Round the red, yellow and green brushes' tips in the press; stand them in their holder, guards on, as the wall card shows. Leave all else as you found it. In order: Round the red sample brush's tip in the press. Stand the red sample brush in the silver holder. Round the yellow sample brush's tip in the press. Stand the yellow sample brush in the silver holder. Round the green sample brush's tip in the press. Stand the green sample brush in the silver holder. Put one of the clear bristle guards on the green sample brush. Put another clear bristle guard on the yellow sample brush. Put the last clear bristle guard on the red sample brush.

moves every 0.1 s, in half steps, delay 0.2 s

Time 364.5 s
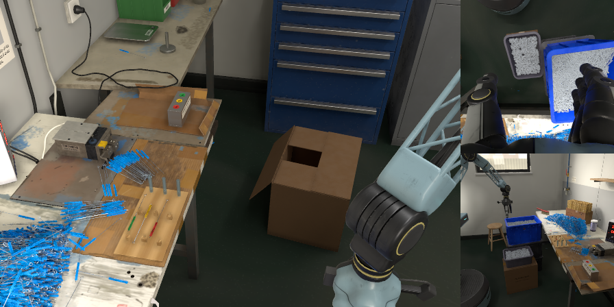C538 R553683365500600500478500402152t500408676i530590678m500590678r470590678e625536412

hold
R500494500
R500482500e500482500
R500470500e497468500
R501470501e497468500
R501484501e499482499
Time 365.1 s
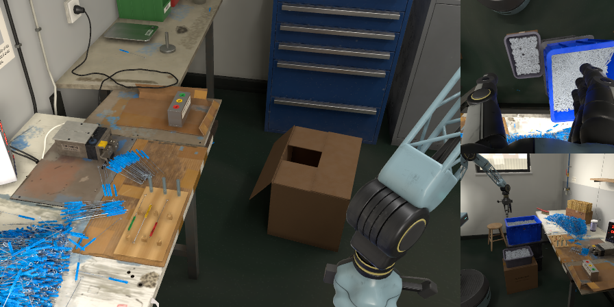C538 R553680365500600500478500403152t500408676i530590678m500590678r470590678e626535412

hold
R500500500
hold
hold
B500500499
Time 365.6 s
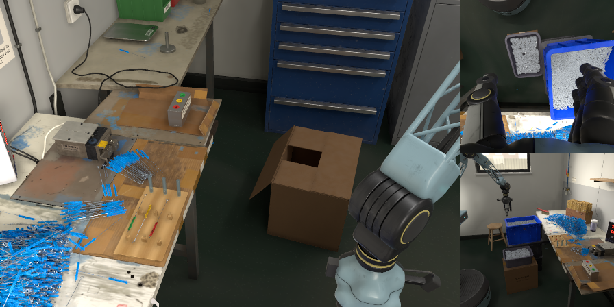C538 R553677365500600500478500403152t500408676i530590678m500590678r470590678e625530412

B500500493
B500500483
B500500472
R499500504 B500500462
B500500452
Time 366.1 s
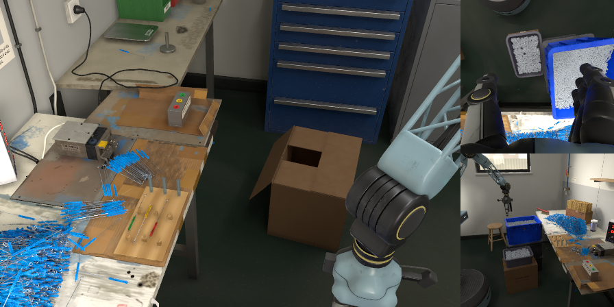C538 R552677368500600500476500403152t500408676i530590678m500590678r470590678e625530414

B500500444
B500500437
B500500431
R500498503 B500500427
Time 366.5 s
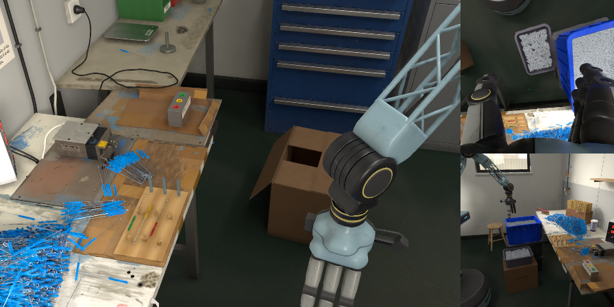C538 R547677391500600500463500407152t500408676i530590678m500590678r470590678e626530426

B500500425
B500500424
B500500425
B500500428
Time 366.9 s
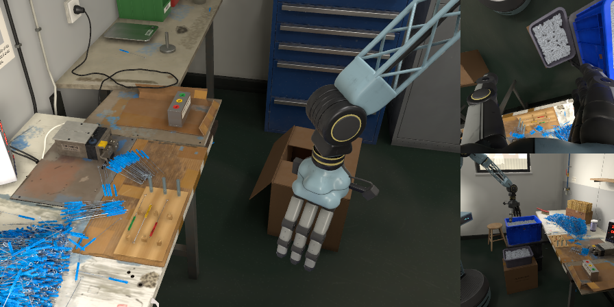C538 R545677426500600500444500417152t500408676i530590678m500590678r470590678e630530444

B500500432
B500500437
B500500444
R501500499 B500500453
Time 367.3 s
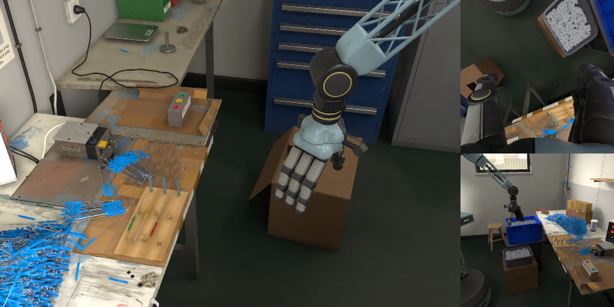C538 R551677461500600500427500431152t500408676i530590678m500590678r470590678e637530460

R500500497 B500500462
B500500472
R499500499 B500500483
R498500496
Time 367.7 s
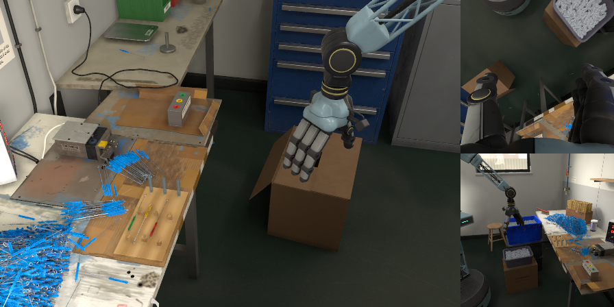C538 R559677484500600500418500442152t500408676i530590678m500590678r470590678e645530470

B506500499
B514500501
B524500501
B533500501
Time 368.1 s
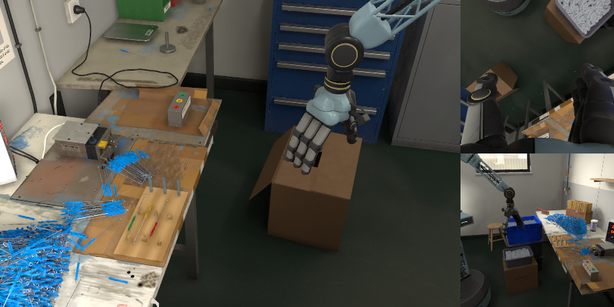C538 R561677488500600500416500445152t500408676i530590678m500590678r470590678e646530473

B542500501
B549500501
B556500501
B562500501
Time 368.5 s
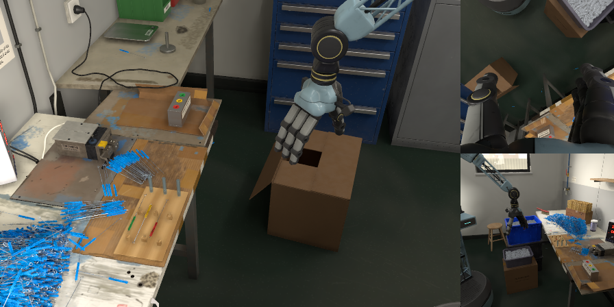C538 R553677499500600500417500445152t500408676i530590678m500590678r470590678e638530484

B566500501
B569500500
B570500500
B570500501
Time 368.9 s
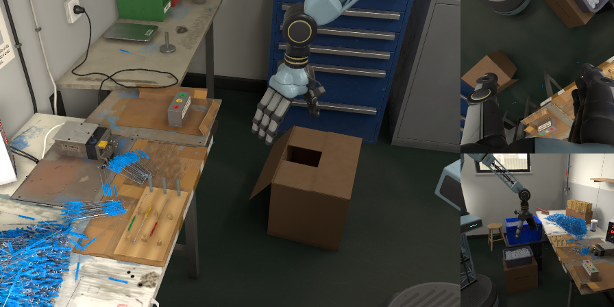C538 R539677520500600500417500445152t500408676i530590678m500590678r470590678e624530505

B569500501
B567500501
R501500501 B563500501
B557500501
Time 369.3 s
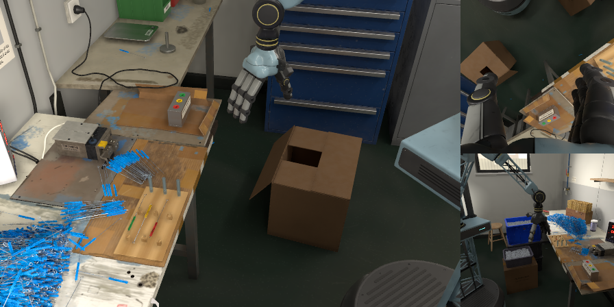C538 R522677545500600500417500445152t500408676i530590678m500590678r470590678e607530530

B551500500
B544500500
B535500500
B526500500
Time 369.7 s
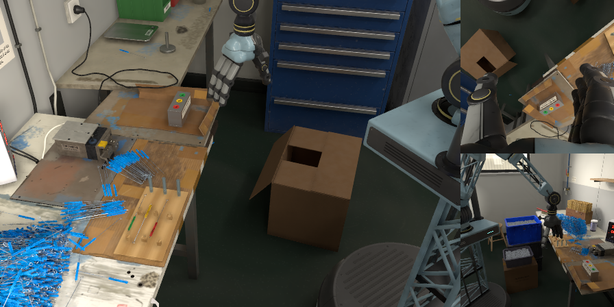C538 R508677566500600500417500444152t500408676i530590678m500590678r470590678e593530550

B516500500
hold
hold
hold
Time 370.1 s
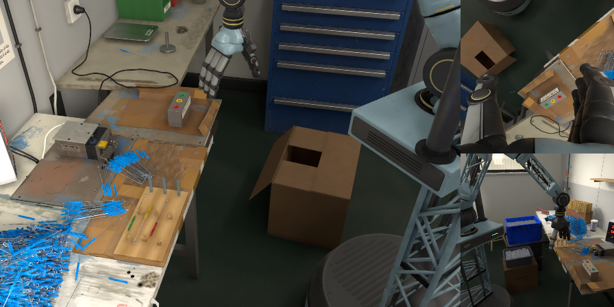C538 R501677576500600500417500444152t500408676i530590678m500590678r470590678e587530560

hold
hold
hold
hold
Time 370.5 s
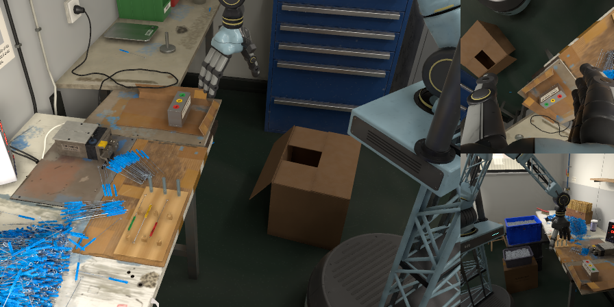C538 R501677576500600500417500444152t500408676i530590678m500590678r470590678e586530560

Ri500506497r500506497
Ri500517492r500517492
Ri500522488r500524487
Ri500522487r500526483
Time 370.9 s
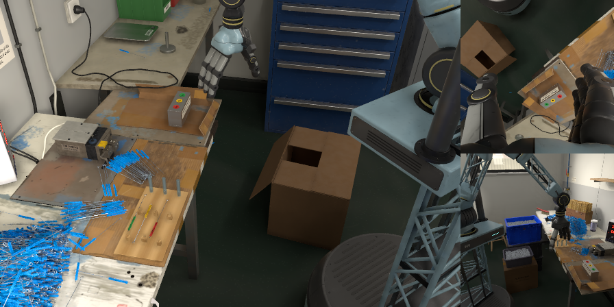C538 R502677575500600500417500444152t500408676i530593677m500590678r470593677e587530560

Ri500517488r500519486
Ri500513490
hold
hold
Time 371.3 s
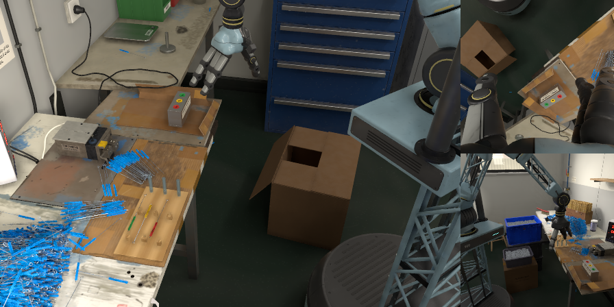C538 R502677575500600500417500444152t500407676i530620661m500590678r470622659e587530560

R487498482500506500500t500502500m500499500
R469496463500510500500t500505500m500495500
R448494439500514500500t500508500m500492500
R434492424500516500500t500510500m500490500
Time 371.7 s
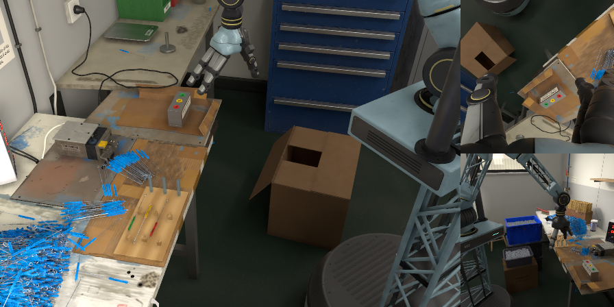C538 R500677573500600500415500447152t500409676i530623658m500589678r470625657e586530560

R425488413500518500500t500510499m500490499
R420488407500518500500t500509499m500490499
R421494403500520500500t500507500m500490500
R424498400500520503500t500506500m500490500
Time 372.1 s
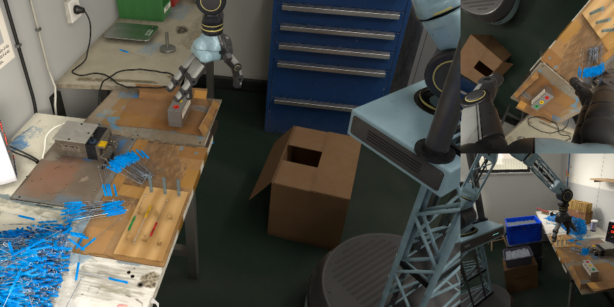C538 R485675556501600500409501458132t500421676i530623658m500576678r470625657e577533553

R428504396500520503500t500507500m500489500
R433510392500522503500t500507500m500489500
R442522392500524500500t500508500m500489500
R447530389499522501500t500508500m500489500
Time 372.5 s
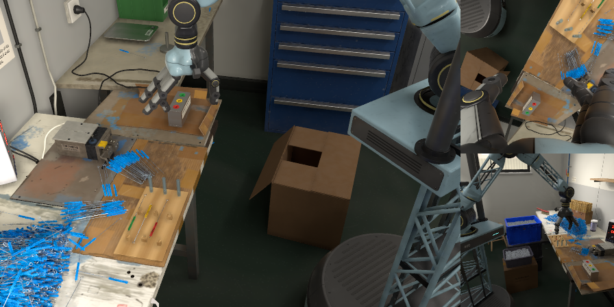C538 R469675535501600500404501473111t500428676i530624658m500563678r470625657e565539543

R454536390500522503500t500509500m500489500
R461544391500522503500t500509499m500489495
R467550388499522501500t500509500m500495500
R470552391499520501500t500509500m500496496
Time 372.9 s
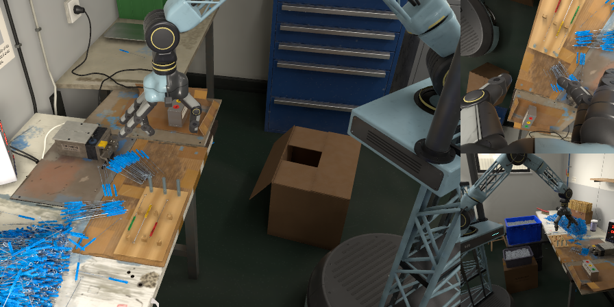C538 R458682511501600500401501490089t500437676i530624658m500550678r470625657e554547530

R471552389500520503500t500509500m500497497
R473552391500518503500t500509498
R476550399499518501500t500508495m500500499
R479544413499516501500t500506500i500499500m500490498r500498501
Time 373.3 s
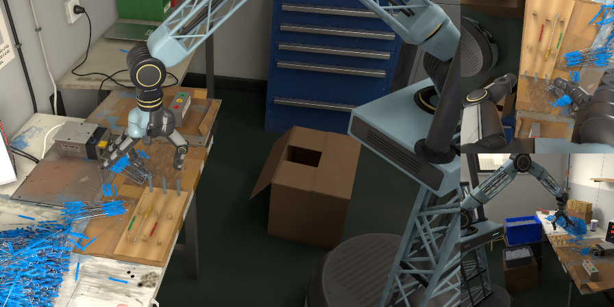C538 R452693487501600500400501506072t500447676i530624658m500543673r470625657e544557516

R483532436500514503500t500502498i500501499m500500499r500499500
R490520455500512503500t500502500m500499500
R495508479t500509498i500501499m500491498r500497503
Rt500500498i500503497m500503500r500502499
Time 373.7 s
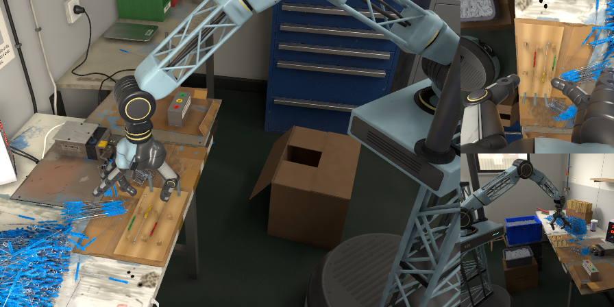C538 R447702470500600500402500518061t500454674i530621661m500539672r470623658e538567504

R500500503500500500500t500501500m500500499r500501500
R501500501t500497497i500505496m500508501r500502498
Rt500498498
R501502501t500499497m500501498
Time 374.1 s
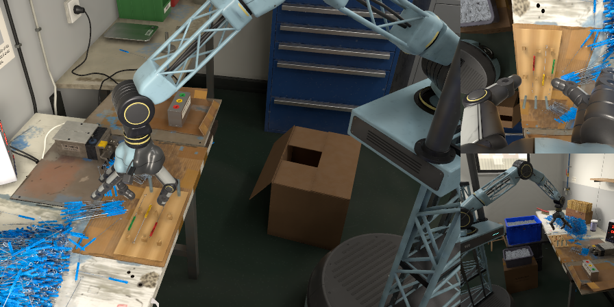C538 R447703469500600500402500520058t500457672i530620661m500538671r470624657e537568501

R504522504500500503500t500503493m500496492
R507548510500502506500t500507488m500492489
R513572515500502508500t500510490m500491492
R515584516502502510500t500509493m500490496
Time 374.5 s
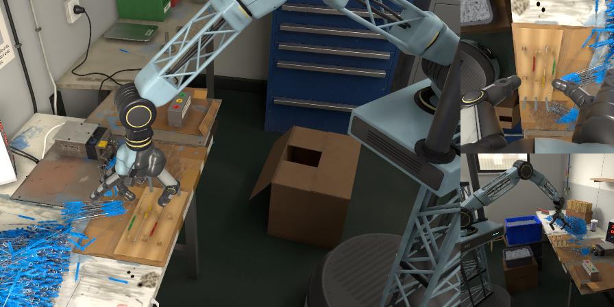C538 R447706469499600500402499520056t500458667i530625657m500538666r470625657e537569501

R515572514502502510500m500490498
R510552509502502507500t500504499m500490499
R506524505t500503501m500490500
R503508503500500503500t500503501m500495500
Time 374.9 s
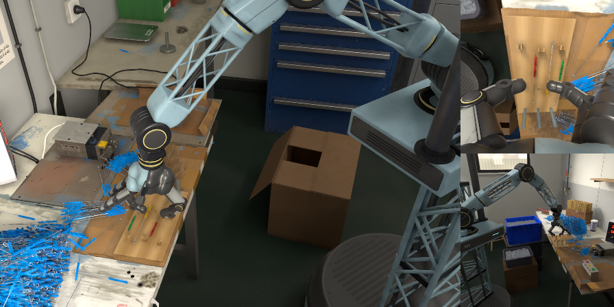C538 R450722472493600502403493521034t500468657i530625657m500526660r470625657e535573500

Rt500504501m500495500
Rt500506501
R500498500
Rt500505500
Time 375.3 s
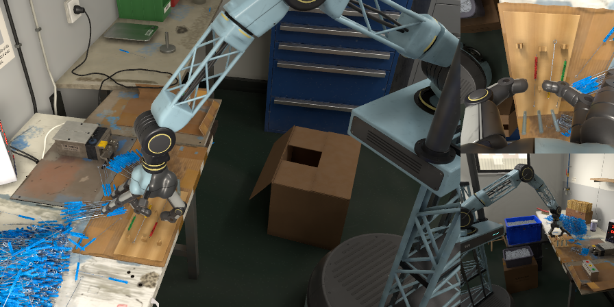C538 R450724473491600502403491521023t500472658i530625657m500518660r470625657e535573499

Rt500505500
Rt500505500
Rt500500499m500499500
Rt500502498i500498502m500495498r500497502
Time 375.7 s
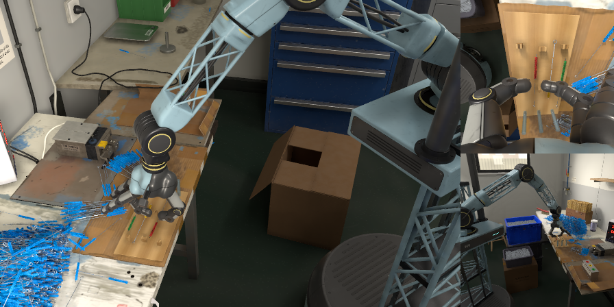C538 R450724473491600502403491521016t500478658i530625657m500517660r470625657e535573499

R500502500t500501500i500499500m500501500r500500501
R500512500t500502499m500499499
R500524500t500502501i500501499m500502501
R500528500i500503497
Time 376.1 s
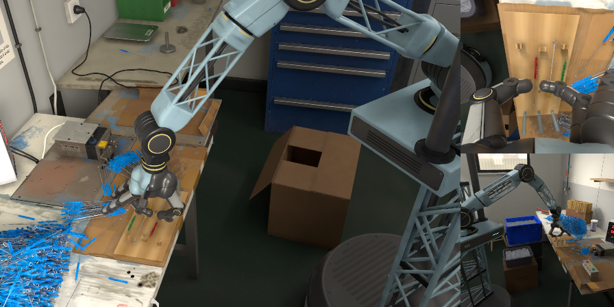C538 R450724473491600502403491521012t500480657i530623659m500515659r470624657e535573499

R501528499i500503497
R501524499i500505496
R501522501i500503497
R501514501
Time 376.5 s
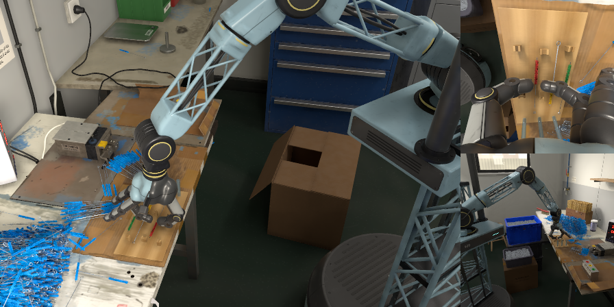C538 R450730473491600502403491521011t500481658i530620661m500516660r470624657e533577498

Ri500505496
Ri500503497
Rt500499501
Rt500500501i500504497m500498500
Rt500504501m500495500
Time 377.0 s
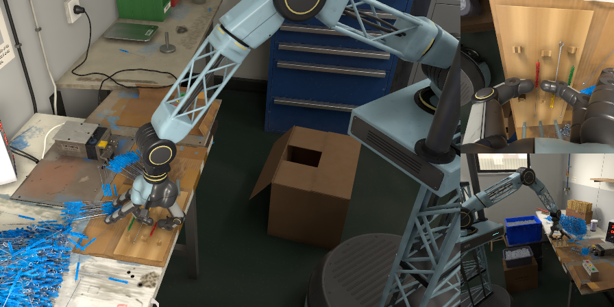C538 R450732473491600502403491521010t500482657i530621661m500516660r470624657e532579498

R499504501
Rm500495500
Rt500503501m500495500
R500500500t500503501m500495500
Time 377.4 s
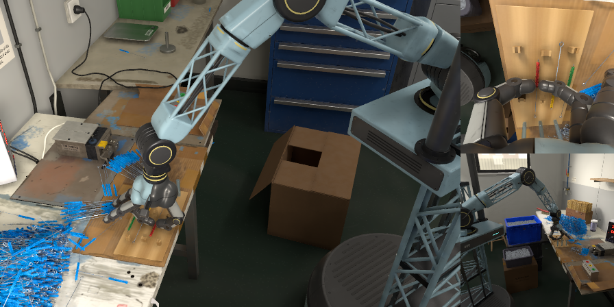C538 R450732473491600502403491521003t500485657i530624657m500512660r470624657e532579498

R500498500t500503501m500497500
R500492500t500499500i500499501m500498499
R501482501t500502498i500495505m500494496r500495505
R501468501t500505496i500493506m500490493r500493506
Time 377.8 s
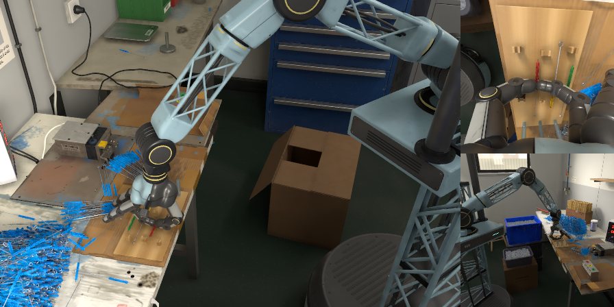C538 R450732473491600502403491521000t500487658i530625657m500509661r470624657e532579498

R500460500i500493506m500490493r500493506
R500462500t500507496i500492506m500489494r500490508
R500470500i500492506r500494505
R501482501i500492506r500495503
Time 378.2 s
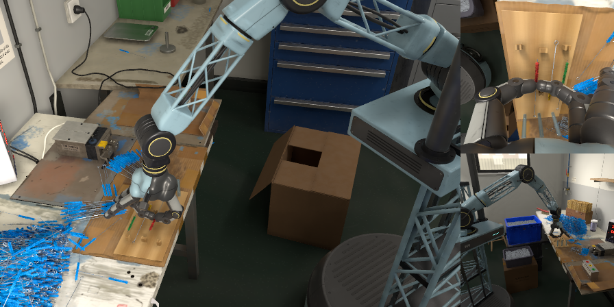C538 R450725473491600502403491521000t500487657i530618663m500508660r470615665e534575498

Ri500492505r500497502
Ri500493504r500496502
Ri500495503r500495503
R500500500i500494503
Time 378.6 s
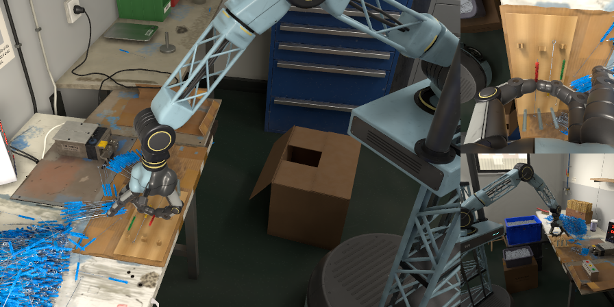C538 R450722473491600502403491521000t500487658i530607670m500508660r470609669e535572499

Ri500494503r500495503
hold
Ri500496502
Ri500496502r500498501
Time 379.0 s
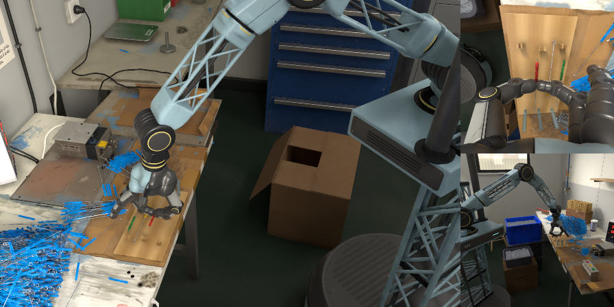C538 R450722473491600502403491521000t500487658i530600674m500508660r470603673e535572499

R500496500
R500478500
R500454500500504500500
R500428506500514500500
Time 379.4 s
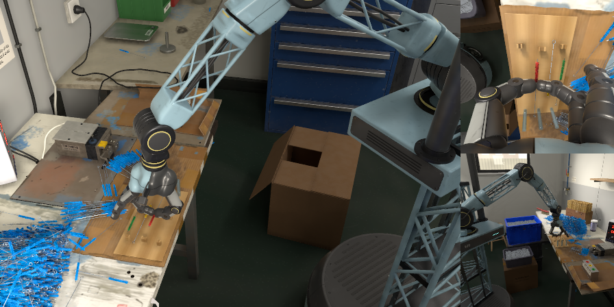C538 R450722473491600502403491521000t500487658i530596676m500508660r470601674e535572499

R496418516499526499500
R484436550497534500500
R471466585497540500500
R462496606496546502500
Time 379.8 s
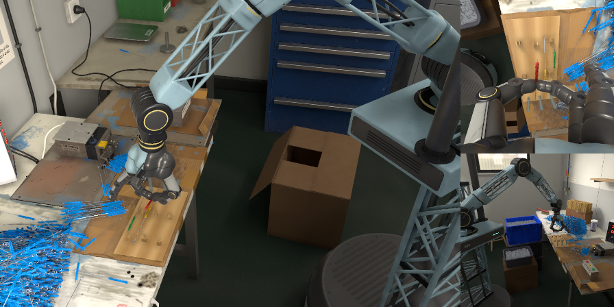C538 R449707475491600502407491534000t500487658i530596676m500508660r470600674e540564499

R459512612496548502500
R462520615497550503500
R460520615497554503500
R461518613499556504500
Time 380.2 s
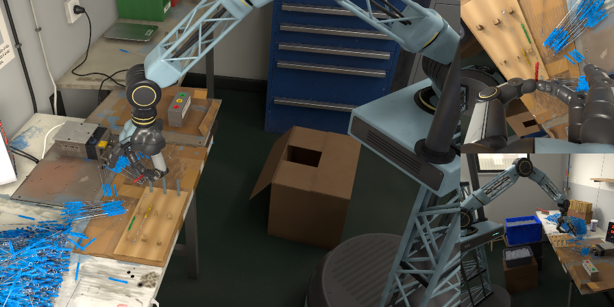C538 R440707501491600503427492568000t500487658i530596676m500508660r470600674e538566509

R461518613499554504500
R461518613499554504500
R461518613499554504500
R461518613500552506500
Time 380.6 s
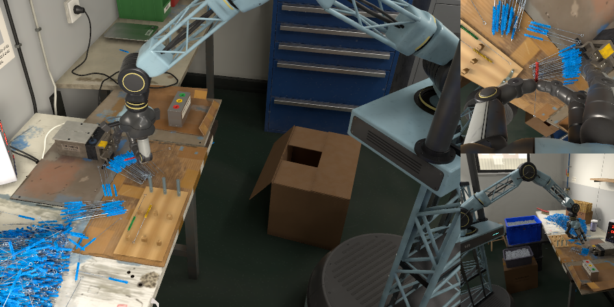C538 R433710522491599505456491589000t500487658i530596676m500508660r470600674e534572514

R462520609500550506500
R466524596500546506500
R472530578500542506500
R485534546502536504500
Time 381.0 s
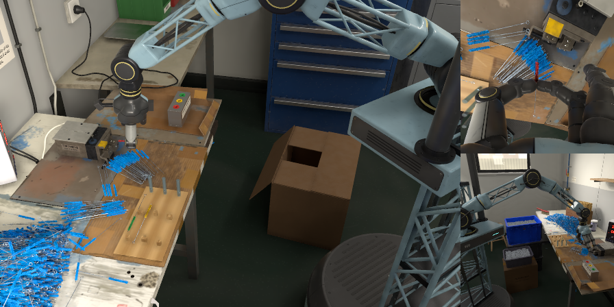C538 R423715548490599508497492600000t500487658i530596676m500508660r470600674e527586523

R495534514502530504500
R499522499502518504500
hold
hold
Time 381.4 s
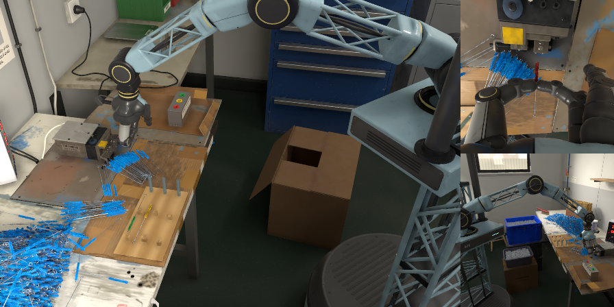C538 R421722554490599510519492598000t500487658i530596676m500508660r470600674e525592523

hold
hold
hold
hold
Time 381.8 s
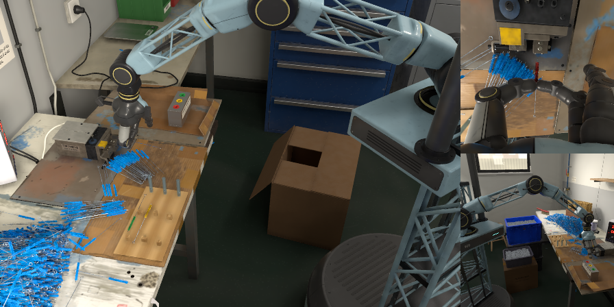C538 R421722554490599511520491598000t500487658i530596676m500508660r470600674e524593522

R500512492500500492500
R498524485498500485500
R487530485496500483500
R481524491497500486500
R474514498497500492500
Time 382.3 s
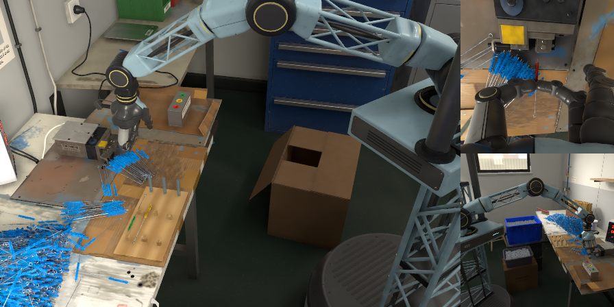C538 R421724552495599511519491598000t500487658i530596676m500508660r470600674e523598522

R469506504t500507495i500498500m500490495r500499500
R471500508500500500500
R476500508r500498501
R483500506r500497501
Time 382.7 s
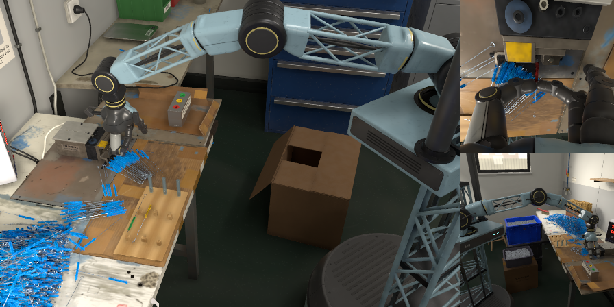C538 R416728551502600509519491598000t500487658i530595676m500508660r470600674e519614525

R490500507
hold
R499498501r500498501
hold
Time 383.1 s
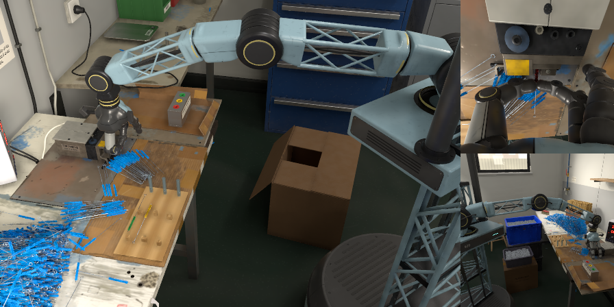C538 R412728553502600509519491598000t500487658i530594676m500507660r470596676e518621527

hold
hold
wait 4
R503500497
R505500494
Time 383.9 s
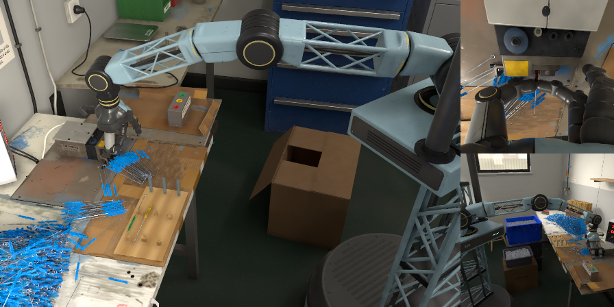C538 R412728553502600509519491598000t500487658i530594676m500507660r470595677e518621527

R501498496
R497498500
R496500504
R497500506
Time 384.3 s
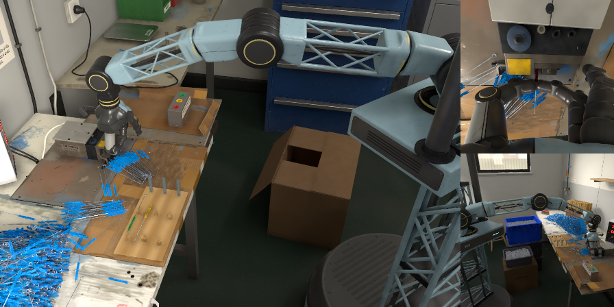C538 R412728552502600509519491598000t500487658i530594676m500507660r470595677e518620527

R499498504
hold
hold
hold
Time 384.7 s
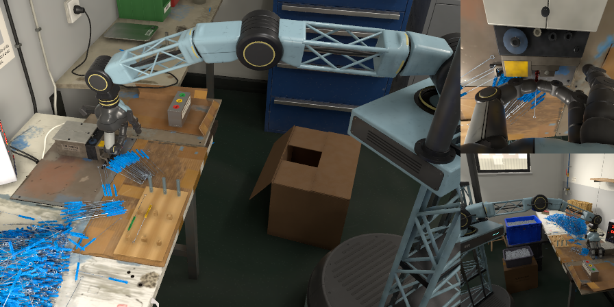C538 R412728553502600509519491598000t500487657i530594676m500508661r470595677e518622528

hold
hold
hold
hold
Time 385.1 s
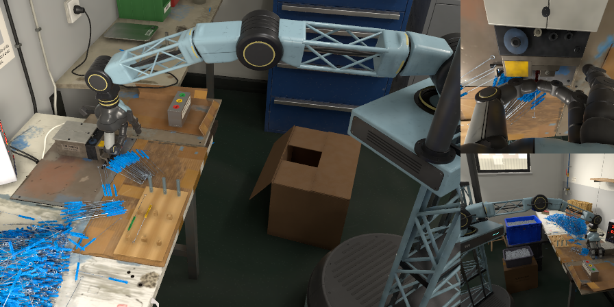C538 R412728553502600509519491598000t500487657i530594676m500508661r470595677e518622528

hold
hold
hold
hold
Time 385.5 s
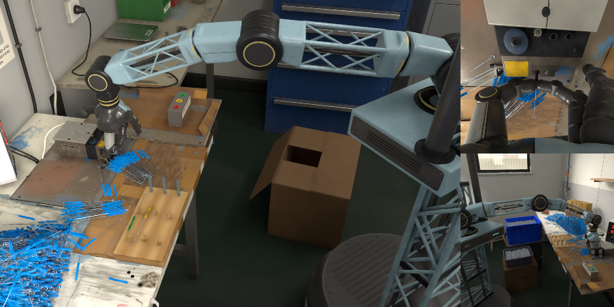C538 R412728553502600509519491598000t500487657i530594676m500508661r470595677e518622528

hold
hold
R503500500
R510500498
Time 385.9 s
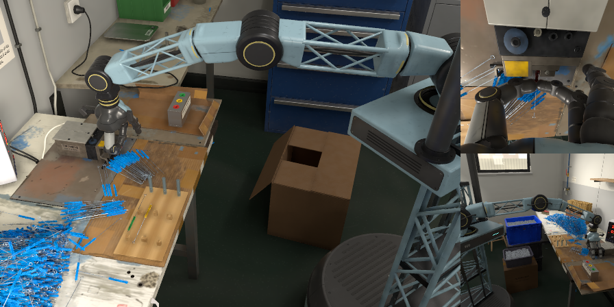C538 R412728553502600509519491598000t500487657i530594676m500508661r470595677e518622528

R522498496
R534494493
R546478491
R551460495
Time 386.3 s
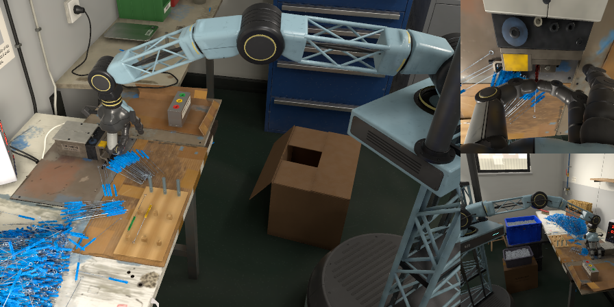C538 R415728553502600509519491598000t500487657i530594676m500508661r470595677e519617526

R544448511502504510500
R537452528505508521500
R536454538507512528500
R536456541510512534500
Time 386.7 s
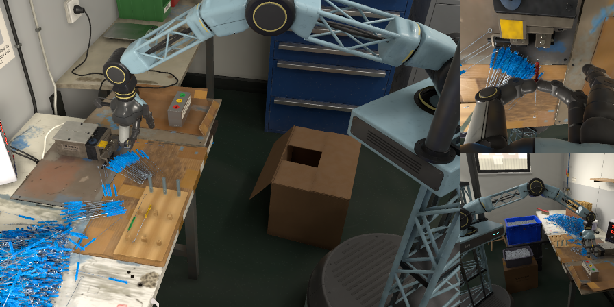C538 R424720554497599510521491597000t500487657i530594676m500508661r470595677e523597523

R536456544512514538500
R537456542513514542500
R537458542515516543500
R536460544516518545500
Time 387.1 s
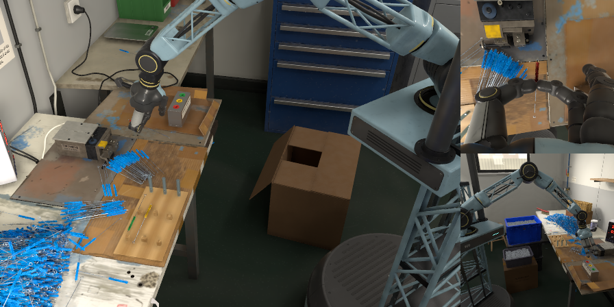C538 R431711563472594518533492594000t500487658i530594676m500508661r470595677e533574520

R534460542520518546500
R536462544523518546500
R536462541525518547500
R534464542525518547500
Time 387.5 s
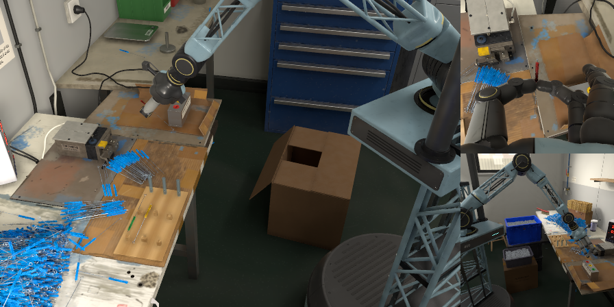C538 R438701572446577534546493588000t500487658i530594676m500507661r470595677e541561513

R532464543526518546500e485540416
R530464544529518543500
R529464540530518541500
R530464544529518540500
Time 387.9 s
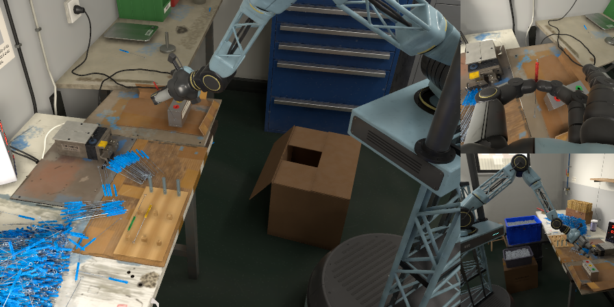C538 R445692582431549552558496581000t500487658i530594676m500507660r470595677e541563499

R530468544527516536500
R529476543527516533500e467578462
R517504529525514529500e462598462
R503532511521512525500e460610466
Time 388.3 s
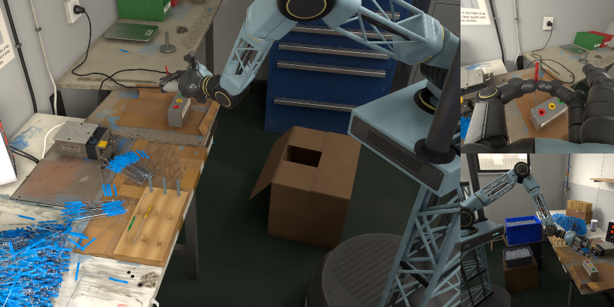C538 R452684592428519567568498573000t500487658i530594676m500507660r470595677e537574489

R499534501513508515500
hold
hold
R499502499500500503500
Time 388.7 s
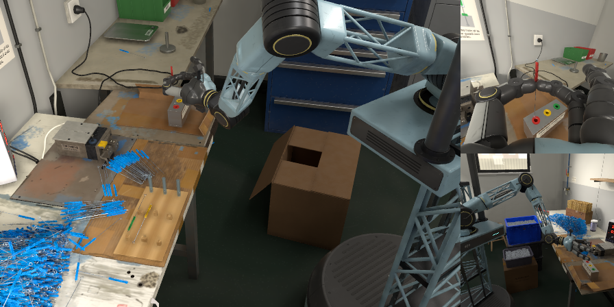C538 R454687594432501573573499568000t500487658i530594676m500507660r470595677e530591483

hold
R500502500500500500500
hold
hold
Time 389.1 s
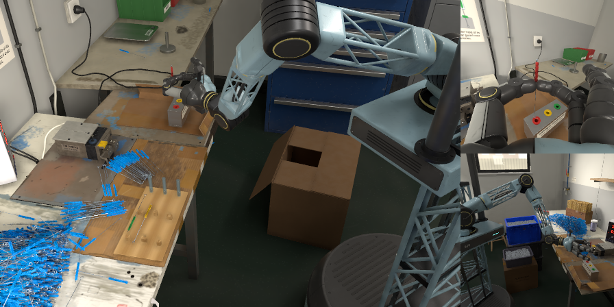C538 R454687594432500573573500568000t500487658i530594676m500507660r470595677e530593483

hold
R504502504501494501500
R509506505501488501500
R509514505501488501500
R507518501
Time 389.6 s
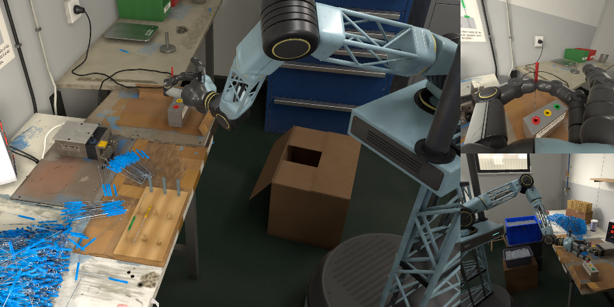C538 R454688595430499571571500570000t500487658i530594676m500507660r470595677e529593483

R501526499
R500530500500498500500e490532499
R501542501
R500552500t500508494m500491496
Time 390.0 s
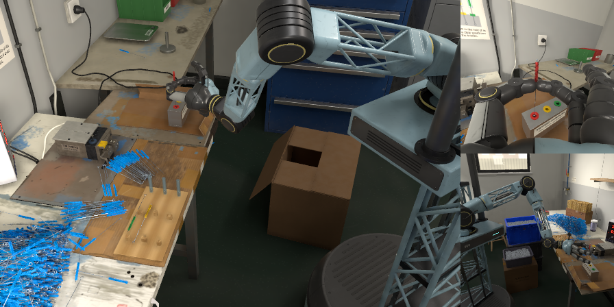C538 R455692595427499568568500573000t500487658i530594676m500507660r470595677e528597485

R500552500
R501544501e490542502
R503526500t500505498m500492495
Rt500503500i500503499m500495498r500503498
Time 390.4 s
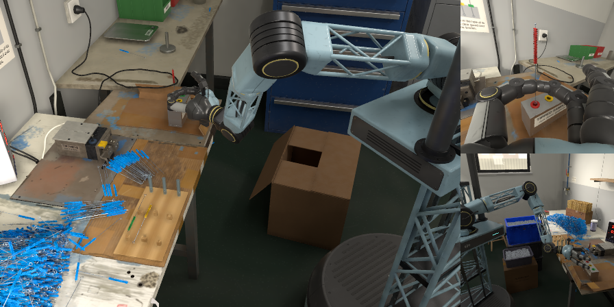C538 R455702595426499568568500574000t500489656i530594676m500504659r470595677e525606486

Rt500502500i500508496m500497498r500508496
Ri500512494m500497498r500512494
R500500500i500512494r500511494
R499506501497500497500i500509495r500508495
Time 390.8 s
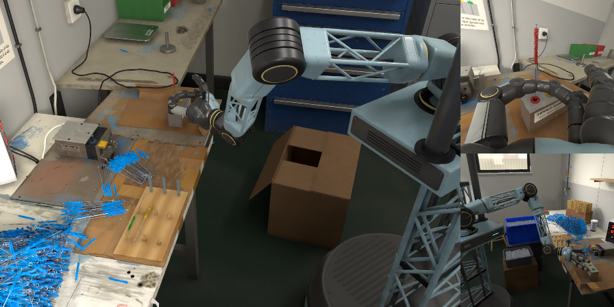C538 R455705595426499568568500574000t500490657i530601673m500504659r470602673e524609486

R499512501494500495500i500505497r500505496
R499514501493500490500i500503498r500504498
R499514501493500490500
R499514501491500492500i500502499r500501499
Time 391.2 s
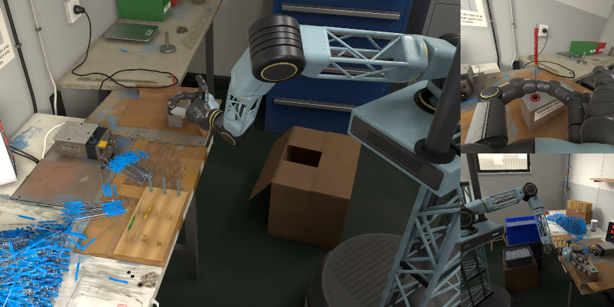C538 R455707595427502568568500574000t500490657i530610668m500504659r470609668e524608487

R499512501493500493500
R500506500
R500502500
Rr500501500
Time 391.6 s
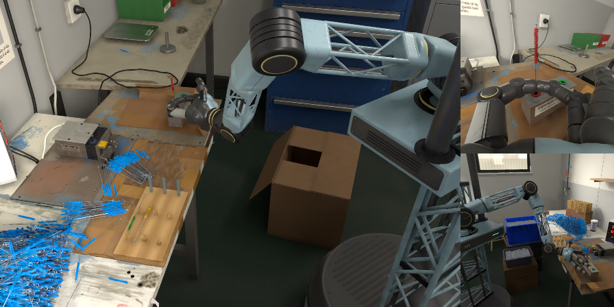C538 R454709595427510568568500573000t500490657i530612667m500504659r470611667e524605489

hold
Rt500501500i500503497m500499499r500504498
Rt500500501i500506496m500502500r500505496
Rt500499500m500503500
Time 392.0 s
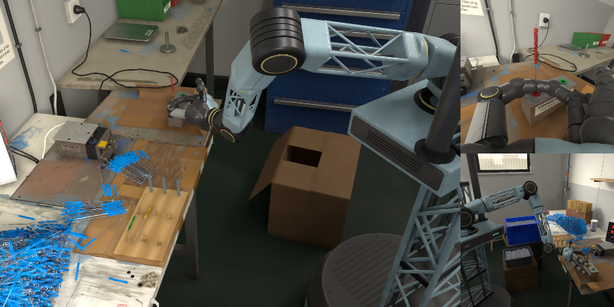C538 R454710595427510567568500573000t500490657i530612667m500504659r470613667e524605489

Rt500498500i500503498m500503500
Rt500497501i500501499m500503500r500503498
Rt500494501i500504496m500506500r500505496
Rt500491501i500505496m500509500r500505496
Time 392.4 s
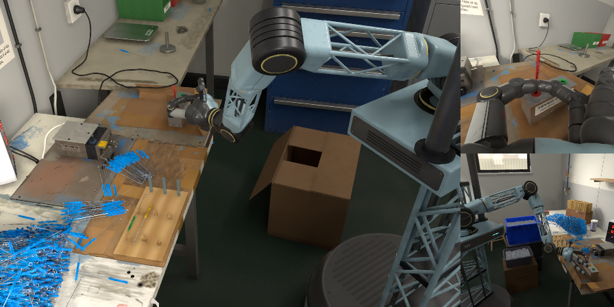C538 R454710595427510567568500573000t500489657i530618663m500507660r470617663e524605489

Rt500492500i500503497m500508500r500505496
Rt500495500i500505496
Rt500499500i500505495
hold
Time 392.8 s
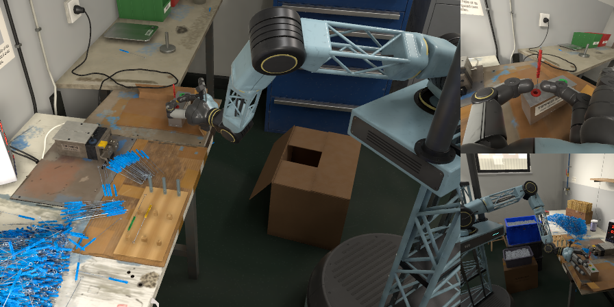C538 R454710595427510567568500573012t500481658i530619662m500516660r470624658e524605489

hold
R516490485t500501500m500499500
R531478472e514470472
R534452469e521452471
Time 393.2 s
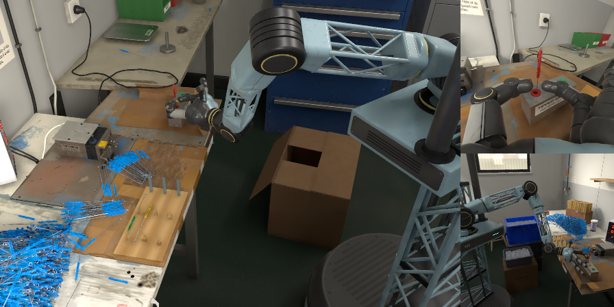C538 R455710595427510568568500573014t500480658i530624657m500517660r470624657e524605489

R526436472499502499500e530432470
R512440457493512493500e542416460
R500456432487522488500e553416445
R488480410482528487500e553426445
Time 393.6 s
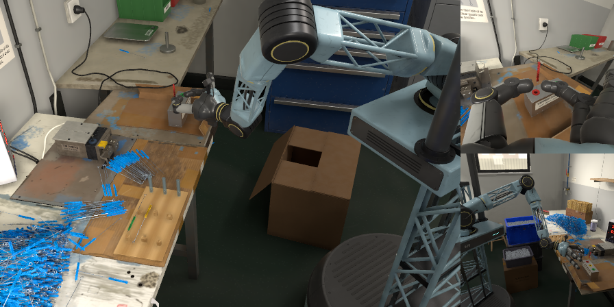C538 R461699588428512568569500573012t500481658i530624657m500517660r470624657e529595483

R482498402477530487500e543430477
R479508399470528491500e537434498
R479506399464526494500
R479506396460520496500
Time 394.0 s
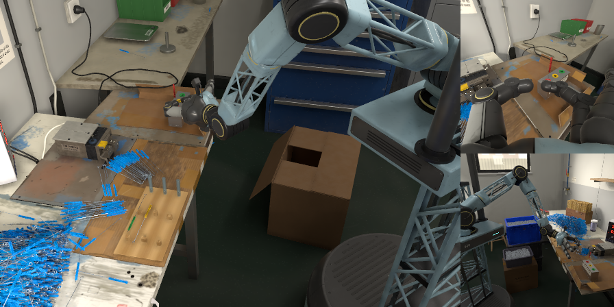C538 R459696570444528578582503558012t500481658i530624657m500516660r470624657e539579475

R479506396456516500500
R480506400453512503500
R482504402451506504500
R482504402448502504500e523448540
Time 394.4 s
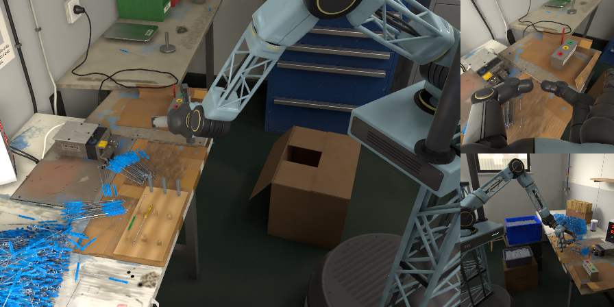C538 R455698548455550574589517543012t500481658i530624657m500516660r470624657e545567477

R483504403448502504500
R480506400448500498500
R480506403447500495500
R481504412452500494500
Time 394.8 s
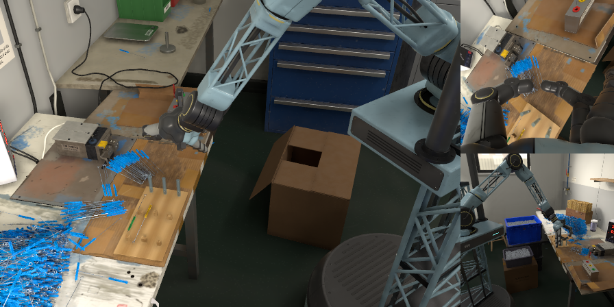C538 R452700526455572553589533531012t500481658i530624657m500516660r470624657e550557484

R482506416456502489500
R481506417460506485500
R480506419464510480500
R480514419465514476500
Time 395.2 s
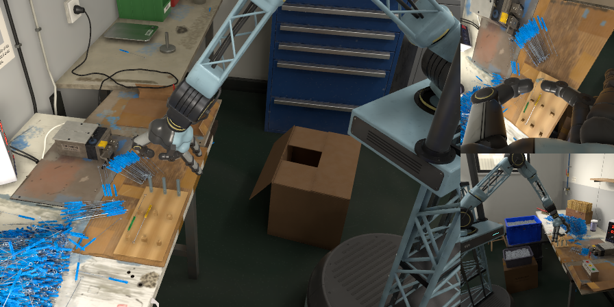C538 R448702507461588528592536517012t500481658i530624657m500516660r470624657e549552501

R483534427466520472500
R483556444469526469500
R487574469473528467500
R493580490479526473500
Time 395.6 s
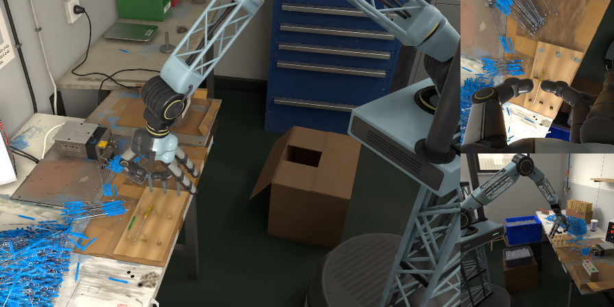C538 R445707490480597511598520498012t500481658i530624657m500516660r470624657e541561517

R499568501488516484500
R500546500e480546525
R501520499
hold
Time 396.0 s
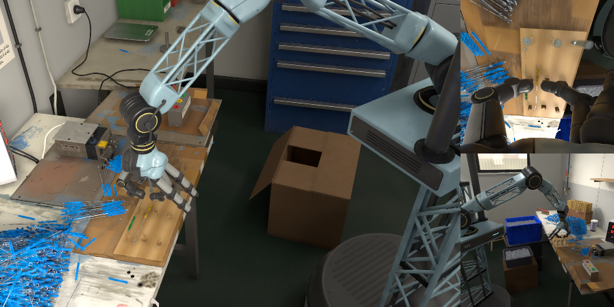C538 R444722487498600501598503481012t500481658i530624657m500516660r470624657e530580525

hold
hold
hold
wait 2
R500514500e495516512
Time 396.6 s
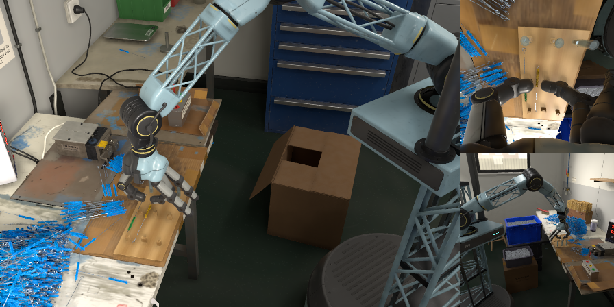C538 R444724487497600501598503481012t500481658i530624657m500516660r470624657e529583528

R500528497e491530522
R500532500e489530515
R500526500e493518502
R501526499
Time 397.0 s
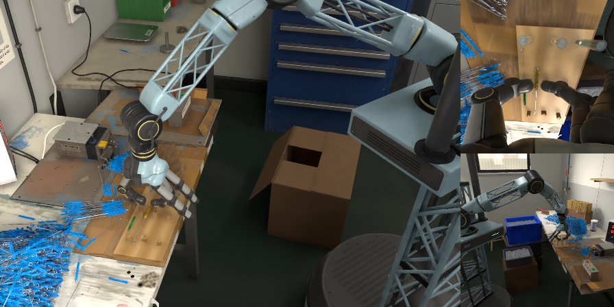C538 R444728487497600501598503482012t500481658i530624657m500516660r470624657e527586530

R500524500
R500514500
R501504501499500501500
hold
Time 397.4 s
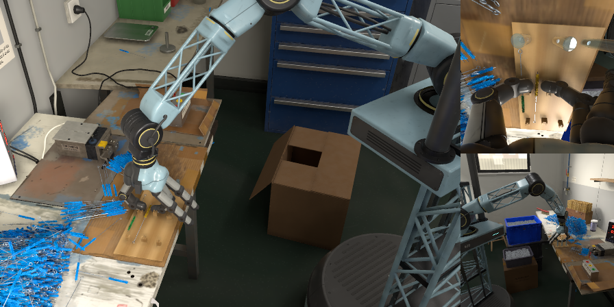C538 R444732487497600501598503482012t500481658i530624657m500516659r470624657e526590530

hold
Rt500501500m500500501
Rt500505500m500496501
hold
hold
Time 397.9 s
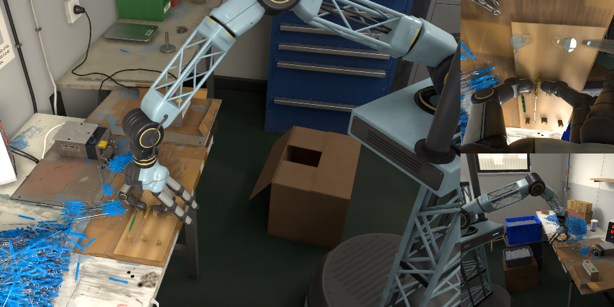C538 R444732487497600500598503482011t500481658i530624657m500516659r470624657e526590530

Rt500504500m500496501
hold
Rt500504500m500496501
Rt500504500m500497501
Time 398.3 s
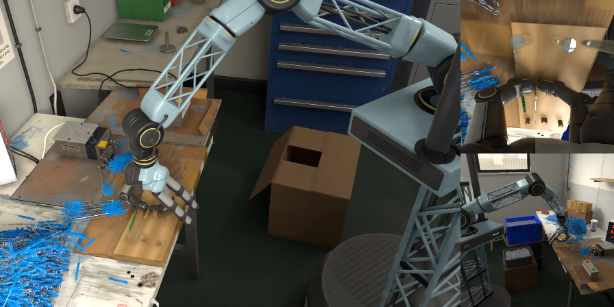C538 R444732487497600500598503481001t500486658i530624657m500511659r470624657e526590530

Rt500500499m500499500
Rt500501498i500497503m500496498r500498502
R500502500i500496504r500496503
R500490500t500503499i500494505m500495498r500495504
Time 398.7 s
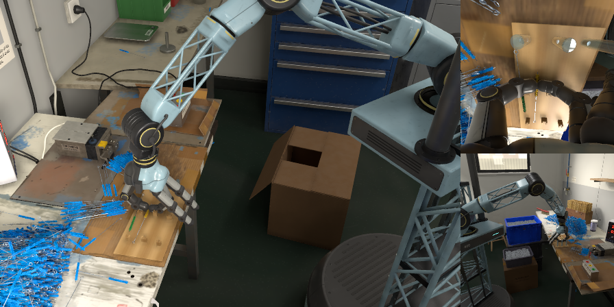C538 R444732487497600500598503482000t500488658i530624657m500509659r470624657e526590530

R501476501i500492506r500496503
R514468508498500493500i500492506m500495498r500492506
R528470517498500485500t500504498i500492506m500494497r500492506
R536484523496500478500i500492505m500493496r500492506
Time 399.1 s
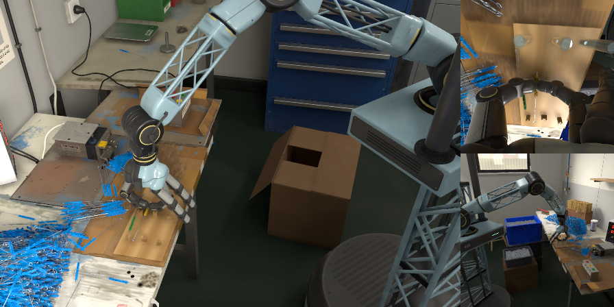C538 R446728487499600500598501481000t500488658i530615664m500509660r470617663e527588532

R541496524495500476500t500505497i500492505m500492495r500492505
R533510520495500482500i500493504m500491495e496528540
R520518513498500487500t500506497i500493504m500490495r500494504e493534531
R509526505i500493504m500490494r500493504
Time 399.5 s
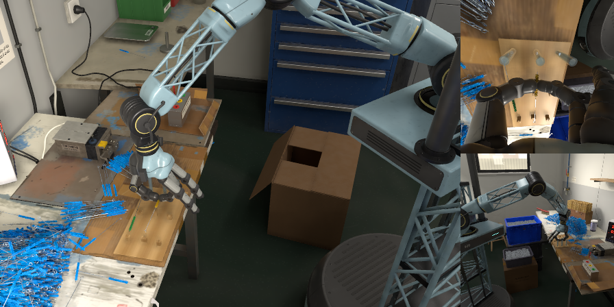C538 R453727492512599497598488482000t500488658i530607670m500509660r470608669e527589537

R503526503t500505497i500496502m500492495r500495503
R503516500t500502499i500501499m500497498r500501499
Rt500499500i500504498m500501500r500505497
hold
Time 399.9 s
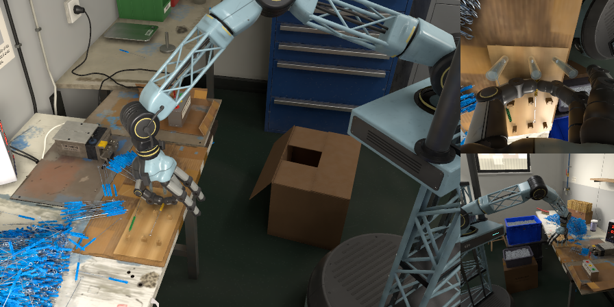C538 R455732493516599497597484482000t500488658i530600674m500508660r470602673e526595541

Rt500498500m500501500
R500500500t500498500m500501500
Rt500495500m500504500
Rt500492501i500507496m500506500r500506496
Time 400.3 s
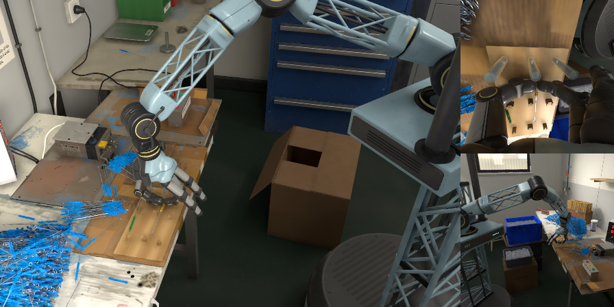C538 R455732493516599497597484482000t500487657i530605671m500510660r470606670e526595541

Rt500492501i500513491m500506500r500512492
Rt500493501i500515489r500514490
Rt500494501i500512491r500511492
Ri500508494r500507494
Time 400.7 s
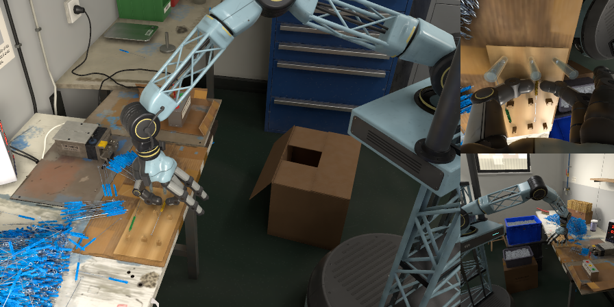C538 R455732493516599497597484482011t500481657i530613666m500515660r470615665e526595541

R500498500i500504496
R500482500t500498502i500502498r500502498
R500466497499500501500r500504497
R499462486502500510500t500503500
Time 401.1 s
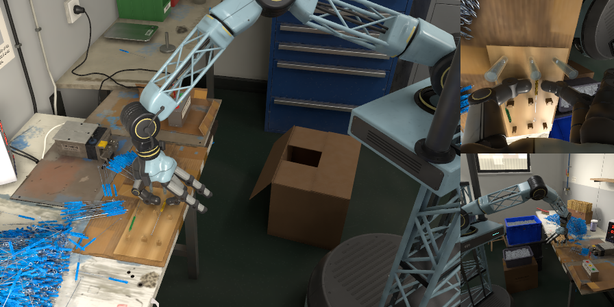C538 R455731493516599497597484482016t500477658i530623658m500517660r470622660e526595541

R499472475504500517500t500504500r500502498
R499482469504500517500
R499490477502500513500
R500496489502500507500
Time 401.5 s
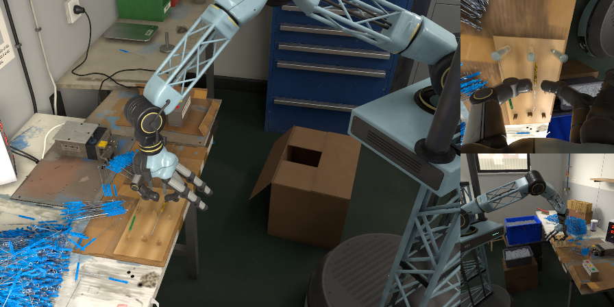C538 R454725489508600498598492481014t500479658i530625657m500517660r470625657e528588539

hold
hold
hold
hold
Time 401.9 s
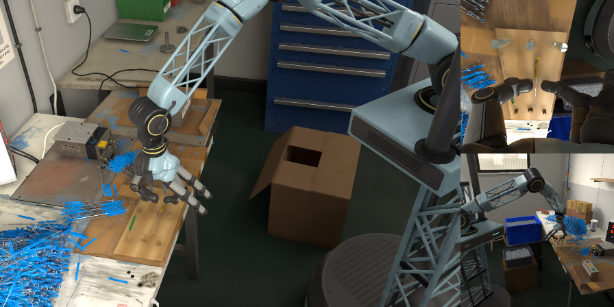C538 R454724487503600500598497481013t500481658i530625657m500517660r470625657e529584537

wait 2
R500512503
R502524504500498500500
R500530503
R500526500
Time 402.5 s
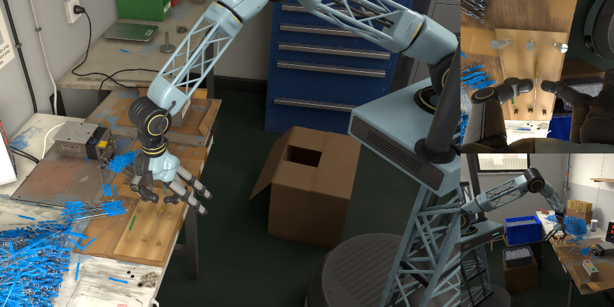C538 R454725487503600499598497481013t500481658i530625657m500517660r470625657e529584537

R500524500
R500520500
R500512500
hold
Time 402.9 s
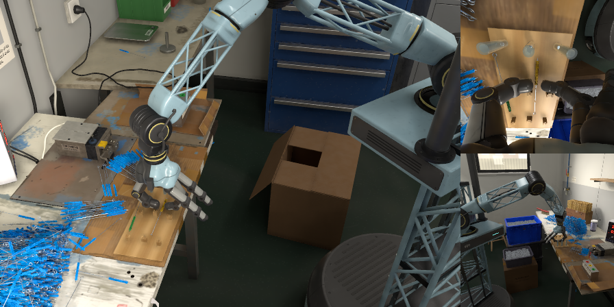C538 R454731487503600499598497482013t500481658i530625657m500517660r470625657e527588537

hold
Rt500503500m500497500
Rt500504500m500495500
Rm500495500
Rt500504500m500495500
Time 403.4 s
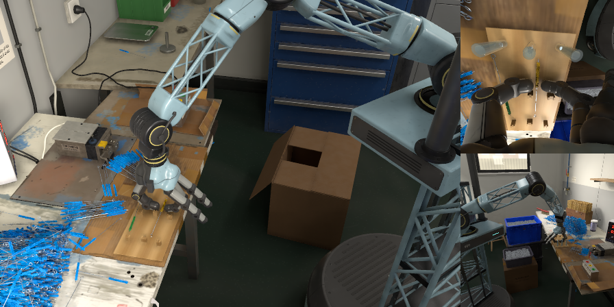C538 R454732487503600499598497482012t500481658i530625657m500516660r470625657e527589536

R501500501t500504500m500495500
R501496501t500504500m500495500
R501490501t500504500
R500480500t500501500m500499500
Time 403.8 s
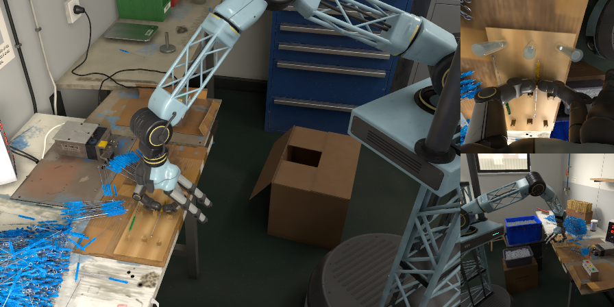C538 R454732487503600499598497482001t500486658i530625657m500510660r470625657e527589536

R500466500t500501498i500498502m500496497r500498502
R500460500t500504496i500493506m500491494r500493506
R501462499t500506496i500493506m500488493r500493506e511474497
R501472501i500492506r500492506
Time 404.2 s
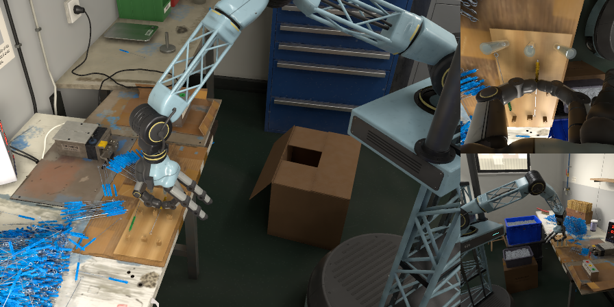C538 R454728487503600499598497482000t500487658i530624657m500508661r470625657e528587537

R501484499t500507496i500492506r500492506
R501494501i500492506r500492506
Ri500492505r500492505
Ri500492505r500492505
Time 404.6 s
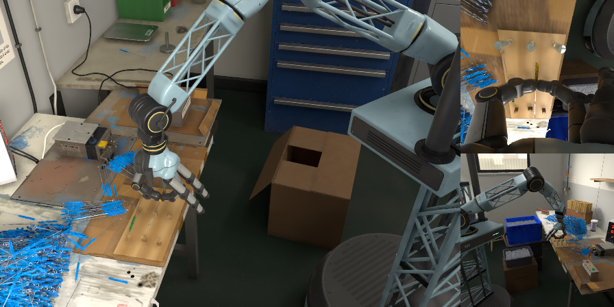C538 R454722487503600499598497482000t500487658i530615665m500508660r470615665e530582537

Ri500492505r500492505
R500496500i500492505r500492505
R500478500i500492504r500493504
R500452500500498500500
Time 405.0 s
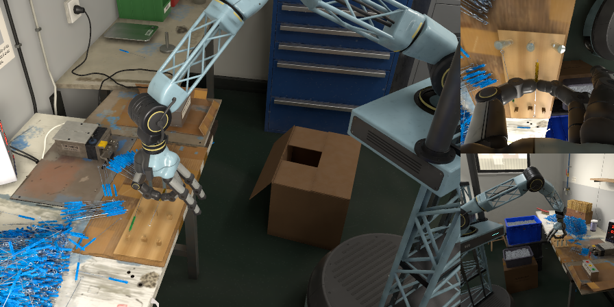C538 R454722487503600499598497482000t500487658i530605671m500508660r470605671e530582537

R500424500500488500500
R500406503500474500500i500497501
R494402516500464497500
R486416533500458497500
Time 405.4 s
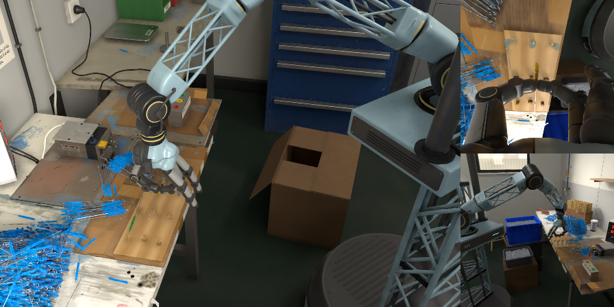C538 R454713487503600500599497486000t500487658i530597675m500508660r470599675e533577538

R470462559500454497500e504508534
R458508581500452497500
R453538590500448497500
R453546590501446499500
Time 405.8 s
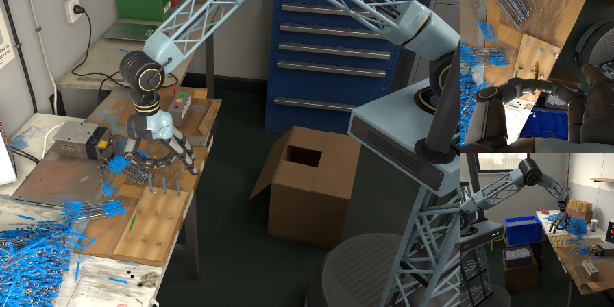C538 R450696494504600501599496516000t500487658i530595676m500508660r470599675e537573545

R457544588501446499500
R457544588501444499500
R454546588503444500500
R454546588503446500500
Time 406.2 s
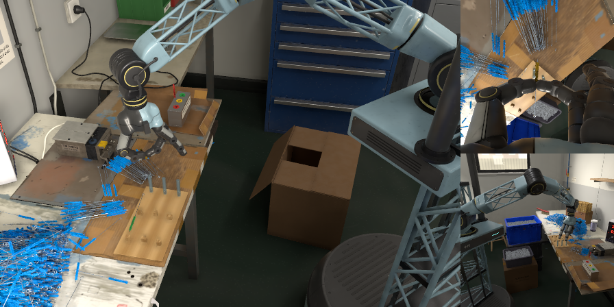C538 R441705513506600503584494553000t500487658i530595676m500508660r470599675e533587554

R456544587503448500500e488560519
R457544588503450500500e489558515
R457542583501452501500
R459540577503456503500
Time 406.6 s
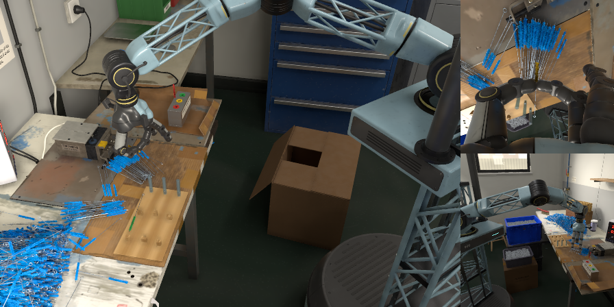C538 R431714532506600506556492582000t500487658i530595676m500508660r470599675e530601560

R470530559503462503500
R480518539503470503500
R490508520501482501500
R496504507
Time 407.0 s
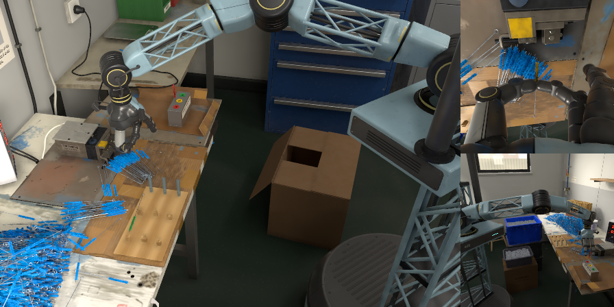C538 R423722548504600508526492596000t500487658i530595676m500508660r470599675e528614563

R500500500501500501500
hold
hold
hold
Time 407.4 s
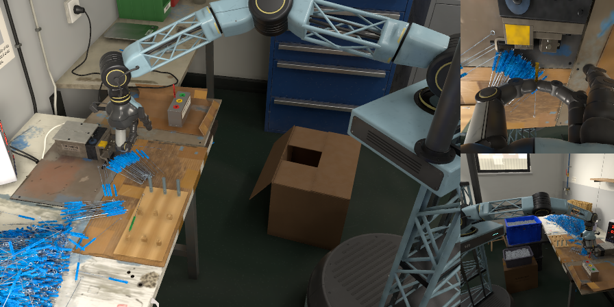C538 R421724551503600508518491598000t500487658i530595676m500508660r470599675e527616563

hold
R497514500
R494526500
R485524502
R473510505500502503500
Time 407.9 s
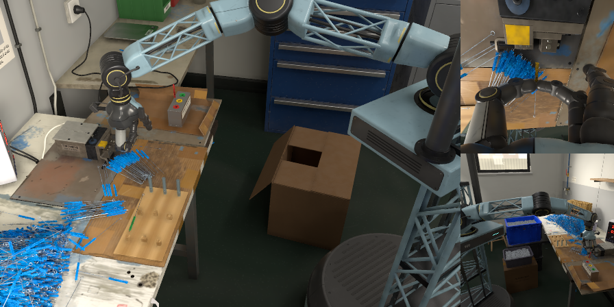C538 R421724551502600509519491598000t500487658i530595676m500508660r470599675e527616563

R472502507
R475502504
R479500505
R482500505
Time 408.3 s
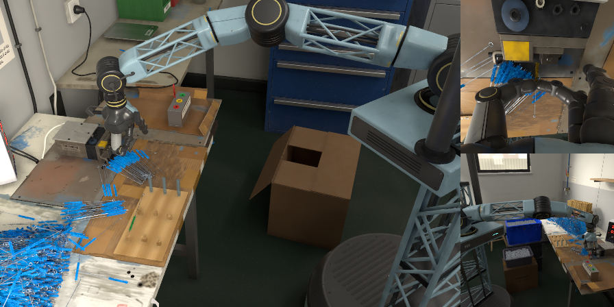C538 R417728551502600508519491598000t500487658i530595676m500508660r470599675e525623559

R486498506
R492500506
R496498504
R499498501
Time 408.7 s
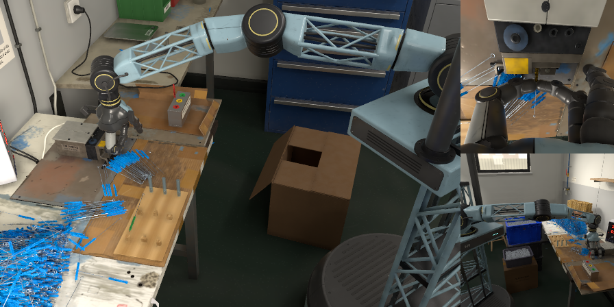C538 R413728553502600508519491598000t500487658i530595676m500508660r470599675e523628554

hold
hold
hold
hold
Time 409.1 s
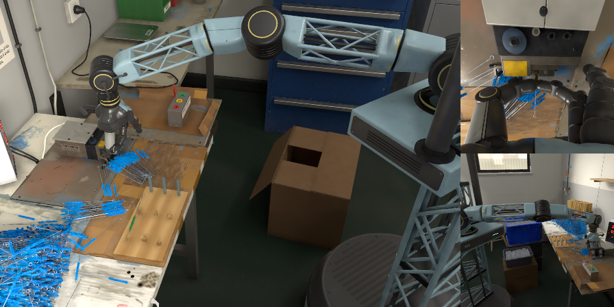C538 R412728553501600509519491598000t500487658i530595676m500507660r470599675e523629554

hold
hold
hold
hold
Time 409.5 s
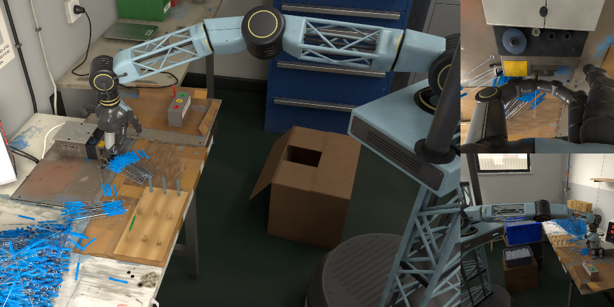C538 R412728553501600509519491598000t500487658i530595676m500507660r470599675e523629554

hold
hold
hold
hold
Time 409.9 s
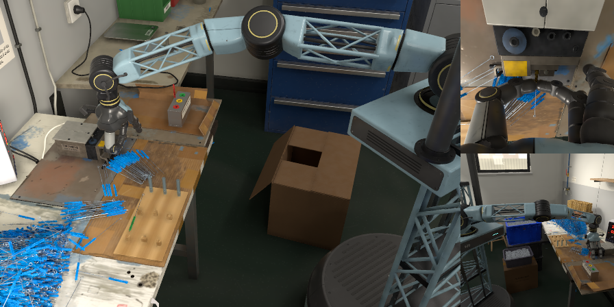C538 R412728553501600509519491598000t500487658i530595676m500507660r470599675e523629554

hold
R506500500
R511500500
R522498496500500500500
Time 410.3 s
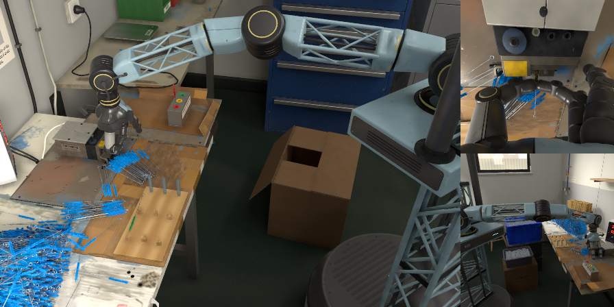C538 R412728553501600509519491598000t500487658i530595676m500507660r470599675e523629554

R535494494
R545476492
R548450492
R532420494e524420524
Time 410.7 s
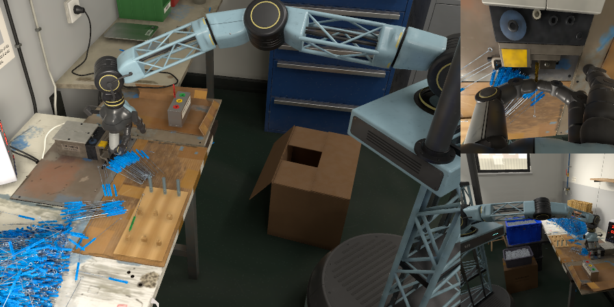C538 R416728552501600509519491598000t500487658i530595676m500507660r470599675e525623559

R513400498497498500500
R504388501498494509500
R509388508495492520500
R519400520493490529500
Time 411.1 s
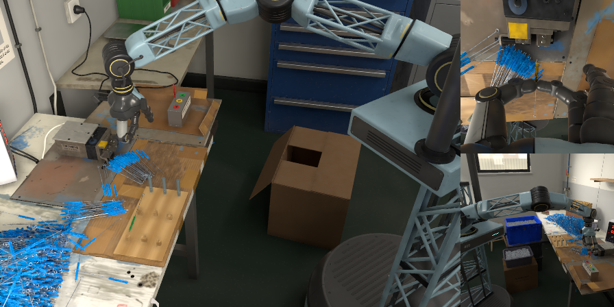C538 R423713551500600509519491598000t500487658i530595676m500507660r470599675e531606566

R530424536490486532500e588406581
R540450551490486534500e598404574
R548464560490486537500e602402561
R551474563490486540500e603414554
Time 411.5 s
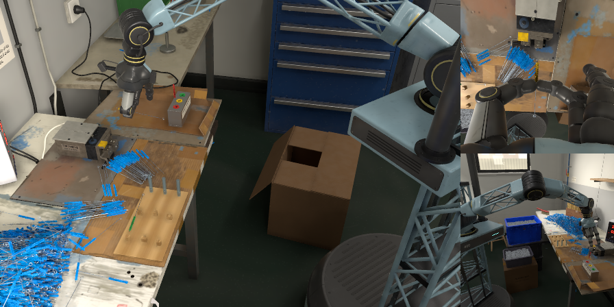C538 R426692555481598505512498599000t500487658i530595676m500507660r470599675e545585579

R549480564489488542500e602438561
R551484566491488543500
R552484567489488544500
R551484566489488544500
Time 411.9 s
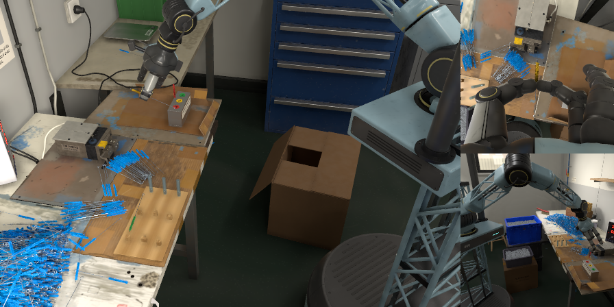C538 R436686568454589496502506600000t500487658i530595676m500507660r470599675e566567591

R549484564491488546500
R548484563491488546500e573504551
R549484562491488546500e581536577
R550486573492490547500e587558591
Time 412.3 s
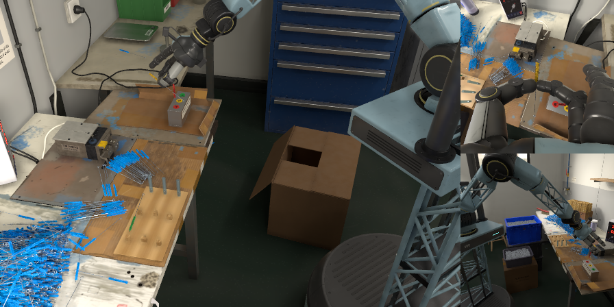C538 R446682581429569486490511599000t500487658i530595676m500507660r470599675e584560600

R550486567495488547500
R548486566495488544500
R548488569495488544500
R542498563496488543500
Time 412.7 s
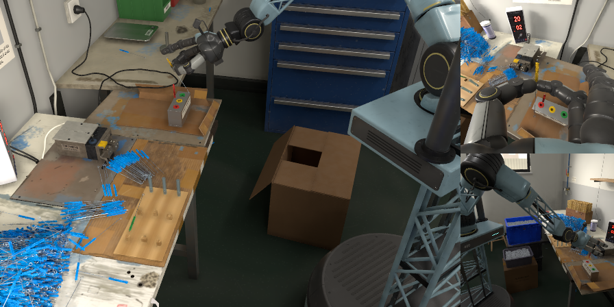C538 R456678594412542477479510597000t500487658i530595676m500507660r470599675e601569616

R536514555496488540500
R506536529497490536500
R470552503498490531500
R451552485499492521500
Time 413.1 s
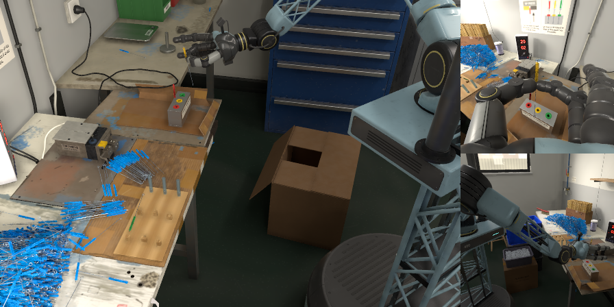C538 R465676607406515468469504595000t500487658i530595676m500507660r470599675e614586630

R455540483499498510500
R474518490
hold
hold
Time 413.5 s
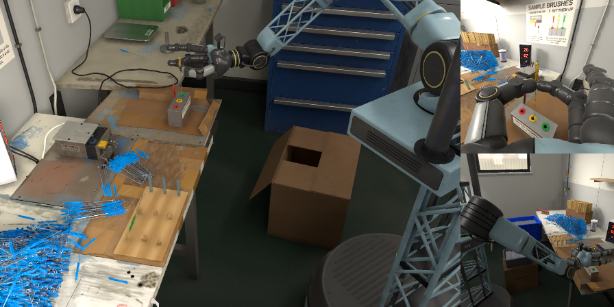C538 R457685605407500463463500593000t500487658i530595676m500507660r470599675e607606635

hold
hold
hold
hold
R500508497
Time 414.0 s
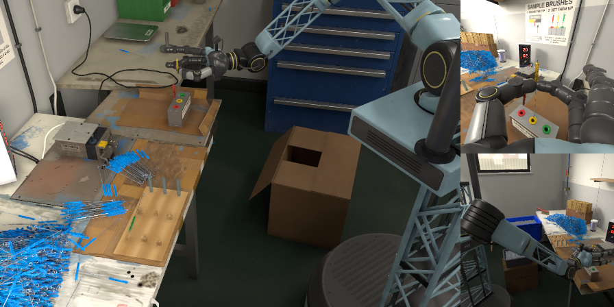C538 R456686605407500464464500593000t500487658i530595676m500507660r470599675e606608635

R500514494499500499500
R500518494
R500516497
R500516500
R500516500
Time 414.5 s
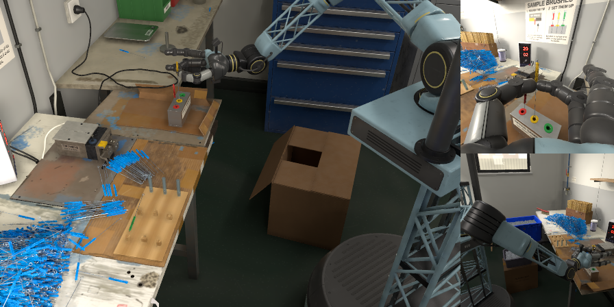C538 R456688604407500464464501593000t500487658i530595676m500507660r470599675e606609635

R501524499
R500532500
R500542500
R500548500
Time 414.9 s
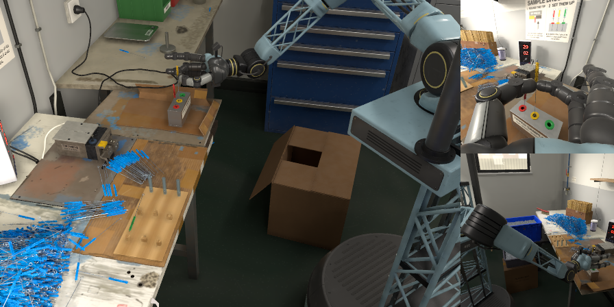C538 R456693604407500464464500593000t500487658i530595676m500508660r470599675e605613635

R500548500
R501540501
R501522501
R500506500
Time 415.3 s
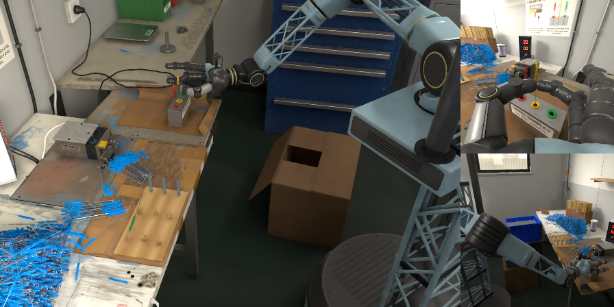C538 R456702604407500464464500593000t500487658i530595676m500507660r470599675e603620636

hold
hold
Rt500505497m500491494r500499500
Rt500502499m500497498
Rt500499500m500501500r500501500
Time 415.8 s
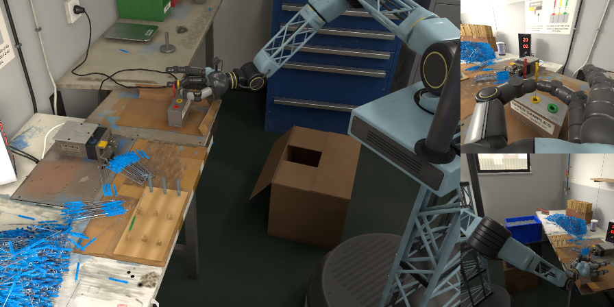C538 R456705604407500464464501593000t500487658i530595676m500507660r470598675e602623636

Rr500501500
Rt500498500m500501500
Rm500502500
Rt500497500i500508496m500505500r500507496
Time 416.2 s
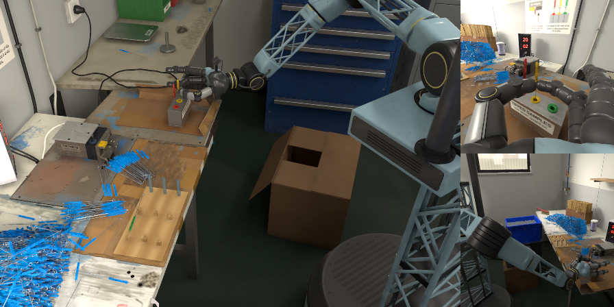C538 R456705604407500464464501593000t500486658i530595676m500508660r470599675e602623636

Rt500494500i500516491m500508500r500514491
Rt500494500i500517490m500507500r500519487
Rt500497500i500516490r500517488
Ri500512492r500512491
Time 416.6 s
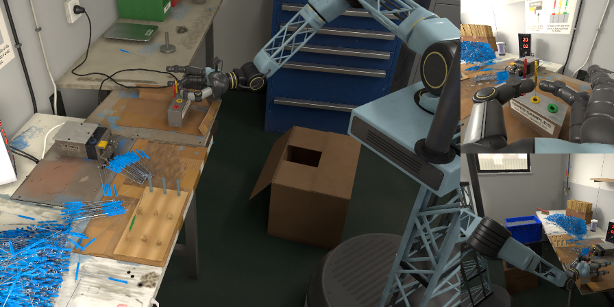C538 R456705604407500464464501593009t500482658i530606670m500514660r470608670e602623636

Ri500510492r500507494
Ri500507494
Rr500503497
hold
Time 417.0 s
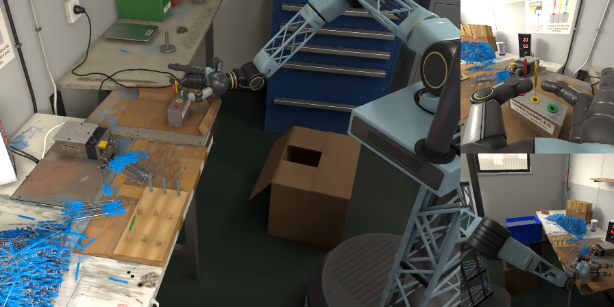C538 R456705604407500464464501593014t500480658i530621660m500517661r470622660e602623636

Rr500505496
hold
R504498501t500501500m500499500r500502498
R523494508
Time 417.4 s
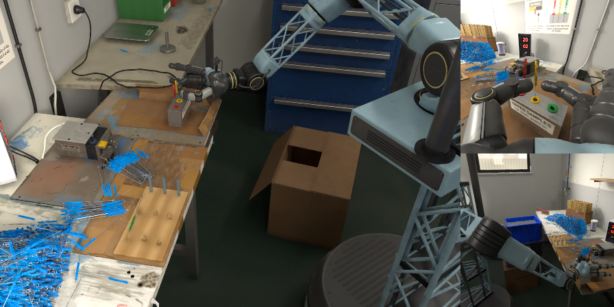C538 R456705604407500464464501593014t500480658i530624657m500517661r470624658e602623636

R542484517
R546456518
R537428513500498500500
R522406509e529412492
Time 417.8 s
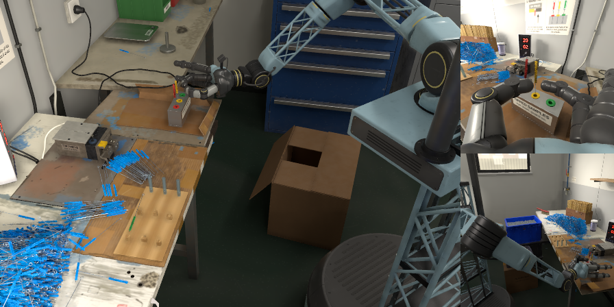C538 R462702607407500464464501593012t500481658i530624657m500516660r470624657e606621637

R509394502501498499500e523410486
R500396497504494493500e520408481
R498402493507490487500
R492428471509486484500
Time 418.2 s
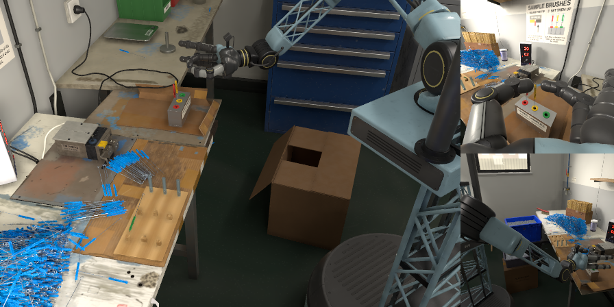C538 R466682608407502463463501593012t500481658i530624657m500516660r470624657e614604636

R481466426513482480500
R471506395517480475500
R468532384520480472500
R471544387520478472500
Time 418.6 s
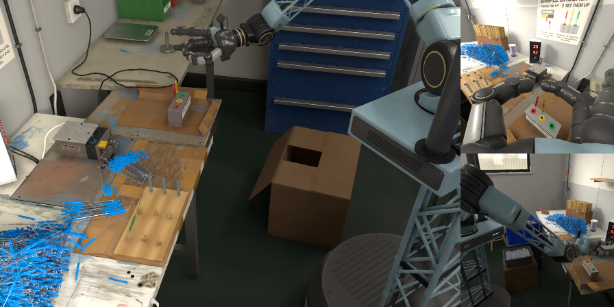C538 R463671597413517454453499588012t500481658i530624657m500516660r470624657e611583628

R473544391522478474500
R474542398524478473500
R475538403524478473500
R475536406524480476500e419466420
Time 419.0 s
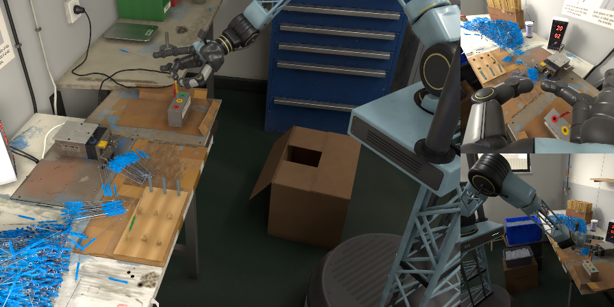C538 R458681573426540446439496580012t500481658i530624657m500516660r470624657e594573615

R475536409526480478500e431480431
R478536409526480478500e429484427
R476536408527480479500e423482413
R476536410529480480500e422484407
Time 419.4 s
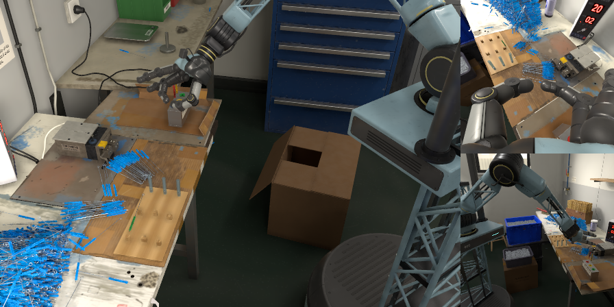C538 R453689553443561444427495568012t500481658i530624657m500516660r470624657e577566600

R478534415528482482500e426486403
R479534416526482483500e431490398
R478534415528482485500e432496394
R478536412529480486500e434502391
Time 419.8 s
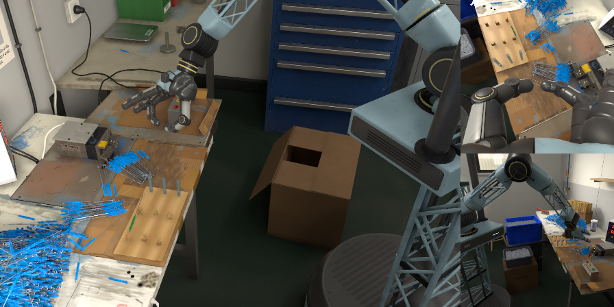C538 R448699532463579452416493554012t500481658i530624657m500516660r470624657e557564577

R478538406531480487500e436510389
R477540400533480487500e439520387
R476542396533480487500e440528385
R475546388534480490500e440542385
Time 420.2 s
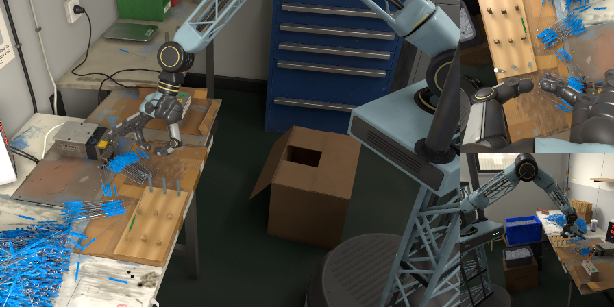C538 R444706516475590463409492541012t500481658i530624657m500516660r470624657e547565561

R474550384534480490500e443554388
R476548391532480492500e449560396
R477542403529482494500e459554394
R485534424528484496500e471542395
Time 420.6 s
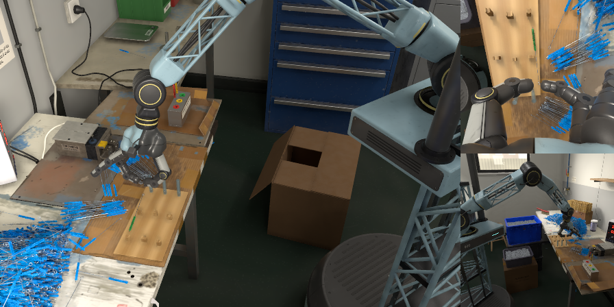C538 R438716492487598482403492525012t500481658i530624657m500516660r470624657e534575538

R490524442525486499500e482532407
R494512468517490499500e492518441
hold
hold
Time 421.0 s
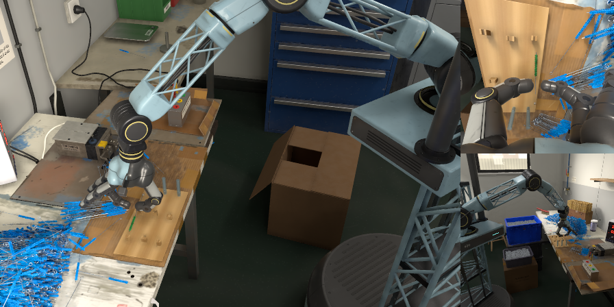C538 R435723478491600500401491512012t500481658i530624657m500516660r470624657e528584517

hold
hold
hold
hold
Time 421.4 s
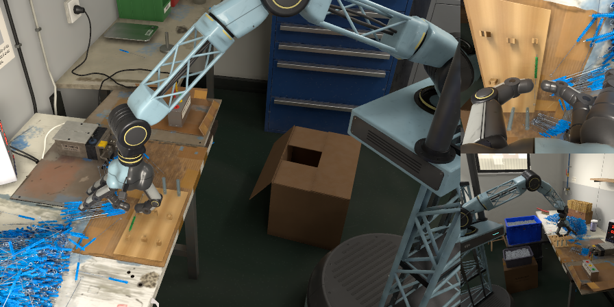C538 R435723478491600501401491511012t500481658i530624657m500516660r470624657e527585514

hold
R499516501
R497532503
R499536501
R500530500
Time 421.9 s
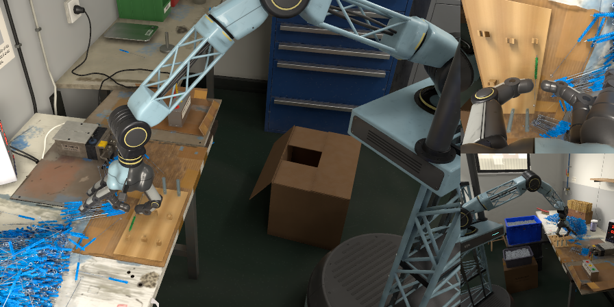C538 R435725478491600501401491511012t500481658i530624657m500516660r470624657e527586514

R501526501
R500524500
R500514500
hold
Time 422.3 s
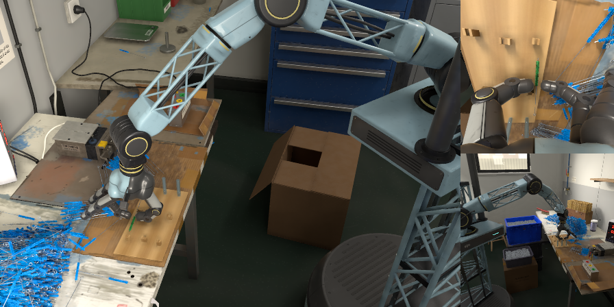C538 R435732478491600501401491511012t500481658i530624657m500516660r470624657e525591514

hold
hold
Rt500499502
hold
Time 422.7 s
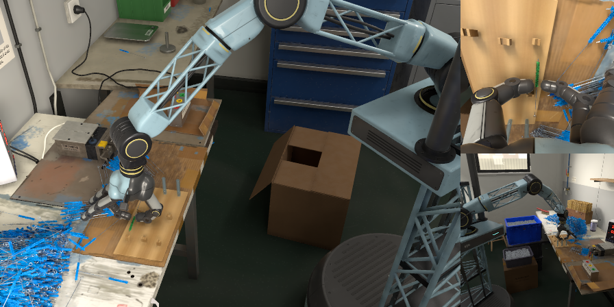C538 R435732478491600501401491511011t500482657i530624657m500516660r470624657e525592513

Rt500501502m500496500
R501508501t500503501m500495500
Rt500504501m500494500
R499506501m500494499
R499504501t500503501m500495499
Rt500503501
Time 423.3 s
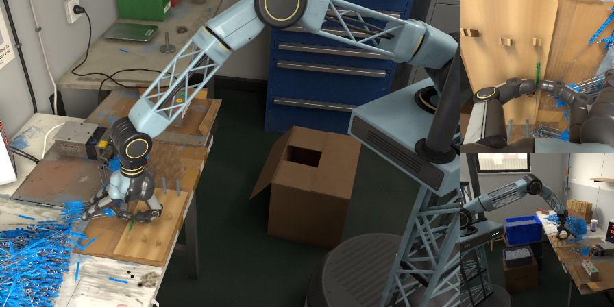C538 R435732478491600501401491511002t500485657i530624657m500511660r470624657e525592513

R501498501t500498501m500499500
R501490501t500500499i500498502m500495497r500498502
R501476501t500503498i500493506m500491495r500493506
R500462500t500507497m500489494
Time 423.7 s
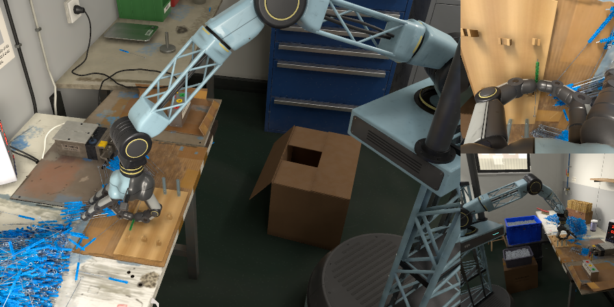C538 R435732478491600501401491511000t500486657i530624657m500508660r470624657e525591513

R500458500i500492506r500492506
R500466500i500492506m500489494r500492506
R501478501t500507496i500492506r500492506
R500488500i500492505r500492505
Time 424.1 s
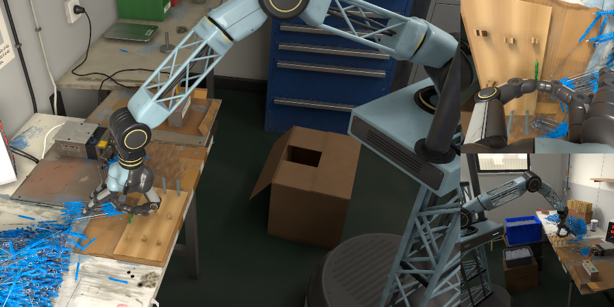C538 R435725478491600501401491511000t500486658i530616664m500507660r470616664e527587514

Ri500492505r500492505
Ri500492505r500492505
Ri500492505r500492505
R501488501
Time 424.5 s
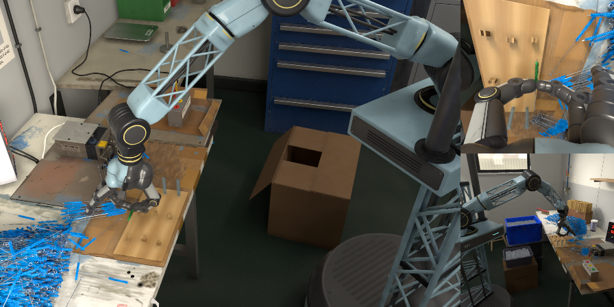C538 R435722478491600501401491511000t500486658i530606671m500507660r470606671e527585514

R501468501
R500442503500508500500
R500420508500522500500
R496424528500534500500
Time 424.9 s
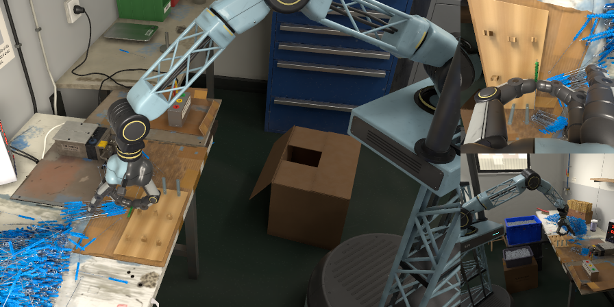C538 R435718478491600501401491512000t500486658i530599675m500507660r470600675e528583514

R491454560500540500500
R485492584499546499500
R483514590499550499500
R484524591500554500500e490522523
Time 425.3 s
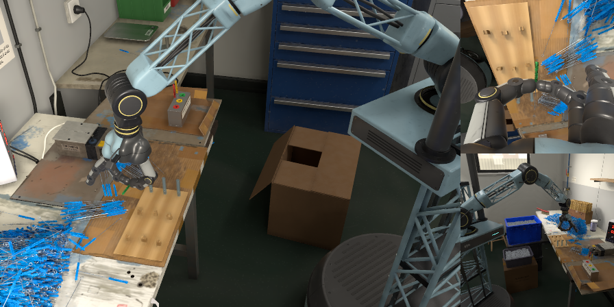C538 R433706487491600503407491536000t500486658i530599675m500507660r470599675e532574515

R484526591500558500500e488524522
R483526593500558500500e488526519
R484526591500558500500e487528518
R484524591501558501500e487530518
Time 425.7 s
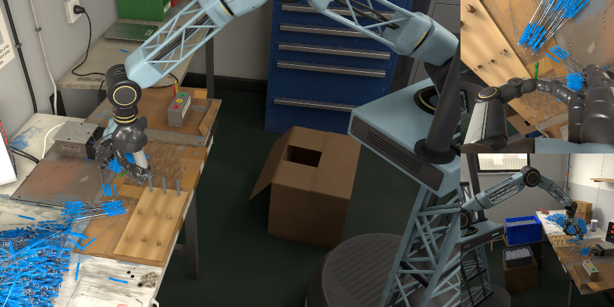C538 R430711507494600506430492571000t500486658i530599675m500507660r470599675e531578520

R486524593501558501500
R485526590500558500500
R483526590500556500500
R484526588501550501500
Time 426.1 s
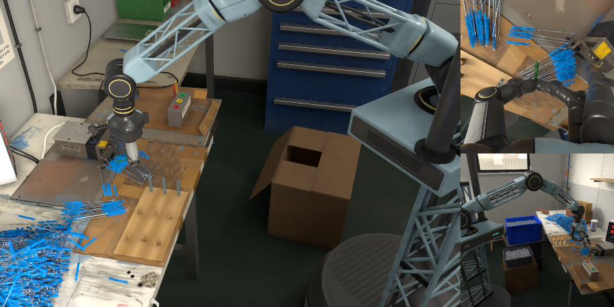C538 R426716526497600508467491594000t500486658i530599675m500507660r470599675e528585524

R485524587501546501500
R489518574500542500500
R491514554500538500500
R494508533501526501500
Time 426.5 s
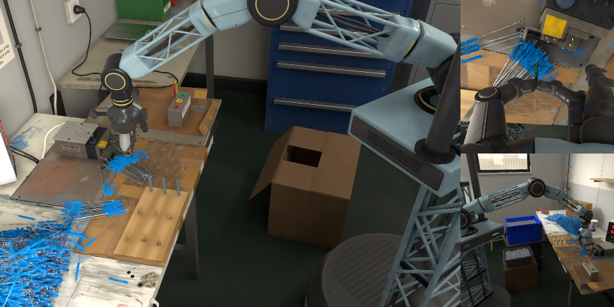C538 R423722545500600509504491600000t500486658i530599675m500507660r470599675e524595530

R498502514501512501500
hold
hold
hold
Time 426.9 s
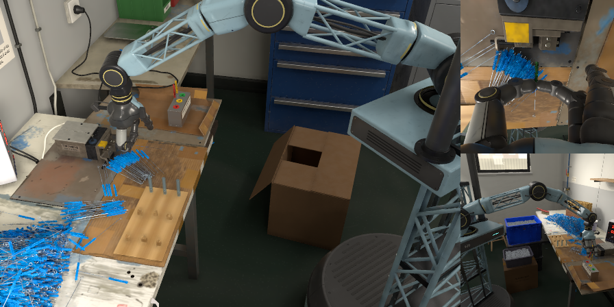C538 R422723551501600509520491598000t500486658i530599675m500507660r470599675e523600532

R500500500
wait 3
R497514500
R493526502
R483526504500498497500
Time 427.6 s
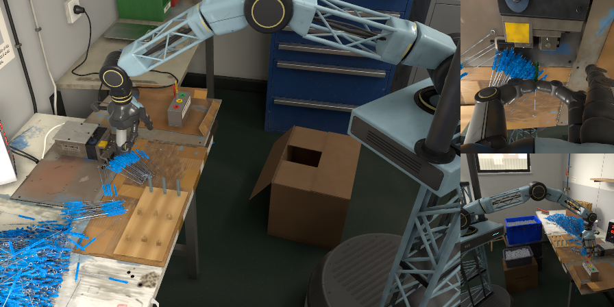C538 R422723551501600509520491598000t500486658i530599675m500507660r470599675e523600532

R473514505
R471506506
R472502507
R476500508
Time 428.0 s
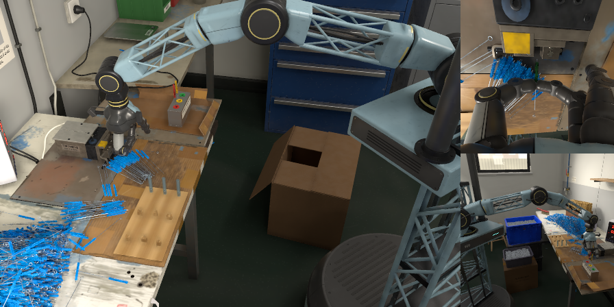C538 R418728551503600509519491598000t500486658i530599675m500507660r470599675e521609533

R480500506
R486500506
R490498505
R496500504
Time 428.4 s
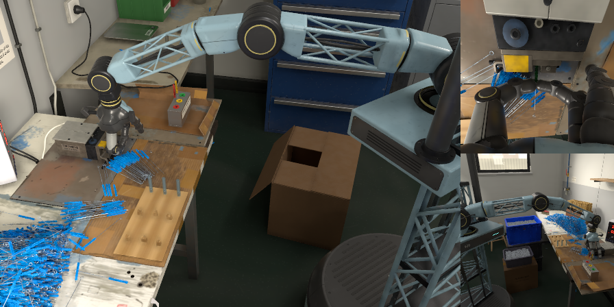C538 R413728553503600509519491598000t500486658i530599675m500507660r470599675e519619533

hold
hold
hold
hold
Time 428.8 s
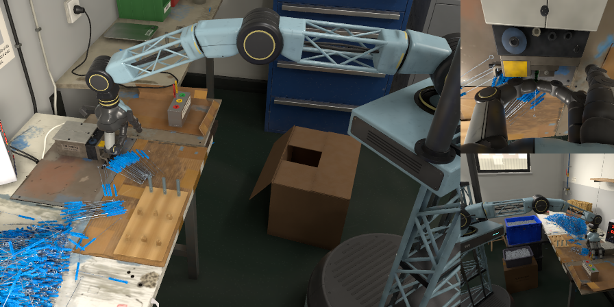C538 R412728553503600509519491598000t500487658i530599675m500507660r470599675e519622534

hold
hold
hold
hold
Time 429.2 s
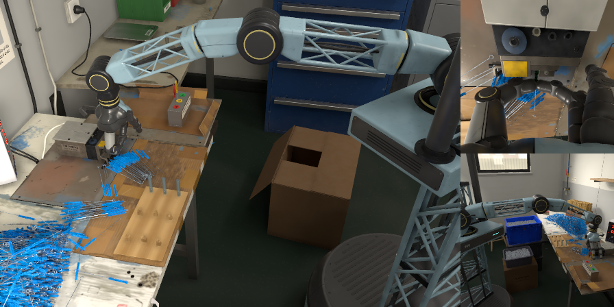C538 R412728553503600509519491598000t500487658i530599675m500507660r470599675e519622534

hold
hold
hold
hold
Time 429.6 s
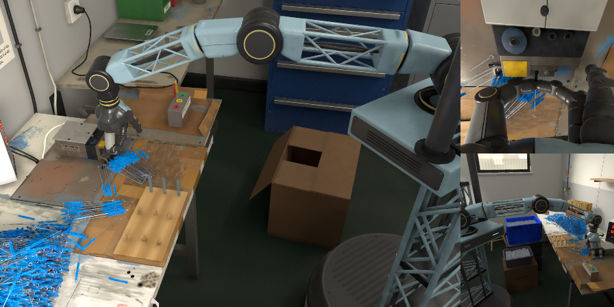C538 R412728553502600509519491598000t500487658i530599675m500507660r470599675e519622534

hold
hold
hold
R503498500
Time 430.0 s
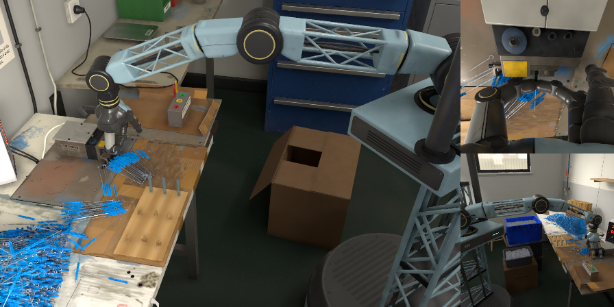C538 R412728553502600509519491598000t500487658i530599675m500507660r470599675e519622534

R510498498
R524498495
R536494493
R546474491
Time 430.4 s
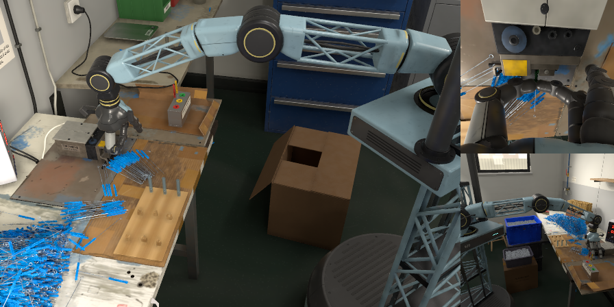C538 R413728553502600509519491598000t500487658i530599675m500507660r470599675e519619534

R548450492
R532420494
R515400498500500500500
R504398501502502510500
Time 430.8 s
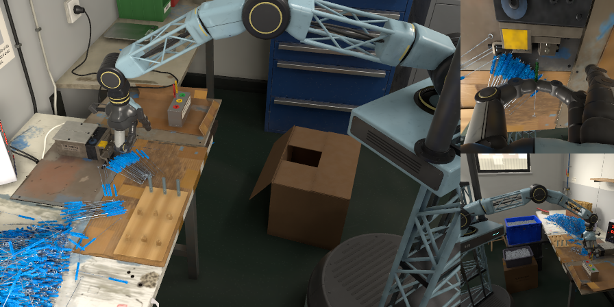C538 R421723552502600509519491598000t500487658i530599675m500507660r470599675e523601533

R504404504505504518500e542400498
R512412511505502524500e551394498
R521424525505500527500e558392496
R528436534508500529500e564396496
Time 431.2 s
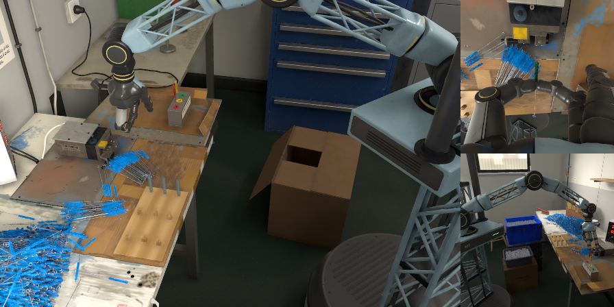C538 R423703552495599511521491597000t500487658i530599675m500507660r470599675e530581532

R538448551511498535500
R545458560513494539500
R549466564512490541500
R549468564512488541500
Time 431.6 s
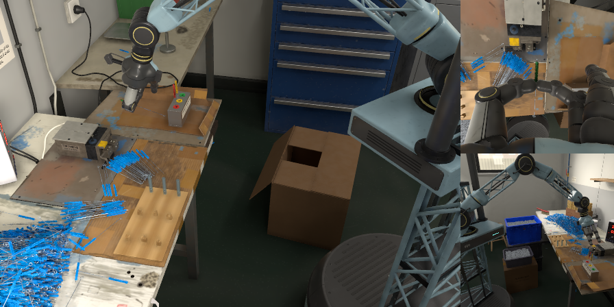C538 R428689559472595517522490597000t500487658i530599675m500507660r470599675e543559531

R548472566512484541500
R550472567510480542500
R550472567509478541500e551472577
R545472566507476539500e543484577
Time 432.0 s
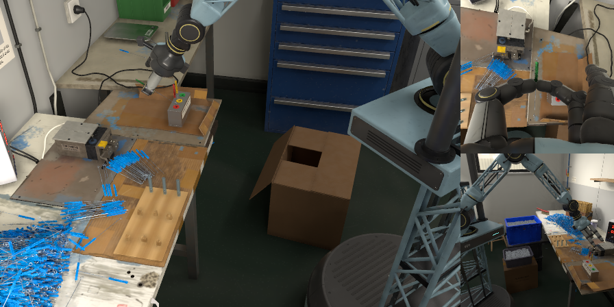C538 R438681573444580520517487598000t500487658i530599675m500507660r470599675e556545535

R539474561505474539500e530496568
R541476562500472538500e517508562
R542476566497470536500e513518572
R544476570494470536500e511528583
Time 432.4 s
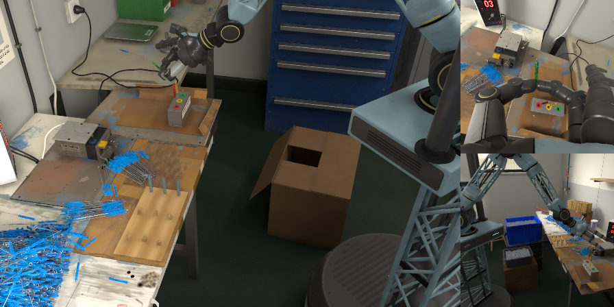C538 R447674586421559513504484599000t500487658i530599675m500507660r470599675e565540549

R546474574492470536500e511538594
R547472576487470535500e516544604
R549472580484470535500e517552608
R546488577482472532500
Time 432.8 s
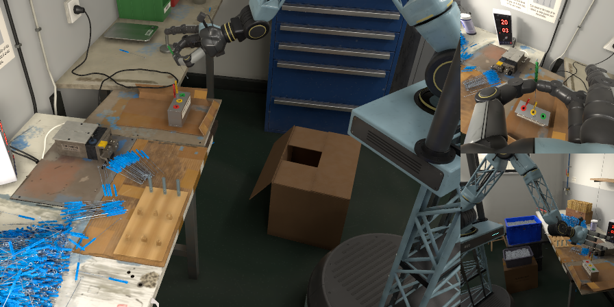C538 R456668600407537493487485598000t500487658i530599675m500507660r470599675e568545564

R541518570480476528500
R528552553480480525500
R514578529480484522500
R490586507484490515500
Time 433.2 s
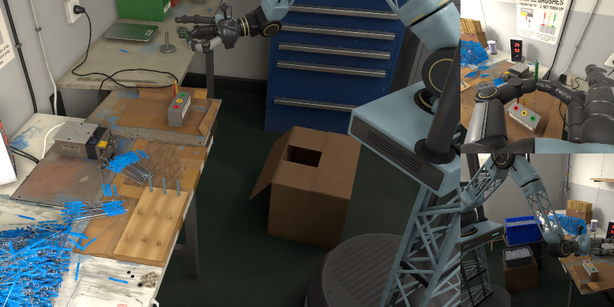C538 R466665614405514472471493595000t500487658i530599675m500507660r470599675e571557586

R464578492490496507500
R451560482
R452540481
R467522489
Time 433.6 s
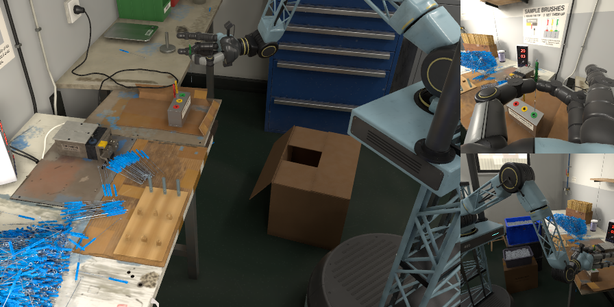C538 R465681617407501463463500593000t500487658i530599675m500507660r470599675e566578600

R486510495
hold
hold
hold
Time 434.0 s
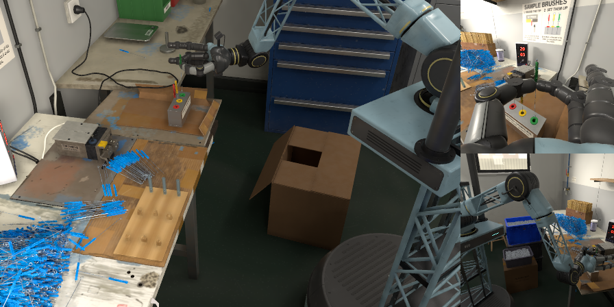C538 R458687614407500463463500593000t500487658i530599675m500507660r470599675e562585600

hold
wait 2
R501506501
R501514501
R501520501e492516500
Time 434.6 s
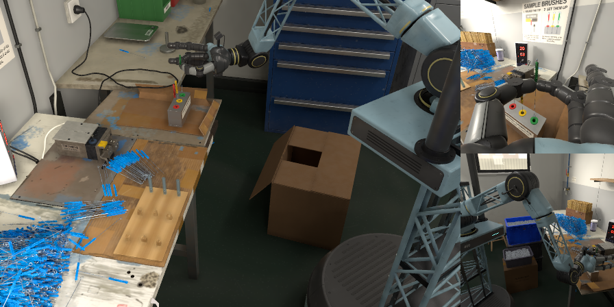C538 R458687614407500464464500593000t500487658i530599675m500507660r470599675e562585600

R500520500
R500522500
R501528501
R501542501
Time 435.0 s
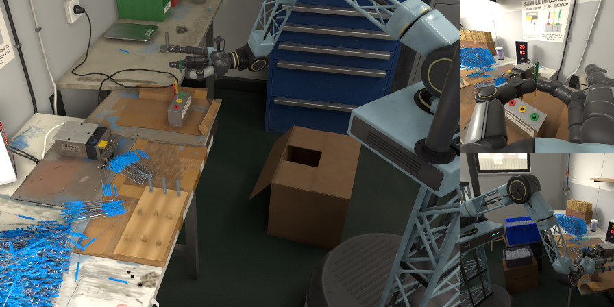C538 R458691614407500464464500593000t500487658i530599675m500507660r470599675e561588600

R500552500
R500552500
R501544499
R500524500
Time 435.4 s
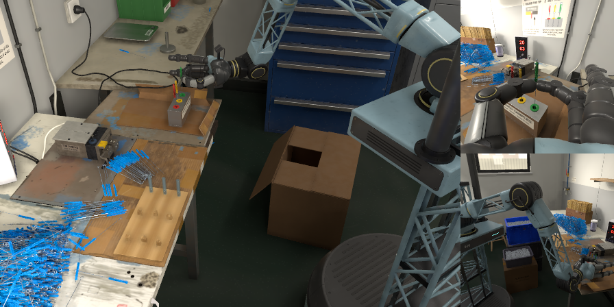C538 R458700614407500464464500593000t500487658i530599675m500507660r470599675e559595602

R500508500
hold
hold
Rt500505497m500491494
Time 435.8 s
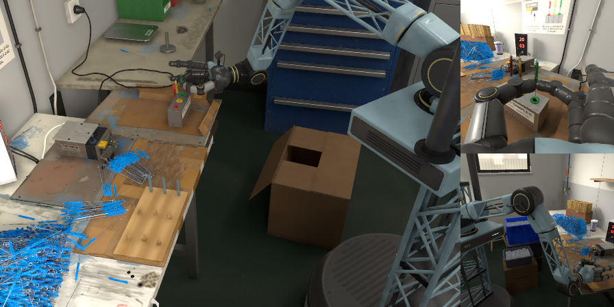C538 R458705614407500464464500593000t500487658i530599675m500507660r470599675e558600604

Rt500502499m500497498
Rt500499500m500501500
hold
Rt500498500m500501500
Rt500498500i500505497m500503500r500505497
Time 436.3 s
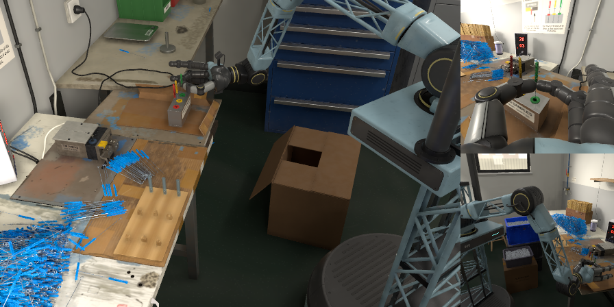C538 R458705614407500464464500593000t500486658i530599675m500508660r470599675e558600604

Rt500495500i500514491m500507500r500514492
Rt500493500i500519487m500509500r500515491
Rt500495500i500516489r500513491
Rt500498500i500512491r500508494
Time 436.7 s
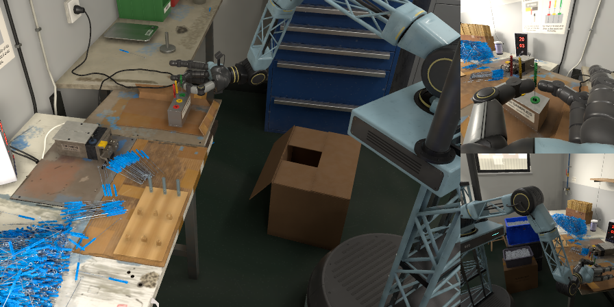C538 R458705614407500464464500593006t500483658i530608670m500512660r470608670e558600604

Ri500507494r500505495
Rt500501500i500504496r500505496
Ri500503498r500505496
hold
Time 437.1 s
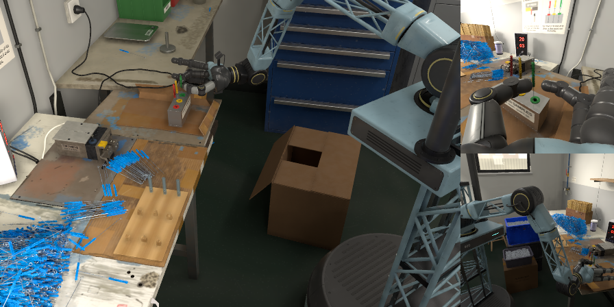C538 R458705614407500464464500593015t500479658i530622659m500517661r470616664e558600604

Rr500505496
Rr500504496
hold
R504498501t500498500m500502499r500504496
R522494509t500496500m500504499
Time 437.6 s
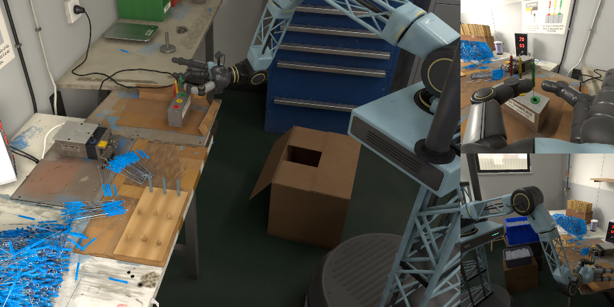C538 R458705614407500464464500593014t500480658i530625657m500518661r470622660e558600604

R540484515m500504500
R546458518
R537430515e524434492
R523416508502502491500e510410463
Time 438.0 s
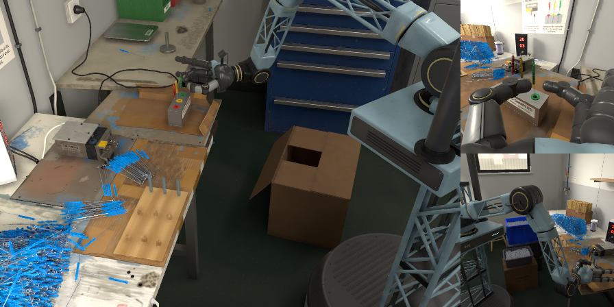C538 R464702616407500464464500593021t500477658i530625657m500521660r470621660e562595605

R508412500504506484500e506390440
R498416482508510480500r500505496e510384427
R491428457510510477500e511384415
R484446431512510473500r500503497
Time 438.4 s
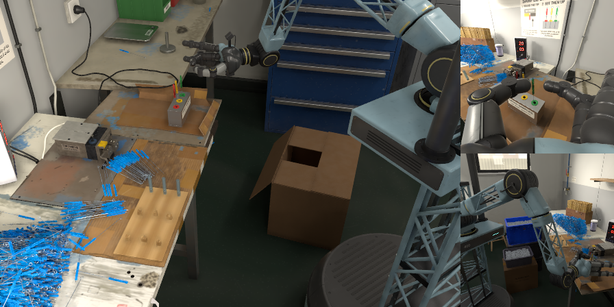C538 R468687618406506467466501594022t500476658i530625657m500522660r470621660e564579598

R477476403514510470500
R475504382518510465500
R472516377518510462500
R472514379518510462500e492436376
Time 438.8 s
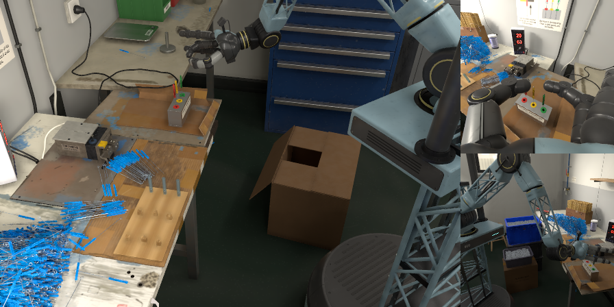C538 R465677605407526475474498597022t500476658i530625657m500522660r470625656e565557579

R474514384521510462500r500499501
R474514384521508462500
R474514384520508461500
R471516381521508459500
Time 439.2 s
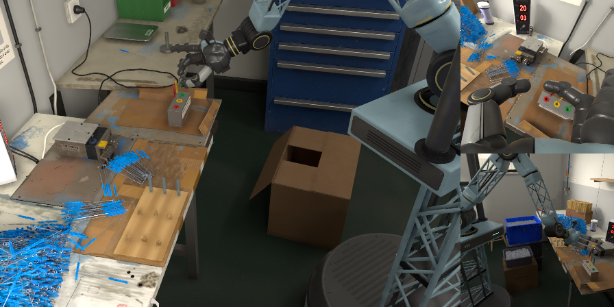C538 R460681580416552487480491597022t500476658i530625657m500522660r470625656e564544554

R471516381518506460500
R473514388515504463500
R475514401514506464500
R473514402511504464500
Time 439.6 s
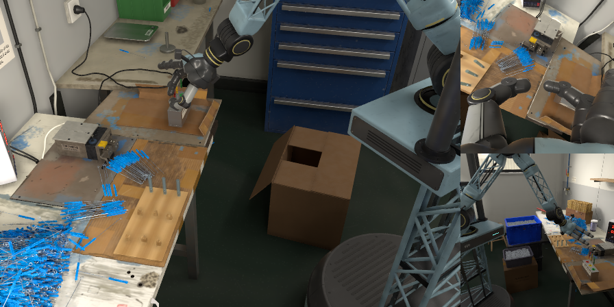C538 R454685555433574499481484597022t500476658i530625657m500522660r470624657e564538534

R472514398507504466500e469530513
R472514398503504464500e456540489
R472520379500502462500
R471530387497500459500
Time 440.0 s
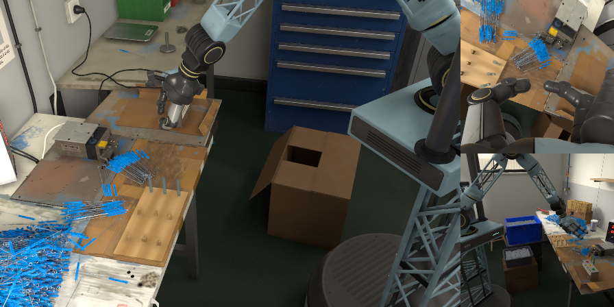C538 R449688534454589508480481596022t500476658i530625657m500522660r470624657e560541533

R475548412493500461500
R481566441490500464500
R487580472487500467500
R494578492489500474500
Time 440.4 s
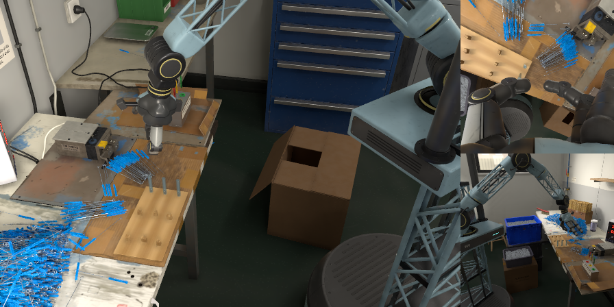C538 R445695511481598507476489597022t500476658i530625657m500522660r470624657e546555530

R499562501494500486500
R500540500
hold
R500504503
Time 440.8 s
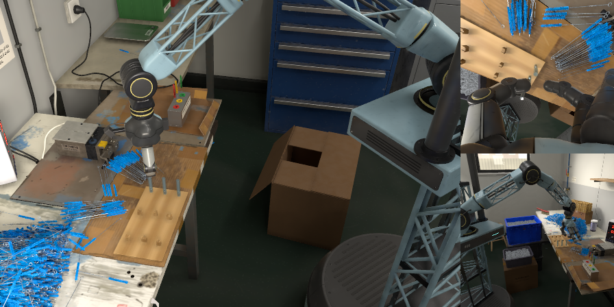C538 R443711507501600500475500597022t500476658i530625657m500522660r470624657e534574533

hold
hold
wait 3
R499518499
R497538494499500501500e488526508
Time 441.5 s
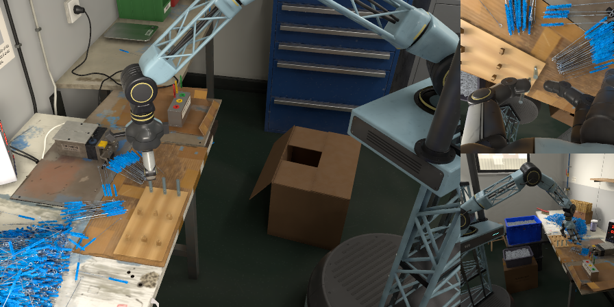C538 R443713507500600500475500597022t500476658i530625657m500522660r470624657e533575533

R497546494e486530506
R500540500
R501522501
hold
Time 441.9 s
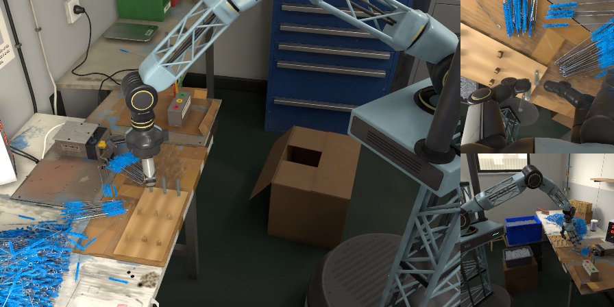C538 R443719506500600500475500597022t500476658i530625657m500522660r470624657e531579534

hold
hold
hold
Rt500502500m500498500
Rt500505500m500495500
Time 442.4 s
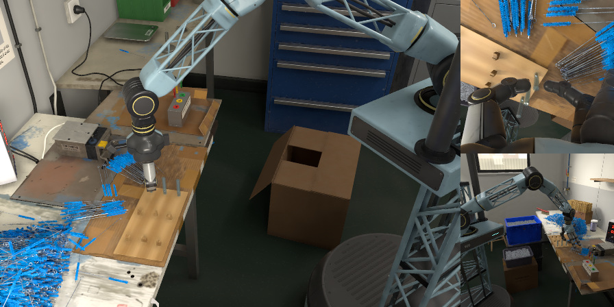C538 R443722506500600500475500597022t500476658i530625657m500522660r470624657e530581534

Rm500495500
Rt500504500m500495500
Rt500503500m500495500
Rt500503500m500495500
Rt500504500m500495500
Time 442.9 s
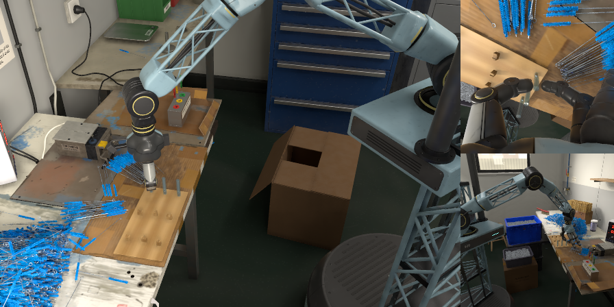C538 R443722506500600500475500597013t500481658i530625657m500517660r470624657e530581534

Rt500499500m500499500
Rt500501499i500498502m500497498r500498501
Rt500503497i500494505m500493495r500493506
R500498500t500505497i500493506m500492495r500492506
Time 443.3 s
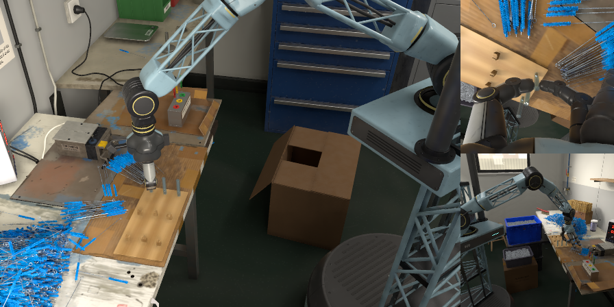C538 R443722506500600500475500597007t500482658i530625657m500513661r470624657e530581534

R500486500i500492506r500492506
R500470500t500505498i500492506m500492497r500492506
R501456501i500492506r500492505
R501452501i500492505r500492505
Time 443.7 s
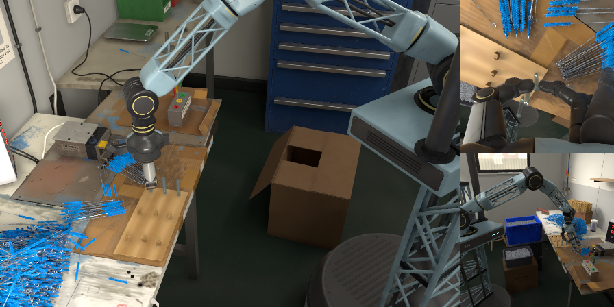C538 R443721506500600500475500597006t500483657i530618663m500512659r470616664e531580534

R500458500i500492505m500492496r500492505
R500470500i500492505r500492505
R500484500i500492505r500492505
Ri500493504r500491504
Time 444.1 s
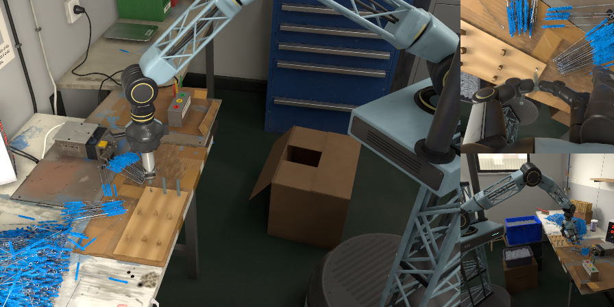C538 R443712506499600500475500597005t500483657i530607670m500512660r470607670e533575534

hold
hold
R504490522500496500500
R508480548500490500500
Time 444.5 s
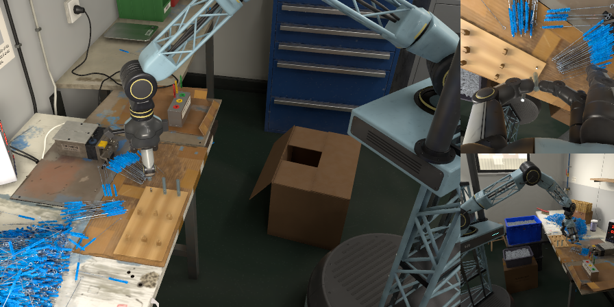C538 R443710506499600500475500597005t500483657i530599675m500512660r470596675e534574534

R513470577500488500500
R515462596500486500500
R517456608501484499500e536472571
R521454617501484499500
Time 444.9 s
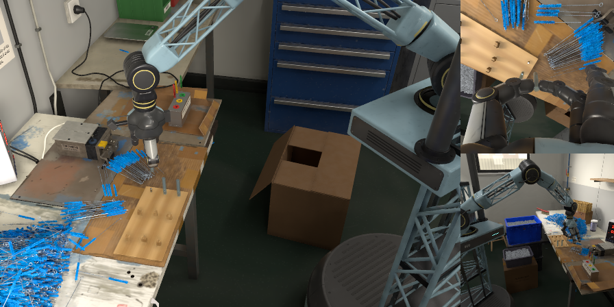C538 R444707516499600500470500595005t500483657i530599675m500512660r470595676e537571539

R519454621500482500500
R519454618500480500500
R519452618501480499500
R519452618501482499500
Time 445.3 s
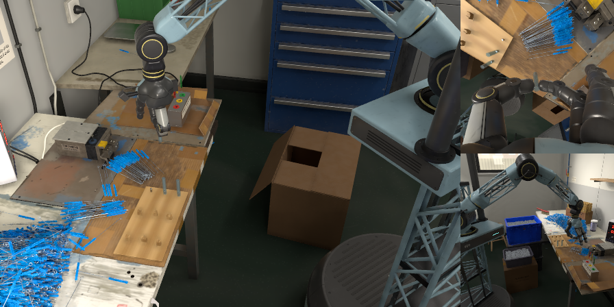C538 R448697540499600500458499591005t500483657i530599675m500512660r470595676e545564554

R519452621503480500500
R519454621501480501500e542490560
R519454618500480500500e542496560
R521454619501480499500e539498555
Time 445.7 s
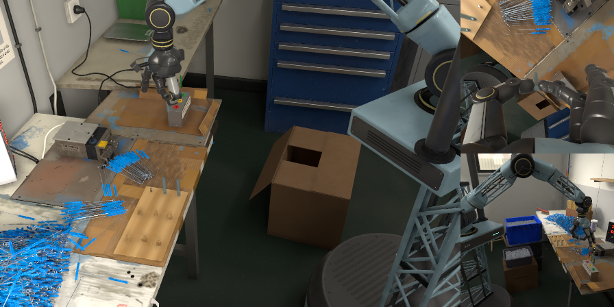C538 R452687565499600501445498583005t500483657i530599675m500512660r470595676e554560566

R519454618503480500500
R519454618501482501500
R521454617500482500500
R519462612500484500500
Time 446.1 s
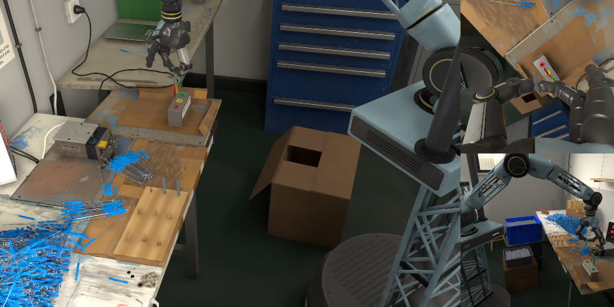C538 R456677591498600502433497574005t500483657i530599675m500512660r470595676e562559579

R514498586503484500500
R508536556503486500500
R504550525500488500500
R502544510501490501500e499522518
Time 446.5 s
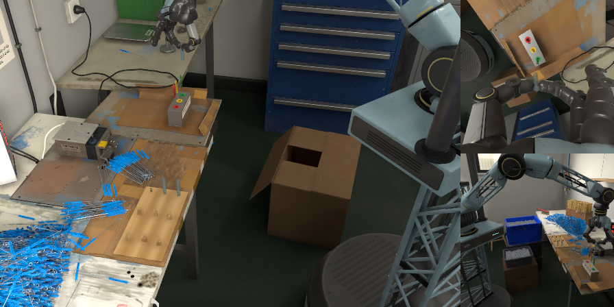C538 R460670614497600502424497565005t500483657i530599675m500512660r470595675e568562587

R501524501501492501500
hold
hold
hold
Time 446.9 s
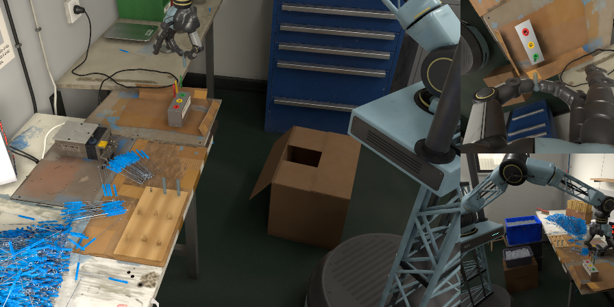C538 R460679617497600502419497558005t500483657i530599675m500512660r470595675e567567592

hold
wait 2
R495504487504502501500
R491508478508502500500
R487508472510500501500
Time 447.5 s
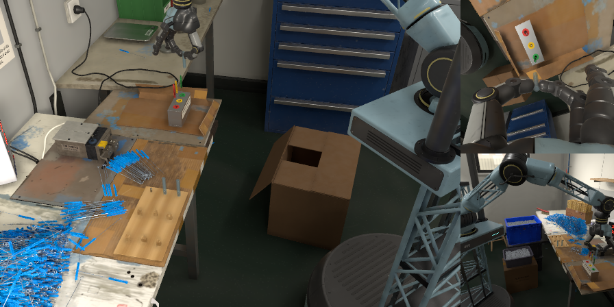C538 R460679617497600502419496558005t500483657i530599675m500512660r470595675e567567592

R486510477510500501500
R492510482507500501500
R495510487504500501500
R498510496
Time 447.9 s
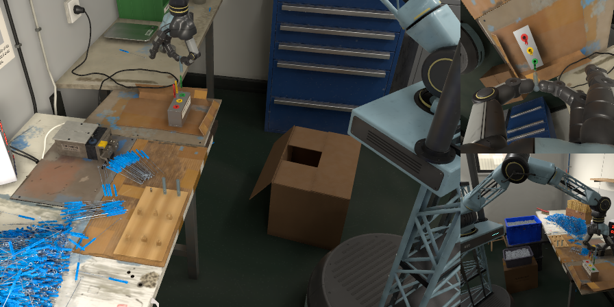C538 R458682612496600509419492558005t500483657i530599675m500512660r470595675e564565587

R500512500
R499516501
R501518501
R501512501
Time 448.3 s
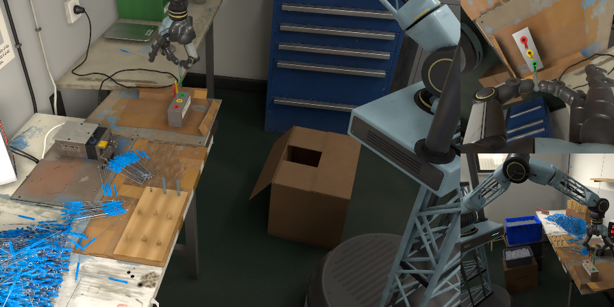C538 R457684611496599510419491558005t500483657i530599675m500512660r470595675e563565585

hold
hold
hold
R501518501
R500536503
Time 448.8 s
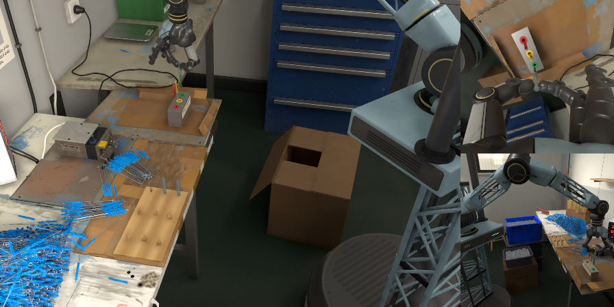C538 R457686611496599510419491558005t500483657i530599675m500512660r470595675e562566586

R500546503
R500540503
R503530503
R503522503t500503499i500499500m500494497r500499501
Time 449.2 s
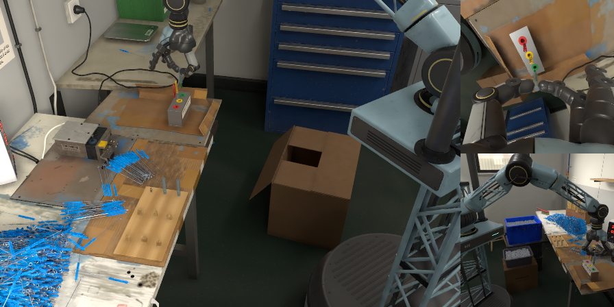C538 R457693611496599510419491558005t500483657i530599675m500512660r470595675e561569586

Rt500501500m500498499r500500501
R500502500t500499500i500501500m500501500r500500499
Ri500501500r500500499
Rt500499500
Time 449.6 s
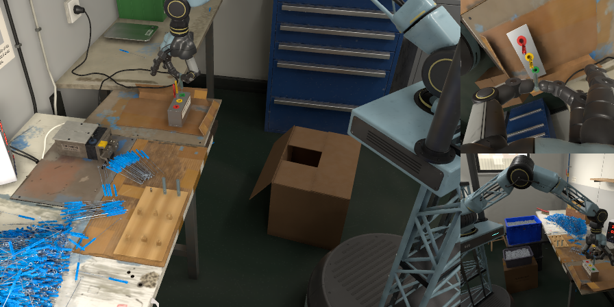C538 R457697612496599510419491558006t500483658i530598675m500512660r470595676e559571587

Rt500499500m500501500r500501500
Rt500496500i500501499m500503500r500502499
Rt500492500i500510494m500509500r500510495
Rt500493500i500515491r500519490
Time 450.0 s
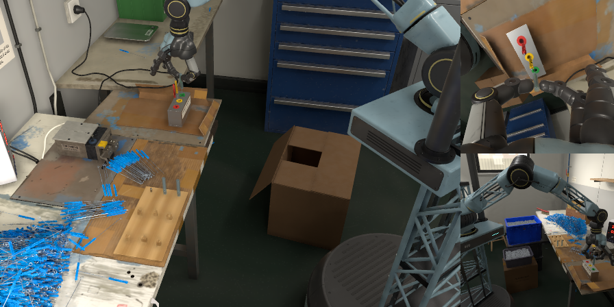C538 R457698612496599510419491558009t500482658i530599675m500514660r470595675e559571587

Rt500497500i500519487m500505500r500517490
Rr500516489
Rt500501500i500511491r500511492
Rr500508494
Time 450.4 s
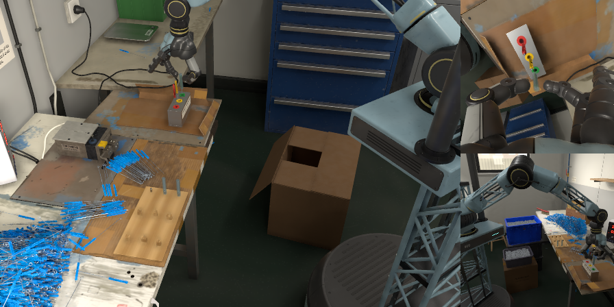C538 R457698612496599510419491558023t500475658i530613667m500522660r470612667e559571587

Rr500505496
Ri500502498
hold
hold
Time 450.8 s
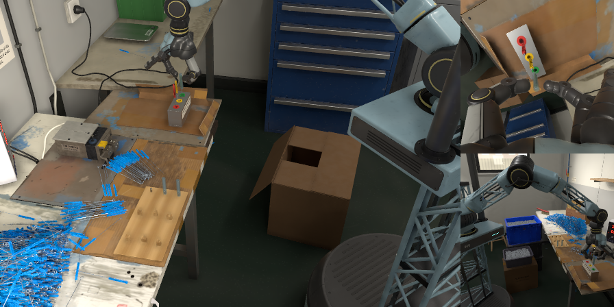C538 R457698612496599510419491558022t500476657i530624658m500522660r470624657e559571587

R500474497
R498446496e514476494
R500418494500506500500e519466491
R502412489499512499500e518462484
R499438448499514499500e506462470
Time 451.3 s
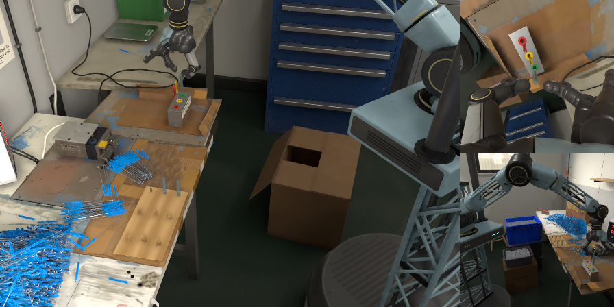C538 R457688611496599510420490560022t500476657i530624657m500522660r470624657e562567586

R496480404497516497500
R493516377497518497500
R495530373496518499500
R496536371496518499500
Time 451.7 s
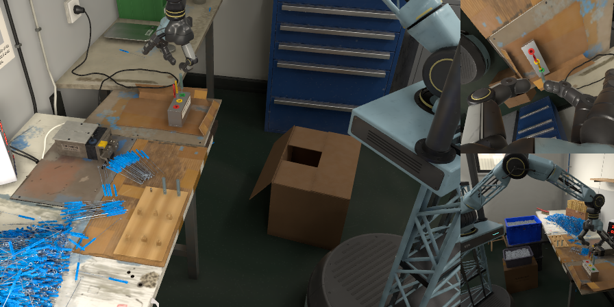C538 R457680597498600509427492568022t500476657i530624657m500522660r470624657e562561580

R495536373497520500500
R494536370497522500500
R496534371496522499500e471504449
R497534373494522500500e470508450
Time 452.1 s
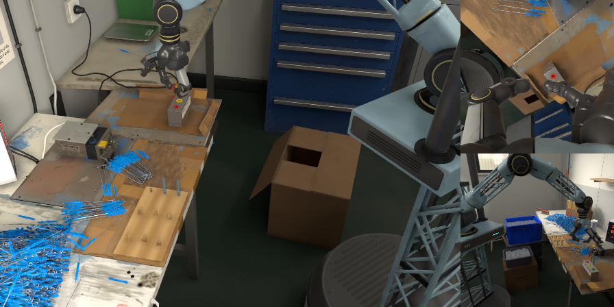C538 R455688570499600507438494578022t500476657i530624657m500522660r470624657e556558568

R496536371494522500500e469508445
R494534370496522502500e468510441
R496536371497520500500
R497536373496520502500
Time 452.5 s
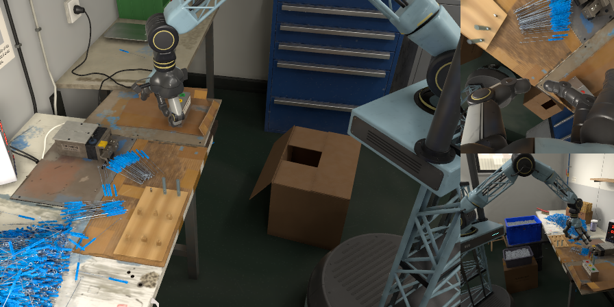C538 R455695542500600504452496588022t500476657i530624657m500522660r470624657e549559556

R496536374496518502500
R495536384496518502500
R496538404497516500500
R499542442497514500500
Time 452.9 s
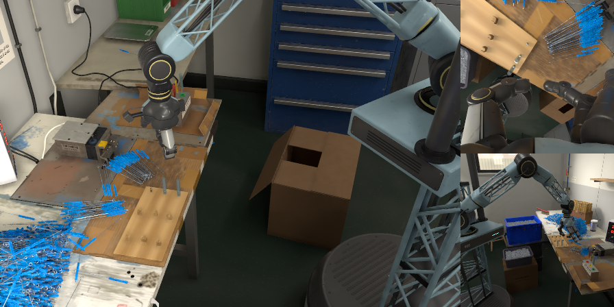C538 R454703515500600502465498594022t500476657i530624657m500522660r470624657e543563541

R501540479497512503500
R500524500
R501508501499502501500
hold
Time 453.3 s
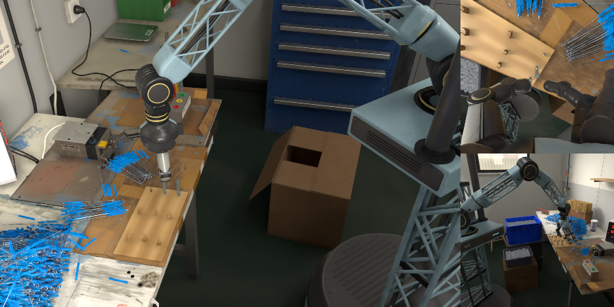C538 R453712505500600501475499597022t500476657i530624657m500522660r470624657e538567533

hold
hold
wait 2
R499520501499500499500e492516509
R499540501499502499500e483530509
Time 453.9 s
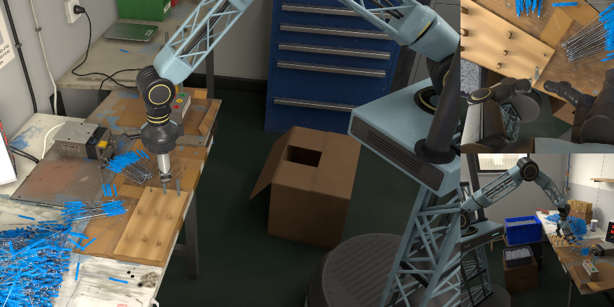C538 R453712504500600500475500597022t500476657i530624657m500522660r470624657e537568533

R497548503
R499540501
R500522500
hold
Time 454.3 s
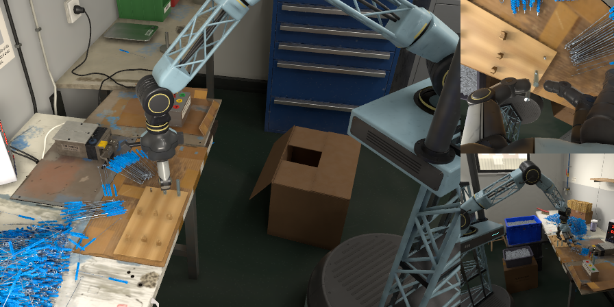C538 R453720505501600500476501597022t500476657i530624657m500522660r470624657e535573534

hold
hold
Rt500501501m500498500
Rt500505501m500495500
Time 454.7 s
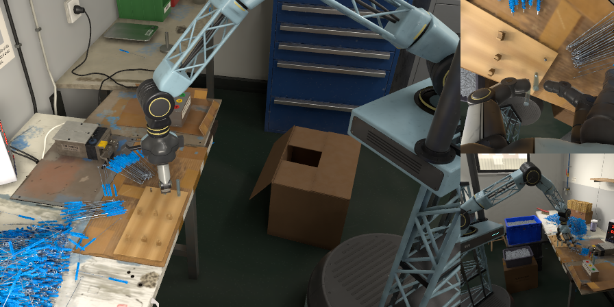C538 R453722505500600500476500597022t500476657i530624657m500522660r470624657e534574534

Rt500505500m500495500
Rt500505500m500495500
Rt500504500m500495500
Rm500495500
Rt500504500m500495500
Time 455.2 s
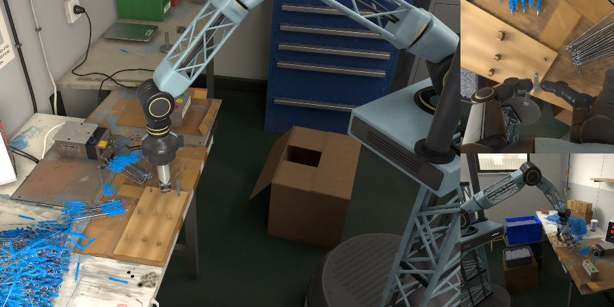C538 R453722505500600500476500597012t500481658i530624657m500516660r470624657e534574533

Rt500500499m500499499
Rt500501498i500498502m500496497r500498502
Rt500503497i500494505m500493496r500493506
R500498500t500504497i500493506m500492496
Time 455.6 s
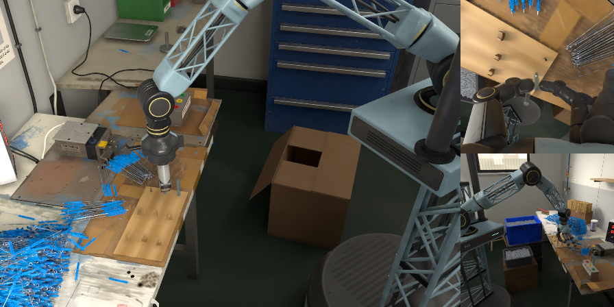C538 R453722505500600500476500597008t500482658i530624657m500513661r470624657e534574533

R500486500i500492506r500492506
R500470500t500505498i500492506m500492497r500492506
R503458500i500492506r500492506
R500452500i500492505m500492496r500492505
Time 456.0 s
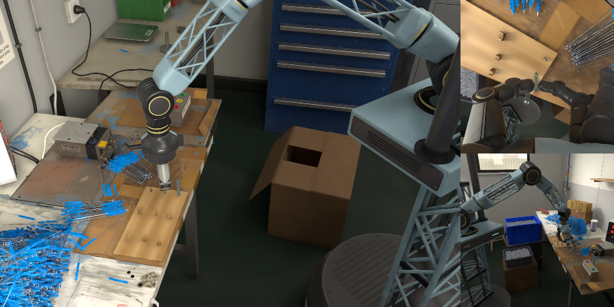C538 R453720505500600500476500597006t500483657i530616664m500512659r470616664e534574534

R500458500i500492505r500492505
R501470501i500492505r500492505
R500484500i500492505r500492505
R500496500i500492504r500494503
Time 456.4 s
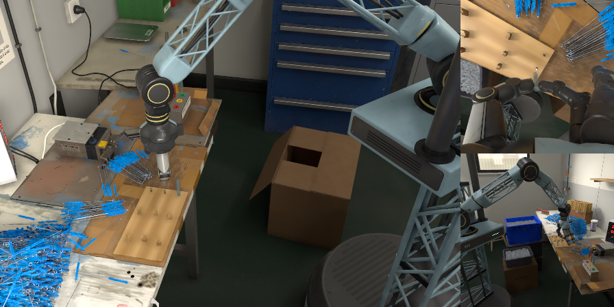C538 R453711505500600500476500597005t500483657i530606670m500512660r470606671e537568534

hold
Ri500495502
R501494501i500497502r500497501
R502476504500494500500
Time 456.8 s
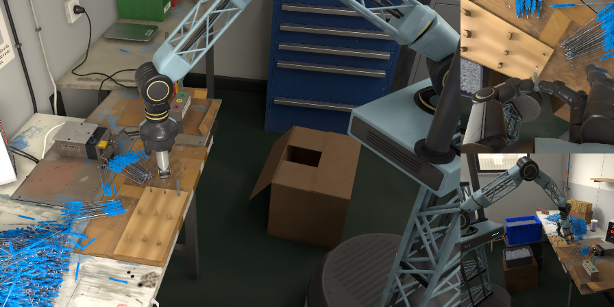C538 R453710505500600500476500597005t500483657i530597675m500512660r470599675e538567534

R501458514500488500500r500496501
R504452549501486501500e523476537
R504456588503484500500
R506462614501482499500
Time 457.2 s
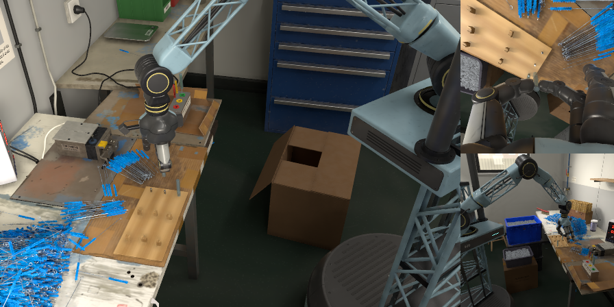C538 R453703509500600500469500595005t500483657i530595677m500512660r470594676e541563537

R507462620500482500500
R507464623500480500500
R507464626501478501500
R507464626503478500500e534492569
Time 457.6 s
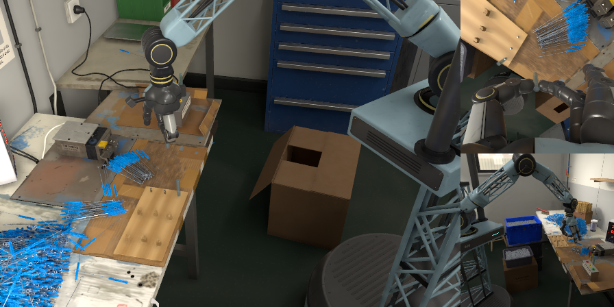C538 R454696531499600501458499591005t500483657i530595677m500512660r470594676e546560548

R507462623503478500500
R507462626503478500500
R505464624500478500500
R505462624500478500500
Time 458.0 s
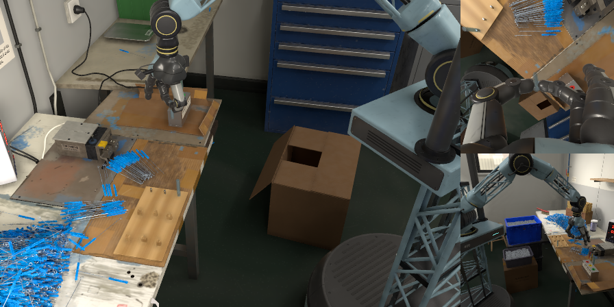C538 R456688557499600502443498582005t500483657i530595677m500512660r470594676e554558562

R507464626501478501500
R507464623501480501500e532510557
R508464621501482501500e528516555
R506474614503482500500e523518549
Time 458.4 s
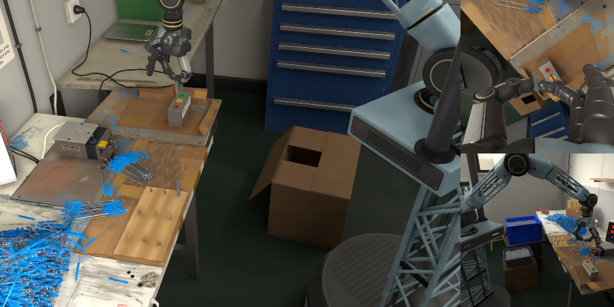C538 R457680584497600502430497572005t500483657i530595677m500512660r470594676e561558575

R505486595503484500500
R502510557501486501500
R501528520501488501500
R500524500
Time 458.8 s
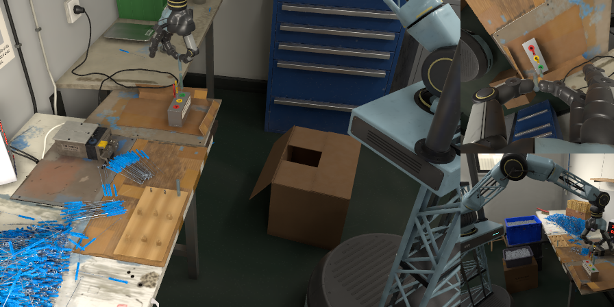C538 R458676606497600502422496562005t500483657i530595677m500512660r470594676e566562585

hold
R500500500500500500500
hold
R500500500
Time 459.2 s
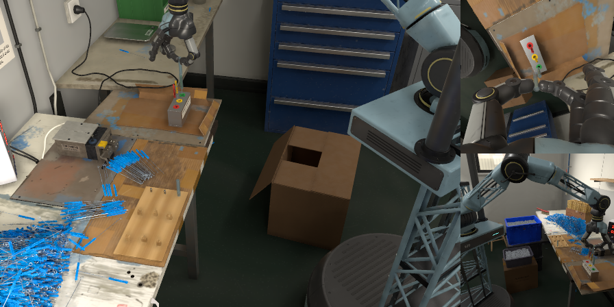C538 R458680607496600503419495559005t500483657i530595677m500512660r470594676e565564587

hold
hold
hold
R491504492504498498500
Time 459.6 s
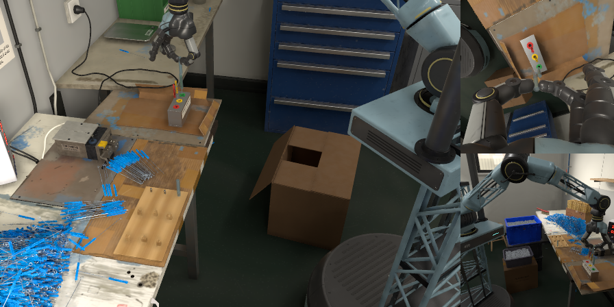C538 R458680607496600503419496559005t500483657i530595677m500512660r470594676e565564587

R484506482506498497500
R479508475505500494500
R482510481505500494500
R487510488507500495500
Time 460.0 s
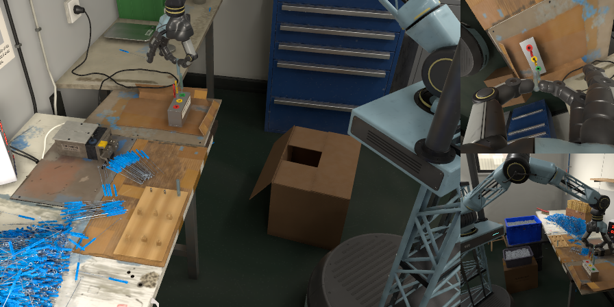C538 R455680605498600505419495558005t500483657i530595677m500512660r470594676e563565586

R491512489
R497512494501500499500
R500512500
R501514501
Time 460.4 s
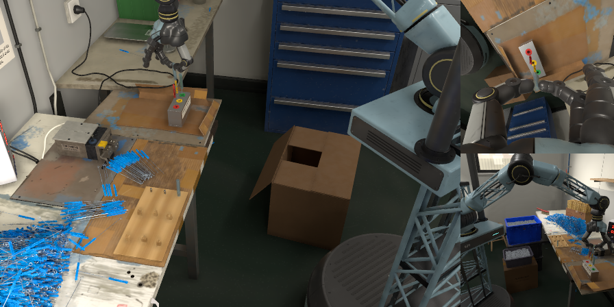C538 R453683602501600508419496558005t500483657i530595677m500512660r470594676e558567582

R503516500
R501512501
hold
hold
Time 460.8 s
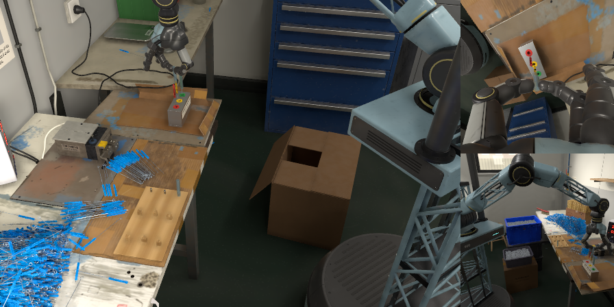C538 R453686602501600508419496558005t500483657i530595677m500512660r470594676e557569582

hold
R503518500
R503536500
R503546503
R503540503
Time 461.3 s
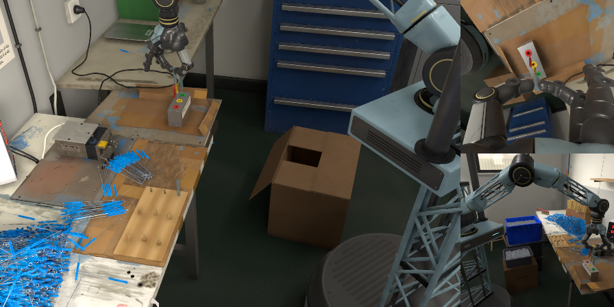C538 R453687602501600508419496558005t500483657i530595677m500512660r470594676e557570582

R503530503e498516511
R501520501t500503499m500493496
R501510501t500501500m500498499
Rt500499500m500501500
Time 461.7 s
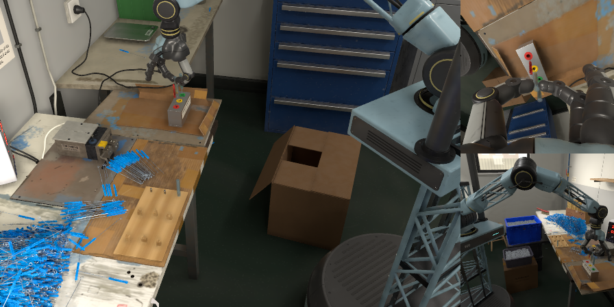C538 R454696603501600508419496558005t500483657i530595677m500512660r470594676e555573584

hold
Rt500499500
R500500500t500499500m500501500
Rt500497500i500502499m500503500r500502499
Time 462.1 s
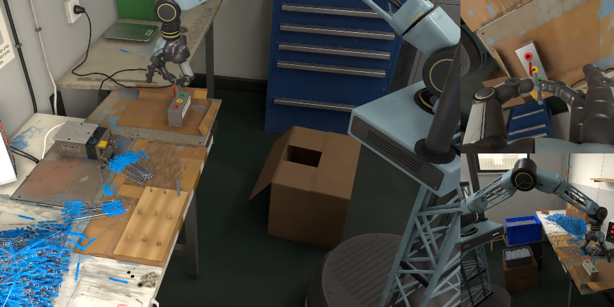C538 R454697603501600508419496558008t500482658i530595677m500513660r470594676e555574584

Rt500492500i500511494m500509500r500511495
Rt500493500i500517490r500520489
Rt500497500i500516490m500505500
Ri500516489r500515490
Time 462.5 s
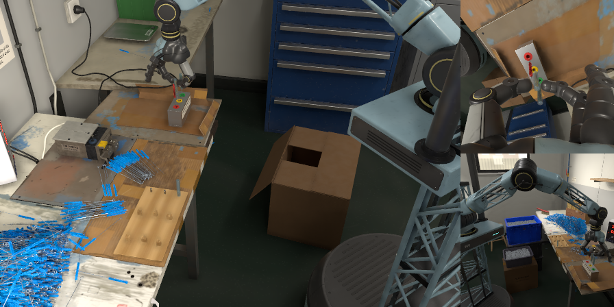C538 R454698603501600508419496558018t500477658i530601674m500519660r470601673e555574584

R500500500t500501500i500513490r500511492
Ri500510492r500509493
Rr500506495
hold
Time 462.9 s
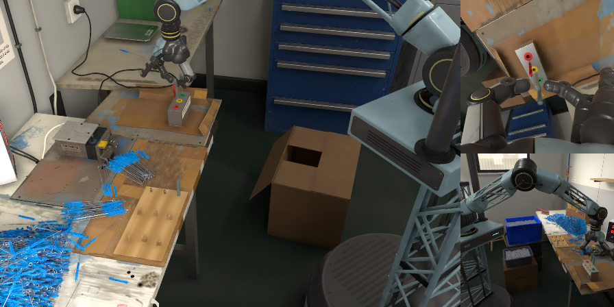C538 R454698603501600508419496558023t500476658i530620661m500521660r470620661e555574584

hold
R499476499i500501499r500501499
R497450497
R498422496500506500500
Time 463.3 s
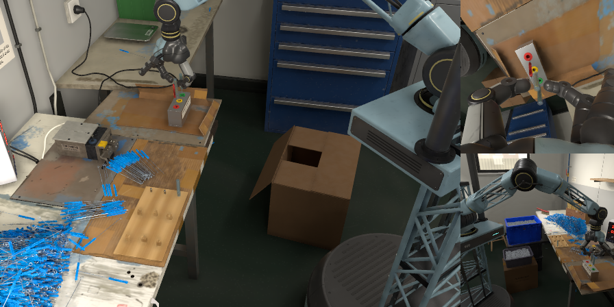C538 R454697603501600508419496558022t500476658i530624658m500521660r470624657e555574584

R501414490497512500500
R504436455497514500500
R509474416497516500500
R511510388499518499500e495472461
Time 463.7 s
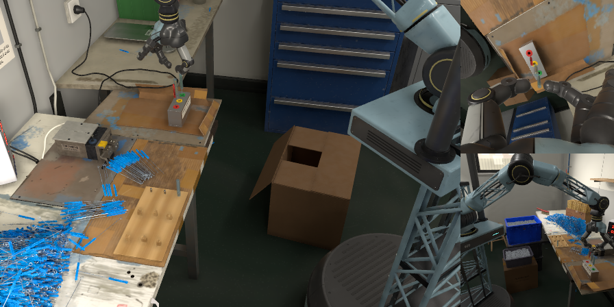C538 R453681601501600507422496562022t500476658i530625657m500521660r470624657e558567582

R512528381497520500500
R513536379497520500500
R513536379497520500500
R513536376497522500500
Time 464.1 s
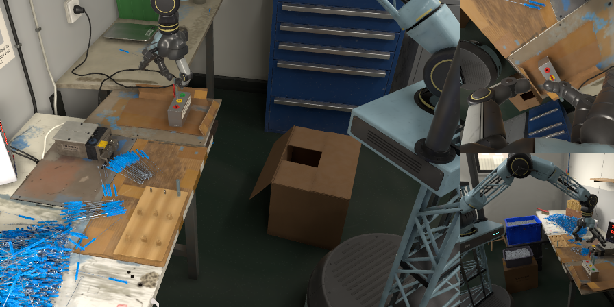C538 R456684577502600506431497573022t500476658i530625657m500522660r470625657e558560573

R513536379496522502500e481492450
R513534376496522502500e481494450
R515536378497522500500e479498446
R515536378499522501500e478498442
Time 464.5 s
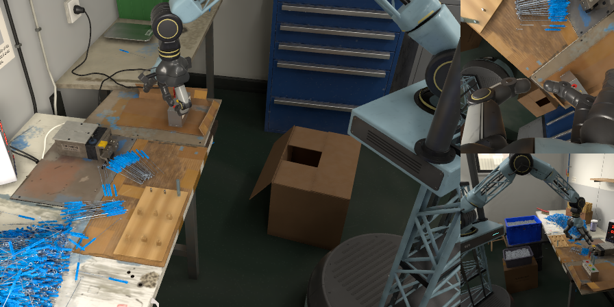C538 R459692551502600504444498583022t500476658i530625657m500522660r470625657e553558561

R513536379497522503500
R513534379496520502500
R513536379496520502500
R511538391499518501500
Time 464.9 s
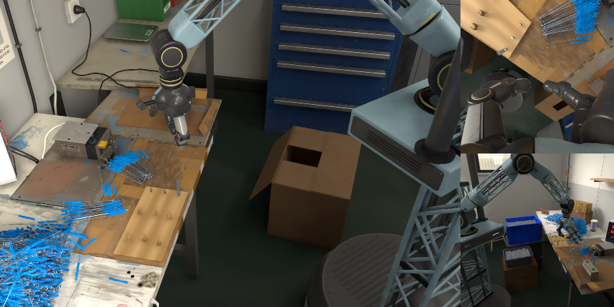C538 R462700521501600502461499592022t500476658i530625657m500522660r470625657e547557545

R509538410499516501500
R506540449499514501500
R503540481497512503500
R503524500
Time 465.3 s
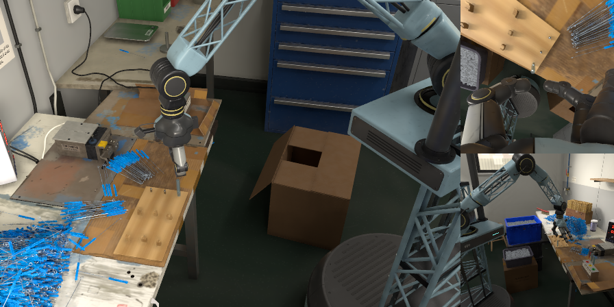C538 R464708503501600501472499596022t500476658i530625657m500522660r470625657e543559535

R501508501499502501500
hold
hold
hold
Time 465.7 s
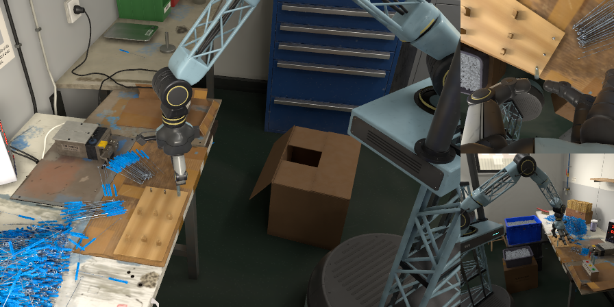C538 R464712502500600500476500597022t500476658i530625657m500522660r470625657e541562532

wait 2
R499520501
R496540502e480530504
R496550502
R499542501
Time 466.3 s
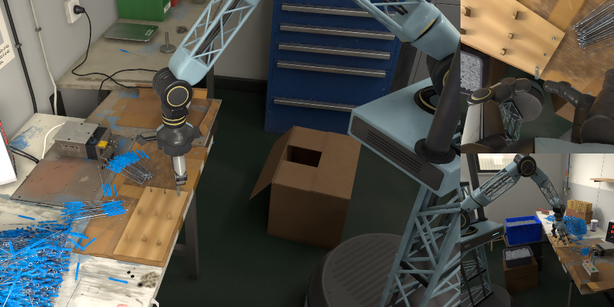C538 R464714503500600500476500597022t500476658i530625657m500522660r470625657e541562532

R501522499500500500500
R501508499
hold
hold
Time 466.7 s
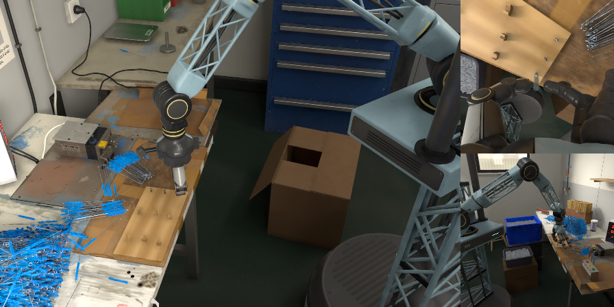C538 R464722502500600500476500597022t500476658i530625657m500522660r470625657e537568533

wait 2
Rt500503500m500496500
Rt500505500m500495500
Rm500495500
Rt500504500m500495500
Rt500503500m500495500
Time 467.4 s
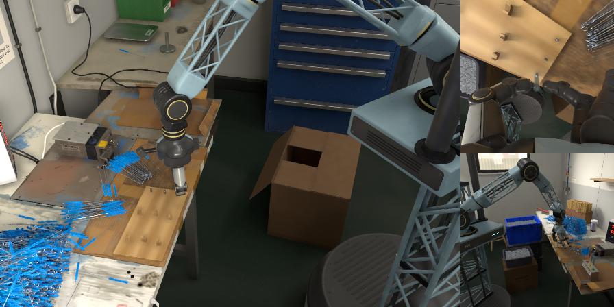C538 R464722503500600500476500597017t500478658i530625657m500519660r470625657e537568532

Rt500503500m500495500
Rt500504500m500495500
Rt500500499m500498498
Rt500501498i500496504m500495497r500496504
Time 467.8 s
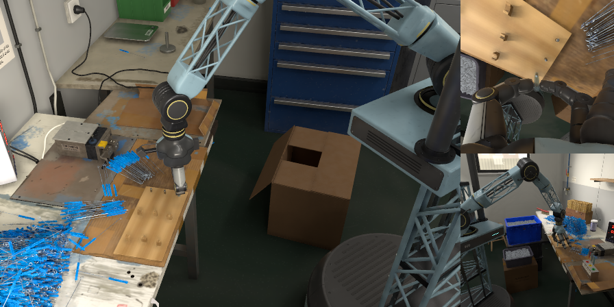C538 R464722502500600500476500597008t500482658i530625657m500513661r470625657e537568532

Rt500503497i500493506m500492495r500493506
R500492500i500493506r500493506
R500478500t500505498i500492506m500492496r500492506
R501462501i500492506r500492506
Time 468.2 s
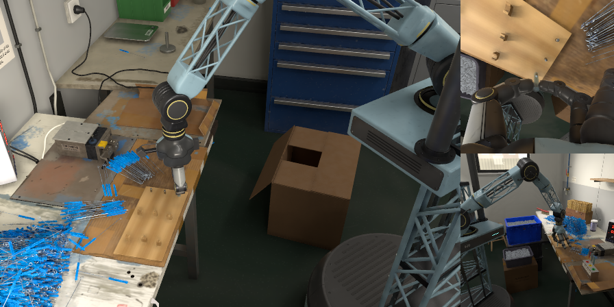C538 R464722503500600500476500597006t500482657i530622660m500512660r470622660e537568532

R501454501t500505498i500492506r500492506
R501456501i500492505r500492505
R500464500i500492505r500492505
R500478500i500493504r500492505
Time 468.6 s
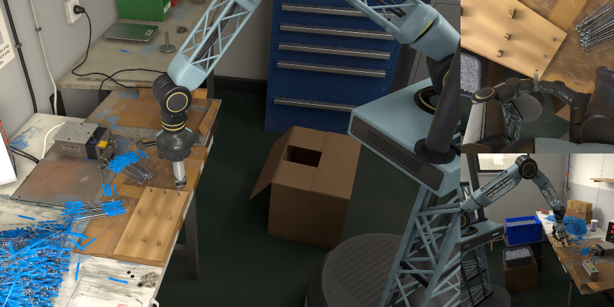C538 R463715503500600500476500597005t500483657i530612667m500511660r470612667e540564533

R500490500i500492504r500492504
hold
Ri500494503
Ri500495502r500496502
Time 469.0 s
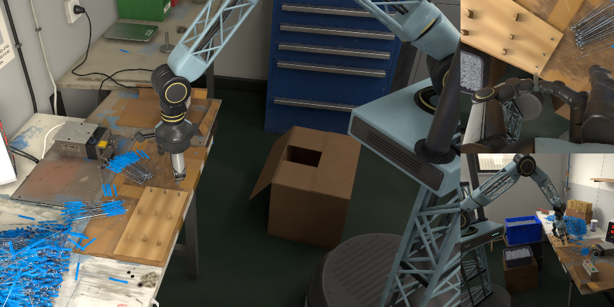C538 R463710503500600500476500597005t500483657i530603673m500511660r470602673e542561533

R499494513500498500500
R499486534500492500500
R496474564500486500500e516490547
R495464591500482500500e523488564
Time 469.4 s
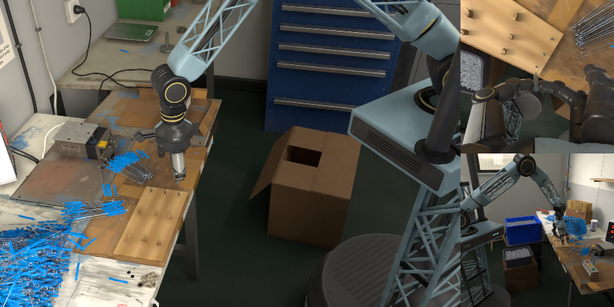C538 R463710503500600500475500597005t500483657i530595676m500511660r470597676e542561533

R492458609500480500500e528486570
R491454619501478501500e533486571
R491452622503478500500e534488572
R493452623503476500500
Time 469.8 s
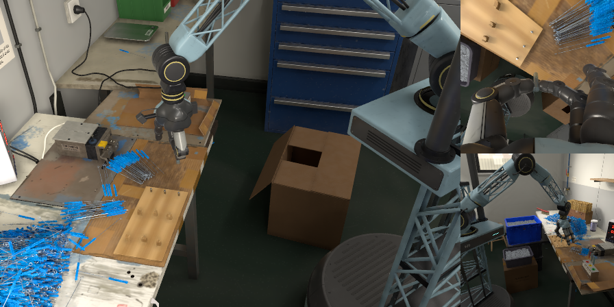C538 R462703521500600500463500593005t500483657i530595676m500511660r470595676e547558545

R493452623500476500500
R493452623500476500500
R490450624501476501500
R490452624503476500500
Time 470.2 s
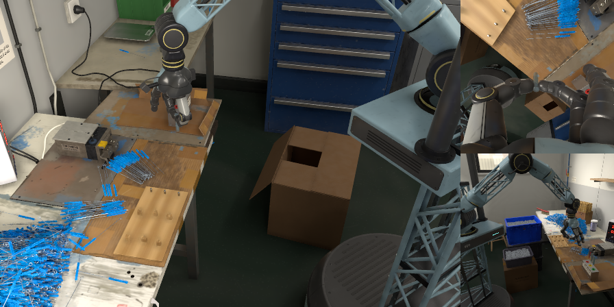C538 R460693547499600501447499585005t500483657i530595676m500511660r470595676e554556560

R491452622503476500500e528512558
R493454623501476501500
R494458619501478501500
R493464608501480501500
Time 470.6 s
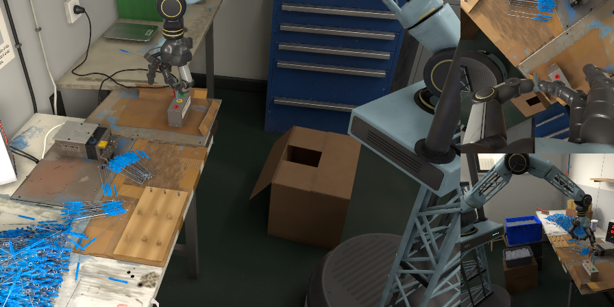C538 R458682574498600502433497574005t500483657i530595676m500511660r470595676e561557573

R493488578500482500500
R496518540500486500500
R499530510501490501500
R500518497
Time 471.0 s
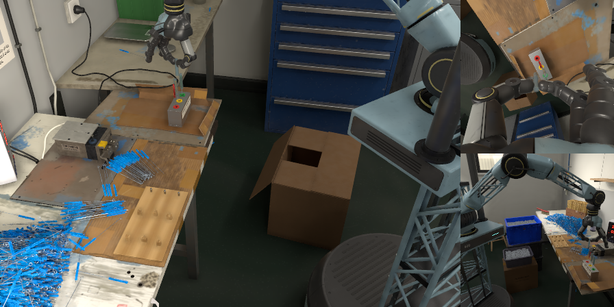C538 R456675596497600501422497562005t500483657i530595676m500511660r470595676e564561583

hold
hold
hold
hold
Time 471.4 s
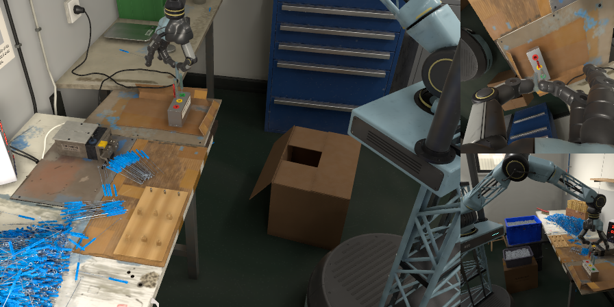C538 R456679597496600502419496559005t500483657i530595676m500511660r470595676e564563584

hold
hold
R490504502496500496500
R480510504490500493500
R479518502490500493500
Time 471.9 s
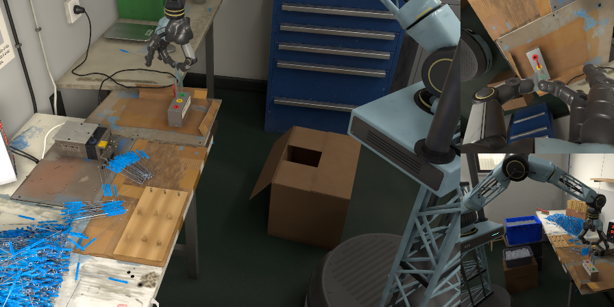C538 R456679597497600502419496559005t500483657i530595676m500511660r470595676e564563584

R487516502493500496500
R494510500496500499500
R499512499
R499516499
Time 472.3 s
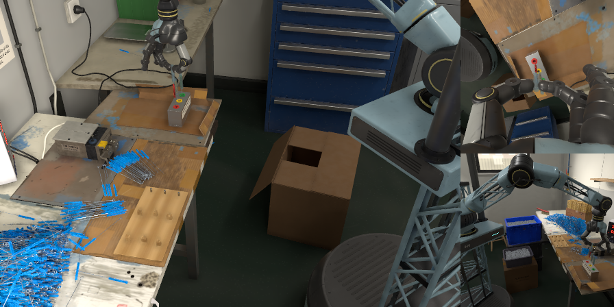C538 R452683597501600495419504559005t500483657i530595676m500511660r470595676e559571586

R501518499
R503512500
hold
R500500500
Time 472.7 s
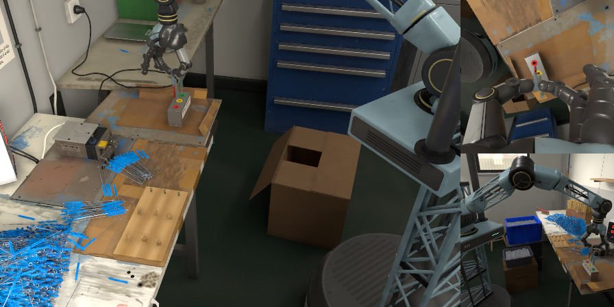C538 R452686597501600495419504559005t500483657i530595676m500511660r470595676e558572586

hold
hold
hold
R501516499e499510507
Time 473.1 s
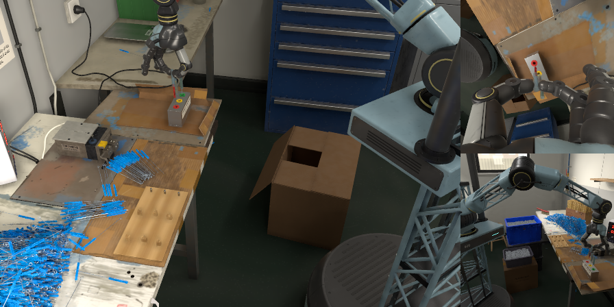C538 R452686597501600495419504559005t500483657i530595676m500511660r470595676e558573587

R503536497e493518510
R503546497e492520509
R501540496
R503530497
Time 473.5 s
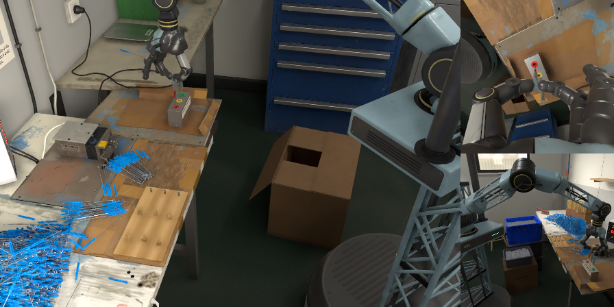C538 R452691597501600495419504559005t500483657i530595676m500511660r470595676e557575588

R501522499t500504498m500494497r500499500
R500510500t500501499m500498499
Rt500499500m500501500r500501500
Rr500501500
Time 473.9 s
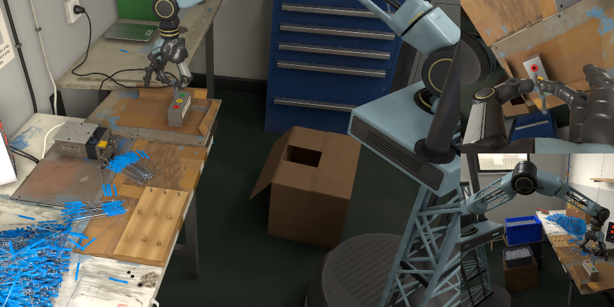C538 R453697596501600495419504559006t500483657i530595676m500512660r470595676e556578588

Rt500499500
Rt500499500m500501500
Rt500496500m500503500
Rt500492501i500510495m500509499r500509495
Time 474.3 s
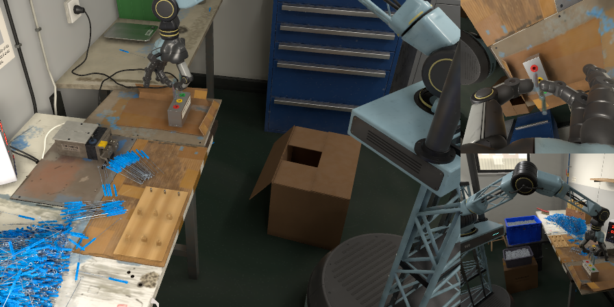C538 R453697596501600495419504559009t500481657i530595676m500513660r470596676e556578588

Rt500494500i500519489r500517490
Rt500497500i500520488m500505500r500518489
Rt500501500i500518488r500516489
Rr500513490
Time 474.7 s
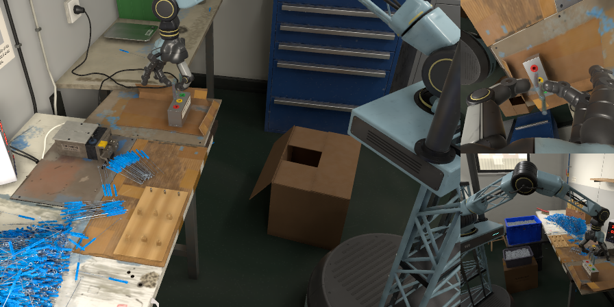C538 R453697596501600495419504559022t500475658i530608669m500521659r470607670e556578588

Ri500507494r500509493
Ri500503497r500506495
hold
Ri500502498
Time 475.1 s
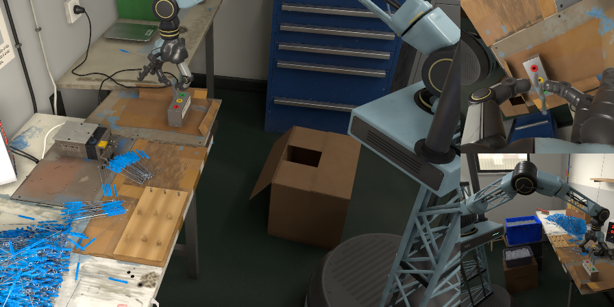C538 R453697596501600495419504559022t500476657i530622659m500522660r470623659e556578588

hold
R500496500
R500476503
R500450503t500498500m500502500
R504424501t500494500m500505500
R511410500t500491500m500509500
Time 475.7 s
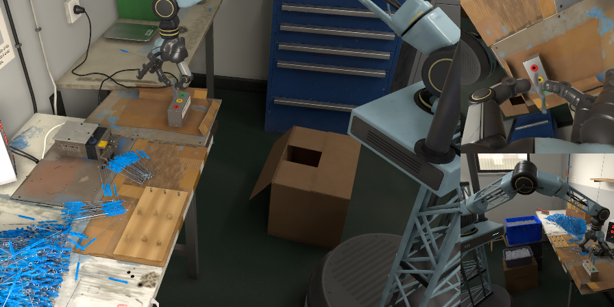C538 R452696597501600495419504559022t500477658i530625657m500522660r470624657e556577588

R538414500t500489500m500511500e547440499
R569426501t500490502m500509502
R591438505
R595444506
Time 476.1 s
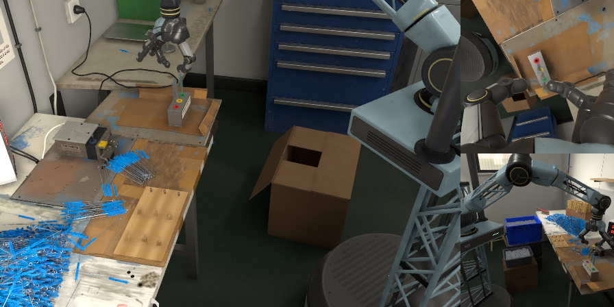C538 R456678597500600495419503559038t500469658i530625657m500530660r470624657e563566587

R592448506m500501500
R587452506
R568464503
R547476502
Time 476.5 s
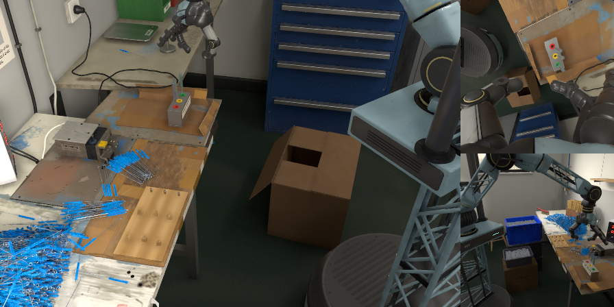C538 R475666598500600495419503559049t500462659i530625657m500535662r470624657e580549586

R523488502
hold
hold
R500502500
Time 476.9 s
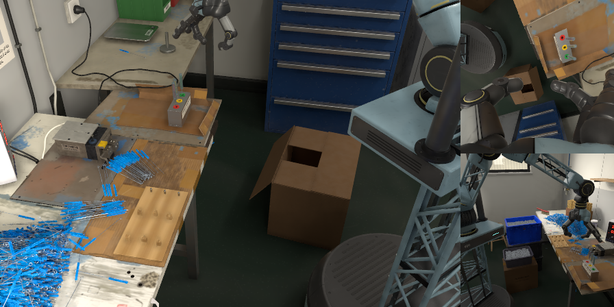C538 R486660598500600495419503559050t500462659i530625657m500535661r470624657e589542584

hold
hold
hold
hold
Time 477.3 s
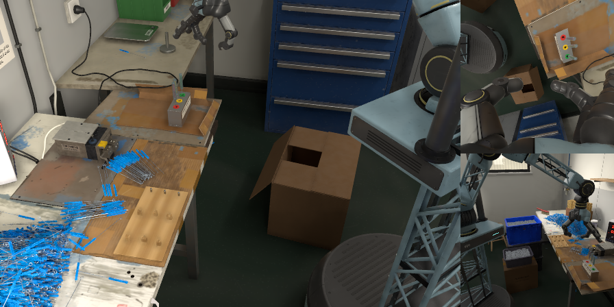C538 R486660598501600495419504559050t500462659i530625657m500535661r470624657e589542584

hold
hold
hold
hold
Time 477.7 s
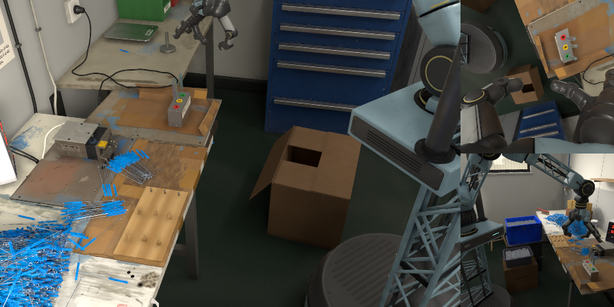C538 R486660598501600495419504559050t500462659i530625657m500535661r470624657e589542584

hold
hold
hold
hold
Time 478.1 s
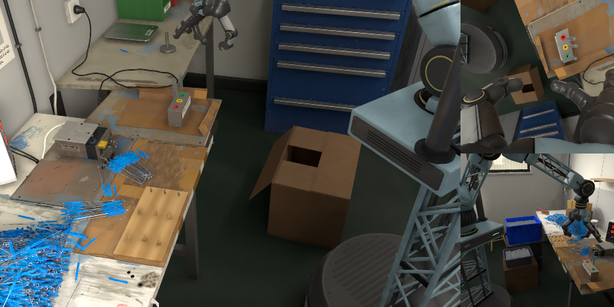C538 R486660598501600495419504559050t500462659i530625657m500535661r470624657e589542584

done
